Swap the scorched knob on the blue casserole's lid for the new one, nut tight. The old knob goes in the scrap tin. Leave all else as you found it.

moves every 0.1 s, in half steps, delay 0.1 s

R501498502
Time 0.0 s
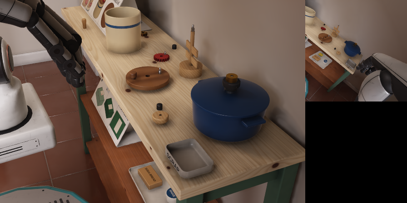C532 R448565375500600501589500546136t521485675i530648677m506649678r482650673l460647646e396516454

hold
Ri501500500m501500500r500485502l500497502
R499500503i503500500m502500500r501441491l502469509
Ri503500500m503500500r502417458l509424494
Rr503432425l510415454
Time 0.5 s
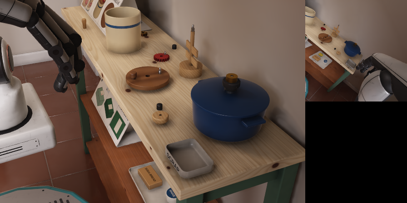C532 R448565375500600501589500546136t521485675i533648677m508649678r483586659l464606654e396516454

Rr502471436l506448436
Rr501495468l501487452
Rl500502483
Ri501498501r501500497l501502492
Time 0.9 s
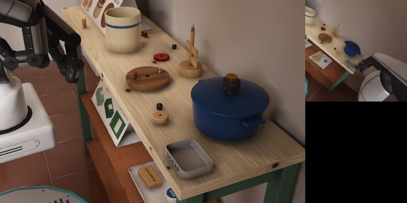C532 R448565375500600501589500546136t521484675i533648677m509649678r485557596l469554589e396516454

R511500510497502497500t500506501i501491501m500494500
R525500521495508494500t500511502i500486501m500488500
R548498542495516494500t500512501i500489500m500488500
R576498560497526497500t500512500i500490499m500488500
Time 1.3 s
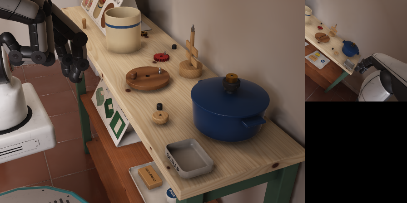C532 R454566379503600499591498541120t521495677i533634678m509638678r486557594l470555585e395514461

R595500573497534499500t500510500i500489500m500488500
R603500576497540499500t500511500i500488500m500488500
R600500575498544496500t500511500i500488500m500488500
R594502571498544495500t500510500i500489500m500488500
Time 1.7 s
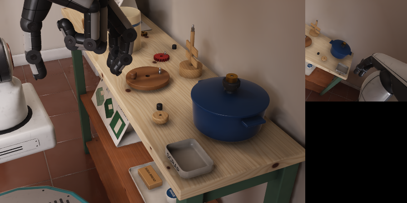C532 R475566394500600497599501513091t522509677i534619678m509623678r486557594l470555585e390514475

R588502568498542495500t500510500i500488500m500488500
R581502562498540495500t500510500i500488500m500488500
R577504557498540496500t500510500i500489500m500488500
R573506554500540496500t500510500i500495500m500495500
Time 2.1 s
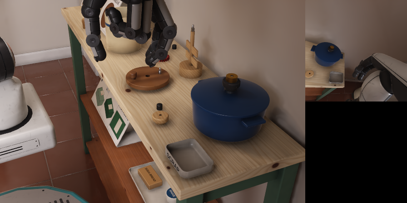C532 R492567408499600497598501482063t521522677i534604678m509607678r486557594l470555585e383514480

R572506553500538496500t500510500i500497500m500495500
R571508553498538496500t500503499i500496499m500497499l500500499
R573508554498538496500t501517496i499489498m500488497r499501497l500500497
R573510554498536496500t500502500i500501500m500499500r499500500l501500500
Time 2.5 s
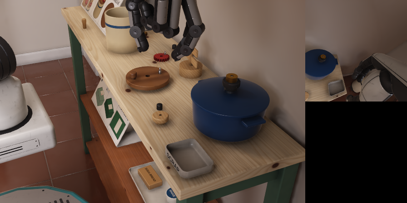C532 R508569419499600497589500454044t522533676i533597677m509599677r486557593l470556584e383514477

R575512554498536496500t501512498i500497499m500496499r500500499l500500499
R582518559499542498500t499494502i501506501m500505502r500500502l500500502
R592526568500546500500l500500501
R599536571500546500500i500504501
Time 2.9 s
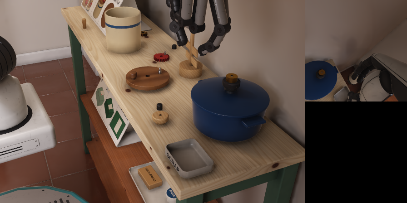C532 R526573432498600496570499429045t521534676i534600678m509600678r486557594l469555584e397514472

R597546568500544500500
R585556560501538497500
R566566549501532497500
R540560530502522499500
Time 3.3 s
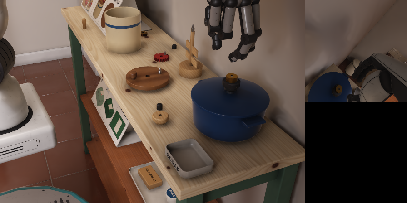C532 R544585446498600496546498411048t521532677i533601678m509601678r486557594l469555585e421519473

R519550513500514500500
R503526503500508500500
R498508501502502499500
hold
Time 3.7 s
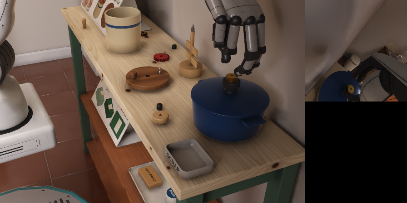C532 R547592448497600497540498408048t521532677i533601678m509601678r486557594l469555585e427521474

hold
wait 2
R496496500
hold
hold
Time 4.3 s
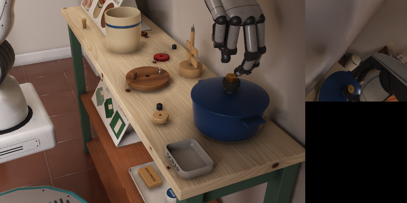C532 R546592448497600497540498408048t521532677i533601678m509601678r486557594l469555585e426520474

hold
R493510499497500497500t500506500i500496500m500495500
R491522500493500494500t500507500
R492526502i500495500m500494500
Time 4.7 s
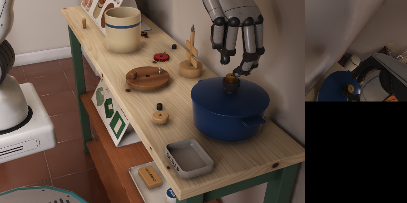C532 R545595447499600495540495409040t521537677i533598678m509598678r486557594l469555585e425520474

R496526500t500505500i500493500m500494500
R497520499t500509500i500489500m500490500
R499512498t500511500i500488500m500488500
Rt500502499i500499500m500498499
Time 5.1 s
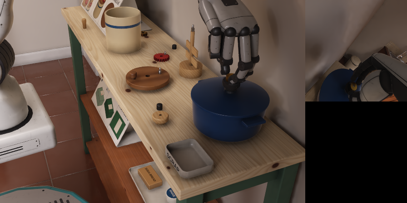C532 R545599447500600494540495409020t521546677i534587678m509587679r486557594l469555585e425520474

Rt501506498i499498499m500497498r500500497l501500498
Rt501514495i499495497m500495496r500500496l501501496
Rt502518494i499492497m500492496r500500496
Rm500492497r500500496l501501496
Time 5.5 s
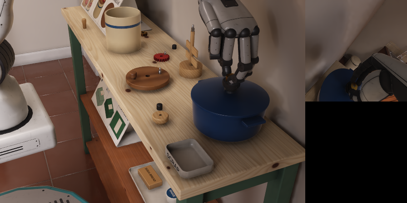C532 R545599447500600494540495409018t522548676i534587677m509587677r486557590l470556581e425520474

Ri499492498m500492497r500500496l501501497
Rt501516495r500501496l501501497
Rr500501496l500501497
Rr500501496l500501497
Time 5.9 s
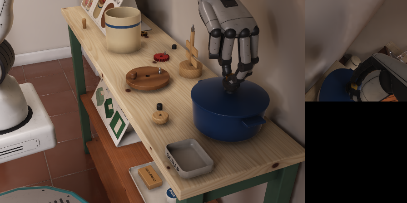C532 R545599447500600494540495409017t522548676i534587677m509587677r486558585l470558577e425520474

R498498501500494500500
R497498499500464500500r500501496l500501497
R497498499500432500500
R495498498499424498500
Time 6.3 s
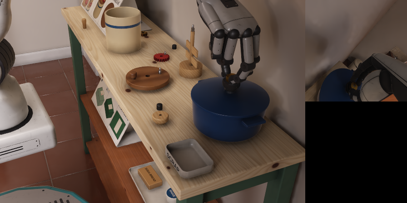C532 R545599447500600494562495422017t522548676i534587677m509586677r486559581l469559573e418517473

R496498500501436497500r499502499
R497498499501444497500
R497500499502448499500
R497498499502450499500
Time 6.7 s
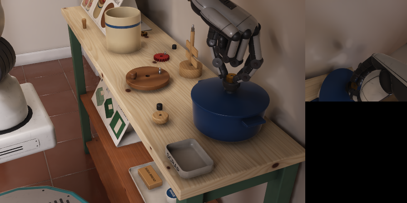C532 R545599447503600495590495457017t522548676i534587678m509587677r486560580l469559573e410515471

R497498499502454499500
R498500501501458497500
R498500501501458497500
R498498501502456499500
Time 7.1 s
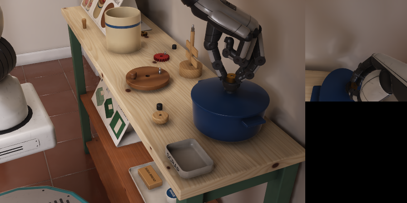C532 R545599447505600496599495489017t522548676i534587678m509586677r486560580l469559573e409515469

R498498501502456499500
R498498501502454499500
R500498500502452499500
R500498500503452501500
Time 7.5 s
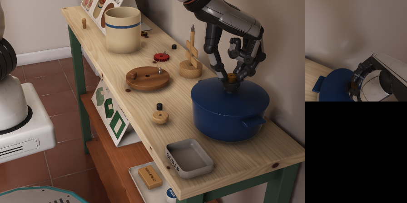C532 R545599446506600498597495523017t522548676i534587677m509586677r486560580l469559573e413516466

R500498500502450499500
R500498500502440499500
R500498500501432502500
R500498500501428502500
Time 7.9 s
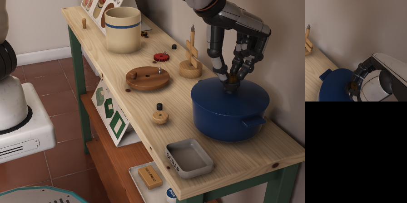C532 R545599446506600501578495562017t522548676i534586677m509586677r486560580l469559573e423520460

R500498500501424502500
R501498502501422502500
R501498502502424504500
R501498502502434504500
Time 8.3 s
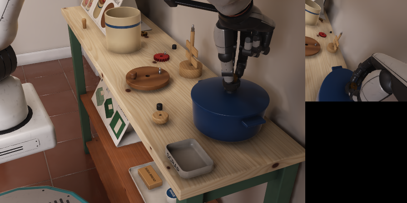C532 R545599446505600504532495595017t522548676i534586677m509586677r486560580l469559573e441531451

R501498502502442504500
R499498503499444503500m499494498r500501499l500500499
R500498504499456503500t500508498i499496499m500497499
R500498504500474504500t500499500i500500499m501500500r500499500l500500501
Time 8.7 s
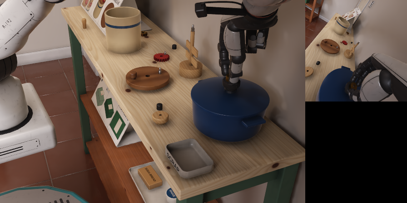C532 R546599446504600506493494600018t523547676i534587678m509585677r486561579l469559572e455545447

R497500503500488504500i500501500m500502500r500499501l500500501
R497500503499496503500t499499500i500502500m500503500
Rt499499499i500502500m500503500l501500500
Rt500499500i500502500m500503500
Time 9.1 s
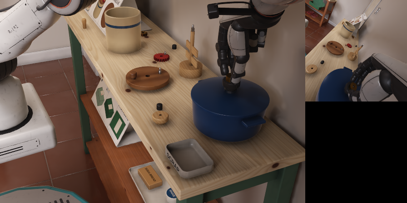C532 R546599446502600506487494599023t523544676i534589677m509588677r486560580l468559573e458548447

hold
Rt500499500
hold
R496498500
hold
Rt499499500i500501500m500501500r500498506l500499502
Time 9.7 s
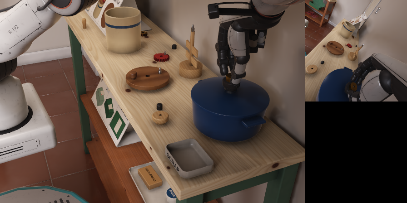C532 R545599446502600506487494599026t522543676i534590677m509590677r486560580l469559573e458548447

Ri500502501m500502501l502496505
Rt499499501r500499504l501499506
R496498502500504500500r500499507l501499504
R496498500500524500500
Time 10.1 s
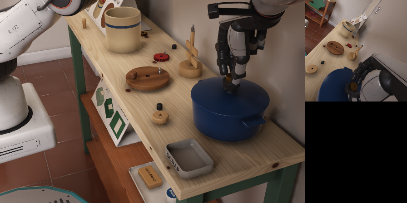C532 R545600446502600506488494599029t521541677i534592678m509592678r486557588l469557579e457548447

R495496498500544500500t500499500r500500506l500500502
R493494499499554498500r500500503l500500502
R495494498499558498500l500500502
R494494501501564497500l500500502
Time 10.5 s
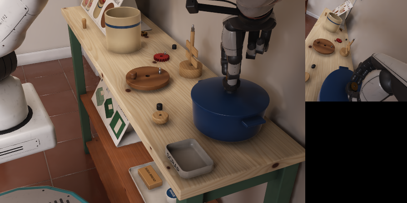C532 R545600446502600505525495597030t521541677i534592678m509592678r486557594l469556581e445535450

R494496501500574496500l501500502
R493496503498578496500
R495496502498578496500l501499502
R495496504498574496500
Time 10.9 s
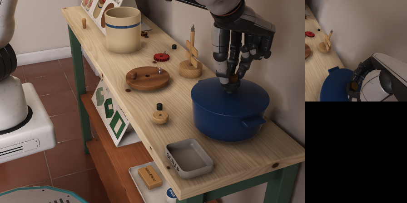C532 R545600446504600502572496569030t521540677i534592678m509592678r486557594l470556584e427522458

R495496504498572496500
R497496503498562496500
R496496502498552496500
R496498502497548497500
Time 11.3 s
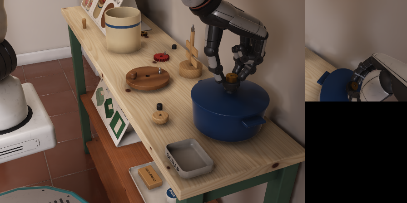C532 R544599446505600500596495528030t521540677i534592678m509592678r486557594l470555585e414517465

R497498503497546499500
R500496504497544499500
R499496503497544499500
R499498503497544499500
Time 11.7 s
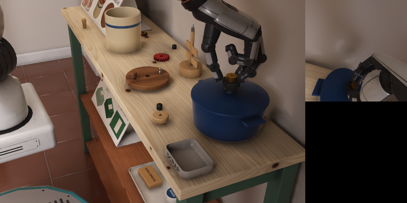C532 R544599447504600498600495495030t521540677i534592678m509592678r486557594l470555585e409515468

R499498503497544499500
R501498502497542499500
R501498502498542501500
R501498502498546501500
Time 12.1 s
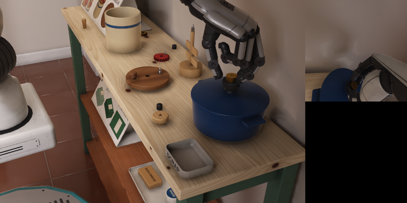C532 R544599447504600497593495463030t521540677i534592678m509592678r486557594l470555585e408515470

R501498502498554501500
R501498502497560499500
R503498501497562499500t500501500i500498500m500499500
R503498501498556501500t500507500m500494500
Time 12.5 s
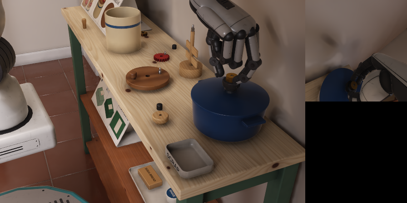C532 R544599447503600495569495428030t521541677i534592678m509592678r486557594l470555585e414516472

R501498502499548503500t500512500m500488500
R501498502499536503500t500508500i500498500m500493500
R501498502498524501500t500501499i499496499m500500498r500500499l500500499
R498500501498490501500t501506496i499493498m499498496r500500496l500501497
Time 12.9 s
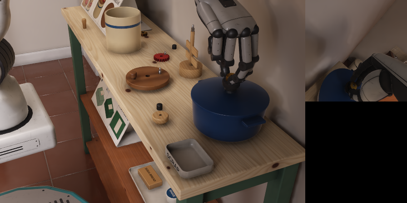C532 R545599447501600494546495412019t521547677i534589678m509587679r486557594l470555584e422519474

R496500500498446501500t502512495i499492497m499495496l501500496
R495496498500424500500t502510497i499494498r500500496l501501496
R495496498502430499500t501510497i499494498r500500496l501501496
R495496498502444499500i499493498r500500496
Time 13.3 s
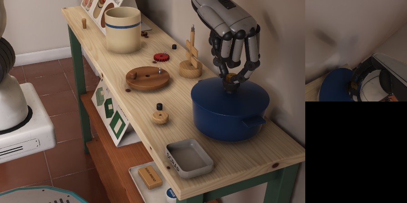C532 R545600447502600495580495441017t522549675i534588678m508587677r486557588l470557579e412516471

R496496500501450497500t501511497i499492498m500494498r500501496l500501497
R496496500501450497500t501510497r500501496l500501497
R496496500502452499500r499501496l500501497
R497496499502456499500
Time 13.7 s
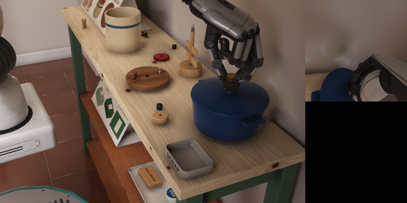C532 R544599447504600496596495474016t521550675i534587678m508587677r486557583l470558575e408515470

R497496499502458499500r499501497l500501497
R497496499502458499500
R497496499502456499500
R497496499502454499500r500502499
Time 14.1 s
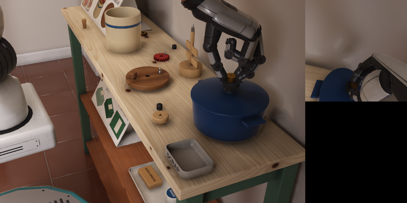C532 R544599446505600497600495505016t521549675i534587678m508586677r486558580l469559573e410516468

R497496499502450499500
R498496501502450499500
R498496501502448499500r500502499
R497496499502440499500
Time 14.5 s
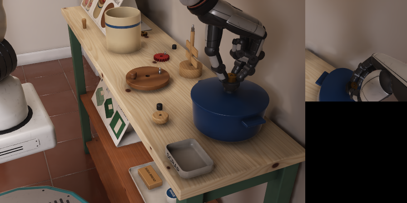C532 R544599446506600499591495542016t521549675i534587678m508586677r486560580l469559572e417518463

R499496498503432501500
R499496498503428501500
R499496498501424502500t502512497i498492498
R500496500501422502500
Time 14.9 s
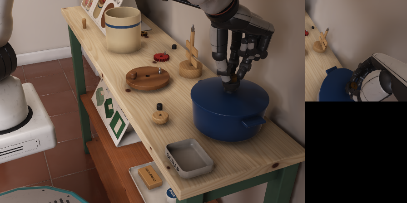C532 R545599446506600502556495583016t521549675i534587678m508586677r486561579l469559572e432525455

R500496500501428502500
R499496498501438502500
R498496501502444504500
R498496501500446504500t501512497m500496499
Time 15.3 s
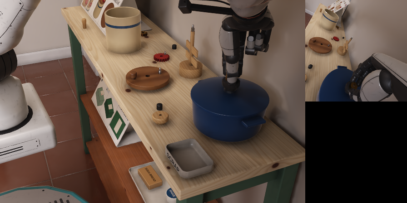C532 R545599446504600505510494599016t521549676i534586678m508586677r486561579l469559572e448538448

R498496501499456503500t500506498i499496499m500498499
R498496501499474503500t501500500i500501500m500500499
R496498502499502503500t500499500m500501500
R496498502499532503500t500499500i500501500m500502500
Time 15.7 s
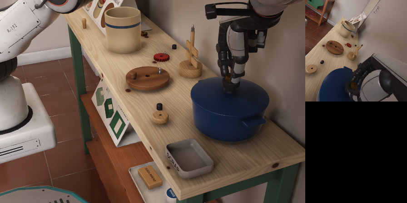C532 R546599446502600506491494599019t522547676i534588678m508587677r486561579l469559572e456546447

R494496501501550502500t500498500i500502500m500503500
R494498501500554500500t500497500i500504500m500504500
R494498501499560498500m500502500
R495498502499570498500t500497500r500498503l501498503
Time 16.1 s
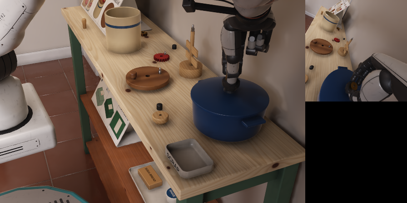C532 R545599446502600505530495595026t521544676i534592678m508591677r486561579l469559572e443533450

R493496503498578496500m500501501r500498505l500498505
R493498503498580496500t500498501r500496507l501496506
R493496503498576496500r500498508l501498507
R495498502498574496500t500499500m501501500r500499506
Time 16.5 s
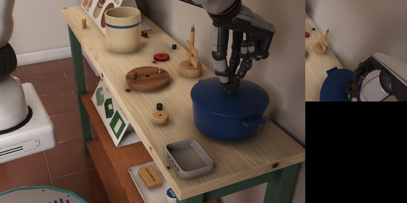C532 R544599446504600503577495564029t521541677i534592678m508592678r486557587l470555579e425521459

R497498503498570496500r500501505l500501504
R497498503497558497500r500500503l500500502
R497498503497548497500r500500503l500500502
R496498502497546497500
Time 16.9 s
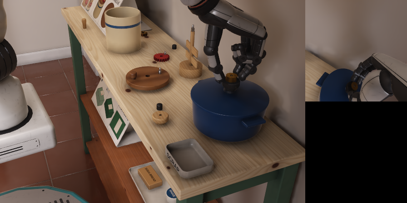C532 R544599447505600500597495524030t521541676i534592678m509592678r486557593l469555583e413516465

R496498502497546499500
R497498503497546499500l501500501
R499498503497544499500
R499498503497542499500
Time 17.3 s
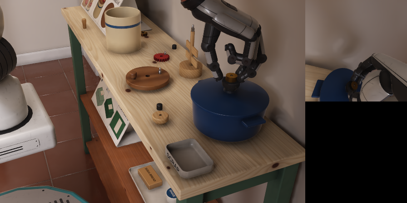C532 R544599447504600498599496491030t521541676i534592678m509592678r486557594l470555585e408515469

R501498502499544498500
R502498504499544498500
R499498503497542499500
R499500503498548501500
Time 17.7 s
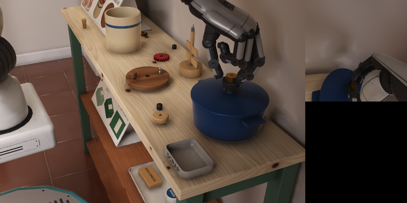C532 R544599447504600497591495460030t521541676i534592678m509592678r486557594l470555585e408515470

R502500504498558501500
R503498503498562501500
R503498503497560499500t500503500i500496500m500497500
R503498501498552501500t500508500i500490500m500491500
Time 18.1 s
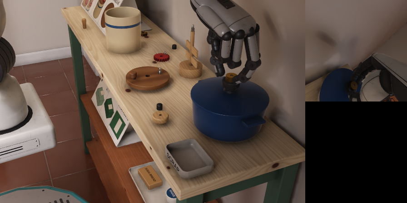C532 R544599447502600495565495424029t521542676i534591678m509592678r486557594l470555585e415517472

R501500502498542501500t500511500i500488500m500488500
R499500503498530501500t500499500i499498499m499500500
R497502503499510503500t501502498i499498498m499501498r500500498l500501498
R496502502499468503500t502509496i498496497m499498496r500500496l501500496
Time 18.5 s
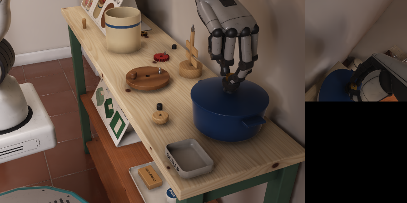C532 R545599447501600494548495412020t521546676i534588679m509588678r486557593l470555584e422519474

R495500498498430501500t502513496i498492497m500494497r500500496l501500496
R492496497499426498500r500500496l501501496
R495496498501438497500t499511497i499492498m500495499r499500496l501501496
R496498500501446497500i499491497r499500496
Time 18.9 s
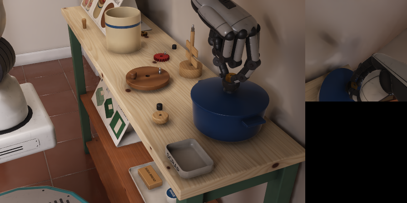C532 R545599447502600495583495444016t523549675i534587678m509586677r486557588l470556579e411516471

R496498500501448497500r500501496l500501497
R495498498501452497500r500501496l500501497
R495498498502454499500
R497498499502456499500i498492498r499501497l500501497
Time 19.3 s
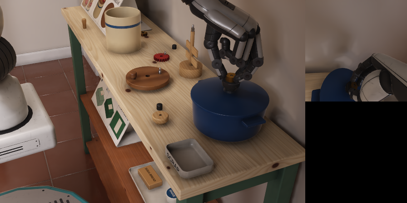C532 R544599447504600496597495477016t522550675i534587678m508587677r486558583l470558575e408515470

R497498499502456499500
R497498497501458497500t499510497r500502498l500501498
R497498497501456497500
R497498499502452499500r500502498l500501499
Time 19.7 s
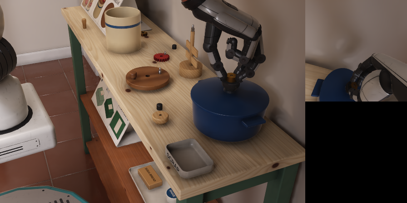C532 R544599447505600497599495510016t522550675i534587678m508587677r486559581l469559573e410516467

R497498499502450499500
R499496498502450499500
R499496498502446499500
R499496498503438501500
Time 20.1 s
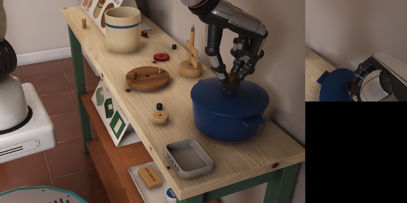C532 R544599446506600499588495547016t521549675i534586678m508586677r486560579l469560572e418518462

R498496496503430501500
R500498496501424502500
R501496497501422502500
R501496497501424502500
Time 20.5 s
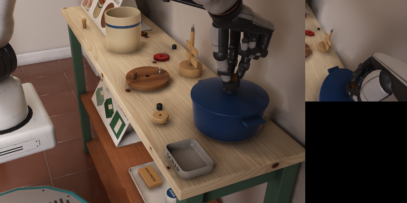C532 R545599446505600503550495587016t521549675i534586678m508586677r486560579l469560572e434527454

R502498499501432502500
R500496500501442502500
R500496500501446502500
R500498500499450503500t499507498i499495499m500496499
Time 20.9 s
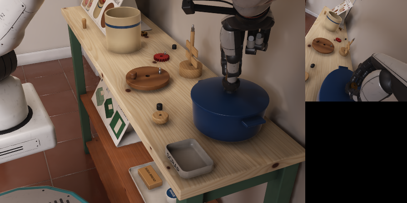C532 R545599446504600506505494600016t522549675i534586678m508586677r486560579l469560572e450540448

R501496502499464503500t500502500i500499500m500499500
R501498502500480504500t500499500i500501500m500501500
R498498501t500499500
Rt500498500i500501500m500502500
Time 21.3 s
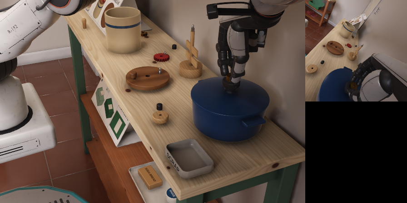C532 R546599446502600507487494599019t522547676i534588678m508587678r486560579l469560572e458549446

R496498502498500501500t500498500i500502500m500503500
Rt500497500i500503500m500504500
Rt500498500m500502500
R496498500500516500500t500498500i500502500m500502500r500500504l501498505
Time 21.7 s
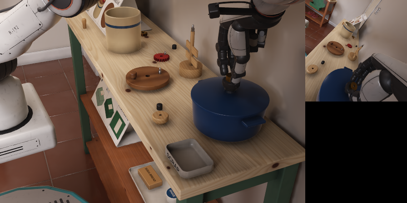C532 R546599446502600506487494599025t522544676i534591678m508591678r486560579l469560572e458549447

R494498501500538500500t500498500r500498505l500498504
R492498502500552500500t500497500r500497510l501497508
R494498501499556498500t500498501r500499506l500499505
R496498500498562496500r500500505l500500504
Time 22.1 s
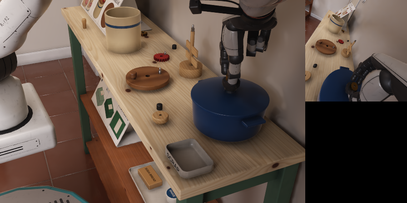C532 R545600446502600505520495598029t522541676i534592678m508592678r486558589l469556580e446536449

R495496502500572496500m501500500r500500503l501500502
R493496503500578496500r500500503l501500502
R493496503498578496500r500500503l501500502
R495496502498574496500r500499502l500500502
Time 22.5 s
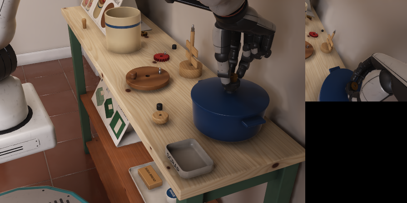C532 R545599446504600503569495572029t522541677i534592678m509592678r486558592l470556583e428523457

R495496502498572496500l500499502
R495496504498568496500
R495496504498558496500
R497498503499548498500l501500500
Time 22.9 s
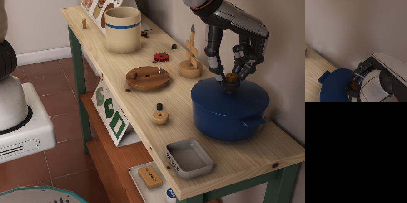C532 R544599446505600500595495532029t522541677i534592678m509592678r486557594l469555584e415517464

R498500501497544499500
R498500501497544499500
R497498503497546499500
R497496503497544499500
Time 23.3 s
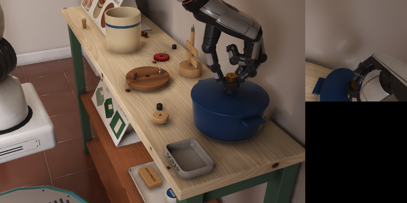C532 R544599447505600498600495498029t522541677i534592678m509592678r486557594l470556584e409515468

R499498503497542499500
R501498502497542499500
R499500503498544501500
R499498503498544501500
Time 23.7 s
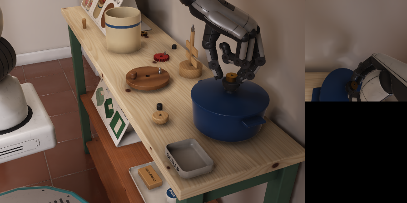C532 R544599447504600497594495467030t522541677i534592678m509592678r486557594l470556584e408515470

R501498502498550501500
R501500502498556501500
R503498501497562499500
R503498501497564499500t500504500i500495500m500497500
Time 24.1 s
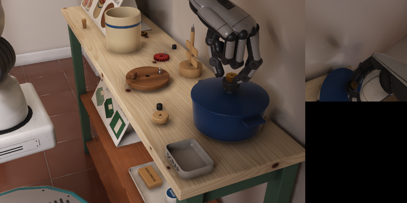C532 R544599447503600496573495432030t522541677i534592678m509592678r486557594l470556584e413516472

R501498502498554501500t500509500i500498500m500491500
R501500502499542503500t500512500m500488500
R498500501499530503500t500501499i499497499m500501499
R498502501499510503500t500504497i499494498m499500497r500501497l500500498
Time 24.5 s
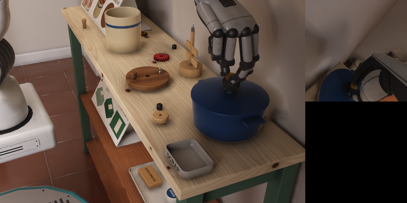C532 R545599447501600494547495412020t522547678i534589678m510587679r486557594l470556584e422519474

R497502499499468503500t501511495i499492498m499497496r500500496l501500496
R495500498498430501500t501509497i499494498r500500496
R493498499500424500500r500500496l501501496
R493498499501438497500t501509497i499493498r500500496l501501496
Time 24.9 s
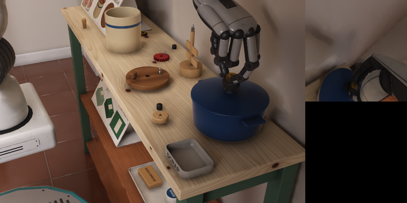C532 R545599447501600494576495436018t522549675i534589678m509587676r486557589l470556580e413516472

R495498498501448497500t500510497i499491498m500496499r500500496
R495498498502450499500r499501496l500501497
R496498500502452499500t500510497m500495499r499501496l500501497
R497498499501454497500r499501496l500501497
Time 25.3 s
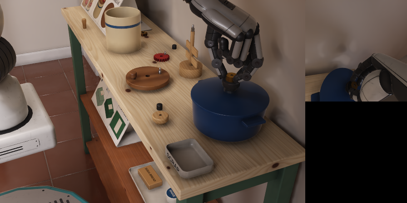C532 R544599447503600495595495469017t522549675i534588678m509587677r486558584l470558575e408515470

R497498497502456499500r500501497l500501497
R497498497502456499500r500502498
R497498499502456499500
R497498499502456499500i498491497r499502499l500501499
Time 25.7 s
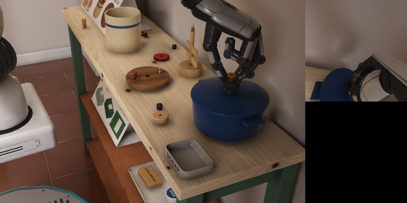C532 R544599447505600497600495501017t522549675i534588678m509587677r486559580l469559573e409515468

R497498499502454499500
R497498499502452499500
R497496499502450499500
R497496499503448501500
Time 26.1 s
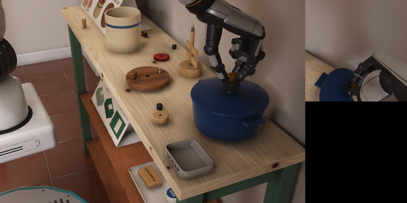C532 R544599446506600498593495536017t522549675i534588678m509587677r485560580l469560572e415517464

R499496498503438501500
R499496498503428501500
R499496498503424501500
R499496498501424502500
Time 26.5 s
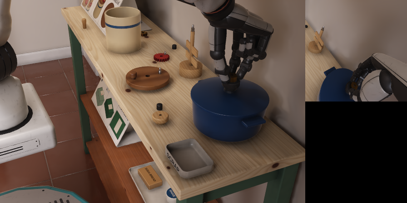C532 R545599446506600502564495577017t522549675i534587678m509586677r485560580l469560572e429523456

R499496498501424502500
R500496500501430502500
R500496500501438502500
R500496500501444502500t499511497m500497499r500501499
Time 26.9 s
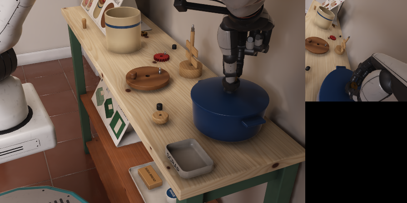C532 R545599446505600505516494599017t522549675i534587678m509586677r485560580l469560572e446536449

R500496500500448504500t499508498i499494498m500498499
R499496503500462504500t500503499i500498499m500499499
R499498503499484503500t500499500i500501500m500500499r500499500
R496498502499514503500t500499500i500501500m500501500
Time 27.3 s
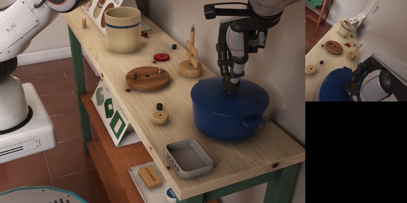C532 R546599446503600506489494599019t522547676i534588678m509587677r486561579l469560572e457547447

R494498501499540503500t500498500i500502500m500502500
R494498501500554500500t500498500i500503500m500503501
R494498501499558498500
R494496501499566498500
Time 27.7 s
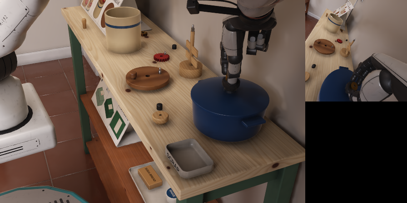C532 R545599446503600505524494597024t522545676i534591678m509590677r486560580l469560572e445535449

R494496501499574498500t500499500m500501500r500499502l501498503
R493496503498580496500t500498500m500502500r500498509l500498505
R493498503498578496500t500497500i499500500l501497508
R495498502498574496500t500497501r500499504l501498507
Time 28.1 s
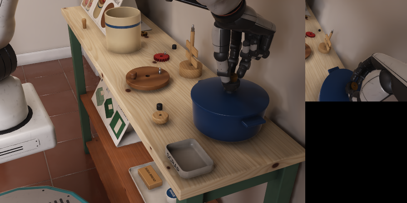C532 R544599446504600503572495569027t522543676i534592678m509591677r486558587l469557577e427522457

R496498502498570496500r500500503l500500504
R495496504497564497500r500500503l500500502
R495496504497554497500l501500503
R497498503497548497500r500500503l501500502
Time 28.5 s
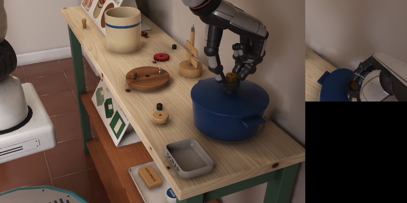C532 R544599447505600500596495529030t522541677i533592678m509592677r486558591l469556583e414517465

R498500501497546499500r500500503l501500502
R498498501497544499500
R499498503497544499500
R499498503497544499500
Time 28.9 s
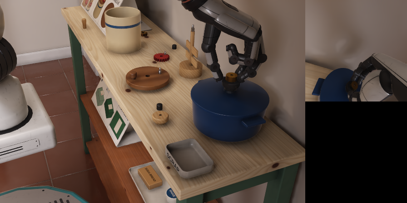C532 R544599447504600498600496496030t522541677i533592678m509592677r486558593l470556585e409515468

R499498503497542499500
R499496503497542499500
R501498502497544499500
R501498502497544499500
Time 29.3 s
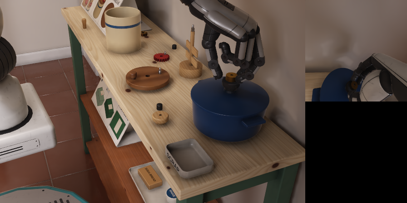C532 R544599447504600497593495464030t522541677i533592678m509592677r486558593l470556585e408515470

R502498504497552499500
R502498504498560501500
R503498501498564501500
R503498501497560499500t500505500i500501500m500496500
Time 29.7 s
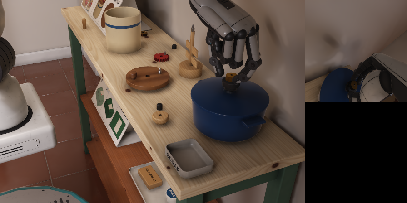C532 R544599447502600496570496429030t522541677i533592678m509592677r486558593l470556585e414516472

R503498501497552499500t500511500m500490500
R501498502498540501500t500512500m500489500
R501498502499524503500t500500499i500498500m500501500
R501500502498496501500t501504497i500495499m500500498r500500498l500500498
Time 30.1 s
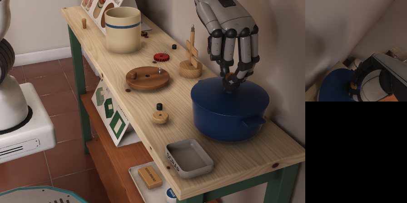C532 R544599447500600495546495411020t521548677i533593678m509586679r486558593l470556585e422519474

R500500500498454501500t501510495i499493498m500497496r500500496l501500496
R495496498500426500500t501510497r500500496
R495496498501430497500t501510497i499496499m500495498r500500496l501501496
R497496499501442497500t501510497i499495499r500500496l501501496
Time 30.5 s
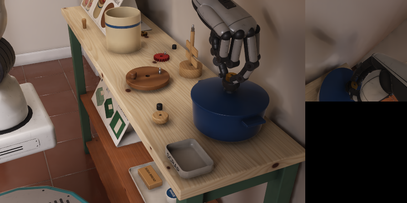C532 R544600447501600495578495438018t522549675i533589677m509587677r486557589l470556580e412516472

R497496499501448497500t500511497i499494499m500494498r500501496
R497496499501450497500r500501496l500501497
R497496499501452497500r500501496l500501497
R497496499502456499500t501510497r499501496l500501497
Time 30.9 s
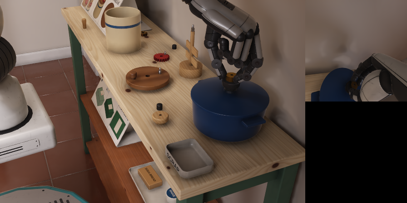C532 R544599447504600496596495471017t521549675i533589678m509587677r486558584l470558576e408515470

R498496501502458499500r499501497l500501497
R498496501502458499500
R498496501502456499500r500502498l500501498
R498496501502454499500
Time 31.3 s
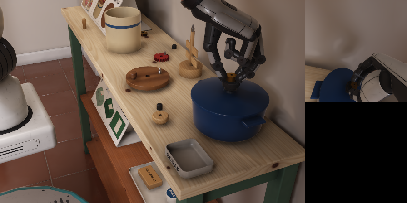C532 R544599446505600497600495503017t521549675i533589678m509587677r486559580l469559573e410515468

R498496501502452499500
R498496501502452499500
R498496501502452499500
R498496501502444499500
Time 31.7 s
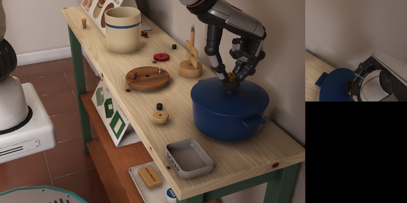C532 R544599446506600499592495538018t521549675i533588678m509587677r486560580l469560572e416517464

R498496501500432500500
R500496500500428500500
R499496498501424502500
R500496500501422502500t502513497i500494498m500493498r499501499
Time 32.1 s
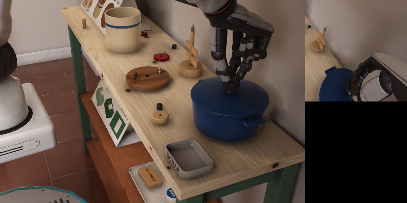C532 R545599446506600502560495580018t521549676i533588677m509587677r486560580l469560572e430524456

R500496500501426502500
R498496501502434504500
R498496501502440504500
R498496501502444504500
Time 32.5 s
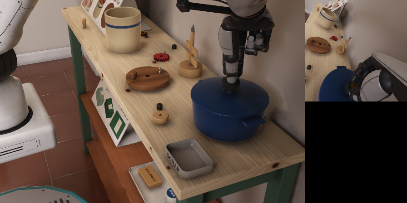C532 R545599446505600505513494599017t521549676i534587677m509586678r485561579l469560572e447537449

R498498501499452503500t501509498i499496499m500495498
R496498502499470503500t500501500i500499500m500499500
R496498502499484503500t500499500i500501500m500501500
R496498502t500499500i500502500m500502500
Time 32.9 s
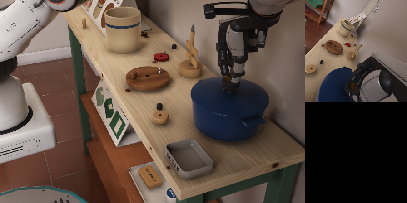C532 R546599446503600506487494599020t521547677i534588677m509587678r485561579l469560572e457547447

Rt500499500i500502500m500502500
Rt500498500i500503500m500503500
Rt500497500i500502500m500503500
Ri500499500
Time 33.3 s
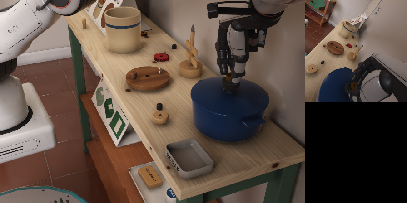C532 R545599446502600506487494599025t521544677i534591677m509591678r485561579l469560572e457548447

Rt500497499i500499500r500499502l500499502
R496498500500516500500t500498500i500500501m500501500r501497509l500497508
R496498500500540500500i500502501r501498507l500498505
R494496501500552500500l501498507
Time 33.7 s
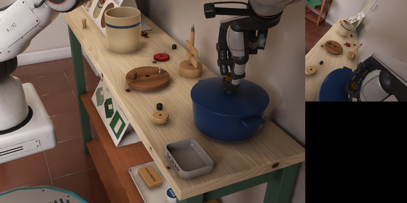C532 R545599446502600506500494600029t521541677i534591678m509592678r486558586l468557578e453543448

R494496501499556498500r500498505l501499505
R494496501499560498500l501499505
R494494501500570496500r500498504
R495494502500578496500r500500503l501500502
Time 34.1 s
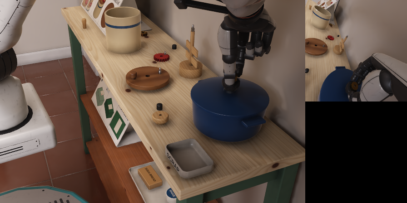C532 R545599446503600504545495589030t521541677i534592678m509592678r486556591l469556583e438529452

R493496503498578496500
R493496503498574496500r499501502
R495496502498572496500
R497496503498568496500
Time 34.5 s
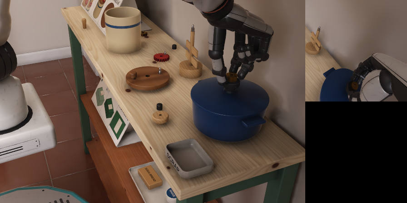C532 R544599446504600502586496551030t521541677i534592678m509592678r486557594l470556585e420519461

R497496503498558496500
R497496503498548496500
R496498502497544497500
R499498503497544499500
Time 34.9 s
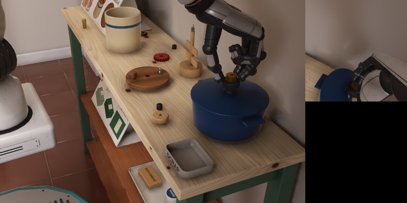C532 R544599446505600499599495515030t521541677i534592678m509592678r486557594l470556585e411516466

R499496503497544499500
R499496503497544499500
R499498503497544499500
R499498503497542499500
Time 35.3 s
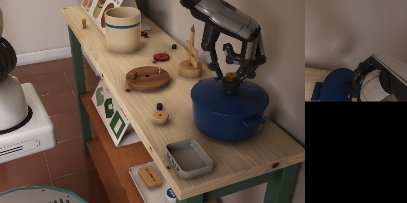C532 R544599447504600497598495482030t521541677i534592678m509592678r486557594l470556585e408515469

R501498502498542501500
R501498502500542500500
R501498502498546501500
R501498502498556501500
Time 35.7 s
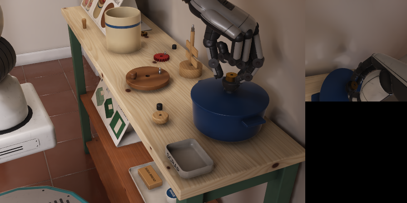C532 R544599447503600496587496452030t521541677i534592678m509592678r486557594l470556585e409515471

R501498502497566499500
R501498502497568499500t500503500i500496500m500497500
R503498501498558501500t500509500i500491500m500492500
R503498501499546503500t500509500i500491500m500491500
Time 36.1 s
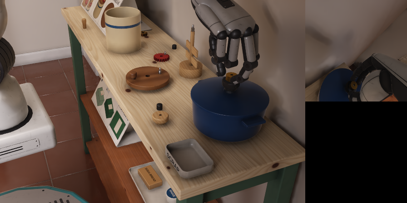C532 R545599447502600495556495417023t521545677i534589679m509589678r486557594l470556585e418517473

R501500502499532503500t501502499i499499499m500500499r500500499l500500499
R496500502498516501500t502505497i498498497m500500497r500501496l500500496
R496500500498476501500t503512496i498495497m500497497r500500496l501500496
R495498498499434503500t502511496i499493498r500500496l501501496
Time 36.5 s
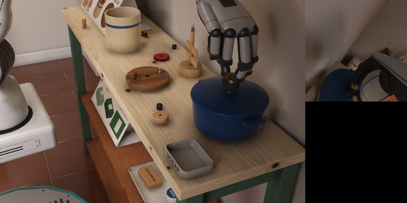C532 R545599448500600494550494414017t522549675i534588678m509587676r486557590l470556581e421518474

R494496496500422500500t501511497i499492498m500495499r500500496l501501496
R495496498501434497500t499511497i499491498r500501496
R495496498501444497500r500501496l501501497
R495498498502448499500m500495498r500501496l500501497
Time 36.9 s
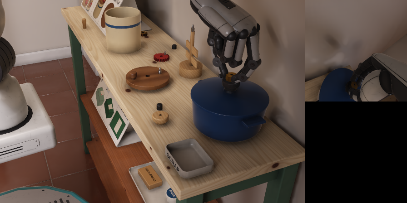C532 R544599447502600495586495449016t522550675i534588678m509586677r486557586l470557577e410515471

R495498498502450499500r500501496l500501497
R497498497501454497500
R497498499501456497500t499510497m500494498r500501497l500501497
R497498499502458499500
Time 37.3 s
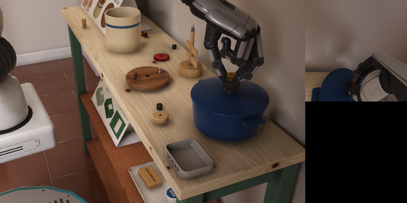C532 R544599447504600496598495482016t522550676i534587678m509586677r486558581l469559574e408515469

R497498499502458499500r499502498
R497498499502456499500
R497496499502454499500
R497496499502452499500
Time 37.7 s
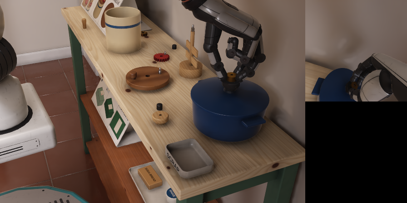C532 R544599446505600497599495514016t521550676i534587678m509587677r486560580l469559572e411516467

R497496499502452499500
R497496499502450499500
R499496498503440501500
R499496498503430501500
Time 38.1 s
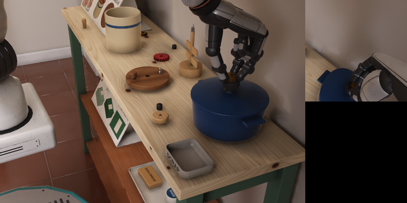C532 R544599446506600500585495552016t521550676i534587678m509587677r486560580l469559572e419519462

R499496498503424501500
R499496498501422502500
R499496498501422502500
R499496498501428502500
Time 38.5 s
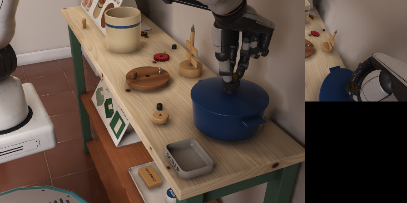C532 R545599446505600503543495590016t521549676i534586678m509586677r486560580l469559572e437528453

R500496500501436502500
R500496500501442502500
R500496500500446504500t500510497i498494498m500495498r500501499
R498496501500458504500t500505499i499497499m500498499r500501500
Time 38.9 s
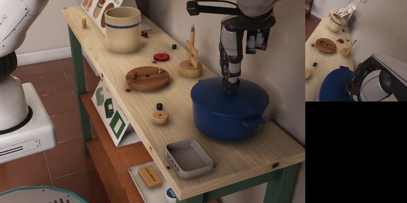C532 R545599446504600506499494600016t521549676i534586678m509586677r486560580l469559572e452542448

R499496503499476503500t500499500i501500500m500501500r500499500
R496496502499504503500i500501500r500499500
R494498501499534503500t499499500i500502500m500502500
R494498501500552500500t500498500i499502500m500502500
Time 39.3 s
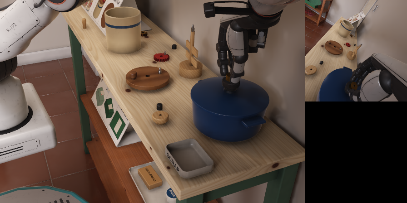C532 R545599446502600505500495600020t521547676i534588678m509588678r486559580l469559572e453543447

R494498501500558500500t500497500i500504500m500504500
R494498501499562498500t501497500i500503500
R495498502498570496500m500502500r500500502l500499502
R493496503498578496500t500498500r500499506
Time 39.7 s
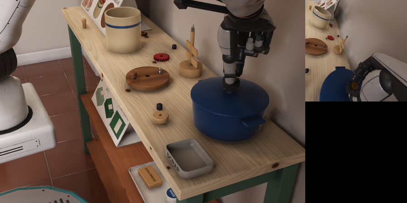C532 R545599446503600504544495590027t521544676i534592678m509592678r486559580l469559573e438529452

R495496502500578496500t500498500r500499505l501497507
R495496502500576496500r500498509l501499505
R495498502498574496500i499500500l502497505
R495498504497568497500t500499500r500499506l501498504
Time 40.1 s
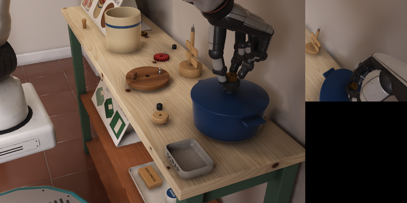C532 R544599446505600502585495552029t521542676i534592678m509592678r486557590l469556579e420519461

R497498503497558497500l501499504
R497498503497548497500r500501502
R496498502497546499500l500501502
R498498501497546499500r500500501
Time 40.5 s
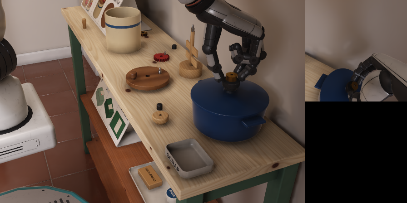C532 R544599446505600499599496515029t521541676i533592678m509592678r486557593l470555583e411516466

R499498503497544499500l500500501
R499498503499544498500
R499498503499542498500
R499498503497542499500
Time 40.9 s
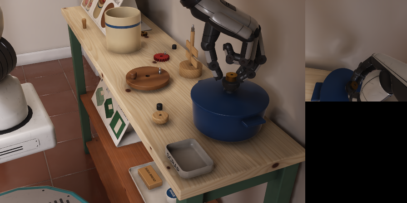C532 R544599447504600498598495482029t521541676i533592678m509592678r486557594l470555584e408515469

R499498503497542499500
R501498502497544499500
R501498502498548501500
R502500504498556501500
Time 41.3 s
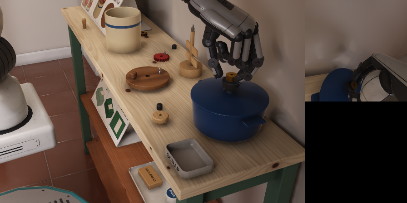C532 R544599447503600497587496451029t521541676i533592678m509592678r486557594l470555584e409515471

R503498503497564499500
R503498503497566499500t500501501m500499501
R501498502498558501500t500507501m500493501
R501500502499546503500t500511500m500488500
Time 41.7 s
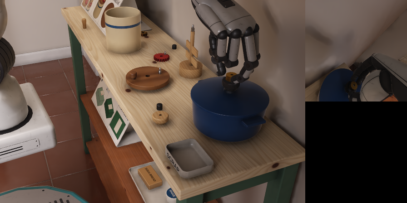C532 R544599447502600495556495417027t521543677i533592678m509590679r486557594l470555584e418517473

R501500502499532503500t500503499i500497500m500498499
R501500502498516501500t501504498i500494499m500498497r500500498l501501499
R498500501498476501500t502510496i499492498m500496496r500500496l501501496
R496498500498434501500t502511496m500494497r500500496
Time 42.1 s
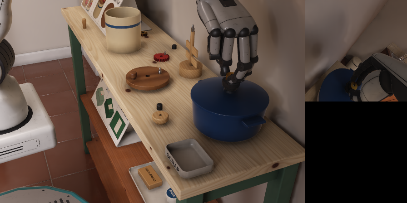C532 R545599447500600494550495414018t521548676i533588678m509587677r486557592l470556583e421518473

R495496498500422500500t502512496i499494498r500500496l501501496
R495496498501434497500t501512497i499493498m500494498r500500496l501501497
R496496500501446497500t500511497r500500496l501501497
R496496500501448497500r500501496l500501497
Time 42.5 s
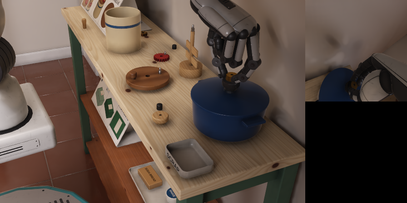C532 R544599447502600495586495449017t522549675i533589678m509587677r486557587l470557578e410515471

R497498499501448497500r499501496l500501497
R497496499501454497500
R496496502502456499500r499501496l500501497
R498498501502456499500
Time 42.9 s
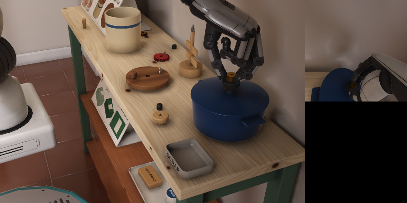C532 R544599447504600496598495482017t521549675i533589678m509587678r486558582l469559574e408515469

R498498501502458499500
R498496501502456499500r500502499l500501499
R498496501502454499500
R498496501502452499500
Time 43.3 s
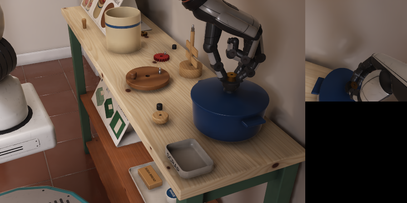C532 R544599446505600497599495515018t521549676i533589678m509587678r486560580l469560572e411516467

R498496501502452499500r500502499
R498496501502448499500
R497496499502438499500
R497496499503430501500
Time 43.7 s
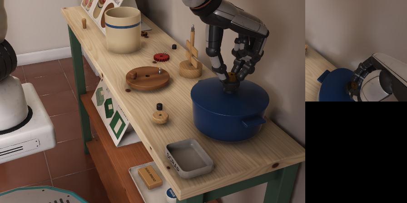C532 R544599446506600500585495553018t521549676i533588678m509587678r486561579l469560572e420519461

R497496499501424502500
R498496501501422502500
R498496501501422502500
R498496501502430504500
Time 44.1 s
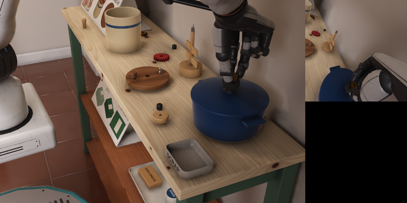C532 R545599446506600503541495591018t521549676i533588678m509587678r486561579l469560572e437529453

R498496501502438504500
R498496501502442504500
R496496502502446504500t501510497i499494498m500495498
R497496503502460504500t500504499i500498499m500498499
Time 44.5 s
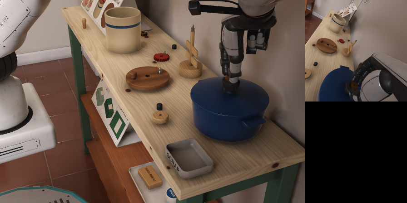C532 R545599445504600505498495600018t521548676i533588678m509587678r486561579l469560572e453543448

R497496503501476502500t500499500i500501500m500501500
R497496503501490502500i500501500
Rt500499500i500502500m500502500
Rt500499500i500503500m500503500
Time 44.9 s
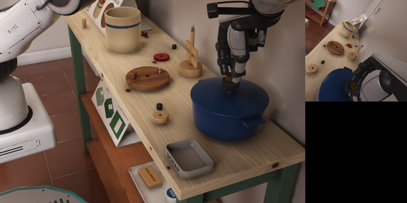C532 R545599446503600506487494599022t521546676i533589678m509588678r486561579l469560572e457548447

Rt500498500
Ri499500500
R494498501498518501500i500499500
R493498499498540501500t500498500m500501500r500498503l501498503
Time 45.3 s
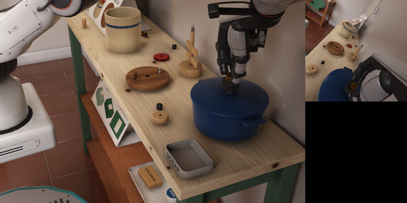C532 R545599446502600506492495600025t521544676i533591678m509591678r486561579l469560572e456547447

R491496500500552500500i501501500r500499505l500498504
R494496501501556497500t501498500m500501500r500496506l501497508
R494496501500562496500t501498500r500498508l500499505
R495494502500570496500r500500506l500501504
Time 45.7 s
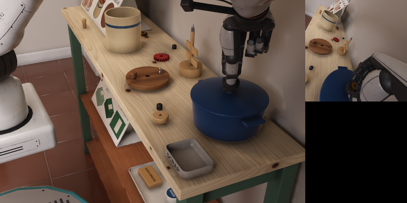C532 R545599446503600504533495594029t521542676i534592678m509592678r486557587l469557580e442532451

R493496503500576496500r500501505l500500502
R493496503498578496500r500500503l500500502
R495496502498574496500
R495496504498570496500r500499502l501500502
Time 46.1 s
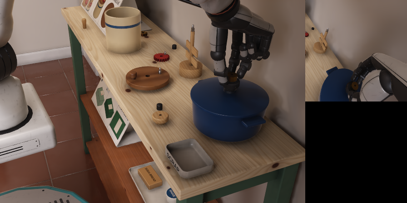C532 R544599446504600502578496562030t521541676i534592678m509592678r486558592l469557582e424521459

R495496504498566496500l501499501
R497496503498558496500l501499501
R497498503498550496500l501499501
R496498502497546499500
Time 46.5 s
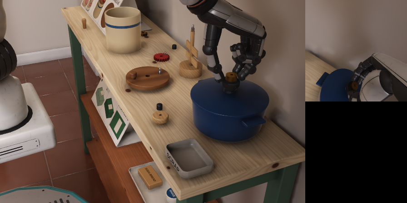C532 R544599446505600500597495523030t521541676i534592678m509592678r486557594l470556584e413516466

R496498502497544499500
R499498503499544498500
R499498503499544498500
R499498503497544499500
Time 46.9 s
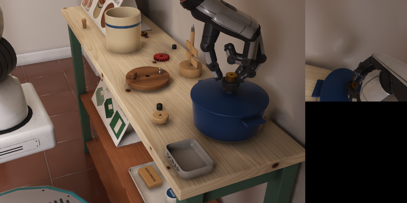C532 R544599447505600498599495490030t521541676i534592678m509592678r486557594l470556584e408515469

R499498503498542501500
R499498503498542501500
R501498502497544499500
R501498502497548499500
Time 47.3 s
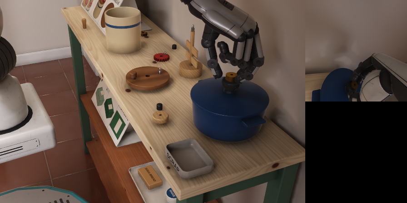C532 R544599447504600496591495459030t521541676i534592678m509592678r486557594l470556584e408515470

R501498502498556501500
R501498502498564501500
R503498501498566501500m500498500
R503500501498558501500t500506500i500494500m500493500
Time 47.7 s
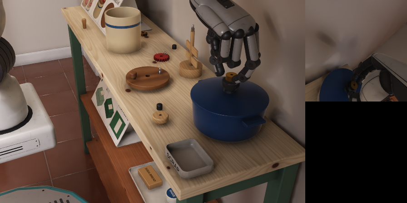C532 R544599447502600495564495424030t521541676i534592678m509592678r486557594l470556584e415517472

R501500502498548501500t500510500i500489500m500488500
R499500503499534503500t500510501i500489501m500490500
R498500501499520503500t500498500i499500500m500499499
R496502502499482503500t501502498i498499498m500498497r500500498l500500499
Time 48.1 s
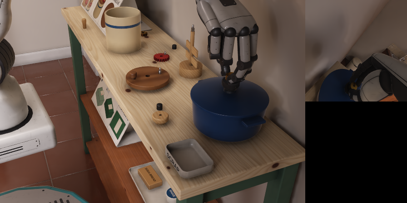C532 R545598447501600494542494409018t521547677i535586679m509585679r486557594l470556584e423519474

R494502501501440502500t502509496i498497497m500495496r500500496l500500496
R493498499500424500500t501513496i499493497m500493497r500500496
R494498501501432497500t500511497r500500496l501501496
R494498501502442499500t499511497i498492498m500493498r500500496l501501497
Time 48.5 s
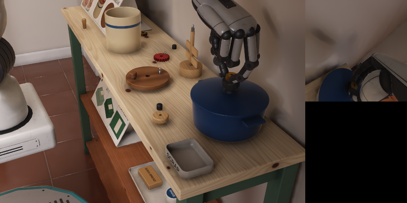C532 R544599447502600494578495438016t522549675i534587678m509585677r486557589l470556580e412516472

R494498501502446499500i498492498m500492497r499500496l501501497
R494498501501448497500r499501496l500501497
R494498501501452497500r500501496l500501497
R496498500502456499500
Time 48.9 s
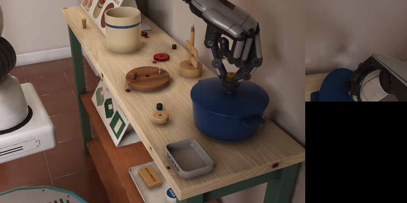C532 R544599447504600495596495472016t522549675i534587678m509585678r486557584l470558576e408515470

R496498500502458499500r500501497l500501497
R494498501502458499500
R494498501502456499500r499502498l500501498
R496498500502454499500
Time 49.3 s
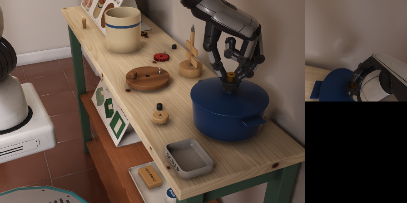C532 R544599446505600497600495503016t522549675i534587678m509585678r486559581l469559573e409515468

R496498500502452499500
R496498500503450501500r500502499
R496496500503450501500
R496498500503442501500
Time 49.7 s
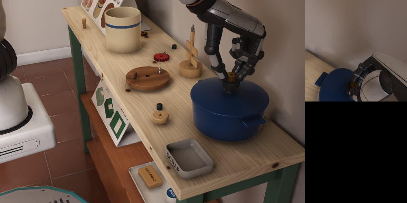C532 R544599446506600499592495539016t522549675i534587678m509585678r486561580l469559572e416517464

R496498500503432501500
R497498499503426501500
R497496499503424501500
R497496499503424501500
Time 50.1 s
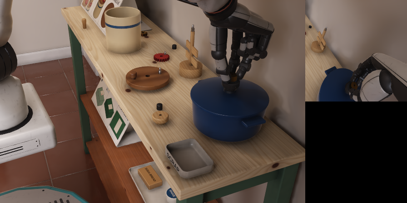C532 R545599446506600502559495580016t521549676i534586678m509585678r486561580l469559572e430524456

R497498499501426502500
R497496499502434504500
R498496501502442504500
R498498501502444504500
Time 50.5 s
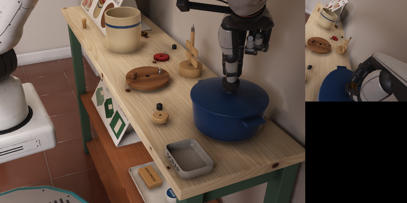C532 R545599445504600505513495599016t521548676i534586678m509585678r486561580l469559572e447537449

R498496501501452502500t500506498i499496499m500496498
R498496501501470502500t500501500i500499500m500499500
R496498502499496503500t500499500i500501500m500501500
R495498502500526504500t499499500i500501500m500502500
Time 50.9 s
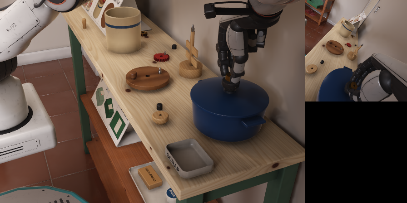C532 R545599445503600506490495599018t521547676i534588678m509586678r486561580l469559572e456546447

R492498502501548502500t500498500i500502500m500502500
R492498502502556499500t500498500i500503500m500503500
R495496502501560497500t500497500i500504500m500503500
R495496502499568498500i500502500m500503500
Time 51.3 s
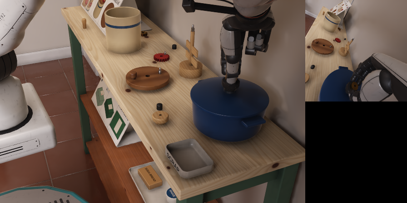C532 R545599445503600505528495596025t521545676i534591678m509590678r486561580l469559572e443533450

R493496503499576498500m500503500r500499502l500499502
R494496505500580496500t501498501r500498506
R495496504500576496500r500498504l501497507
R495496504498572496500r500498509l501499504
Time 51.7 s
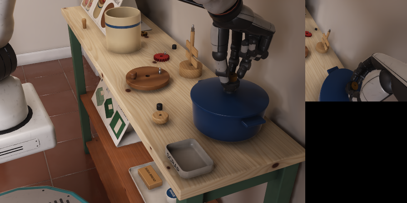C532 R544599446504600502575496566029t521542677i534592678m509593678r486559585l469557576e425521458

R495496504498570496500t500499500l502497505
R496496506498562496500r500499506l501498504
R496498506498552496500r500500503l501498504
R497500503498546496500r500500502
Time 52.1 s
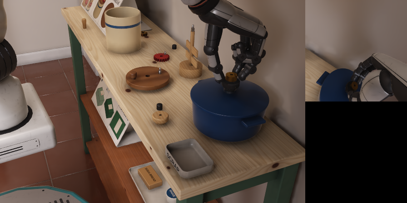C532 R544599446505600499596496526030t521541677i534592678m509593678r486557592l470554582e414517465

R497498503499546498500l500501502
R497498503499546498500
R498498505499544498500l500501502
R498498505499544498500
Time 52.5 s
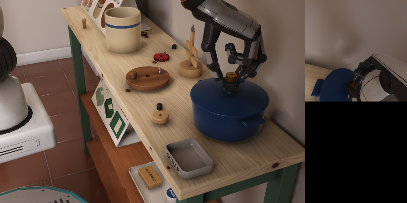C532 R544599446505600498600495493030t521541677i534592678m509593678r486557593l470555584e408515468

R500498504497544499500
R499498503498544501500
R499498503500542500500
R499498503499544498500
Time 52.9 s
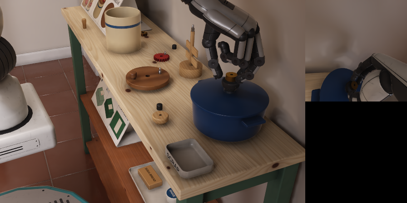C532 R544599447503600496592495462030t521541677i534592678m509593678r486557593l470555585e408515470

R500500504499554498500
R501500506500562500500
R502500505498566501500
R502500504498562501500t500506500i500494500m500494500
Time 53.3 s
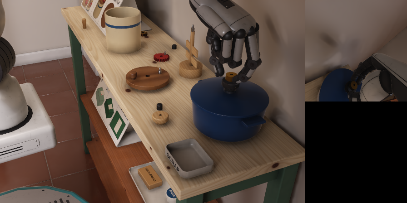C532 R544599447502600495567495426030t521541677i534592678m509593678r486557593l470555585e415516472

R502500504498552501500t500512500i500488500m500488500
R499500503500538500500t500509500i500492500m500492500
R497502503501526502500t500501499i499500499m500501499l500500499
R497504503501494502500t502507496i498499497m499499496r500501496l500500496
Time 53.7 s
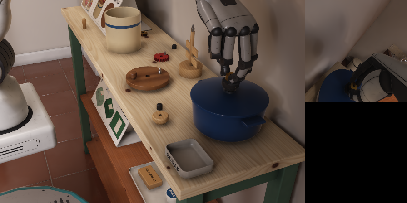C532 R545598447501600494542494409019t521547677i535587679m509587679r486557593l470555585e423519474

R494502501499452503500t502513495i498495497m499495496r500500496l501500496
R493498499500426500500t502512496i499493498r500500496l501501496
R493498499501428497500t501512497i499491498m500494498r500500496l501501496
R493498499501440497500t500511497r499500496
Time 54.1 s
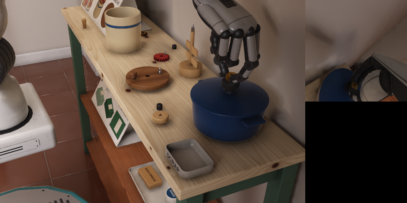C532 R544599447501600494577495436017t523549676i534588678m508587677r486557588l470556579e413516472

R496498500502446499500r499501496l501501497
R496498500502448499500i498490497r500501496l500501497
R496498500503452497500
R496498500503456497500r500501496l500501497
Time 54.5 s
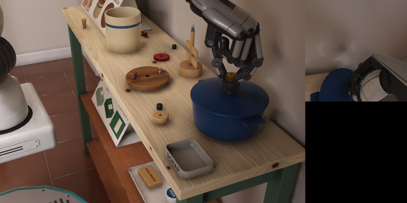C532 R544599447503600495595495469017t522549676i534588678m508587677r486558583l470558575e408515470

R496498500502456499500
R496498500502458499500
R496498500502458499500t499511496r499502498l500501499
R496498500502456499500
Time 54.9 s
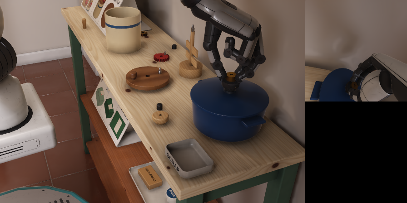C532 R544599446504600496600496501017t522549676i534588678m508587677r486559580l469559573e409515468

R496498500504452498500
R497498499504452498500
R497496499502452499500
R497496499502446499500
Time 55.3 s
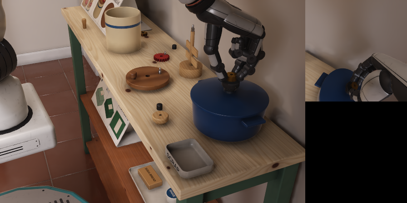C532 R544599446506600499593495536017t521548675i534587678m508587677r486560580l469559572e415517464

R497496499502436499500
R499496498503430501500
R499496498501426502500
R499496498501422502500
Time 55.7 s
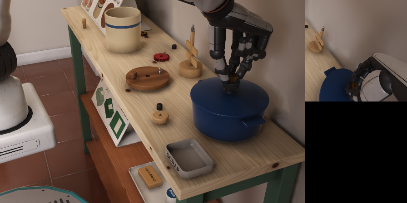C532 R544599446506600502563495578017t520548675i533587678m508587677r486560580l469559572e429523456

R499496498501424502500
R500496500502432504500
R500496500502438504500
R500496500501442502500
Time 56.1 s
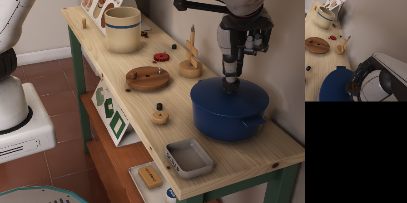C532 R545599445504600505516495599018t520548675i533587678m508587677r486560580l469559572e446536449

R500496500499448503500t501509498i499495499m500496499
R499496503499464503500t500502500i500498500m500499500
R499498503499482503500t500499500i500501500m500501500
Rt499499500m500502500
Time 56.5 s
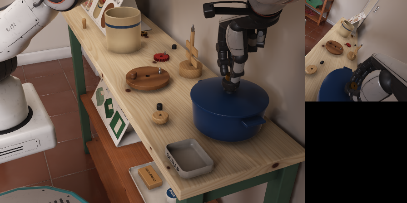C532 R545599445503600506487495599020t521547676i534588678m508587677r485560580l469559572e457547447

R496498502499498503500t499498499i500502499m500503499
Rt499498500m500503500
Ri500502500m500502500
R496498502500506500500t500498500i500502500r500499502l501498503
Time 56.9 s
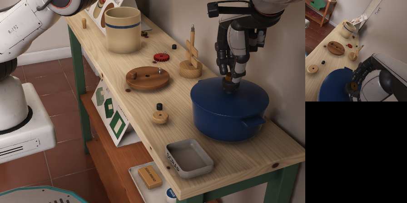C532 R545599446502600506487495599025t520544676i534590678m508590677r486560580l469559572e458548447

R496498500500524500500t501498500m500501500r500499505l501497504
R494496501500544500500t501498501m500501501r501496507l501497508
R494494501502554499500t501498501m500501501r500498509
R494494501501558497500l501499505
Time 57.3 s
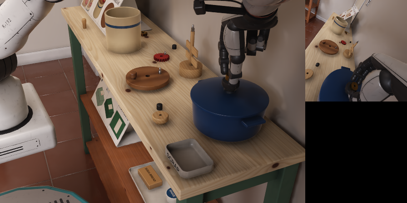C532 R545599446502600505514494599028t521542676i534591678m509591678r486557588l469556580e448538448

R494496501498564496500m500501500r500501505
R495494502498572496500r500500503l500500503
R495494502498578496500l500500502
R495496502500578496500i500501501r500500501
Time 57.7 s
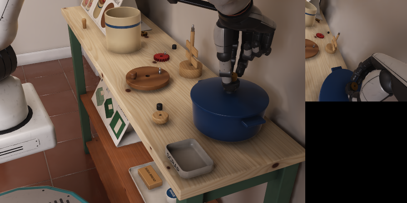C532 R545599446503600503562496578029t521541677i534591678m509592678r486557593l469555584e431525455

R494496505500572496500r500500501l501500501
R495496504498572496500
R497496503497564497500
R496496502497554497500
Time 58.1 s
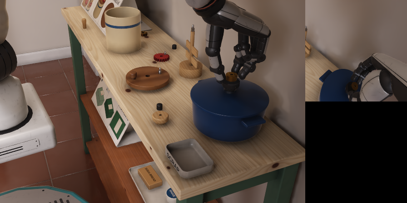C532 R544599446505600501593496537030t521541677i534592678m509592678r486557594l470555585e416517463

R497498503498548496500
R497498503499544498500
R497498503497544499500
R499498503497544499500
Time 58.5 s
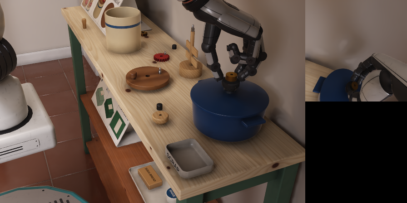C532 R544599446505600499600495503030t521541677i534592678m509592678r486557594l470555585e409515468

R499498503497544499500
R499496503497544499500
R499496503497542499500
R499498503498542501500
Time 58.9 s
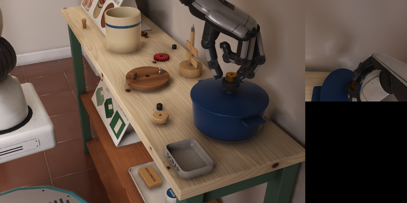C532 R544598447505600497596495471030t521541677i534592678m509592678r486557594l470555585e407515470

R501498502498544501500t500503500i500496500m500497500
R501498502498544501500t500508500i500490500m500492500
R500498500497540499500t500512500i500488499m500488500
R500498500497530499500t500500499i499498498m500500499
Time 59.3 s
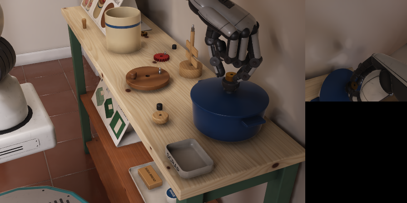C532 R544598447504600496582494443018t521548677i535587679m509587679r486557594l470555585e410515471

R498500501498516501500t501502498i498498498m500500498r500500497l500501498
R496500500499488503500t501509496i498495497m500497496r500500496l501500496
R496498500499464503500r500500496l501501496
R495498498500452500500i499493498r500500496l501501496
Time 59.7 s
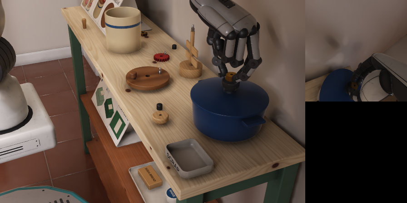C532 R544599447503600495585495448017t522549675i534587678m509588677r486557590l470556581e410515471

R495496498500450500500t500509497m500495498r500500496l501501496
R495496498502452499500r500501496
R497496497502456499500r500501496l500501497
R497496499501456497500i498492498r499501496l500501497
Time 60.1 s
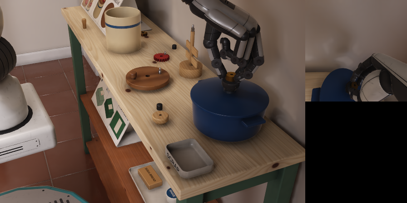C532 R544599447504600496598496480016t522550675i534587678m509588677r486557585l470557577e408515469

R497496499501456497500r499501496l500501497
R497496499502456499500r499501497l500501497
R497496499502454499500r500502498l500501498
R497496499502452499500
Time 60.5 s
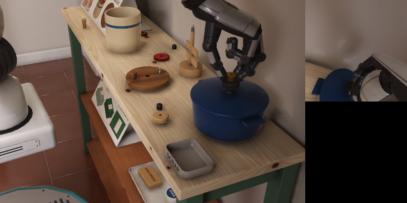C532 R544599446505600498599495514016t522550675i533587678m509588677r486559581l469559573e411516467

R497496499502450499500r500502498
R497496499502448499500
R499496498502440499500
R499496498500430500500
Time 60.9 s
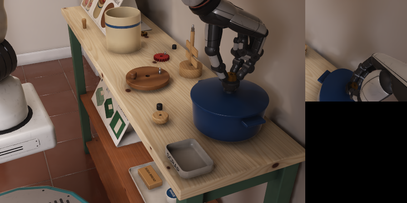C532 R544599446506600500585495552017t521549675i533587678m508587677r486560580l469559573e419519462

R499496498501424502500
R501496497501422502500
R500500496501422502500
R501502497502426504500
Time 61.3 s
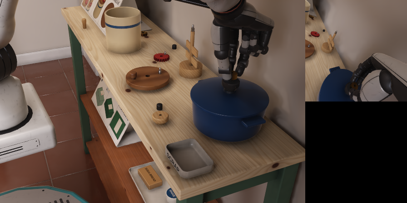C532 R544598446506600503542495590017t521549675i533586678m509587676r486560580l469559573e436528453

R501500497502436504500i499494498m500497499r499501499
R502502499502444504500
R500500500499446503500
R500498500499458503500
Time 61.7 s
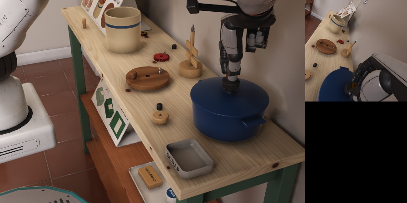C532 R545598445504600506498494600017t521549675i533586678m508587677r485561579l469559572e452542447

R499492503499476503500
R498492501499490503500
R498494501497496503500t500511498i499492498m500495499
Rt499508498i499494498m500497499
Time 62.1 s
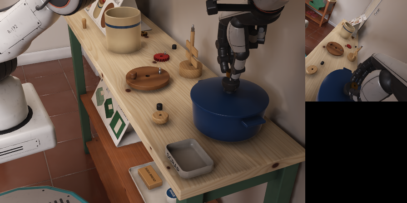C532 R545597445502600506486494599017t521549675i534586678m508587677r485561579l469559572e458549446

R496500502t499506499i499495499
hold
hold
R496488502t501507498m500498500
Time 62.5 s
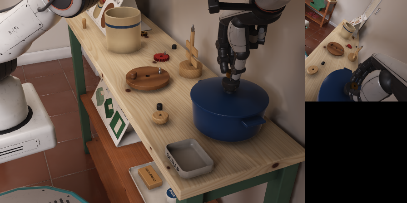C532 R545597445502600506487495599017t520548676i534586678m508587677r485561579l469559572e458549447

R496472502
R494464516497504499500
R489470538495512498500t501507498m500497499
R484482560494522496500t501509497i499494498m500496498
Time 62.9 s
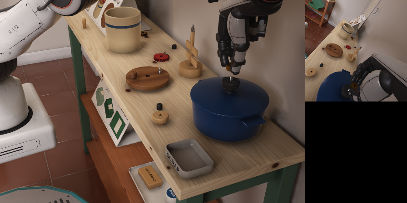C532 R544592449502600504490497599017t520548676i534586678m508587678r485561579l469559572e455545449

R482494572497528497500t501511497m500495498
R482502576499530498500t501511497i499493498
R482512581501536497500
R479520589501544497500t501513497i499492498m500494498
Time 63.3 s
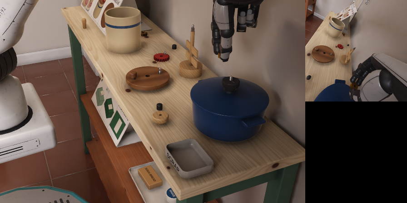C532 R541593465503600501514499599016t520549675i534585678m508587677r485561579l469559572e440529459

R478532591501548497500
R480552591501552497500
R482574581501554497500
R484594562500554496500
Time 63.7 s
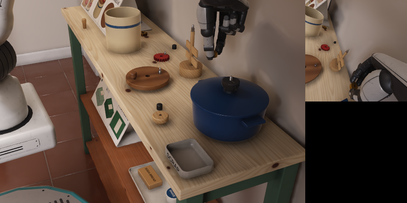C532 R537604484502600499550500587016t520549676i534585678m509587678r485561579l469559572e423519468

R489600543502548495500
R491594524503536497500
R495578509501522497500
R496554502
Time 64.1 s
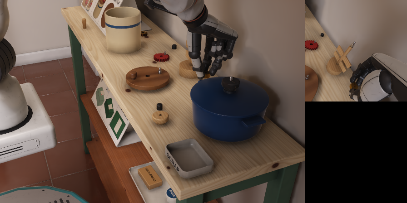C532 R536624490502600499571499570016t520549676i534585678m509587678r485561579l469559572e419518470

R497534499t502513496i498492497
R499520498
R499512498t501508498i499495499m500496499
R499506498t500501500i500499500m500499500
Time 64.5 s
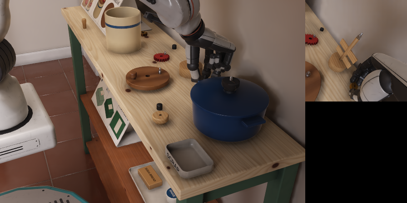C532 R536630490503600499572499570016t520549676i534585678m509587678r485561579l469559572e421519470

Rt500499500i500501500m500501500l500500501
R498500501t500499500i500501500m500502500l500500501
Rt500498500i500502500m500502500l501500500
Rt500498500i500503500m500503500l501500500
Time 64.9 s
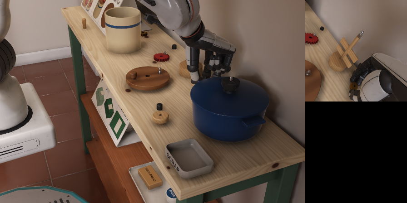C532 R536630490503600499572499570020t520547676i535587678m509590678r485561579l468559573e421519470

Rt501494500i500507500m500505500r500498503l501498503
Rt501492500i499505500m500504500r500499505l500499504
Rt501492500m500501500r501496507l501499504
R500500500r500498508l502497505
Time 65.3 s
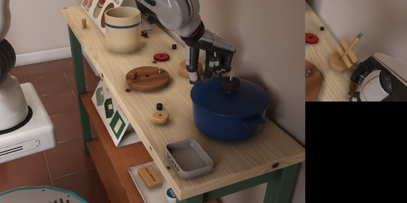C532 R536630490503600499572499570032t521540676i534593678m509594678r486559584l469558577e421519470

Rt501496501r500500506l502497505
R499500498t501498501r500501505l501498504
R499500498r500500503l500500503
Rr500500503l500500502
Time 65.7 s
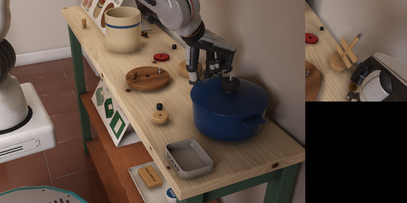C532 R536630490503600499572499570033t522539677i534593678m509593678r486558592l470555582e422519470

Rt500499501r500500502l500501502
R497488499
R497472499499502498500t499497500i500502500m500502500
R499442494499514498500t499494500i500508500m500508500
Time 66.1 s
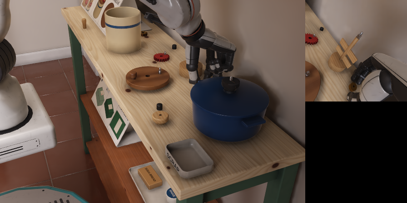C532 R536627490503600499572498569035t522537677i534593678m509593678r486558594l470556584e420518470

R501416488500526500500t500489499i500513500m500513500
R503402472500538500500i500511500m500511500
R505406454500546500500
R509418434500550500500t500498500
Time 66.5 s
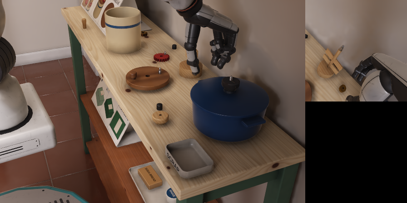C532 R537609484503600498588498548058t522527676i534606678m509607678r486558594l470556584e409515471

R514434421498552501500
R516452409498552501500
R517464402498552501500
R518476395497548499500
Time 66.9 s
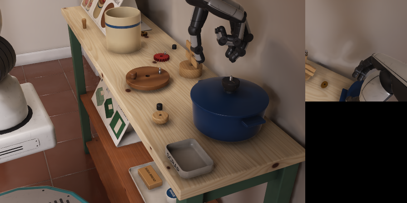C532 R541597465502600498599498510060t522526677i534607678m509607678r486558594l470556584e406515471

R519486397497542499500
R514494419496532500500
R508498446496520502500
R505498472
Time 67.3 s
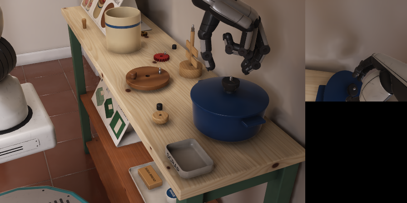C532 R544595448501600498599499486060t521526677i534607678m509607678r486558594l470556584e409515469

hold
R498500501497500499500
hold
hold
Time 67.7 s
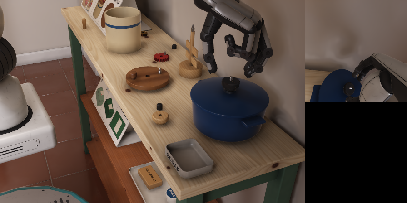C532 R544595447501600496599499485060t521526677i534607678m509607678r486558594l470556584e409515469

R499512498t500502500i500497500m500498500
R499526498i500498500m500499500
R499532498t500506499i500496499m500497499r500500499l501500499
R498528501t500502500i500497500m500498500r500499500l501500500
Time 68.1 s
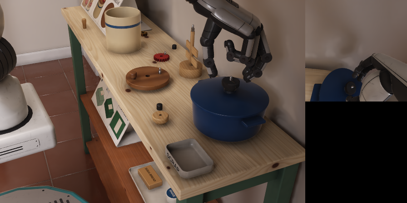C532 R544600447501600496599499485055t522529676i534604678m509605678r486558594l470556584e410516469

R498518501t500506500i500492500m500493500
R498512501t500510500i500489500m500489500l500500501
Rt500510500i500494500m500489500
Rt500503500m500495500
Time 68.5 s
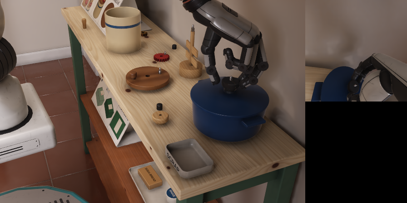C532 R545603447501600496599498485036t522538676i534595678m508596678r486557594l470556585e411516469

Rt500497500i500499500m500499500
Rt500504499i499495499m500497499r500501499l500500499
Rt501511497i499492498m500494497r500500496l501500496
Rt501516496i499490497m500491496r500500496
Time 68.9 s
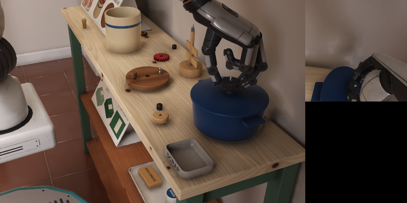C532 R545603447501600496599498485034t522539676i534594678m508595678r486557592l470556583e411516469

Rr500500496l501501496
Rr500500496l501501496
Rt501514497r500500496
Rm500491498r500501496l500501497
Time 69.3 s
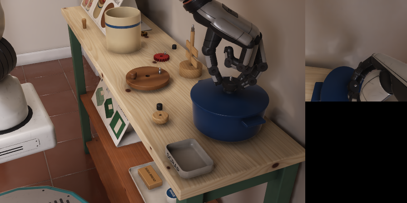C532 R545603447501600496599498485033t522540676i534593678m509595677r486557587l471557578e411516469

Rr500501496l500501497
hold
R496490500r499501496l500501497
R496474500
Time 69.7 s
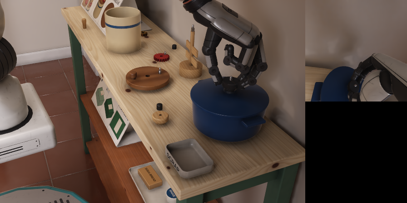C532 R544603447501600496599498485033t522540676i534593678m509595678r486558582l470558574e411516469

R496456500
R496442500i498491498r500502499l500501499
R489436490500508500500
R476438471500518500500
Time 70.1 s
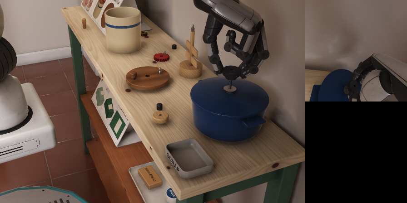C532 R544592446501600496599498483033t521540676i534593678m509594678r486559580l469559573e408515469

R459456444500528500500t502513497i499492498m500493497r499502499
R441482419500540500500t502515496m500492497
R430506404500550500500
R429526403499554503500
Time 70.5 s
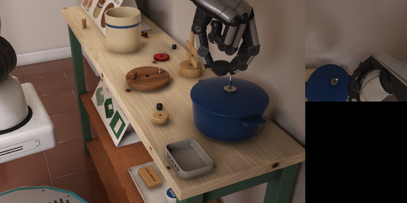C532 R532587430501600497590498456033t522539676i534593678m509594678r485561580l469560572e400514470

R437550415499556503500
R446576426498556501500
R460598441496552502500
R474610463497548503500
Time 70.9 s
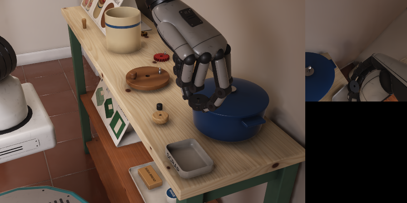C532 R521602413500600498565499424033t522539676i534593678m509594678r485561580l469560572e400514470

R486600480497538503500
R494572492496522502500
R497542499496512502500
hold
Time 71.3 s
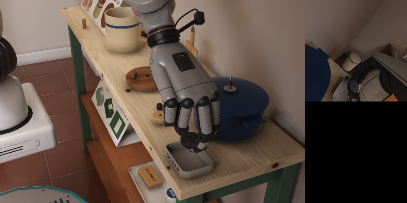C532 R519619410498600497548499412033t522539676i534593678m509594678r485561580l469560572e408515467

R499502503t501513497m500493498
Rt501510498i499494499m500495498
hold
R499508503
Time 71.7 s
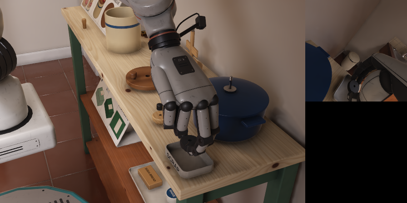C532 R519619411497600497548498412033t522539676i534593678m509594678r485561580l469560572e408515467

R498520505
R496530506
R496534502
R498528501
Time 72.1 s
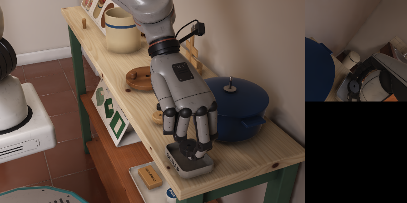C532 R518625411497600497548498412033t522539676i534593678m509594678r485561580l469560572e410516467

R500518500
R498510501t500505499i499497499m500498499
Rt501500500i500499500m500499500
R498504501t500499500i500501500m500501500
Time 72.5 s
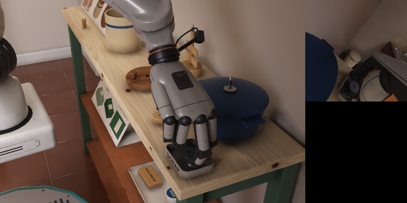C532 R518627411497600497548498412034t522538676i534593678m509595678r485561580l469560572e411516467

Rt500498500i500502500m500502500
Rt500498500i500503500m500503500
Rt500497500i500503500m500503500
hold
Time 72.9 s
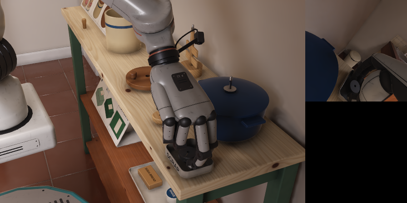C532 R518628411497600497548498412039t522536676i534596678m509597678r485561580l469560572e411516467

R498490501t500497500
R498476501
R497460503t500495500i500506500m500504500r501499502l500499502
R493448514t500492500i500510500m500509500r501500505l500497507
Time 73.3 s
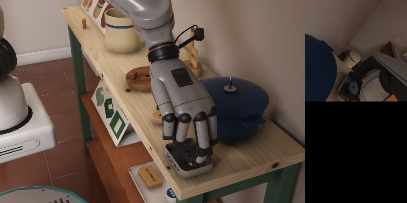C532 R518624412497600497548498412045t522533676i534599678m509599678r486561580l469559573e409515467

R485450535r501498505l500498505
R474462569r500497509l501497505
R465480597500502500500r499498507l502498504
R460492610r499501505l502498504
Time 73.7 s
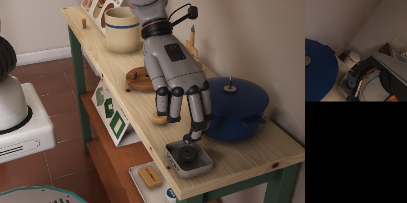C532 R513615425498600496547497412060t522526676i534607678m509607678r486557590l469555580e399514471

R458504611503502501500r500500503l501500503
R460512604l500500502
R469520582503502503500r500499502l500501502
R481528550
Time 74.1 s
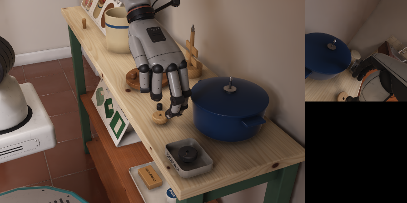C532 R505617446499600495546496411060t522526676i534607678m509607678r486557593l470555584e391514473

R492526521
R499514507
R499504503
hold
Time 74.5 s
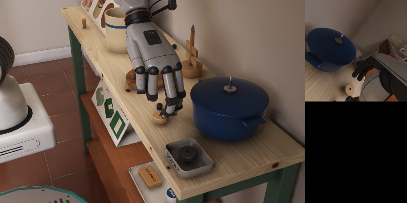C532 R504620449498600497546498411060t522526676i534607678m509607678r486557594l470556585e392514473

hold
R497514499t499505500i500495500m500495500
R495528498
R495532498
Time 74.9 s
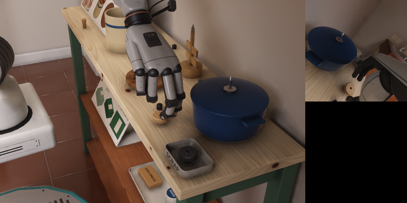C532 R504624449497600497546499411053t521529676i534603678m509603678r486557594l470556585e393514473

R499528498t500502500i500498500
R500520500t501507499i499495499m500497499r500500497l500500498
R498514501t500503500i500494500m500495500r500499500l501500500
Rt500507500i500495500m500490500r500500501l500500501
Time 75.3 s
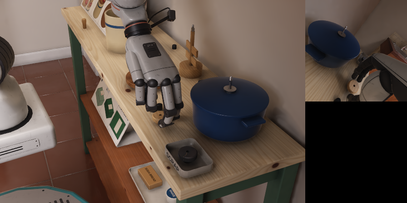C532 R503628449497600497546499411043t522535676i533598678m509600677r486557592l470556583e395514473

Rt500507501i500496501m500496501
R500498500t500503500i500495500m500495500
Rt500499500i500498500m500499500
Rt500505498i499496498m500496498r500500498l501500498
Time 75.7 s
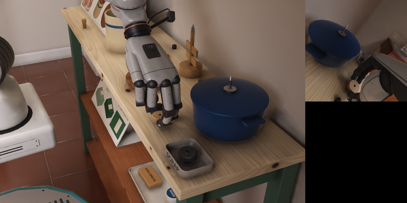C532 R503629449498600497546498411036t521536677i534594679m509594678r486557594l469556585e395514473

Rt501514497i499494498m500494498r500500496l501500496
Rt502518496i499492498m500493498r500500496
Rr500500496l501501496
Rt501517496i499491498m499492497r500500496l501501496
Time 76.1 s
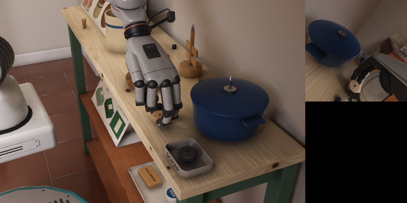C532 R503629449497600497546498411033t522539676i534594678m509593678r486557589l470556581e395514473

Rt501516496r500500496
Rr500501496l500501497
Rr500501496l500501497
R500490500
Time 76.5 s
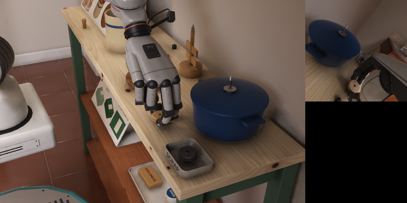C532 R503629449497600497546498411033t522539676i534594678m508593677r486558584l470558576e395514473

R500476500500498500500r499501496l500501497
R502448499500490500500
R506418499500476500500
R517398499500464500500r500502499l500501499
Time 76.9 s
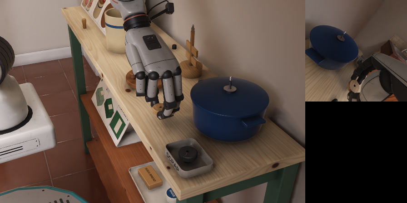C532 R504618449498600497554498416033t522539676i534594678m508593677r486558581l469559573e388514472

R531392497500454500500
R548400495500448500500
R566414496500446500500r499502499
R583434495500448500500
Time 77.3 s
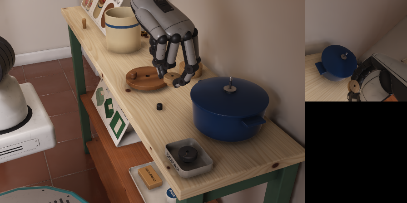C532 R514597448499600496580499441033t522539676i534594678m508593677r486560580l469560573e384514473

R598450493499448498500
R606468491501450497500
R606484491501456497500
R589500492501466497500
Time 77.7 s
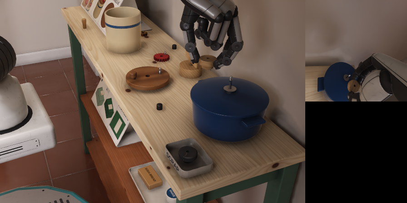C532 R537589447499600495596500474033t522539676i534594678m508593677r485561579l469560572e402514471

R557514496501478497500
R528518498502490495500
hold
R498504501501500497500
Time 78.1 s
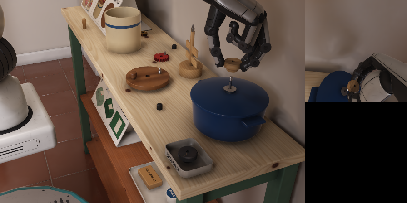C532 R545591446501600496599499484033t522539676i534594678m508593677r485561580l469560572e410515469

hold
hold
R498502501
R496504500
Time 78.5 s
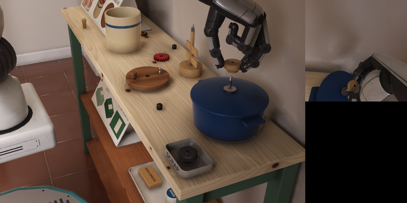C532 R545592446501600496599498484033t522539676i534594678m508593677r485561580l469560572e409515469

R496508500
R498510501
R498510501
R498510501
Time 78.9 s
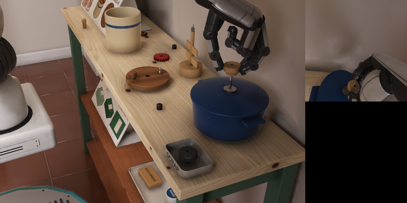C532 R545594446501600496599498484033t522539676i534594678m508593677r485561580l469560572e409515469

R497510499
R498510501
R498510501
R498510501
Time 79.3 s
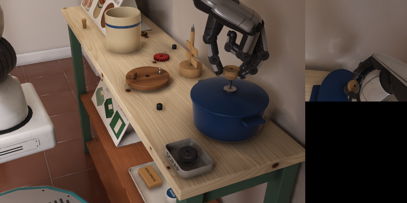C532 R545596446501600496599498484033t522539676i534594678m508593677r485561580l469560572e410515469

R497512499
R497510499t500516496m500493498
R498510501
R498510501
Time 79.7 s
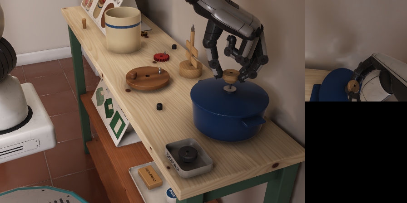C532 R545599446501600496599498484033t521539676i534594678m509593678r485561580l469560572e410515469

R498512501
R498510501
R498510501
R497510499
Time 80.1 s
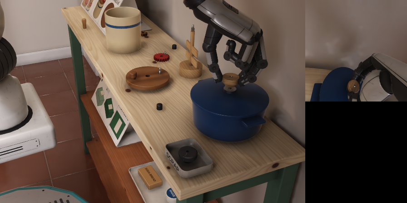C532 R545602446501600496599498484033t521539676i534594678m509593678r485561580l469560572e411516469

R497510499
R498510501t501512497i499493498m500494498
R498508501t500504499i500498499m500498499
Rt500499500i500501500m500501500
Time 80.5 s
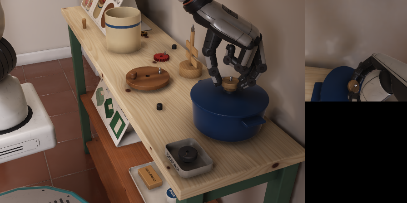C532 R545604446501600496599498484034t521539676i534594678m509593678r485561580l469560572e411516469

Rt500499500i500501500
Rt500498500i500502500m500502500
Rt500498500i500502500m500502500
Rt500497500i500503500m500503500
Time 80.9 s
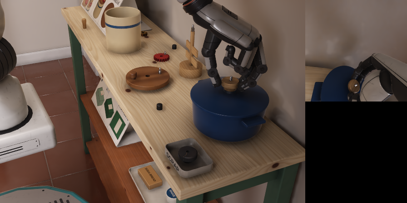C532 R544604446501600496599498484039t521536676i534597678m509596678r485561580l469560572e411516469

Rt500499500m500503500r500499501l500499501
Rt501499500r501497504l501497504
Rr501496506l502496506
Rr500498508l501499506
Rl500499504
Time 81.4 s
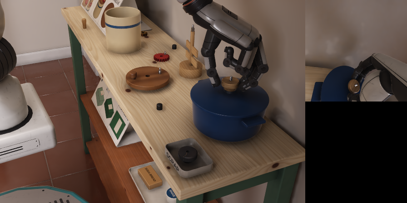C532 R545604446501600496599498484042t521535676i534599678m509599678r486557585l470556577e411516469

Rr500500503
Rr500500503l501500502
Rr500500503l501500502
R500490500503500501500r500500503l501500502
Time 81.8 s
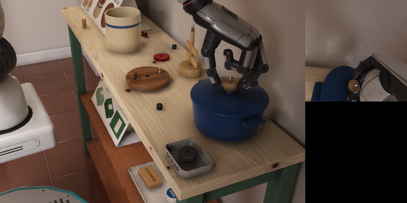C532 R545604446501600496599498484042t521535676i534599678m509599678r486557591l470556582e411516469

R499474498507500501500r500500503l500500503
R497460499507498501500
R495452504503496501500
R494454525501490502500t500497500i500502500m500503500
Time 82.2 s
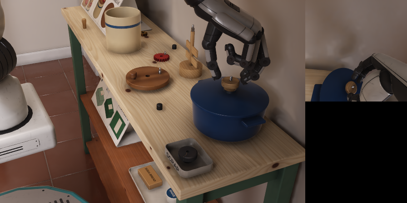C532 R544597447500600500599500485042t521535676i534599678m509599678r486557594l469556584e410516468

R489464558501478502500
R484482584500466500500
R480500601500456500500
R478516607500450500500
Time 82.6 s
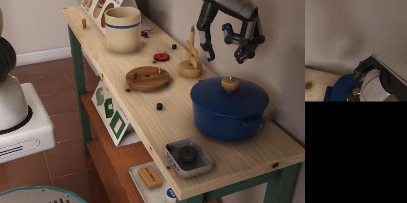C532 R541592463500600499600500509048t521532676i534601678m509601678r486557594l469556584e407515470

R480530606502448499500
R481548594503446501500
R485568582503446501500
R488586565504450500500
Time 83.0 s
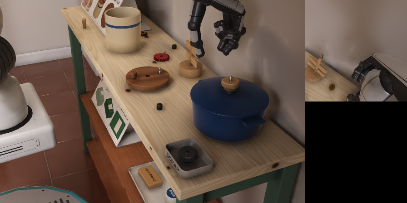C532 R538602483500600498588501547048t521532676i534601678m509602678r486557594l469556585e409515471

R491598544504456500500
R495590522503466501500
R497566508503478501500
R496536502503490501500
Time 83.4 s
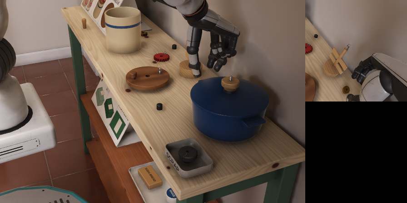C532 R536620490500600499573501568048t521532676i534601678m509602678r486557594l469556585e419518471

R497514499502496499500
hold
hold
hold
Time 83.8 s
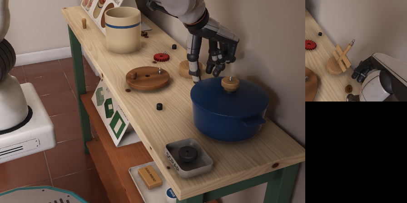C532 R536622490500600500572500570048t521532676i534601678m509602678r486557594l469556585e420518470

R497512499t500504500i500495500m500495500
R497526499
R498534501t500504500i500495500m500495500
R500528500t500505500i500494500m500494500
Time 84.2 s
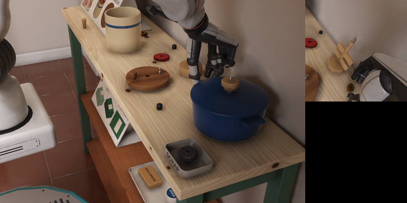C532 R536627490500600500572500570039t521536676i534596678m509597678r486557594l469556585e422519470

R498524501t500510500i500490500m500489500
R497516499t500510501i500488500m500488500
R497508499t500510501i499494500m500495500
Rt500504500i499495500m500496500
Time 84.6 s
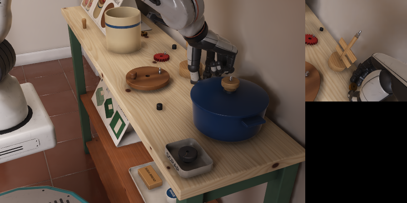C532 R536630490500600500572500570019t522545677i534585678m509585678r486557594l469556585e423519470

Ri499498499m500498499
Rt500506497i499495498m500496498r500500498l501500498
Rt500511497i499494498m500495498r500500496l501501496
Rt500512496m500495498r500500496
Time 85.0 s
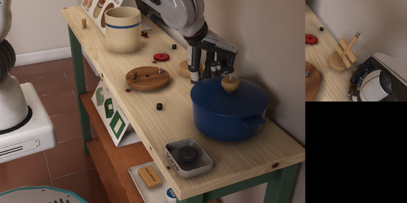C532 R536630490500600500572501570018t522545677i533583678m509584677r486557592l470556582e423519470

Rt500512497r500500496l501501496
Rt500512497r500500496l501501497
Ri499495498r500500496l501501497
Rr500501496l500501497
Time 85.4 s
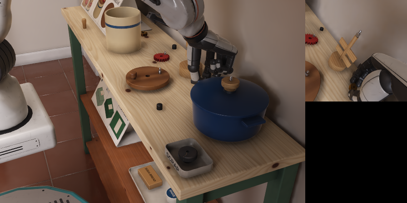C532 R536630490500600500572501570017t522545677i533583678m509583678r486557587l470558578e423519470

hold
R500496500r499501496l500501497
R500480500
R501448497502490499500r499501497l500501497
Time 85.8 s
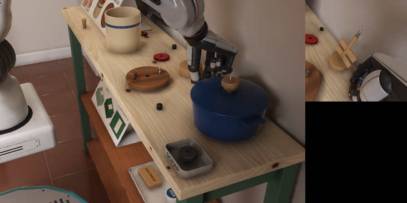C532 R536629490500600500572501570017t522546677i534583678m509583678r486558582l470559574e423519470

R498410492502476499500
R502392479500464500500r500502498
R505386463498454501500
R509398443499450503500
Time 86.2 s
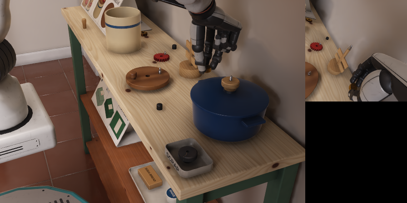C532 R537608486501600499552500585017t522546677i534583678m509584678r486560580l469560572e423519468

R512414426501448502500
R516434416502448504500
R517454411500452504500
R517470411500458504500
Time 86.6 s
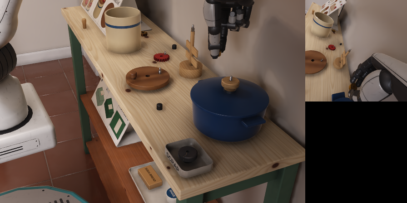C532 R541593469501600500517500599017t522546677i534583678m509584678r486560580l469560572e439528460

R515482416499466503500
R513492424499472503500
R510496431497474503500
R510506445497480503500
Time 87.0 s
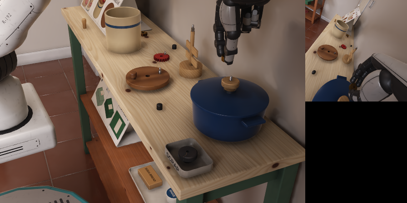C532 R544590452501600501493499600017t522546677i534583678m509584678r486560580l469560572e454542451

R507516462499486503500
R502514479499492503500
hold
hold
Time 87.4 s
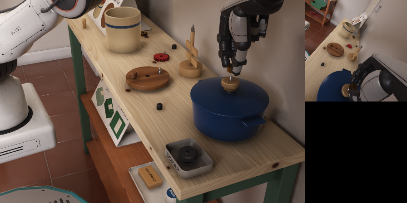C532 R545593446500600501487499599017t522546677i534583678m509584678r486560580l469560572e460550448

hold
hold
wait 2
R496498500
hold
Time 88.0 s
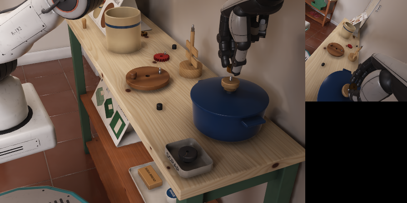C532 R545593446500600500487500599017t522546677i534583678m509584678r486560580l469560572e460550448

R496498502
hold
hold
R496498500
R496502500
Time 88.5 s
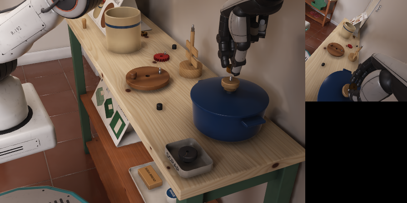C532 R545593447500600500487500599017t522546677i534583678m509584678r486560580l469560572e459550448

R495506498
R496508500
R496508500
R498508501
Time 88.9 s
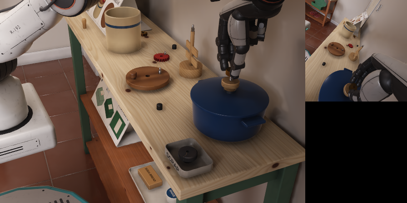C532 R545596446499600500487500599017t522546677i534583678m509584678r486560580l469560572e458549448

R498508501
R496508502
R496506502
R498504501
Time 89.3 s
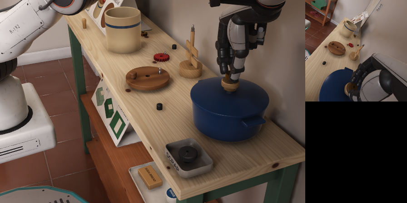C532 R545598446500600500487500599016t521546677i534583678m509584678r486560580l469560572e458548448

R498502501
R496500502
hold
hold
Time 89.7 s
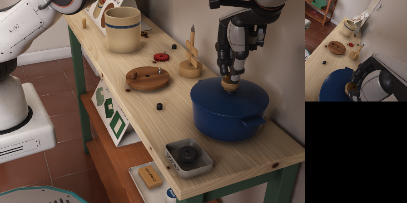C532 R545598446500600500487500599016t521546677i533583678m509584678r486560580l469560572e458548448

R495498498500522500500
R497498497500548500500t501513497i500495499m500494498r500501499
R496496495499558498500
R496496495499562498500
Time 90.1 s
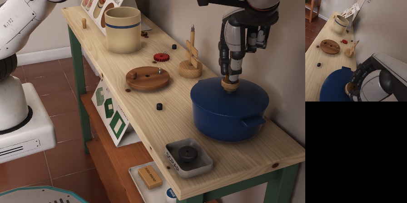C532 R545598446499600500514500599016t520547676i534583678m509585678r486561579l469560572e450539450

R495498498501570497500m499492497
R493498499500578496500
R491498500498580496500
R491498500498580496500
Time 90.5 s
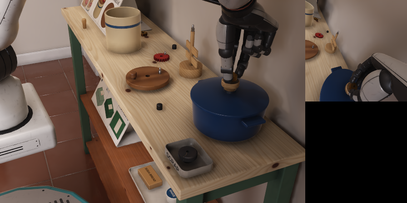C532 R545598446498600501564501577015t521548676i535583678m508585678r486561579l469560572e433525456

R494498501498580496500t503510497i498494498
R494498501498570496500
R492498502498560496500
R492498502497556499500
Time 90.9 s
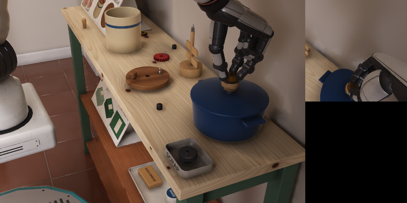C532 R544598446499600501594500534015t521548676i534584678m508585678r486561579l469560572e418518463

R493498503497554499500
R495498502497554499500
R495498502498552501500
R495500502498550501500
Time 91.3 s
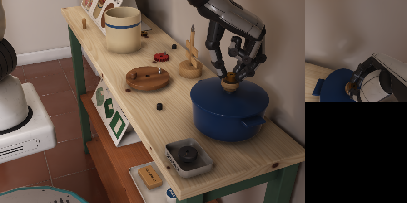C532 R544598446500600501600501495015t522548676i534585678m508586678r486561579l469560572e412516467

R493500503498550501500
R493500503498550501500
R495500502498552501500t501508498i498491498m500490496
R495500502498554501500
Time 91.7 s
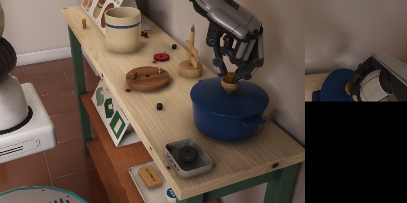C532 R544598447500600501591500458015t523549676i534585679m508586679r486561579l469560572e410516470

R495500504498554501500
R495500504498564501500
R495500504499576503500
R497500503499576503500t500505498i499494498m500494497
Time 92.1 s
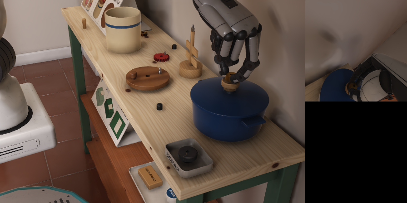C532 R545598447501600501561500421015t523549676i534585679m508585678r486561579l469560572e417517472

R497500503499550503500t500501500i500498500m500499500
R495500504498512501500t500499500i500501500m500501500
R493502503494462501500t500499500i500502500m500501500
R492504502489424501500t500498500i499502500m500502500
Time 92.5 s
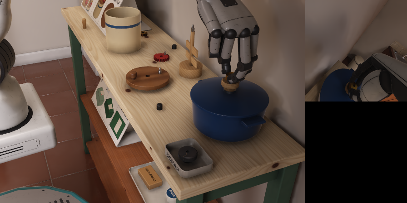C532 R545598447501600498553498415019t523547676i535587679m508587679r486561579l469560572e419518473

R494502501490422498500t500497500i499502500m500502500
R496500500497436497500t500494500i499507499m500506500r500499502l500499502
R496498502501448497500t499496500i499506498m500506499r500495505l501496504
R496496500502452499500t499497500i499504498m501504499r500497508l500498506
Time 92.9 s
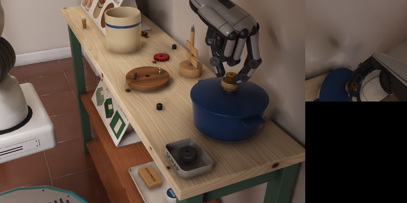C532 R544599447503600495587495451030t522542676i534594678m508593678r486558582l469558574e409515471

R497496497502454499500i500499499m501500499l500499504
R498498496501454497500i500498500r500500504l501499507
R498498496501456497500r500500503
R498496496501456497500m500499500r500500503l501499504
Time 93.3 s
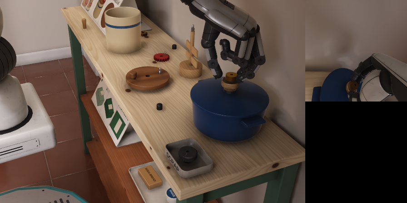C532 R544599447504600496599495483031t522541676i534593678m509593678r486557589l470555582e408515469

R498496496502458499500i500499500r500500503l500500502
R499498498502458499500r500500503
R499498498502456499500r500500503
R499498498502450499500
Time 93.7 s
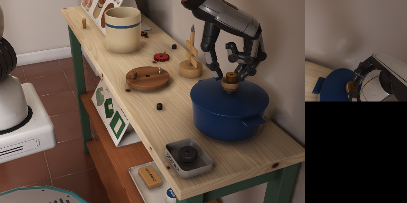C532 R544599446505600498599495516030t522541676i534592678m509592678r486557593l469555584e411516467

R501496497502446499500
R501498497502446499500
R500498496502444499500
R500498496502434499500
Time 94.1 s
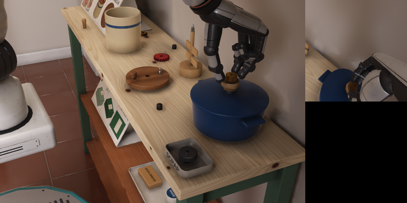C532 R544599446506600500584495554030t522541676i534592678m509592678r486557594l469555584e420519461

R501498497503422501500
R501500497501418502500
R501500497501422502500
R501498497502428504500
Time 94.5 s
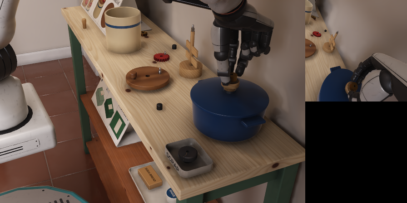C532 R544599446506600503541495591030t522541676i534592678m509592678r486557594l469555584e437528453

R502500499502432504500
R502500499502440504500t500505500i500494500m500494500
R501500502502450504500t500511500i500489500m500489500
R501498502501464502500i500489500m500488500
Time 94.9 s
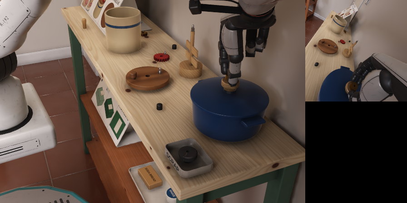C532 R545598445503600506497494600020t522546676i534587678m509588678r486557594l469555584e453543447

R500500500501478502500t500499500i500501500m500500499
R498502501499490503500t499504498i499500499m499500498r500501498l501500498
Rt499509496i499498498m499498497r500500496l501501496
Rt500510497i499495498m500496498r500500496
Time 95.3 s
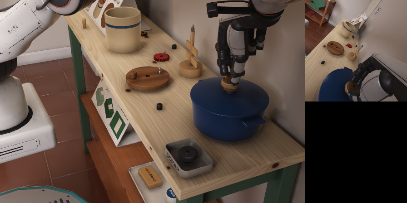C532 R545599446502600506487495599019t522547676i534587678m509587677r486557592l470556582e457548447

Rt500511497i499494498m500494498r500500496l501501496
Ri499494498r500500496l501501497
R496498500500516500500t501514496i499492498m500493498r500500496l501501497
R496498500500538500500r499501496l500501497
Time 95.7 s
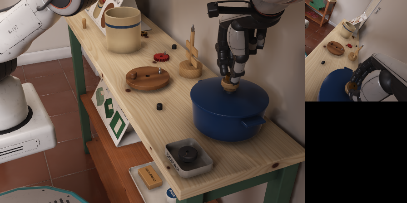C532 R545599446501600506492495599018t522547676i534586677m509586677r486557587l470557578e456547447

R494498501500552500500r499501496l500500497
R494498501501558497500r500501496l500501497
R494498501500564496500i499494498r500501496l500501497
R494498501498572496500
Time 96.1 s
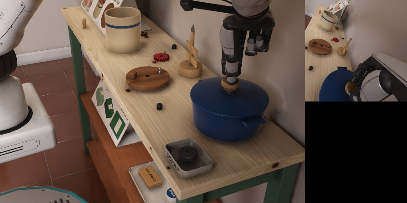C532 R545599446503600505533495594017t520547676i534585678m509587678r486558582l470558574e441532451

R494498501499576498500r499502498l500501498
R494498501499578498500
R493498503498580496500
R493498503498574496500t503514496i498494498m499492497r500502499
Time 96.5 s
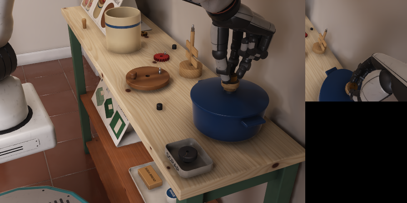C532 R544599446504600502580495560017t520547676i534585678m509587678r486560580l469560572e423520459

R495498502498562496500
R495498502497556499500
R495500502497552499500
R495500502497550499500
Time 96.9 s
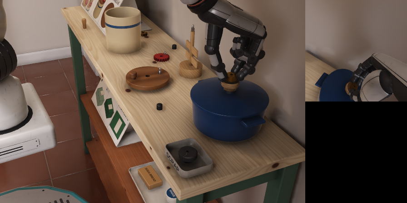C532 R544599446505600500598495521017t521548676i533585678m509587678r486561579l469560572e413516466

R495500502497546499500
R495500502497544499500
R496500502498542501500
R496500502498542501500
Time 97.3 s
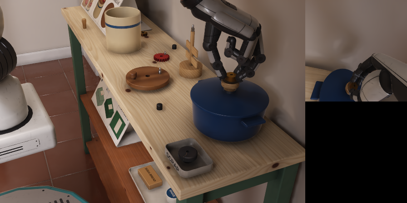C532 R544599447505600498599495488017t521549676i534586678m509588678r486561579l469560572e408515469

R496500502498544501500
R496500502498546501500
R496500502498548501500
R496500502498548501500
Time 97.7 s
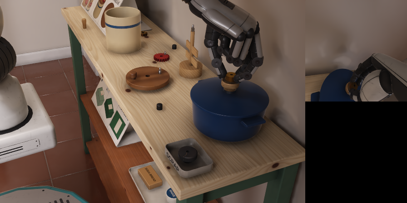C532 R544599447504600496589495455017t522549676i534586678m509588678r486561579l469560572e408515471

R497500503498550501500
R499500503499564503500
R499500503499580503500
R499498503498574501500t501507498i499495498m500495498
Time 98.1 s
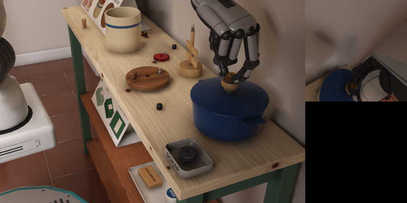C532 R545599447502600495559495420017t522549676i534586678m509587678r486561579l469560572e417517473

R499498503498546501500t500501500i500499500m500499500
R496498502499504503500t500499500i500501500m500501500
R495500498499456503500t500499500i500502500m500502500
R492500497501424502500t500498500i500502500m500502500
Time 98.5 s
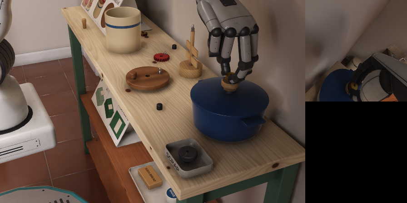C532 R545599447500600494555495417021t522547676i534589678m509589678r486561579l469560572e419518473

R493498499500426500500t500498500i500502500m500503500
R495496498501440497500t500497500i500501500
R497496499501448497500t500498500
R497496497501452497500
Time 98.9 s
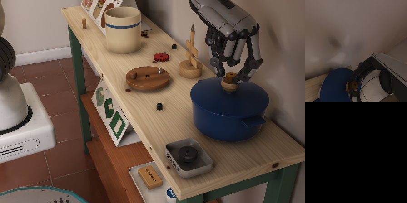C532 R544599447502600495587496451026t522544676i534591678m509592678r486561579l469560572e410515471

R497498497501454497500
R497498497501456497500r501500500l499500500
R498498496502456499500
R498496496502456499500t500499500i500501500r500498506l500498505
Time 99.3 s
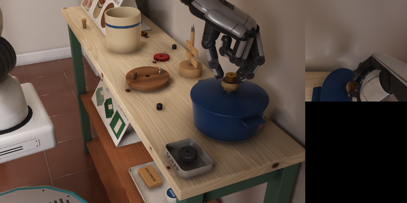C532 R544599447504600496598496483027t522544676i534591678m509592678r487561579l468559572e408515469

R498496496501456497500l502498505
R498498496501458497500t500498501r499499503l502498508
R498498496502456499500r499498507l501500504
R498498496502452499500l500500504
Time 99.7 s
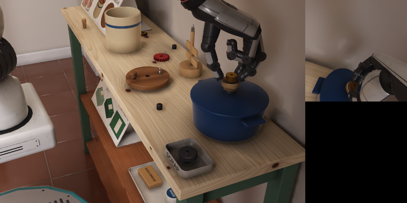C532 R544599446505600498599495516029t521542677i534592678m509592678r486559586l469557579e411516467

R501496497502446499500t500499500r500499507
R501496497502444499500r500500503l500500502
R500498496502444499500r500500502l501499502
R500500496501434502500r500500501
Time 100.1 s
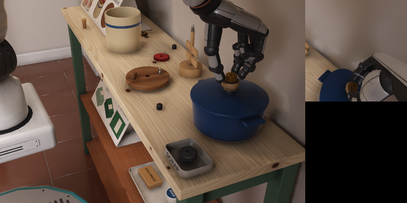C532 R544599446506600500584495553030t521541677i534592678m509592678r486557593l469557582e419519461

R501500497501422502500r500500501
R503500497503418501500l501499501
R501498497503424501500l500499502
R501500497502428504500
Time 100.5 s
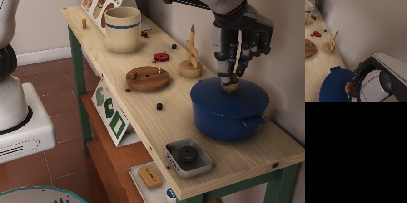C532 R545599446506600503541495591030t521541677i534592678m509592678r486557594l470555584e437528453

R501500497502430504500t500501500i500498500m500498500
R502500499502440504500t500507500i500492500m500493500l501500500
R501498502501452502500t500512500i500488500m500488500
R499498503499464503500t500501499i499499499m500499499
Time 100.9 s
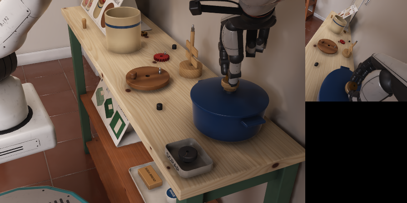C532 R545599446504600506497494600018t521546677i535586679m509586679r486557594l470555585e453543447

R500500500499478503500t500502498i499499498m500501498r500500499l500500499
R497500499499504503500t500509496i498497497m500499497r500500496l501500496
R496498500501534502500t501513496i499493498m500495498
R494496501501552502500t501509498i499494499m500496499r500500496l501501496
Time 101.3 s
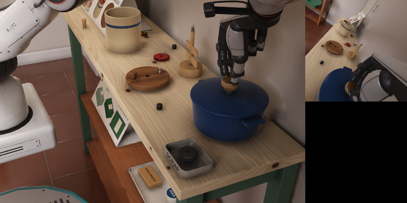C532 R545599445502600505500495600017t521548675i534587677m509586677r486557590l470555581e453543447

R494496501500556500500t502511497i499494498m500496498r500500496l501501496
R494496501499564498500t503511497r500501496
R492496502500570496500t503512497i498493498m500494498r500501496l500501497
R493496503500576496500r500501496l500501497
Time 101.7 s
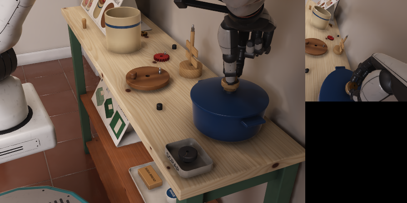C532 R545599446503600504545495589016t521548675i534586677m509586676r486558586l470557577e438529452

R493496503498578496500
R493498503498580496500i499492498r499501496l500501497
R494498505498576496500
R494498505498564496500
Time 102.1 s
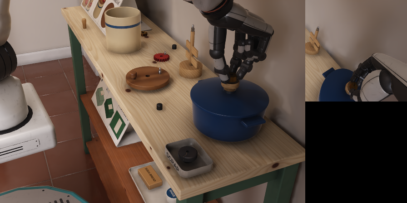C532 R544599446505600501586495550016t521549675i534586678m509586677r486558581l469558573e420519461

R495498504499554498500r500502499l500501499
R495498504497552499500
R495498504497550499500
R495498504497546499500t503512497r500502499
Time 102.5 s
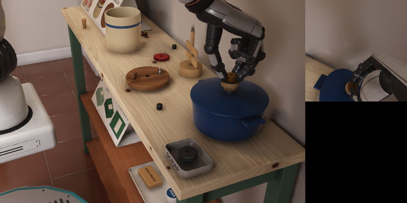C532 R544599446505600499599495512016t521549675i534586678m509586677r486560580l469559573e411516467

R495500504497544499500
R495500504498542501500
R497500503498542501500
R497500503498544501500
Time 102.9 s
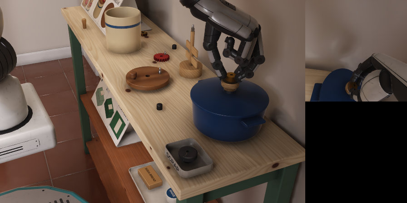C532 R544599446504600497598495480016t521549676i534587678m509587677r486561579l469559572e408515469

R497500503498546501500
R497500503498546501500
R497500503498548501500
R499500503498550501500
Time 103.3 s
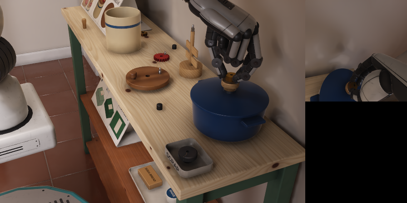C532 R544599447504600496585495448016t521550676i534587678m509587677r486561579l469559572e409515471

R500500504498560501500
R500498504499576503500
R502498504499576503500t502506498i499494498m500496498
R501500502498550501500t500501500i500499500m500499500
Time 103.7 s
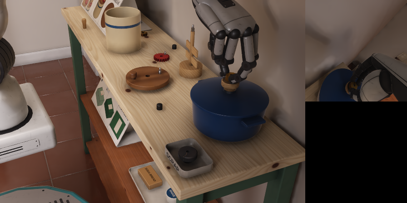C532 R545599447501600495549495413016t522549676i534587678m509587677r486561579l469559572e420518473

R498498501498508501500t500499500i500501500m500501500
R496498500499460503500t500499500i500502500m500502500
R495500498499426503500t500498500i500502500m500502500
R495498498500424500500t500498500i500503500m500503500
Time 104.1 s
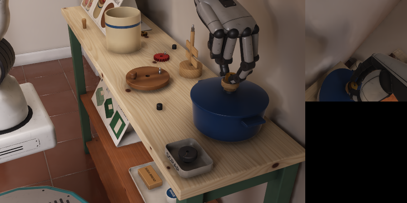C532 R544599447501600494566495425021t521547676i535590678m509589677r486561579l469559572e416517472

R496496500499438498500t500497500i500503500m500504500
R497496499501448497500
R497498497501452497500t500498500m500501500r500499501l500499501
R496498495501454497500t500497500i499500500m500499500r500497504l501497504
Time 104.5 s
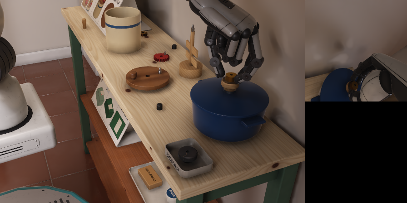C532 R544599447503600495591495459027t521544676i535592678m509593677r486561580l469559573e409515471

R497496497501456497500m500499500r500495506l501497508
R498496496502456499500r500498508l501498505
R498498496502456499500r500499506
R499498498502458499500r500501505l501500502
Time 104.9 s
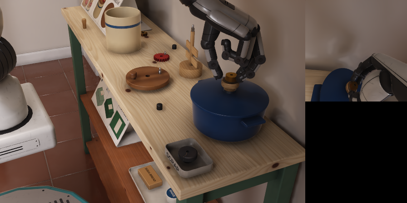C532 R544599447504600496599495491029t521542676i534592678m509592677r486557588l469556579e408515469

R499498498502458499500r500500503
R499498498502456499500l501500502
R498498496502452499500t500499501r500500502l500500502
R498498496502448499500l500500503
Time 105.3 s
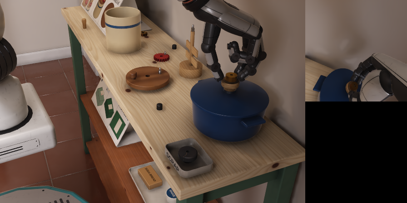C532 R544599446505600498597495524029t521542676i534592678m509592677r486557592l470556582e412516466

R499498498502446499500r500500502
R499498498502444499500
R500498496501436502500
R501500497501424502500
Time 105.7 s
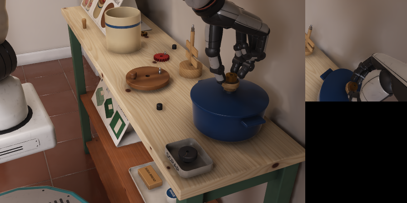C532 R544598446506600500578495563030t521541677i534592678m509592677r486557594l469556584e423520460

R503500497501418502500
R501500497503422503500
R501500497502428504500
R501500497502432504500t500502500i500498500
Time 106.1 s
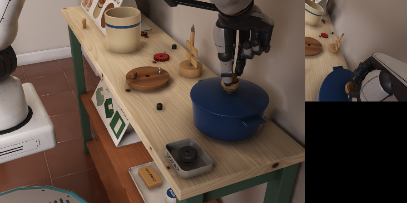C532 R545599445506600504530495595030t521541677i534592678m509592677r486557594l469556584e441532451

R500500500502440504500t500507500i500493500m500495501
R500502500500450504500t500512500i500487500m500489501
R499500503500464504500t500506500i500493500m500489500
R499500503500478504500t500502499i499497499m500498499
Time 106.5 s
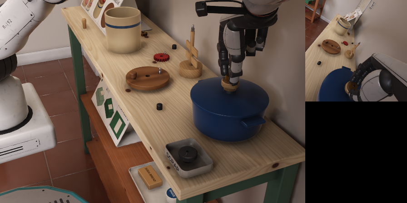C532 R545598446503600506492494600018t521546678i534585680m509586680r486557594l469556584e455545447

R497502499499488503500t500509496i499496497m500498497r500500498l501500499
Rt501516495i499493497m499495496r500500496l501501496
Rt501518495i498491497m499492497
R498498501501500502500r499500496l501501496
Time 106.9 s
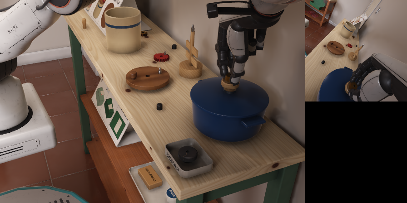C532 R545599445502600506487495599017t522548676i534586678m508587678r486557590l470556581e457548447

Rt501516495m500492497r499500496l501501497
Rt500513496m500494497r500500496l501501497
Rt501516495i499490497m500493497r500501496l500501497
R496498500500514500500t500513496i499492497m500494497r500501496l500500497
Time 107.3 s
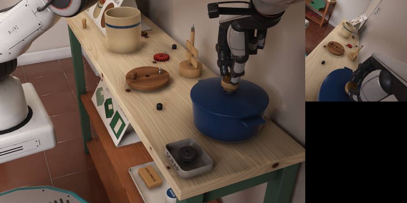C532 R545599445502600506487494599017t522548677i534586678m509587678r486558585l470558577e458549446

R496498500500536500500t500511497i499493498m500495498r500501496l500501497
R494498501500550500500t501512497m500494498r500501496l500501497
R494498501499554498500t503514496i498492498m500493497
R495498502499562498500t504515496m500492497r499502498
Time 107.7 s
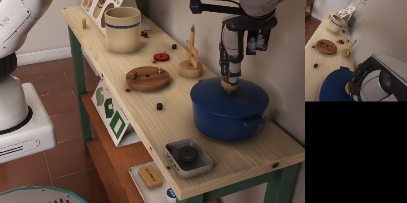C532 R545599445502600505519495598016t519549676i534585678m509587678r486559581l469559573e447537449

R495498502498570496500t504516495i498492497l500501499
R495498502500576496500r499502499
R493498503500578496500
R493498503498580496500
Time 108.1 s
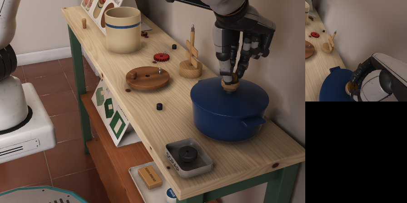C532 R544599446504600503567495574016t519549676i534585678m509587678r485561579l469560572e429523456

R495498504498576496500
R495498504498566496500
R495498504499556498500t505515496
R495498504497552499500
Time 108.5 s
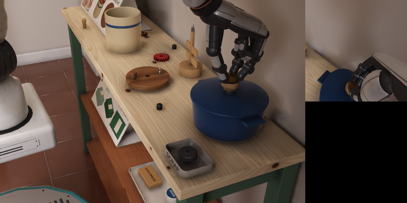C532 R544599446505600500595495532016t519549676i534585678m509587678r485561579l469560572e415517464

R495500504497550499500
R495500504497548499500
R497500503497544499500
R497500503498542501500
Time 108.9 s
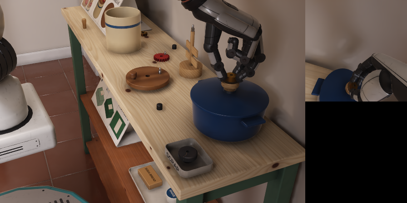C532 R544599446505600498600495497016t520549676i534585678m509587678r485561579l469560572e409515468

R497500503500542500500
R497500503500544500500
R497500503498546501500t506515495i498490497m500491496
R497500503498548501500
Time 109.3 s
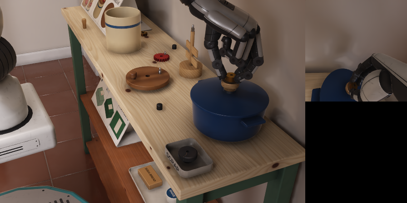C532 R544599447504600497593495465016t520550676i534586678m509587678r485561579l469560572e408515470

R497500503498548501500
R499500503498548501500
R499500503498560501500
R500498504499576503500
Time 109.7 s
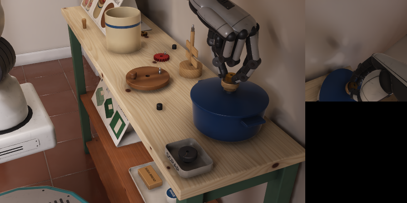C532 R544599447503600496573495432016t522550676i535586678m509587678r485561579l469560572e413516472

R502498504499578503500t502509498i498493498m499494498
R502498504498552501500t500502500i499498500m500499500
R499498503498514501500t500499500i500501500m500501500
R496500500499464503500t501499500i500502500m501501500
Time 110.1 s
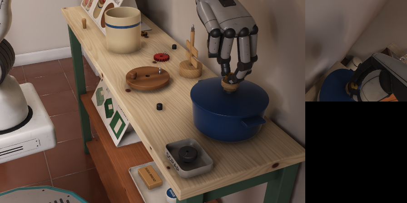C532 R545599447501600494543494410018t521548677i535587679m509589678r485561579l469560572e422519474

R495500498499428503500t500498499i500502499m500502499
R493498499500424500500t500498500i500502500m500502500
R495496498499436498500t500495500i500505500m500504500r500499502l500499502
R495496498501448497500t500495501i499504500m500504500r501496505l501497506
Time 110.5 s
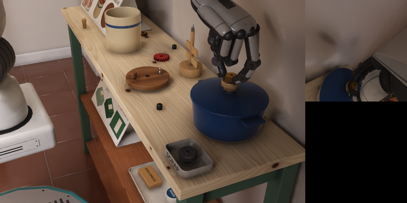C532 R544599447502600494582495442025t522545676i535591679m509591678r485560580l468560573e411516471

R497498497501452497500t500496500m500502500r500498508l501498504
R497498497501454497500i499500500m500499500r500499505l501498507
R497498497502454499500i500499500r500500503l500500504
R497498497502456499500r500500503l500501504
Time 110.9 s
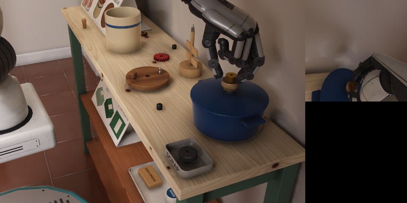C532 R544599447504600496596495474030t522541676i534593678m509593678r486558587l469557580e408515470

R498498496502458499500l501500502
R498498496502458499500r500500503l501500502
R499498498502458499500r500500503
R499498498502456499500r500500503l500499501
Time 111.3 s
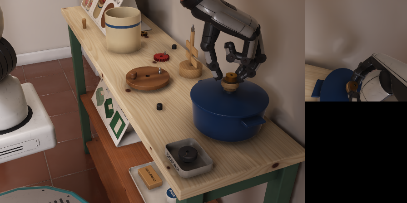C532 R544599447505600497600495506030t522541676i534593678m509592678r486557591l469557583e410515468

R499498498502452499500r500500503l500499501
R501498497502448499500
R498498496502446499500l501499501
R498498496502444499500
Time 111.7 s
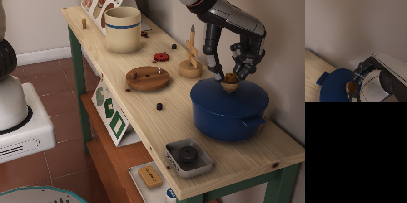C532 R544599446506600499591495542030t522541676i534593678m509592678r486557594l469556584e416517463

R501498497503436501500
R501500497503426501500
R500500496501418502500
R501500497501422502500
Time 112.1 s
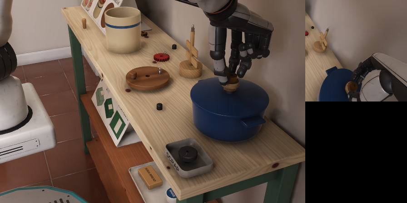C532 R544599446506600502556495583030t522541676i534593678m509592678r486557594l470555585e431525455

R502500499502428504500
R502500499502430504500
R502500499502438504500t500504501i500493500m500494500
R500500500502448504500t500510501i500488500m500489500
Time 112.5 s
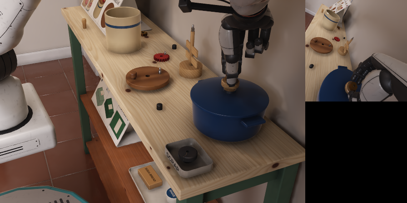C532 R545599445505600505508495600028t522542677i534591678m509591678r486557594l470555585e449539448

R499500503500462504500t500511500i500488500m500488500
R498500501500476504500t500501499i499498499m500500499
R496502500500500504500t500506496i498497497m499499497r500500497l500500498
R495502498499528503500t501513495i498494496m499497496r500500496l501500496
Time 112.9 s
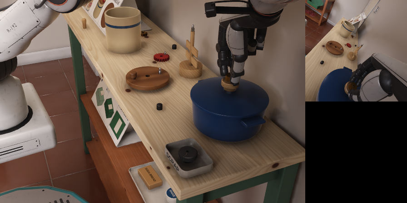C532 R545599446502600506491494599019t522546677i534587679m509586678r486557593l470555584e456547447

R493498499500548500500t501515495i498492497m499494497r500500496l501501496
R494496501500556500500t502514496m500494498r500500496l501501496
R494496501500562500500r500500496l501501496
R494496501501570497500r500500496
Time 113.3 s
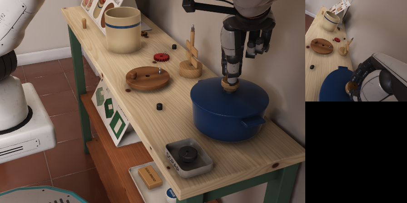C532 R545599446502600504530495595018t520547676i534586678m509586677r486557588l470556579e443533450

R492496502500574496500r500501496l500501497
R493496503498576496500r500501496l500501497
R493496503498580496500
R494496505499578498500t503513497r499501496l500501497
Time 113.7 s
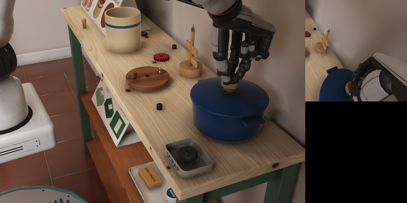C532 R545599446505600502577495564018t520548676i534586678m509586677r486558583l470558575e425521459

R494496505499566498500
R495498504498556496500
R495498504497552499500m500493497r500502499l500501499
R495498504497550499500
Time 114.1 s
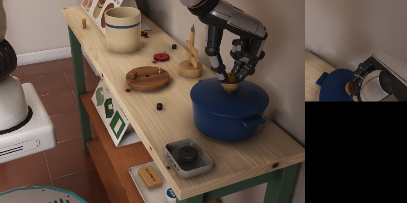C532 R544599446505600500597495524017t520548676i534587678m509587677r486559580l469559572e413516465

R495498504497548499500
R495498504497544499500
R495498504498544501500
R495498504500544500500
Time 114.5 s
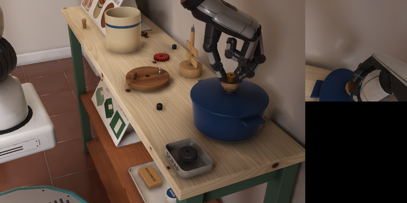C532 R544599446505600497599495490017t521548676i534587678m509587677r486560580l469559572e408515469

R497498503500542500500
R497498503498544501500
R497498503498548501500
R497498503498550501500
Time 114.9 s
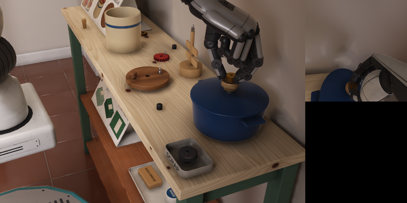C532 R544599447504600497591495458017t521549676i534587678m509587677r486560580l469559572e408515470

R497498503498550501500
R500498504498558501500
R500498504498574501500
R502498504498580501500t502508497i499493498m499495498
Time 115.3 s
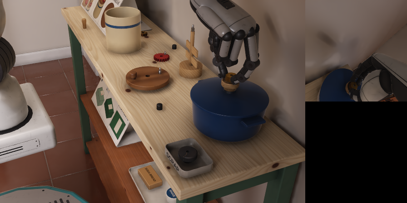C532 R544599447502600495563495423018t521549676i534588678m509587677r486560580l469559572e416517472

R502498504498556501500t501502499i500498499m500498499
R499498503499518503500t500499500i500501500m500501500
R496498500499470503500i500502500m500502500
R495498498499432503500t500499500i500502500m500502500
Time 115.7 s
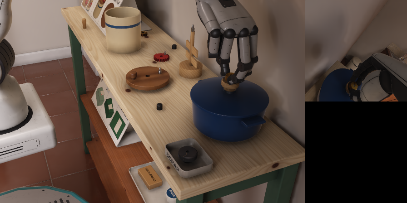C532 R545599447500600494551495414021t521547676i534589678m509589678r486560580l469559572e420518473

R493496499500422500500t500498500i500502500m500502500
R495496498501436497500t500497500i500503500m500503500
R495496498501448497500
R497498497501452497500
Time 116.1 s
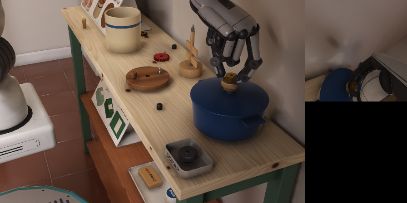C532 R544599447502600495586495449027t521544676i534593678m509592678r486560580l469559572e410515471

R497498497501452497500
R497498497502454499500
R498498496502456499500t500498500i500499500m500499500r500500504l501498505
R498498496502458499500r500498505l500498504
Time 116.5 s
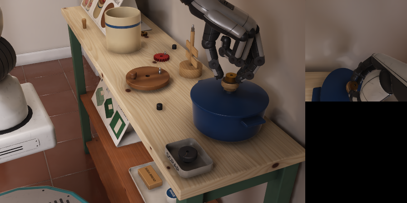C532 R544599447504600496598495482028t521544676i534593678m509592677r486560581l469559573e408515469

R498498496501458497500t500498501r500498510l501497508
R498498496501458497500m500500501r500498507l500499505
R498498496502456499500r499500505l500500504
R499498498503452501500t501499500m500501500r500500503l500500502
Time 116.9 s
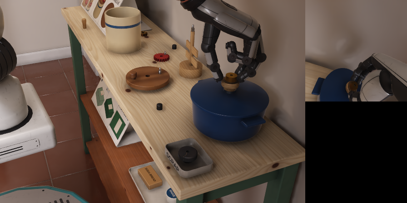C532 R544599446506600497599495513029t521541677i534592678m509592678r486558590l469556581e410516467

R499498498502448499500r500500503l501500502
R499498498502446499500l501500502
R499498498503446501500l501500502
R501500497501438502500
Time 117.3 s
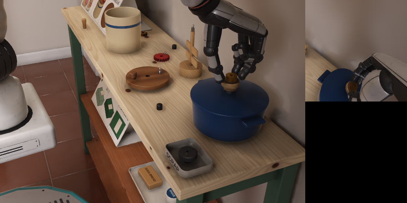C532 R544599446506600500586495550030t521541677i534592678m509592678r486558593l470556583e419518462

R501500497501426502500l500499501
R500500496503418501500l500499501
R501500497503420503500
R501500497502428504500
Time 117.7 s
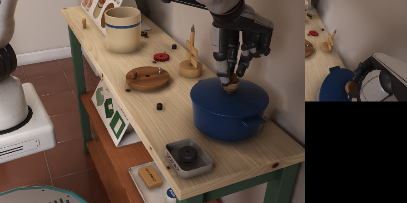C532 R545599445506600503545495589030t521541677i534592678m509592678r486558593l469555585e436528453

R500500500502430504500
R500498500502436504500t500505500i500494500m500495500
R501500502502448504500t500511500i500488500m500490500
R501500502500462504500t500512500i499488500m500488500
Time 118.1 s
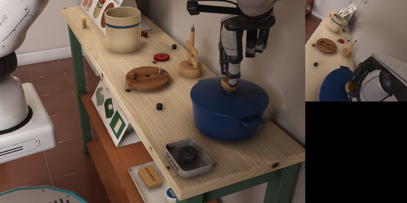C532 R545599445504600506499494600021t521545677i535587679m509588678r486558593l470555585e452542448

R498500501500476504500t500500499i499499499m500501499
R498502501499486503500t500504497i498498497m500501498r500500498l501501498
Rt500511495i498495496m500498496r500500496l501501496
Rt500513496i499493497m500495498r500500496
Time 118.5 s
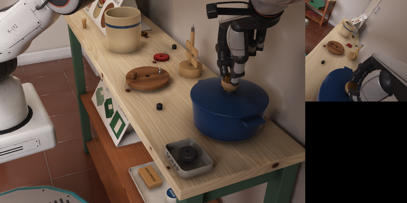C532 R545599445502600506487495599017t522548676i534587678m509586677r486558591l470556583e457548447

Ri499492498r500500496l501501496
Rm500495499r500500496l501501497
R496496500500510500500i498492498r500501496l501501497
R494496501500532500500t500512497i498492498r500501496l500501497
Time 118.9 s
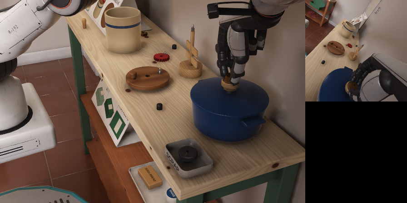C532 R545599445502600506490495599016t521549675i534586678m509586677r486558586l470557578e456547447

R494496501500548500500
R494496501502556499500t502513497m500495498r499501496l500501497
R494498501501562497500
R495498502498570496500r499501497l500501497
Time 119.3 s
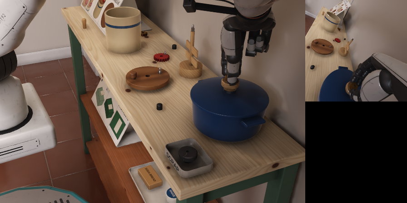C532 R545599446502600505529495595016t520549676i534585678m509586677r486559582l469559574e443533450

R495498502498576496500
R493498503498580496500t503513496r500502498
R493498503498580496500
R495498502498576496500
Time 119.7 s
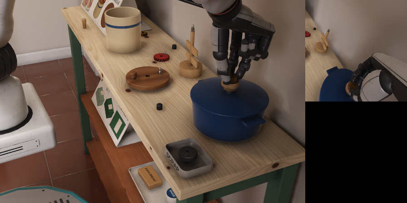C532 R544599446504600502577496564016t520549676i534586678m509587677r486560580l469559573e424521459

R495498504498566496500
R495498504498556496500
R495498504499552498500
R495498502499550498500
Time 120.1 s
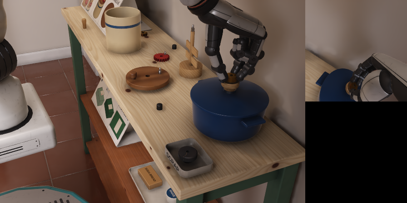C532 R544599446505600500597495524016t520549676i534586678m509587677r486561580l469559572e413516465

R495500502497548499500
R497500503497544499500
R497500503498544501500t503511497m499493497
R497498503498542501500
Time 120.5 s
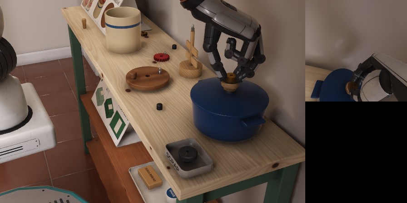C532 R544599447505600498599495490016t520550676i534586678m509587677r486561580l469559572e408515469

R497500503498542501500
R497500503498544501500
R497500503498548501500
R497500503498550501500
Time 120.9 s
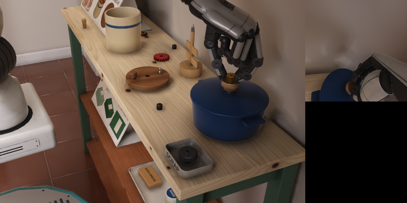C532 R544599447504600496591495458016t521550676i534586678m508587677r486561580l469559572e408515470

R498498501498550501500
R499498503498558501500
R499498503498574501500
R501498502498578501500t501508498i499493498m500496499
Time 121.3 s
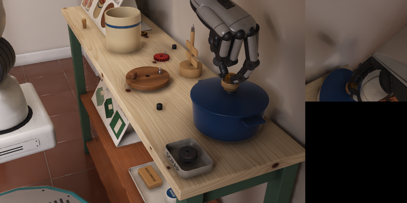C532 R544599447502600495563495422016t522550676i534587678m508586677r486561580l469559572e416517473

R499498503499554503500t500502499i500498499m500499499
R498498501499520503500t500499500i500501500m500501500
R496500500499470503500i500502500m500501500
R495498498498430501500t501498500i499502500m500502500
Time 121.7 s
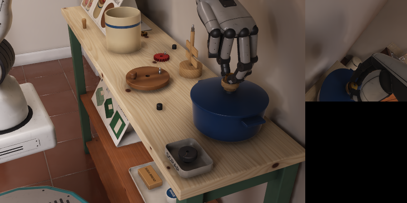C532 R545599447500600494551495414019t521548676i534588679m508588677r486561580l469559572e420518473

R495496498499422498500t500498500i500502500m500502500
R495498498501436497500t500496500i500503500m500504500
R495498498502448499500m500503500
R497498497502452499500t500498500
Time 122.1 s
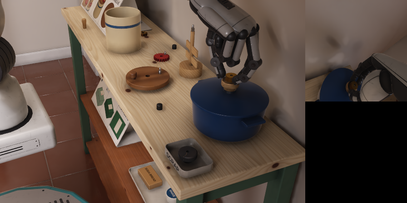C532 R544599447502600495586496449026t522544676i534592679m508592677r486561580l469559572e410515471

R497498497501454497500t500499500i500501500m500499500r500499502l500499502
R497496497501454497500t500498500r500498506l500499504
R498496496501456497500m501499501r500498505l500498504
R498498496502458499500m501500501
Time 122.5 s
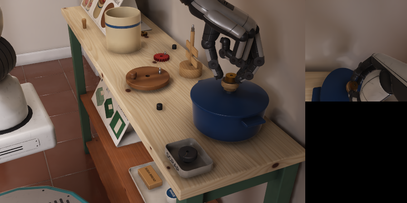C532 R544599447504600496598495481028t521542676i534593679m508591677r486559585l469558576e408515469

R499498498502458499500r500500503l500500502
R499498498502456499500r500500503l501500502
R499498498502456499500l501500502
R498498496502454499500t500499501i499499500r500500503l501500502
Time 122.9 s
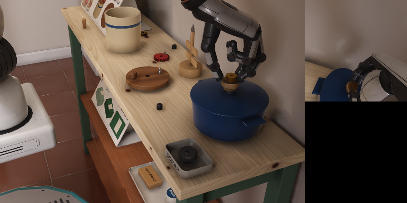C532 R544599446505600497599496513029t521542676i534593679m509592678r486558588l469557579e411516467

R499498498502448499500r500500503l500500502
R499498498502446499500r500500503l500500502
R500498496502446499500r500500503l500500502
R500498496503438501500m500501500l500500502
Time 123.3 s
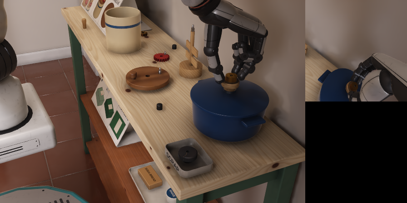C532 R544599446506600499586495550029t521541677i533592679m509592678r486558591l469557581e419518462

R500498496503426501500r500499502
R502500495503418501500l501499501
R501500497501422502500l501499501
R501500497502428504500
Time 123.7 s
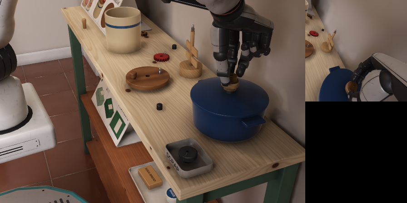C532 R545599445506600503545495589030t521541677i533592679m509593678r486557593l469556583e436528453

R502500499502430504500l501499501
R502502499502436504500t500506500i500493500m500494500
R501500502502448504500t500511500i500488500m500489500
R499500503500462504500t500506500i500497500m500495500
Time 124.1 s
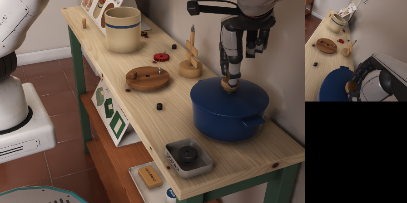C532 R545599446504600506499494600020t521546677i534587679m509588679r486557594l470556584e452542448

R498500501499476503500t500503498i500498498m500500498r500500499
R497500499499496503500t501510496i499496497m499498497r500500496l500501497
R496500500501526502500t501515495i499492497m499494497l501500496
R494498501501548502500t501513496r500500496l501501496
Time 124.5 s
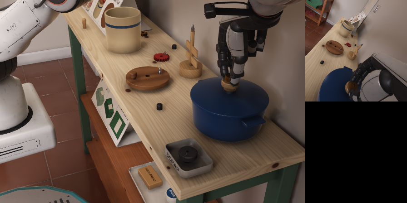C532 R545599445502600505497495600018t521548676i534587678m509587677r486557590l470556581e454544447

R494496501500556500500t501513496i498492498m500493498r500500496l501501496
R495496502499564498500t503513496r500500496
R493496503499572498500i498492498r500501496l500501497
R493496503500578496500r500501496l500501497
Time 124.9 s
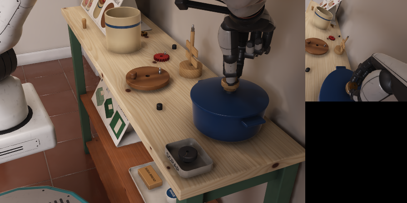C532 R545599446503600504543495590017t520548676i533585678m509587678r486557586l470557577e438530452

R493496503500580496500
R493498503498580496500t504514496r499501496l500501497
R495498504498576496500
R495496504498566496500
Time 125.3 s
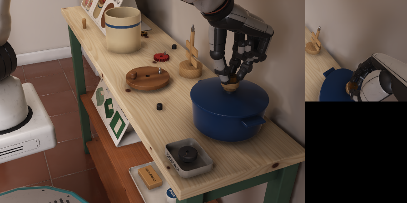C532 R544599446505600502586495551017t520548676i533585678m509587678r486558581l469559573e420519461

R495498504499556498500r500502498l500501499
R495498504497552499500
R495498504497550499500
R495498504497548499500
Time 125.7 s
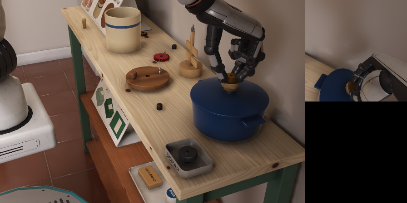C532 R544599446505600499599495514016t520549676i534586678m509587678r486560580l469560572e411516466

R495498504497546499500
R497498503497542499500
R496498502498542501500
R496500502498544501500
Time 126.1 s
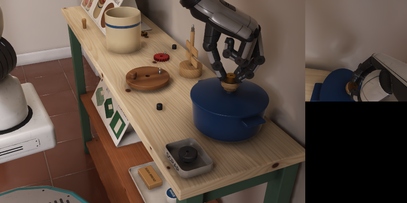C532 R544599447505600497598495481016t520549676i534586678m509587678r486560579l469560572e408515469

R497500503498546501500
R497498503498546501500
R497498503498548501500
R497498503498550501500
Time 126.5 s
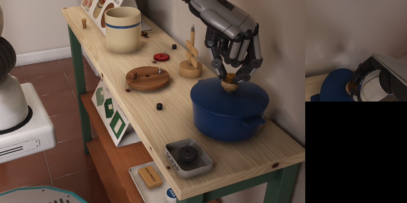C532 R544599447504600496586495449016t521549676i534586678m509587678r486560579l469560572e409515471

R499498503498560501500t504512497i498491497m500492497r499501500
R499498503498576501500
R501498502498578501500t502508498i499494498m500495498r500501500
R499498503499552503500t500502499i500498499m500499499r501500500
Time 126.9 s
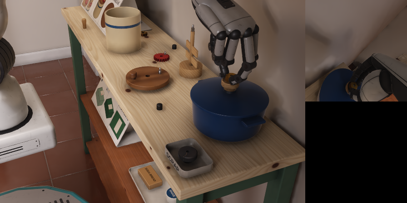C532 R545599447502600495550494414017t522549676i534586678m509587678r486561580l469560572e420518473

R498498501499514503500t499500500i500501500m500501500
R496498500499466503500t500499500i500502500m500502500
R495498498498428501500t500498500i500502500m500502500
R495498498499424498500t500498500i500502500m500502500
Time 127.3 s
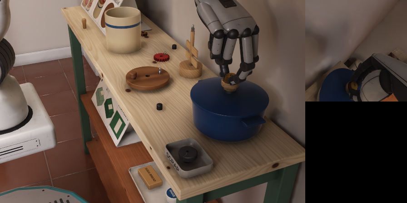C532 R544599447501600494565495424022t521547676i534589678m509590678r487560580l469560572e416517473

R495498498501438497500t500496500i499503500m500503500
R496498500502448499500t500498500i499503500m500502500
R497496497502452499500i500501500
R497498497501452497500r499499500l500500501
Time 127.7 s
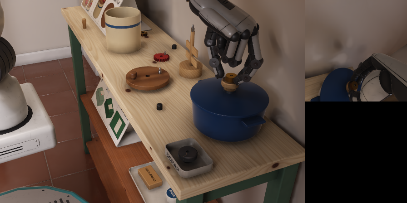C532 R544599447502600495591496458027t521544676i533593679m509592678r487560580l469560572e409515471

R497498497501454497500t500499500i500501500r499499502l500499502
R497498497502456499500i500501500l501497504
R498498496502458499500r500499503
R498498496501458497500t500499500r500499503l501500502
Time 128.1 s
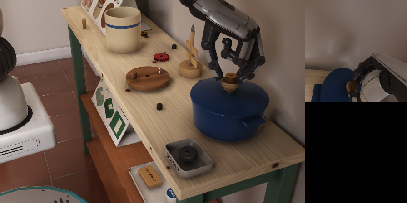C532 R544599447504600496599496490028t521543676i534593679m509592678r486559583l469557576e408515469

R499498498502456499500t500499500i500499500r500499506l501499504
R499498498502456499500t500498501r500499506l501499505
R499498498502452499500r500499506l501498505
R499498498502448499500r500499504l501499503
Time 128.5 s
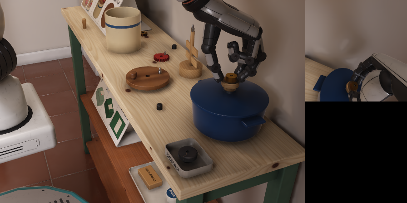C532 R544599446505600498597495524030t521541677i534592679m509592678r486557590l470556581e412516466

R500496496502446499500r500500503l500500503
R500498496503446501500r500500503l500500502
R501500497503436501500
R501500497503424501500
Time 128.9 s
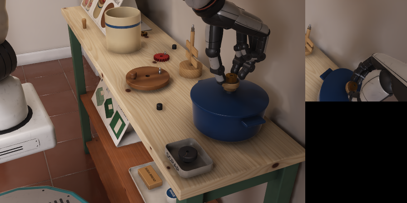C532 R544599446506600500578495562030t521541677i534592678m509592678r486557594l470555584e423520460

R500500496503418501500
R501500497501422502500
R501500497502428504500
R502498499502430504500
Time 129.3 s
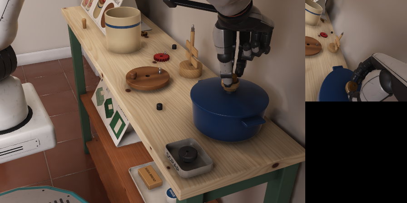C532 R545599445505600504531495595030t521541677i534592678m509592678r486557594l470555584e441531451

R502500499502438504500t501507500i500493500m500494500
R501500502502450504500t501513500i500487500m500489500
R499500503500464504500t500508500i500494500m500492500
R498500501499476503500t500503498i499498498m500501499r500500499
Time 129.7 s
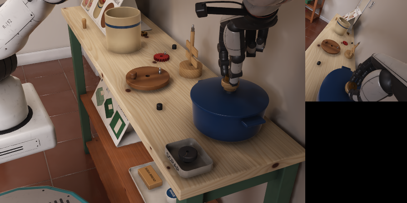C532 R545599446503600506493494600018t522547678i535587680m509585679r486557594l470555584e455545447

R498502501499486503500t501509495i498496496m500500497r500500496l501501497
Rt501514494i498492496m500497496l501501496
R496498502501500502500t500508498i499494498m500498499r500500496
Ri499493499m500498500r500500496l501501496
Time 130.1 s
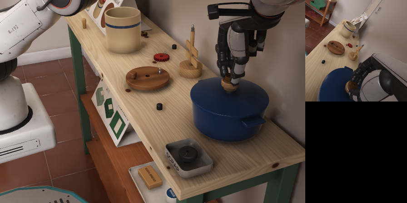C532 R545600445502600506487495599017t522549676i534588678m509586676r486557590l470556581e457548447

R496496502r500500496
Rt501509497m500497499r500501496l500501497
R496498502500502500500t501510497i499493498r500501496l500501497
R496498500500522500500
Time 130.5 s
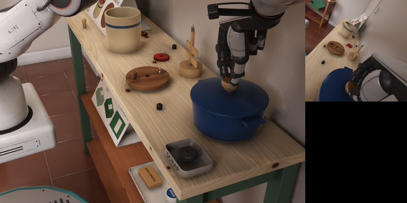C532 R545599445502600506488494599017t521548676i534587678m509586677r486558585l470558576e457548447

R494496501500544500500i499493498r499501496l500501497
R494496501499554498500t501512497i498492498m500496499l500501497
R494496501499560498500t503514496i498491497m500495498r499501497
R493496503499570498500t503515496m500494498r500502498
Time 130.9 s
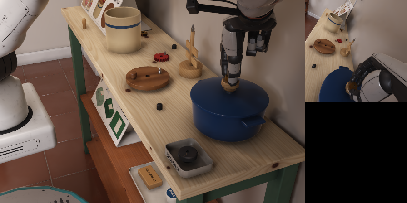C532 R545599445502600505524495597017t520548676i534587678m509586677r486558580l469559573e445535450

R493496503500578496500
R493496503500580496500r500502499
R493498503498580496500
R494498505498580496500
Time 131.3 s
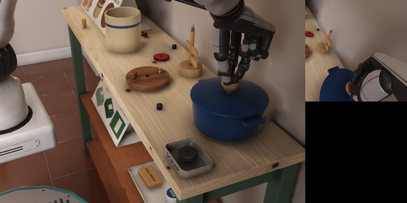C532 R544599446504600502574496567017t520548676i534587678m509586677r486560579l469559572e426522458

R494496505498570496500
R495498504498558496500
R495498504499552498500
R495498504497552499500
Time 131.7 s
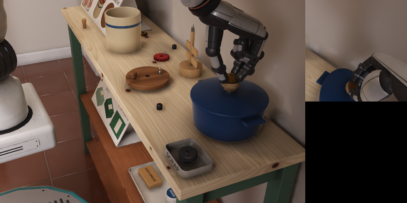C532 R544599446505600500596495527017t520549676i534587678m509587677r486561579l469559572e414517465

R495498504497550499500
R495498504497546499500t504514496i498490497
R497498503499544498500
R497498503500542500500
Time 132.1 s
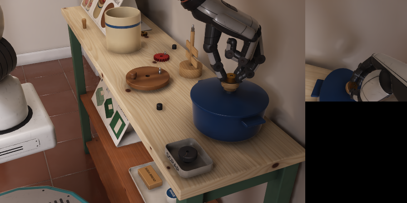C532 R544599446505600498600495492017t521549676i534588678m509587677r486561579l469559572e408515469

R497498503498542501500
R498500505498544501500
R498498505498546501500
R497498503498548501500
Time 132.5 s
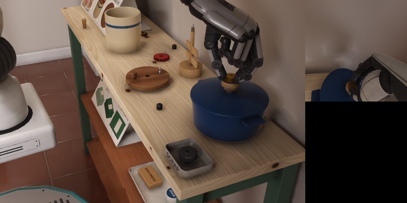C532 R544599447504600497592495460017t521550676i534588678m509587677r486561579l469559572e408515470

R499498503498548501500
R500498504498554501500
R500498504498570501500
R502498504498582501500t502511497i499490497m499495498
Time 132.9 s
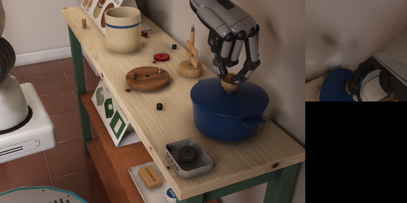C532 R544599447502600495567495426017t522549676i534588678m509587677r486561579l469559572e415517472

R502498504498564501500t501505499i499496499m500498499
R499498503498532501500t499500500i500501500m500501500
R498498501499484503500t500499500i500502500
R496498500499442503500t501499500i500502500m500502500
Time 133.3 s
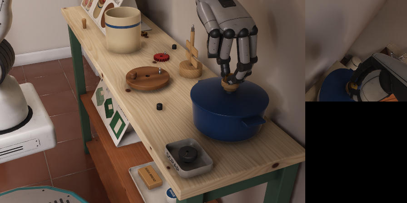C532 R545599447500600494548495412020t521548676i534590679m509588677r486561579l469559572e422519474

R495498498500422500500t501498500i500502500m500502500
R495498498501430497500t500496500i500504500m500504500
R495496498501444497500i500503500m500504500
R495496498501452497500
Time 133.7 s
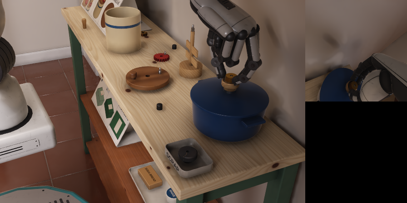C532 R544600447502600495584495446027t521544676i534593679m509592677r486561579l469559572e410515471

R497498497501452497500t500498500m500501500r500499502l500499502
R498498496501452497500t500498500i499499500m500499500r500499505l500499504
R498498496502454499500t500498500r500498505l500498504
R498498496502458499500t500498500r500498509l501498508
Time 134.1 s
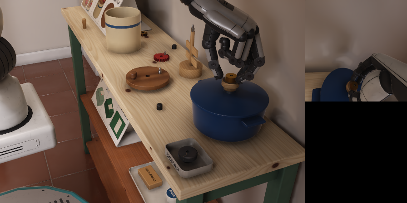C532 R544599447504600496598496479029t521542676i534593679m509592677r486559584l469558576e408515470

R499498498502458499500r500499506
R499498498501456497500r500500505l501499506
R499498498502458499500r500500503
R498496496502454499500r500500503
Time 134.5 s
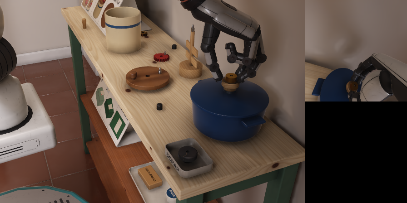C532 R544599447505600497599495510030t521541676i533593679m509592677r486558591l470556584e410516467

R498498496502448499500r500499502
R500498496502446499500
R501498497502448499500i500498499
R499498498502450499500t500505500i500492499m500495500
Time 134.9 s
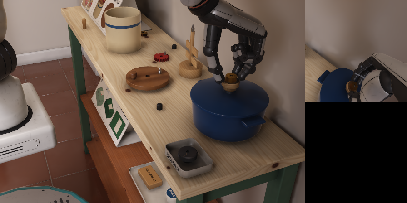C532 R544599446506600499588495547030t521541676i533592678m509592677r486557593l470556584e418518462

R499498498503454501500t500511500i500487499m500489500
R499498498503466501500t500511500i500489500m500489500
R499500498503478501500t500499500i500501500m500501500
R496502500501506502500t501504497i499500498m500500497r500501498l500500498
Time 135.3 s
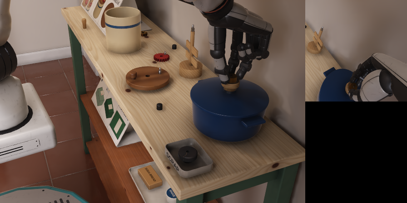C532 R544599446506600502572494569018t521547677i534585679m509587679r486557593l470556584e425521458

R496502500501542502500t501511495i498497497m500497496r500500496l501500496
R495498502500564500500t501512496i499494498m500494497r500500496l501501496
R495496504499564498500t501511497i499493498m500493498r500500496l501501496
R497496503499556498500r500500496l501501497
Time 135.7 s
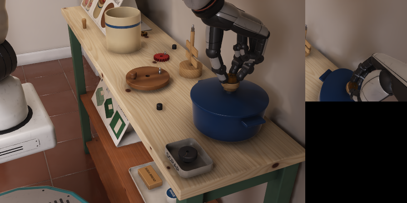C532 R544600446505600500593495537016t521549675i534585677m509588677r486557589l470556580e416517464

R496498502500550500500t502510497r500501496l501501497
R496498502498548501500r499501496l500501497
R496498502497546499500r499501496l500501497
R496498502497544499500r499501496l500501497
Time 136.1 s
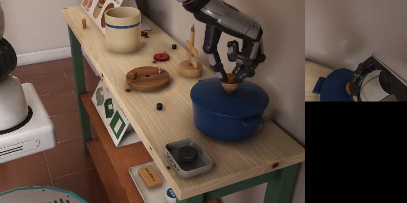C532 R544599447505600498600495502016t521549675i534585677m509588677r486558584l470558575e409515468

R496498502498544501500
R496498502498544501500r500502498l500501498
R496498502498544501500
R496498502498546501500
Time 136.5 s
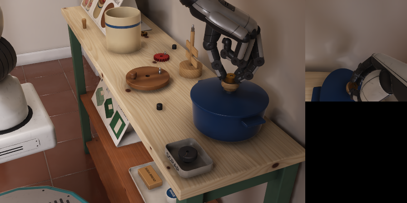C532 R544599447504600497595495469016t521549675i534586677m509588677r486560581l469559573e408515470

R496498502498550501500r499502498
R496498502498552501500
R499498503498554501500
R499498503498568501500i498492498
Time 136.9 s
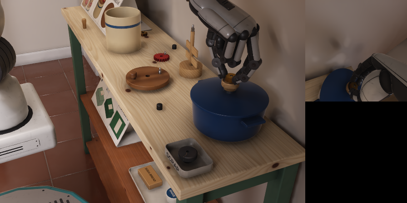C532 R544599447503600496577495436016t521549675i534586678m509588677r485561579l469559572e412516472

R499498503498580501500t501509498i498493498m499494498
R499498503498566501500t500504499i499497499m500497499
R498498501499536503500t499500500i500500499m500501500
R496498500499490503500t500499500i500501500
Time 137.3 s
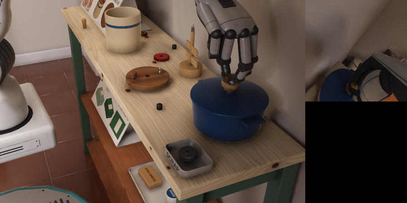C532 R545599447501600494542494410018t521549675i534587678m509588678r485561579l469559572e423519474

R495498498499444503500t500498500i500502500m500502500
R493496499500422500500t500498500i500502500m500502500
R495498498499430498500t500498500m500502500
R495498498501444497500m500502500
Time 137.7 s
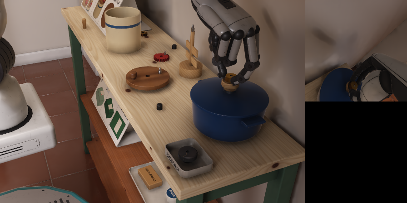C532 R544600447502600494578495438023t521546675i534590678m509591678r485561579l469559572e412516472

R497498499502450499500m500501500
R497496499501452497500
R497496497501454497500r501500500l499500500
R497496497501456497500
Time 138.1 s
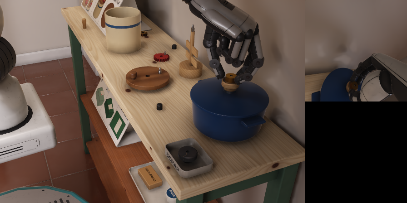C532 R544599447503600495595495469024t521546675i534590678m509592678r486561579l468559572e408515470

R498498496502456499500m500499500
R498498496502456499500
R499498498502456499500r499500500l501500500
R499498498502458499500
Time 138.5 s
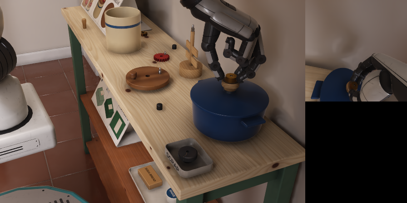C532 R544599447504600497600496502024t521546675i534590678m509591678r486561579l468559572e409515468

R499498498502454499500
R498498496502450499500
R500498496504448498500
R501498497504446498500
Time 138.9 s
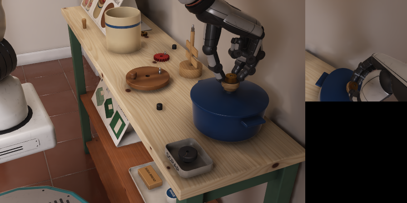C532 R544599446505600499593495537023t521546675i534590678m509591678r486561579l468559572e415517464

R501498497502448499500t500502501i499496500m500495500r500496515l502496512
R498498496500454500500t500507501i499490500m500489500
R499500498502464499500t500498501i500501501m500501500r500498511
R499500498503476501500t500502498i500501499m500499498r500501500l501500501
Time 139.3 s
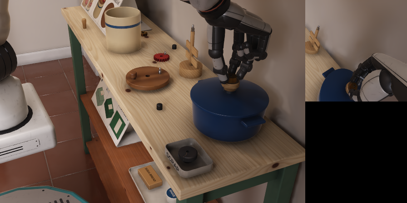C532 R544599446507600501575494566019t522547677i534585678m509588679r486557594l470555584e424521459

R497502497501486502500t501510496i499499498m500497497r500500496l501501496
R497500499t501513496i499495498m500494498r500500496
Rt500508498i499496499m500496498r500500496l501501496
Rt500506498m500495498r500500496l501501497
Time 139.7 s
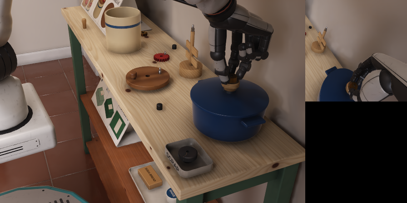C532 R544599446506600502571495571018t522549675i533587677m509588677r486557589l470556580e426522458

Rr500501496l501501497
R498498501500516500500m500495499r500501496l500501497
R496498502500544500500t499507498r500501496l500501497
R495496504500564500500r500501496l500501497
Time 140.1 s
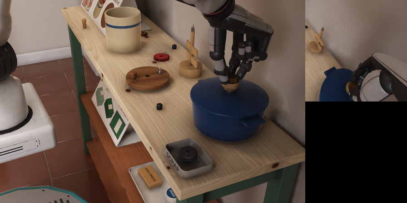C532 R544599446505600502581495559018t522548675i533586677m509588677r486558584l470558575e422520460

R495496504499564498500t500509498i500496499r500501496l500501497
R496498502499556498500t501511498i499495499m499493498r499501497
R496498502497550499500t502512497m499493497r499502498l500501499
R496498502497548499500t502511497m499492497
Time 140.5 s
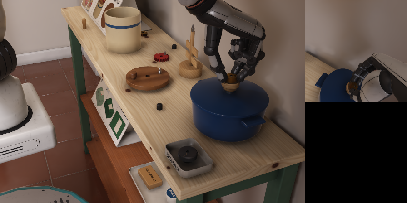C532 R544599446505600500598495520017t521549676i533586678m509589678r486559580l469559573e412516466

R496498502497546499500t502512497i499493498m500491497r500502499
R496498502498544501500
R496500502498544501500
R497500503498544501500
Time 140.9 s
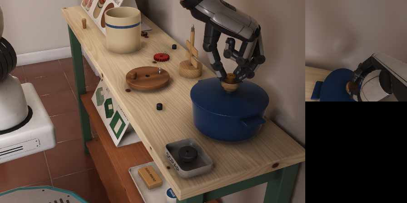C532 R544599447505600498599495486016t521550676i534587678m509589678r486561579l469560572e408515469

R496500502498542501500
R498500501498546501500
R498500501498550501500
R498500501498552501500
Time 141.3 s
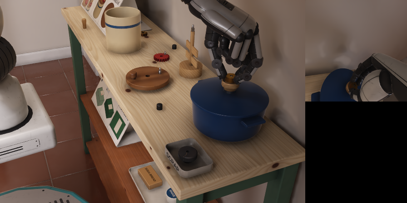C532 R544599447504600496588495453016t521550676i534587678m509589678r486561579l469560572e409515471

R498498501498552501500
R499498503498564501500
R501500502499580503500t501511497
R501498502499568503500t500505498i499496499m500496498
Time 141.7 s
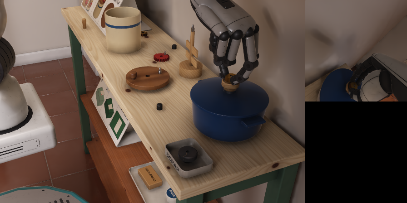C532 R545599447502600495556495417016t522550676i534587678m509588678r486561579l469560572e418518473

R498498501499538503500t500501500i500501500m500501500
R496498500499492503500t500499500
R495500498499448503500t501499500i500502500m500502500
R493498499498426501500t500498500i500502500m500502500
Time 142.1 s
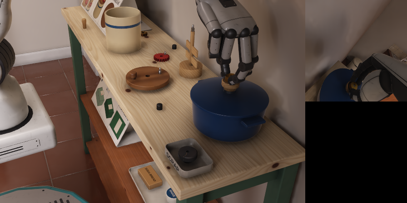C532 R544599447500600494557495418021t522547676i534589678m509590678r486561579l469560572e419518473

R495498498499430498500t500497500i500503500m500504500
R495498498501440497500t500497500i500503500m500502500
R495498498502444499500
R497496497502448499500
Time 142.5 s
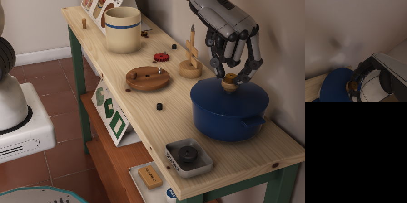C532 R544600447502600495588496453027t522544676i534592678m509593678r486561579l469560572e409515471

R499498498501452497500t500499500i500499500r500499502l500499502
R499498498501454497500t500499500
R497498497501456497500r500499502
R498498496501456497500t500499500
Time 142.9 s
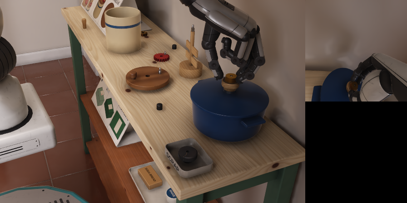C532 R544599447504600496599495486027t522543676i534592678m509593678r486560582l469559574e408515469

R498498496502458499500t500499500r500499503l501500502
R500498496502456499500t500499500
R501496497502452499500t500499500r500498504l500499502
R501496497502450499500t500499500r500499506l500499502
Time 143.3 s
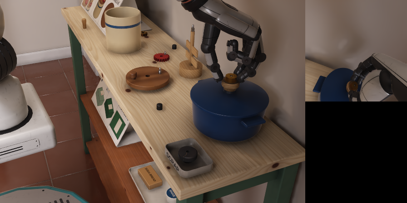C532 R544599446505600498598496519029t521542676i534592678m509593678r486558585l469558576e412516466

R500498496502450499500t500499500r500499506l501497505
R500498496502446499500r500500506
R501498497502436499500r500500503l501499505
R501498497502428499500r500500502
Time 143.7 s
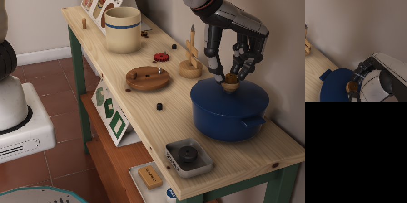C532 R544599446506600500582495557029t521541676i534592678m509593678r486557592l470555582e421519461

R502500495503424501500l500500503
R502498495503422501500r500500501
R503500497503422501500
R504500498501430502500
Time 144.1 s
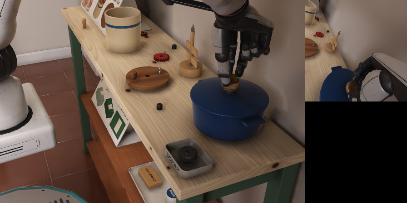C532 R544599446505600504537495593029t521541676i534592678m509593678r486557594l469555585e439530452

R502500499501440502500
R500498500501444502500
R500498500501450502500
R501500502502470504500
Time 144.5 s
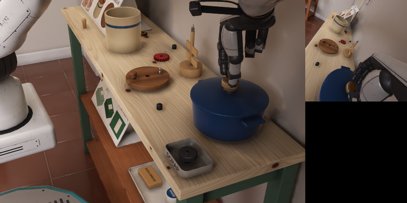C532 R545599445504600505496495600029t521541676i534592678m509593678r486557594l469555585e453543447

R501500502
hold
hold
R496498502500504500500t500503500i499496500m500496500
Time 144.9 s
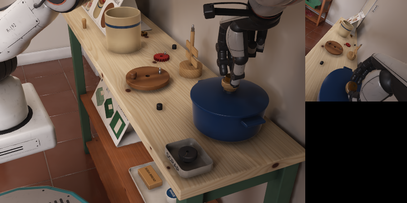C532 R545599445502600506492494599029t521541676i534592678m509593678r486557594l469555585e456547447

R496498502499508498500t500508500i499490500m500490500
R496498500499508498500t500511500i500488500m500488500
R496498500500508500500t500501500i500499499m500500499
R497500499500514500500t501505498i499498498m500500498r500500498l501500498
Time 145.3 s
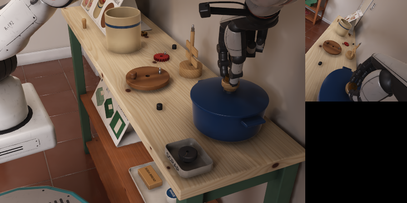C532 R545599446502600506497494600019t521546677i535585679m509586679r486557594l469555585e454544447

R497500499500524500500t502512495i498495497m500496496r500500496l501501496
R496496500499538498500t502510497r500500496
R495496502499548498500t502510497r500500496l501501496
R495496502499554498500t502511497i499493498m499494498r500500496l501501497
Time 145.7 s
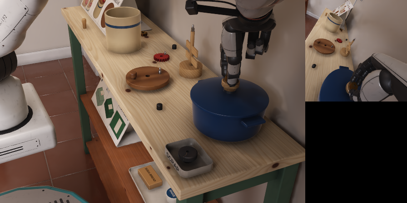C532 R545600446502600505523495597018t520547676i534586678m509587677r486557589l470556580e445535450

R494496501501556497500t503513496i498492498m499493498r500500496l501501497
R494496501500554496500t504515496r500501496l500501497
R495496502498554496500t504516495i498491497m500491497r499501496l500501497
R495496502499554498500r499501496l500501497
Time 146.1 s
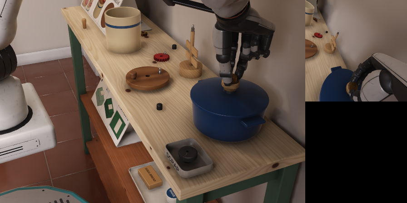C532 R544600446504600504560495580017t519547676i533585678m509587677r486558584l470558576e431525455

R496496502499556498500
R496496502497554497500t506516496r500501497l500501497
R496498502497552497500
R496498500499540498500i499494498m499489496r500502498
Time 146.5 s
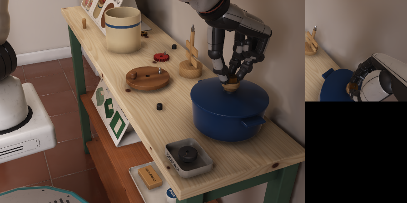C532 R544600446505600501586495550016t520548676i533583677m509588678r486559580l469559572e419519462

R496498500499526498500
R497498499497520499500
R497498499497518499500
R497498499498518501500
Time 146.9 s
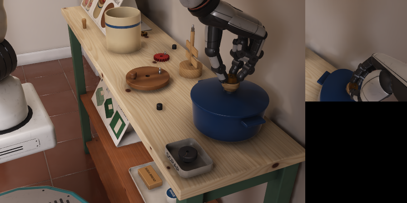C532 R544600446506600500594494535015t519549676i534583677m509588678r486560579l469559572e415517464

R498498501500500500500
Rt507513496m499488495r499501500
hold
hold
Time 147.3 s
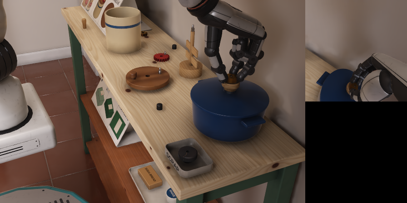C532 R544600446506600500593494535015t520549676i534583677m508588678r485561580l469559572e415517464

hold
R499498498500512500500
R498498496500524500500t507515495i498494498m500488495
R499498498497528499500i498493498
R497498499497528499500
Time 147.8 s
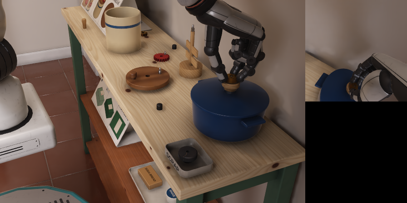C532 R544600446506600499597494522015t520549675i534583677m508587678r485561580l469559572e412516466

R497498499500528500500
R497500499500530500500
R497500499498530501500
R497500497498526501500
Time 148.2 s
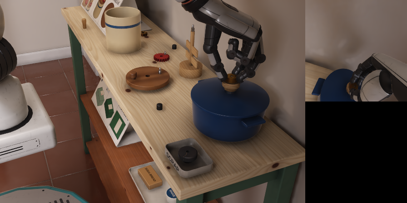C532 R544599447505600498600495502015t520549675i534583677m508588678r485561580l469559572e409515468

R497498497497518499500
hold
hold
hold
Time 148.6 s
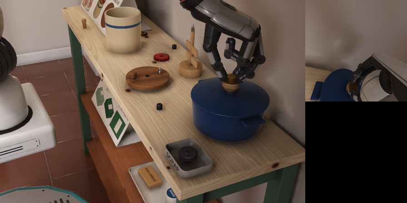C532 R544599447506600497600494495015t520549675i534583677m508588678r485561580l469559572e408515469

R497498499500500500500
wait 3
R498498501500500500500
Rt508515496
hold
hold
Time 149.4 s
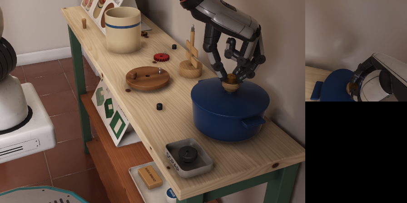C532 R545599447506600497600494496015t520549676i534583677m508588678r485561580l469559572e408515468

R497498497500496500500t506511497i499496499m500491497
R496498495500488500500t502503499i500499500m500497499r501500500l499500500
R497498497500486500500t500499500i500501500m500501500
R497496497501492502500t500498500
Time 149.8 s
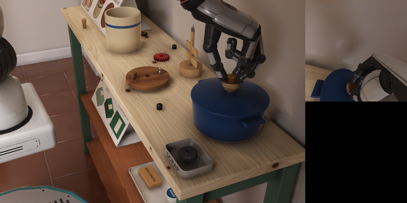C532 R544599447506600498600494503017t520548676i534584678m508589678r486561580l468559572e409515468

R499484498503508507500t500498500i499501500m500502500
R499466498505520511500t499500500i499498500m500499500
R497444499503516507500t500497500i499502499m500502499r499500500l501500500
R494430501t500490501i500511500m500508500r499497504l502498503
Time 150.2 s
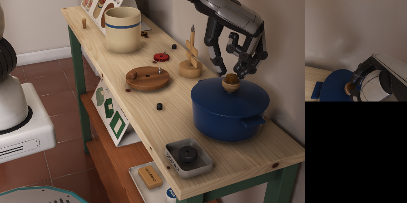C532 R544593446500600500600500494019t520547676i533585678m508590678r486561580l468559572e410516468

R477408504t501484501i500517500m500514500r500497509l501499504
R459398506t501481501i500519501m501516500r500497509l501498508
R433412508498502501500t501483500i500516500m501514499r500500503l501499504
R415440512r500500503l502497505
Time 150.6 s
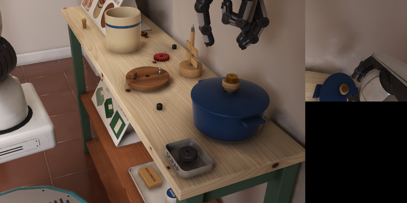C532 R536573447501600500600499493061t521526677i533607678m509608678r486557589l469557579e401514470

R426470512m500504500r500500503l501498504
R448488506501500502500
R475500503r500500503l500500502
R491502500l500501502
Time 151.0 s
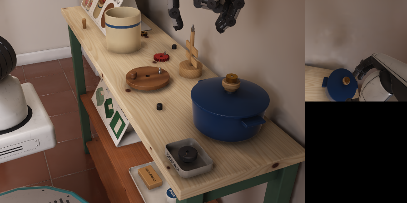C532 R524569449501600500600499492070t521521676i534612678m509612678r486557592l470555583e390514473

hold
hold
hold
hold
R501500502
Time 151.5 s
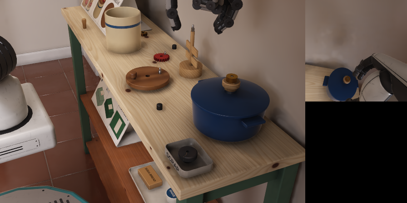C532 R524569448500600500600500493070t521521676i534612678m509612678r486557593l470555585e391514473

hold
R500500500
hold
hold
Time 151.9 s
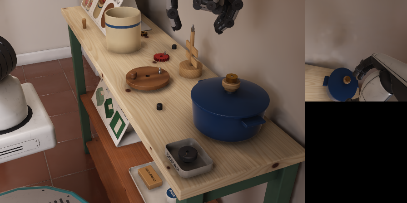C532 R524570449500600500600500493070t521521676i534612678m509612678r486557593l470555585e391514473

hold
hold
hold
hold
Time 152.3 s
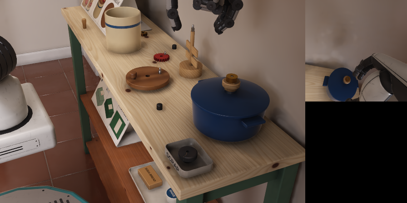C532 R524570449500600500600500493070t521521676i534612678m509612678r486557593l470555585e391514473

hold
hold
hold
hold
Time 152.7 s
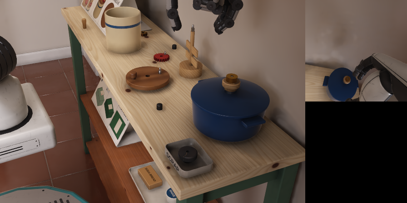C532 R524570449500600500600500493070t521521676i534612678m509612678r486557593l470555585e391514473

done
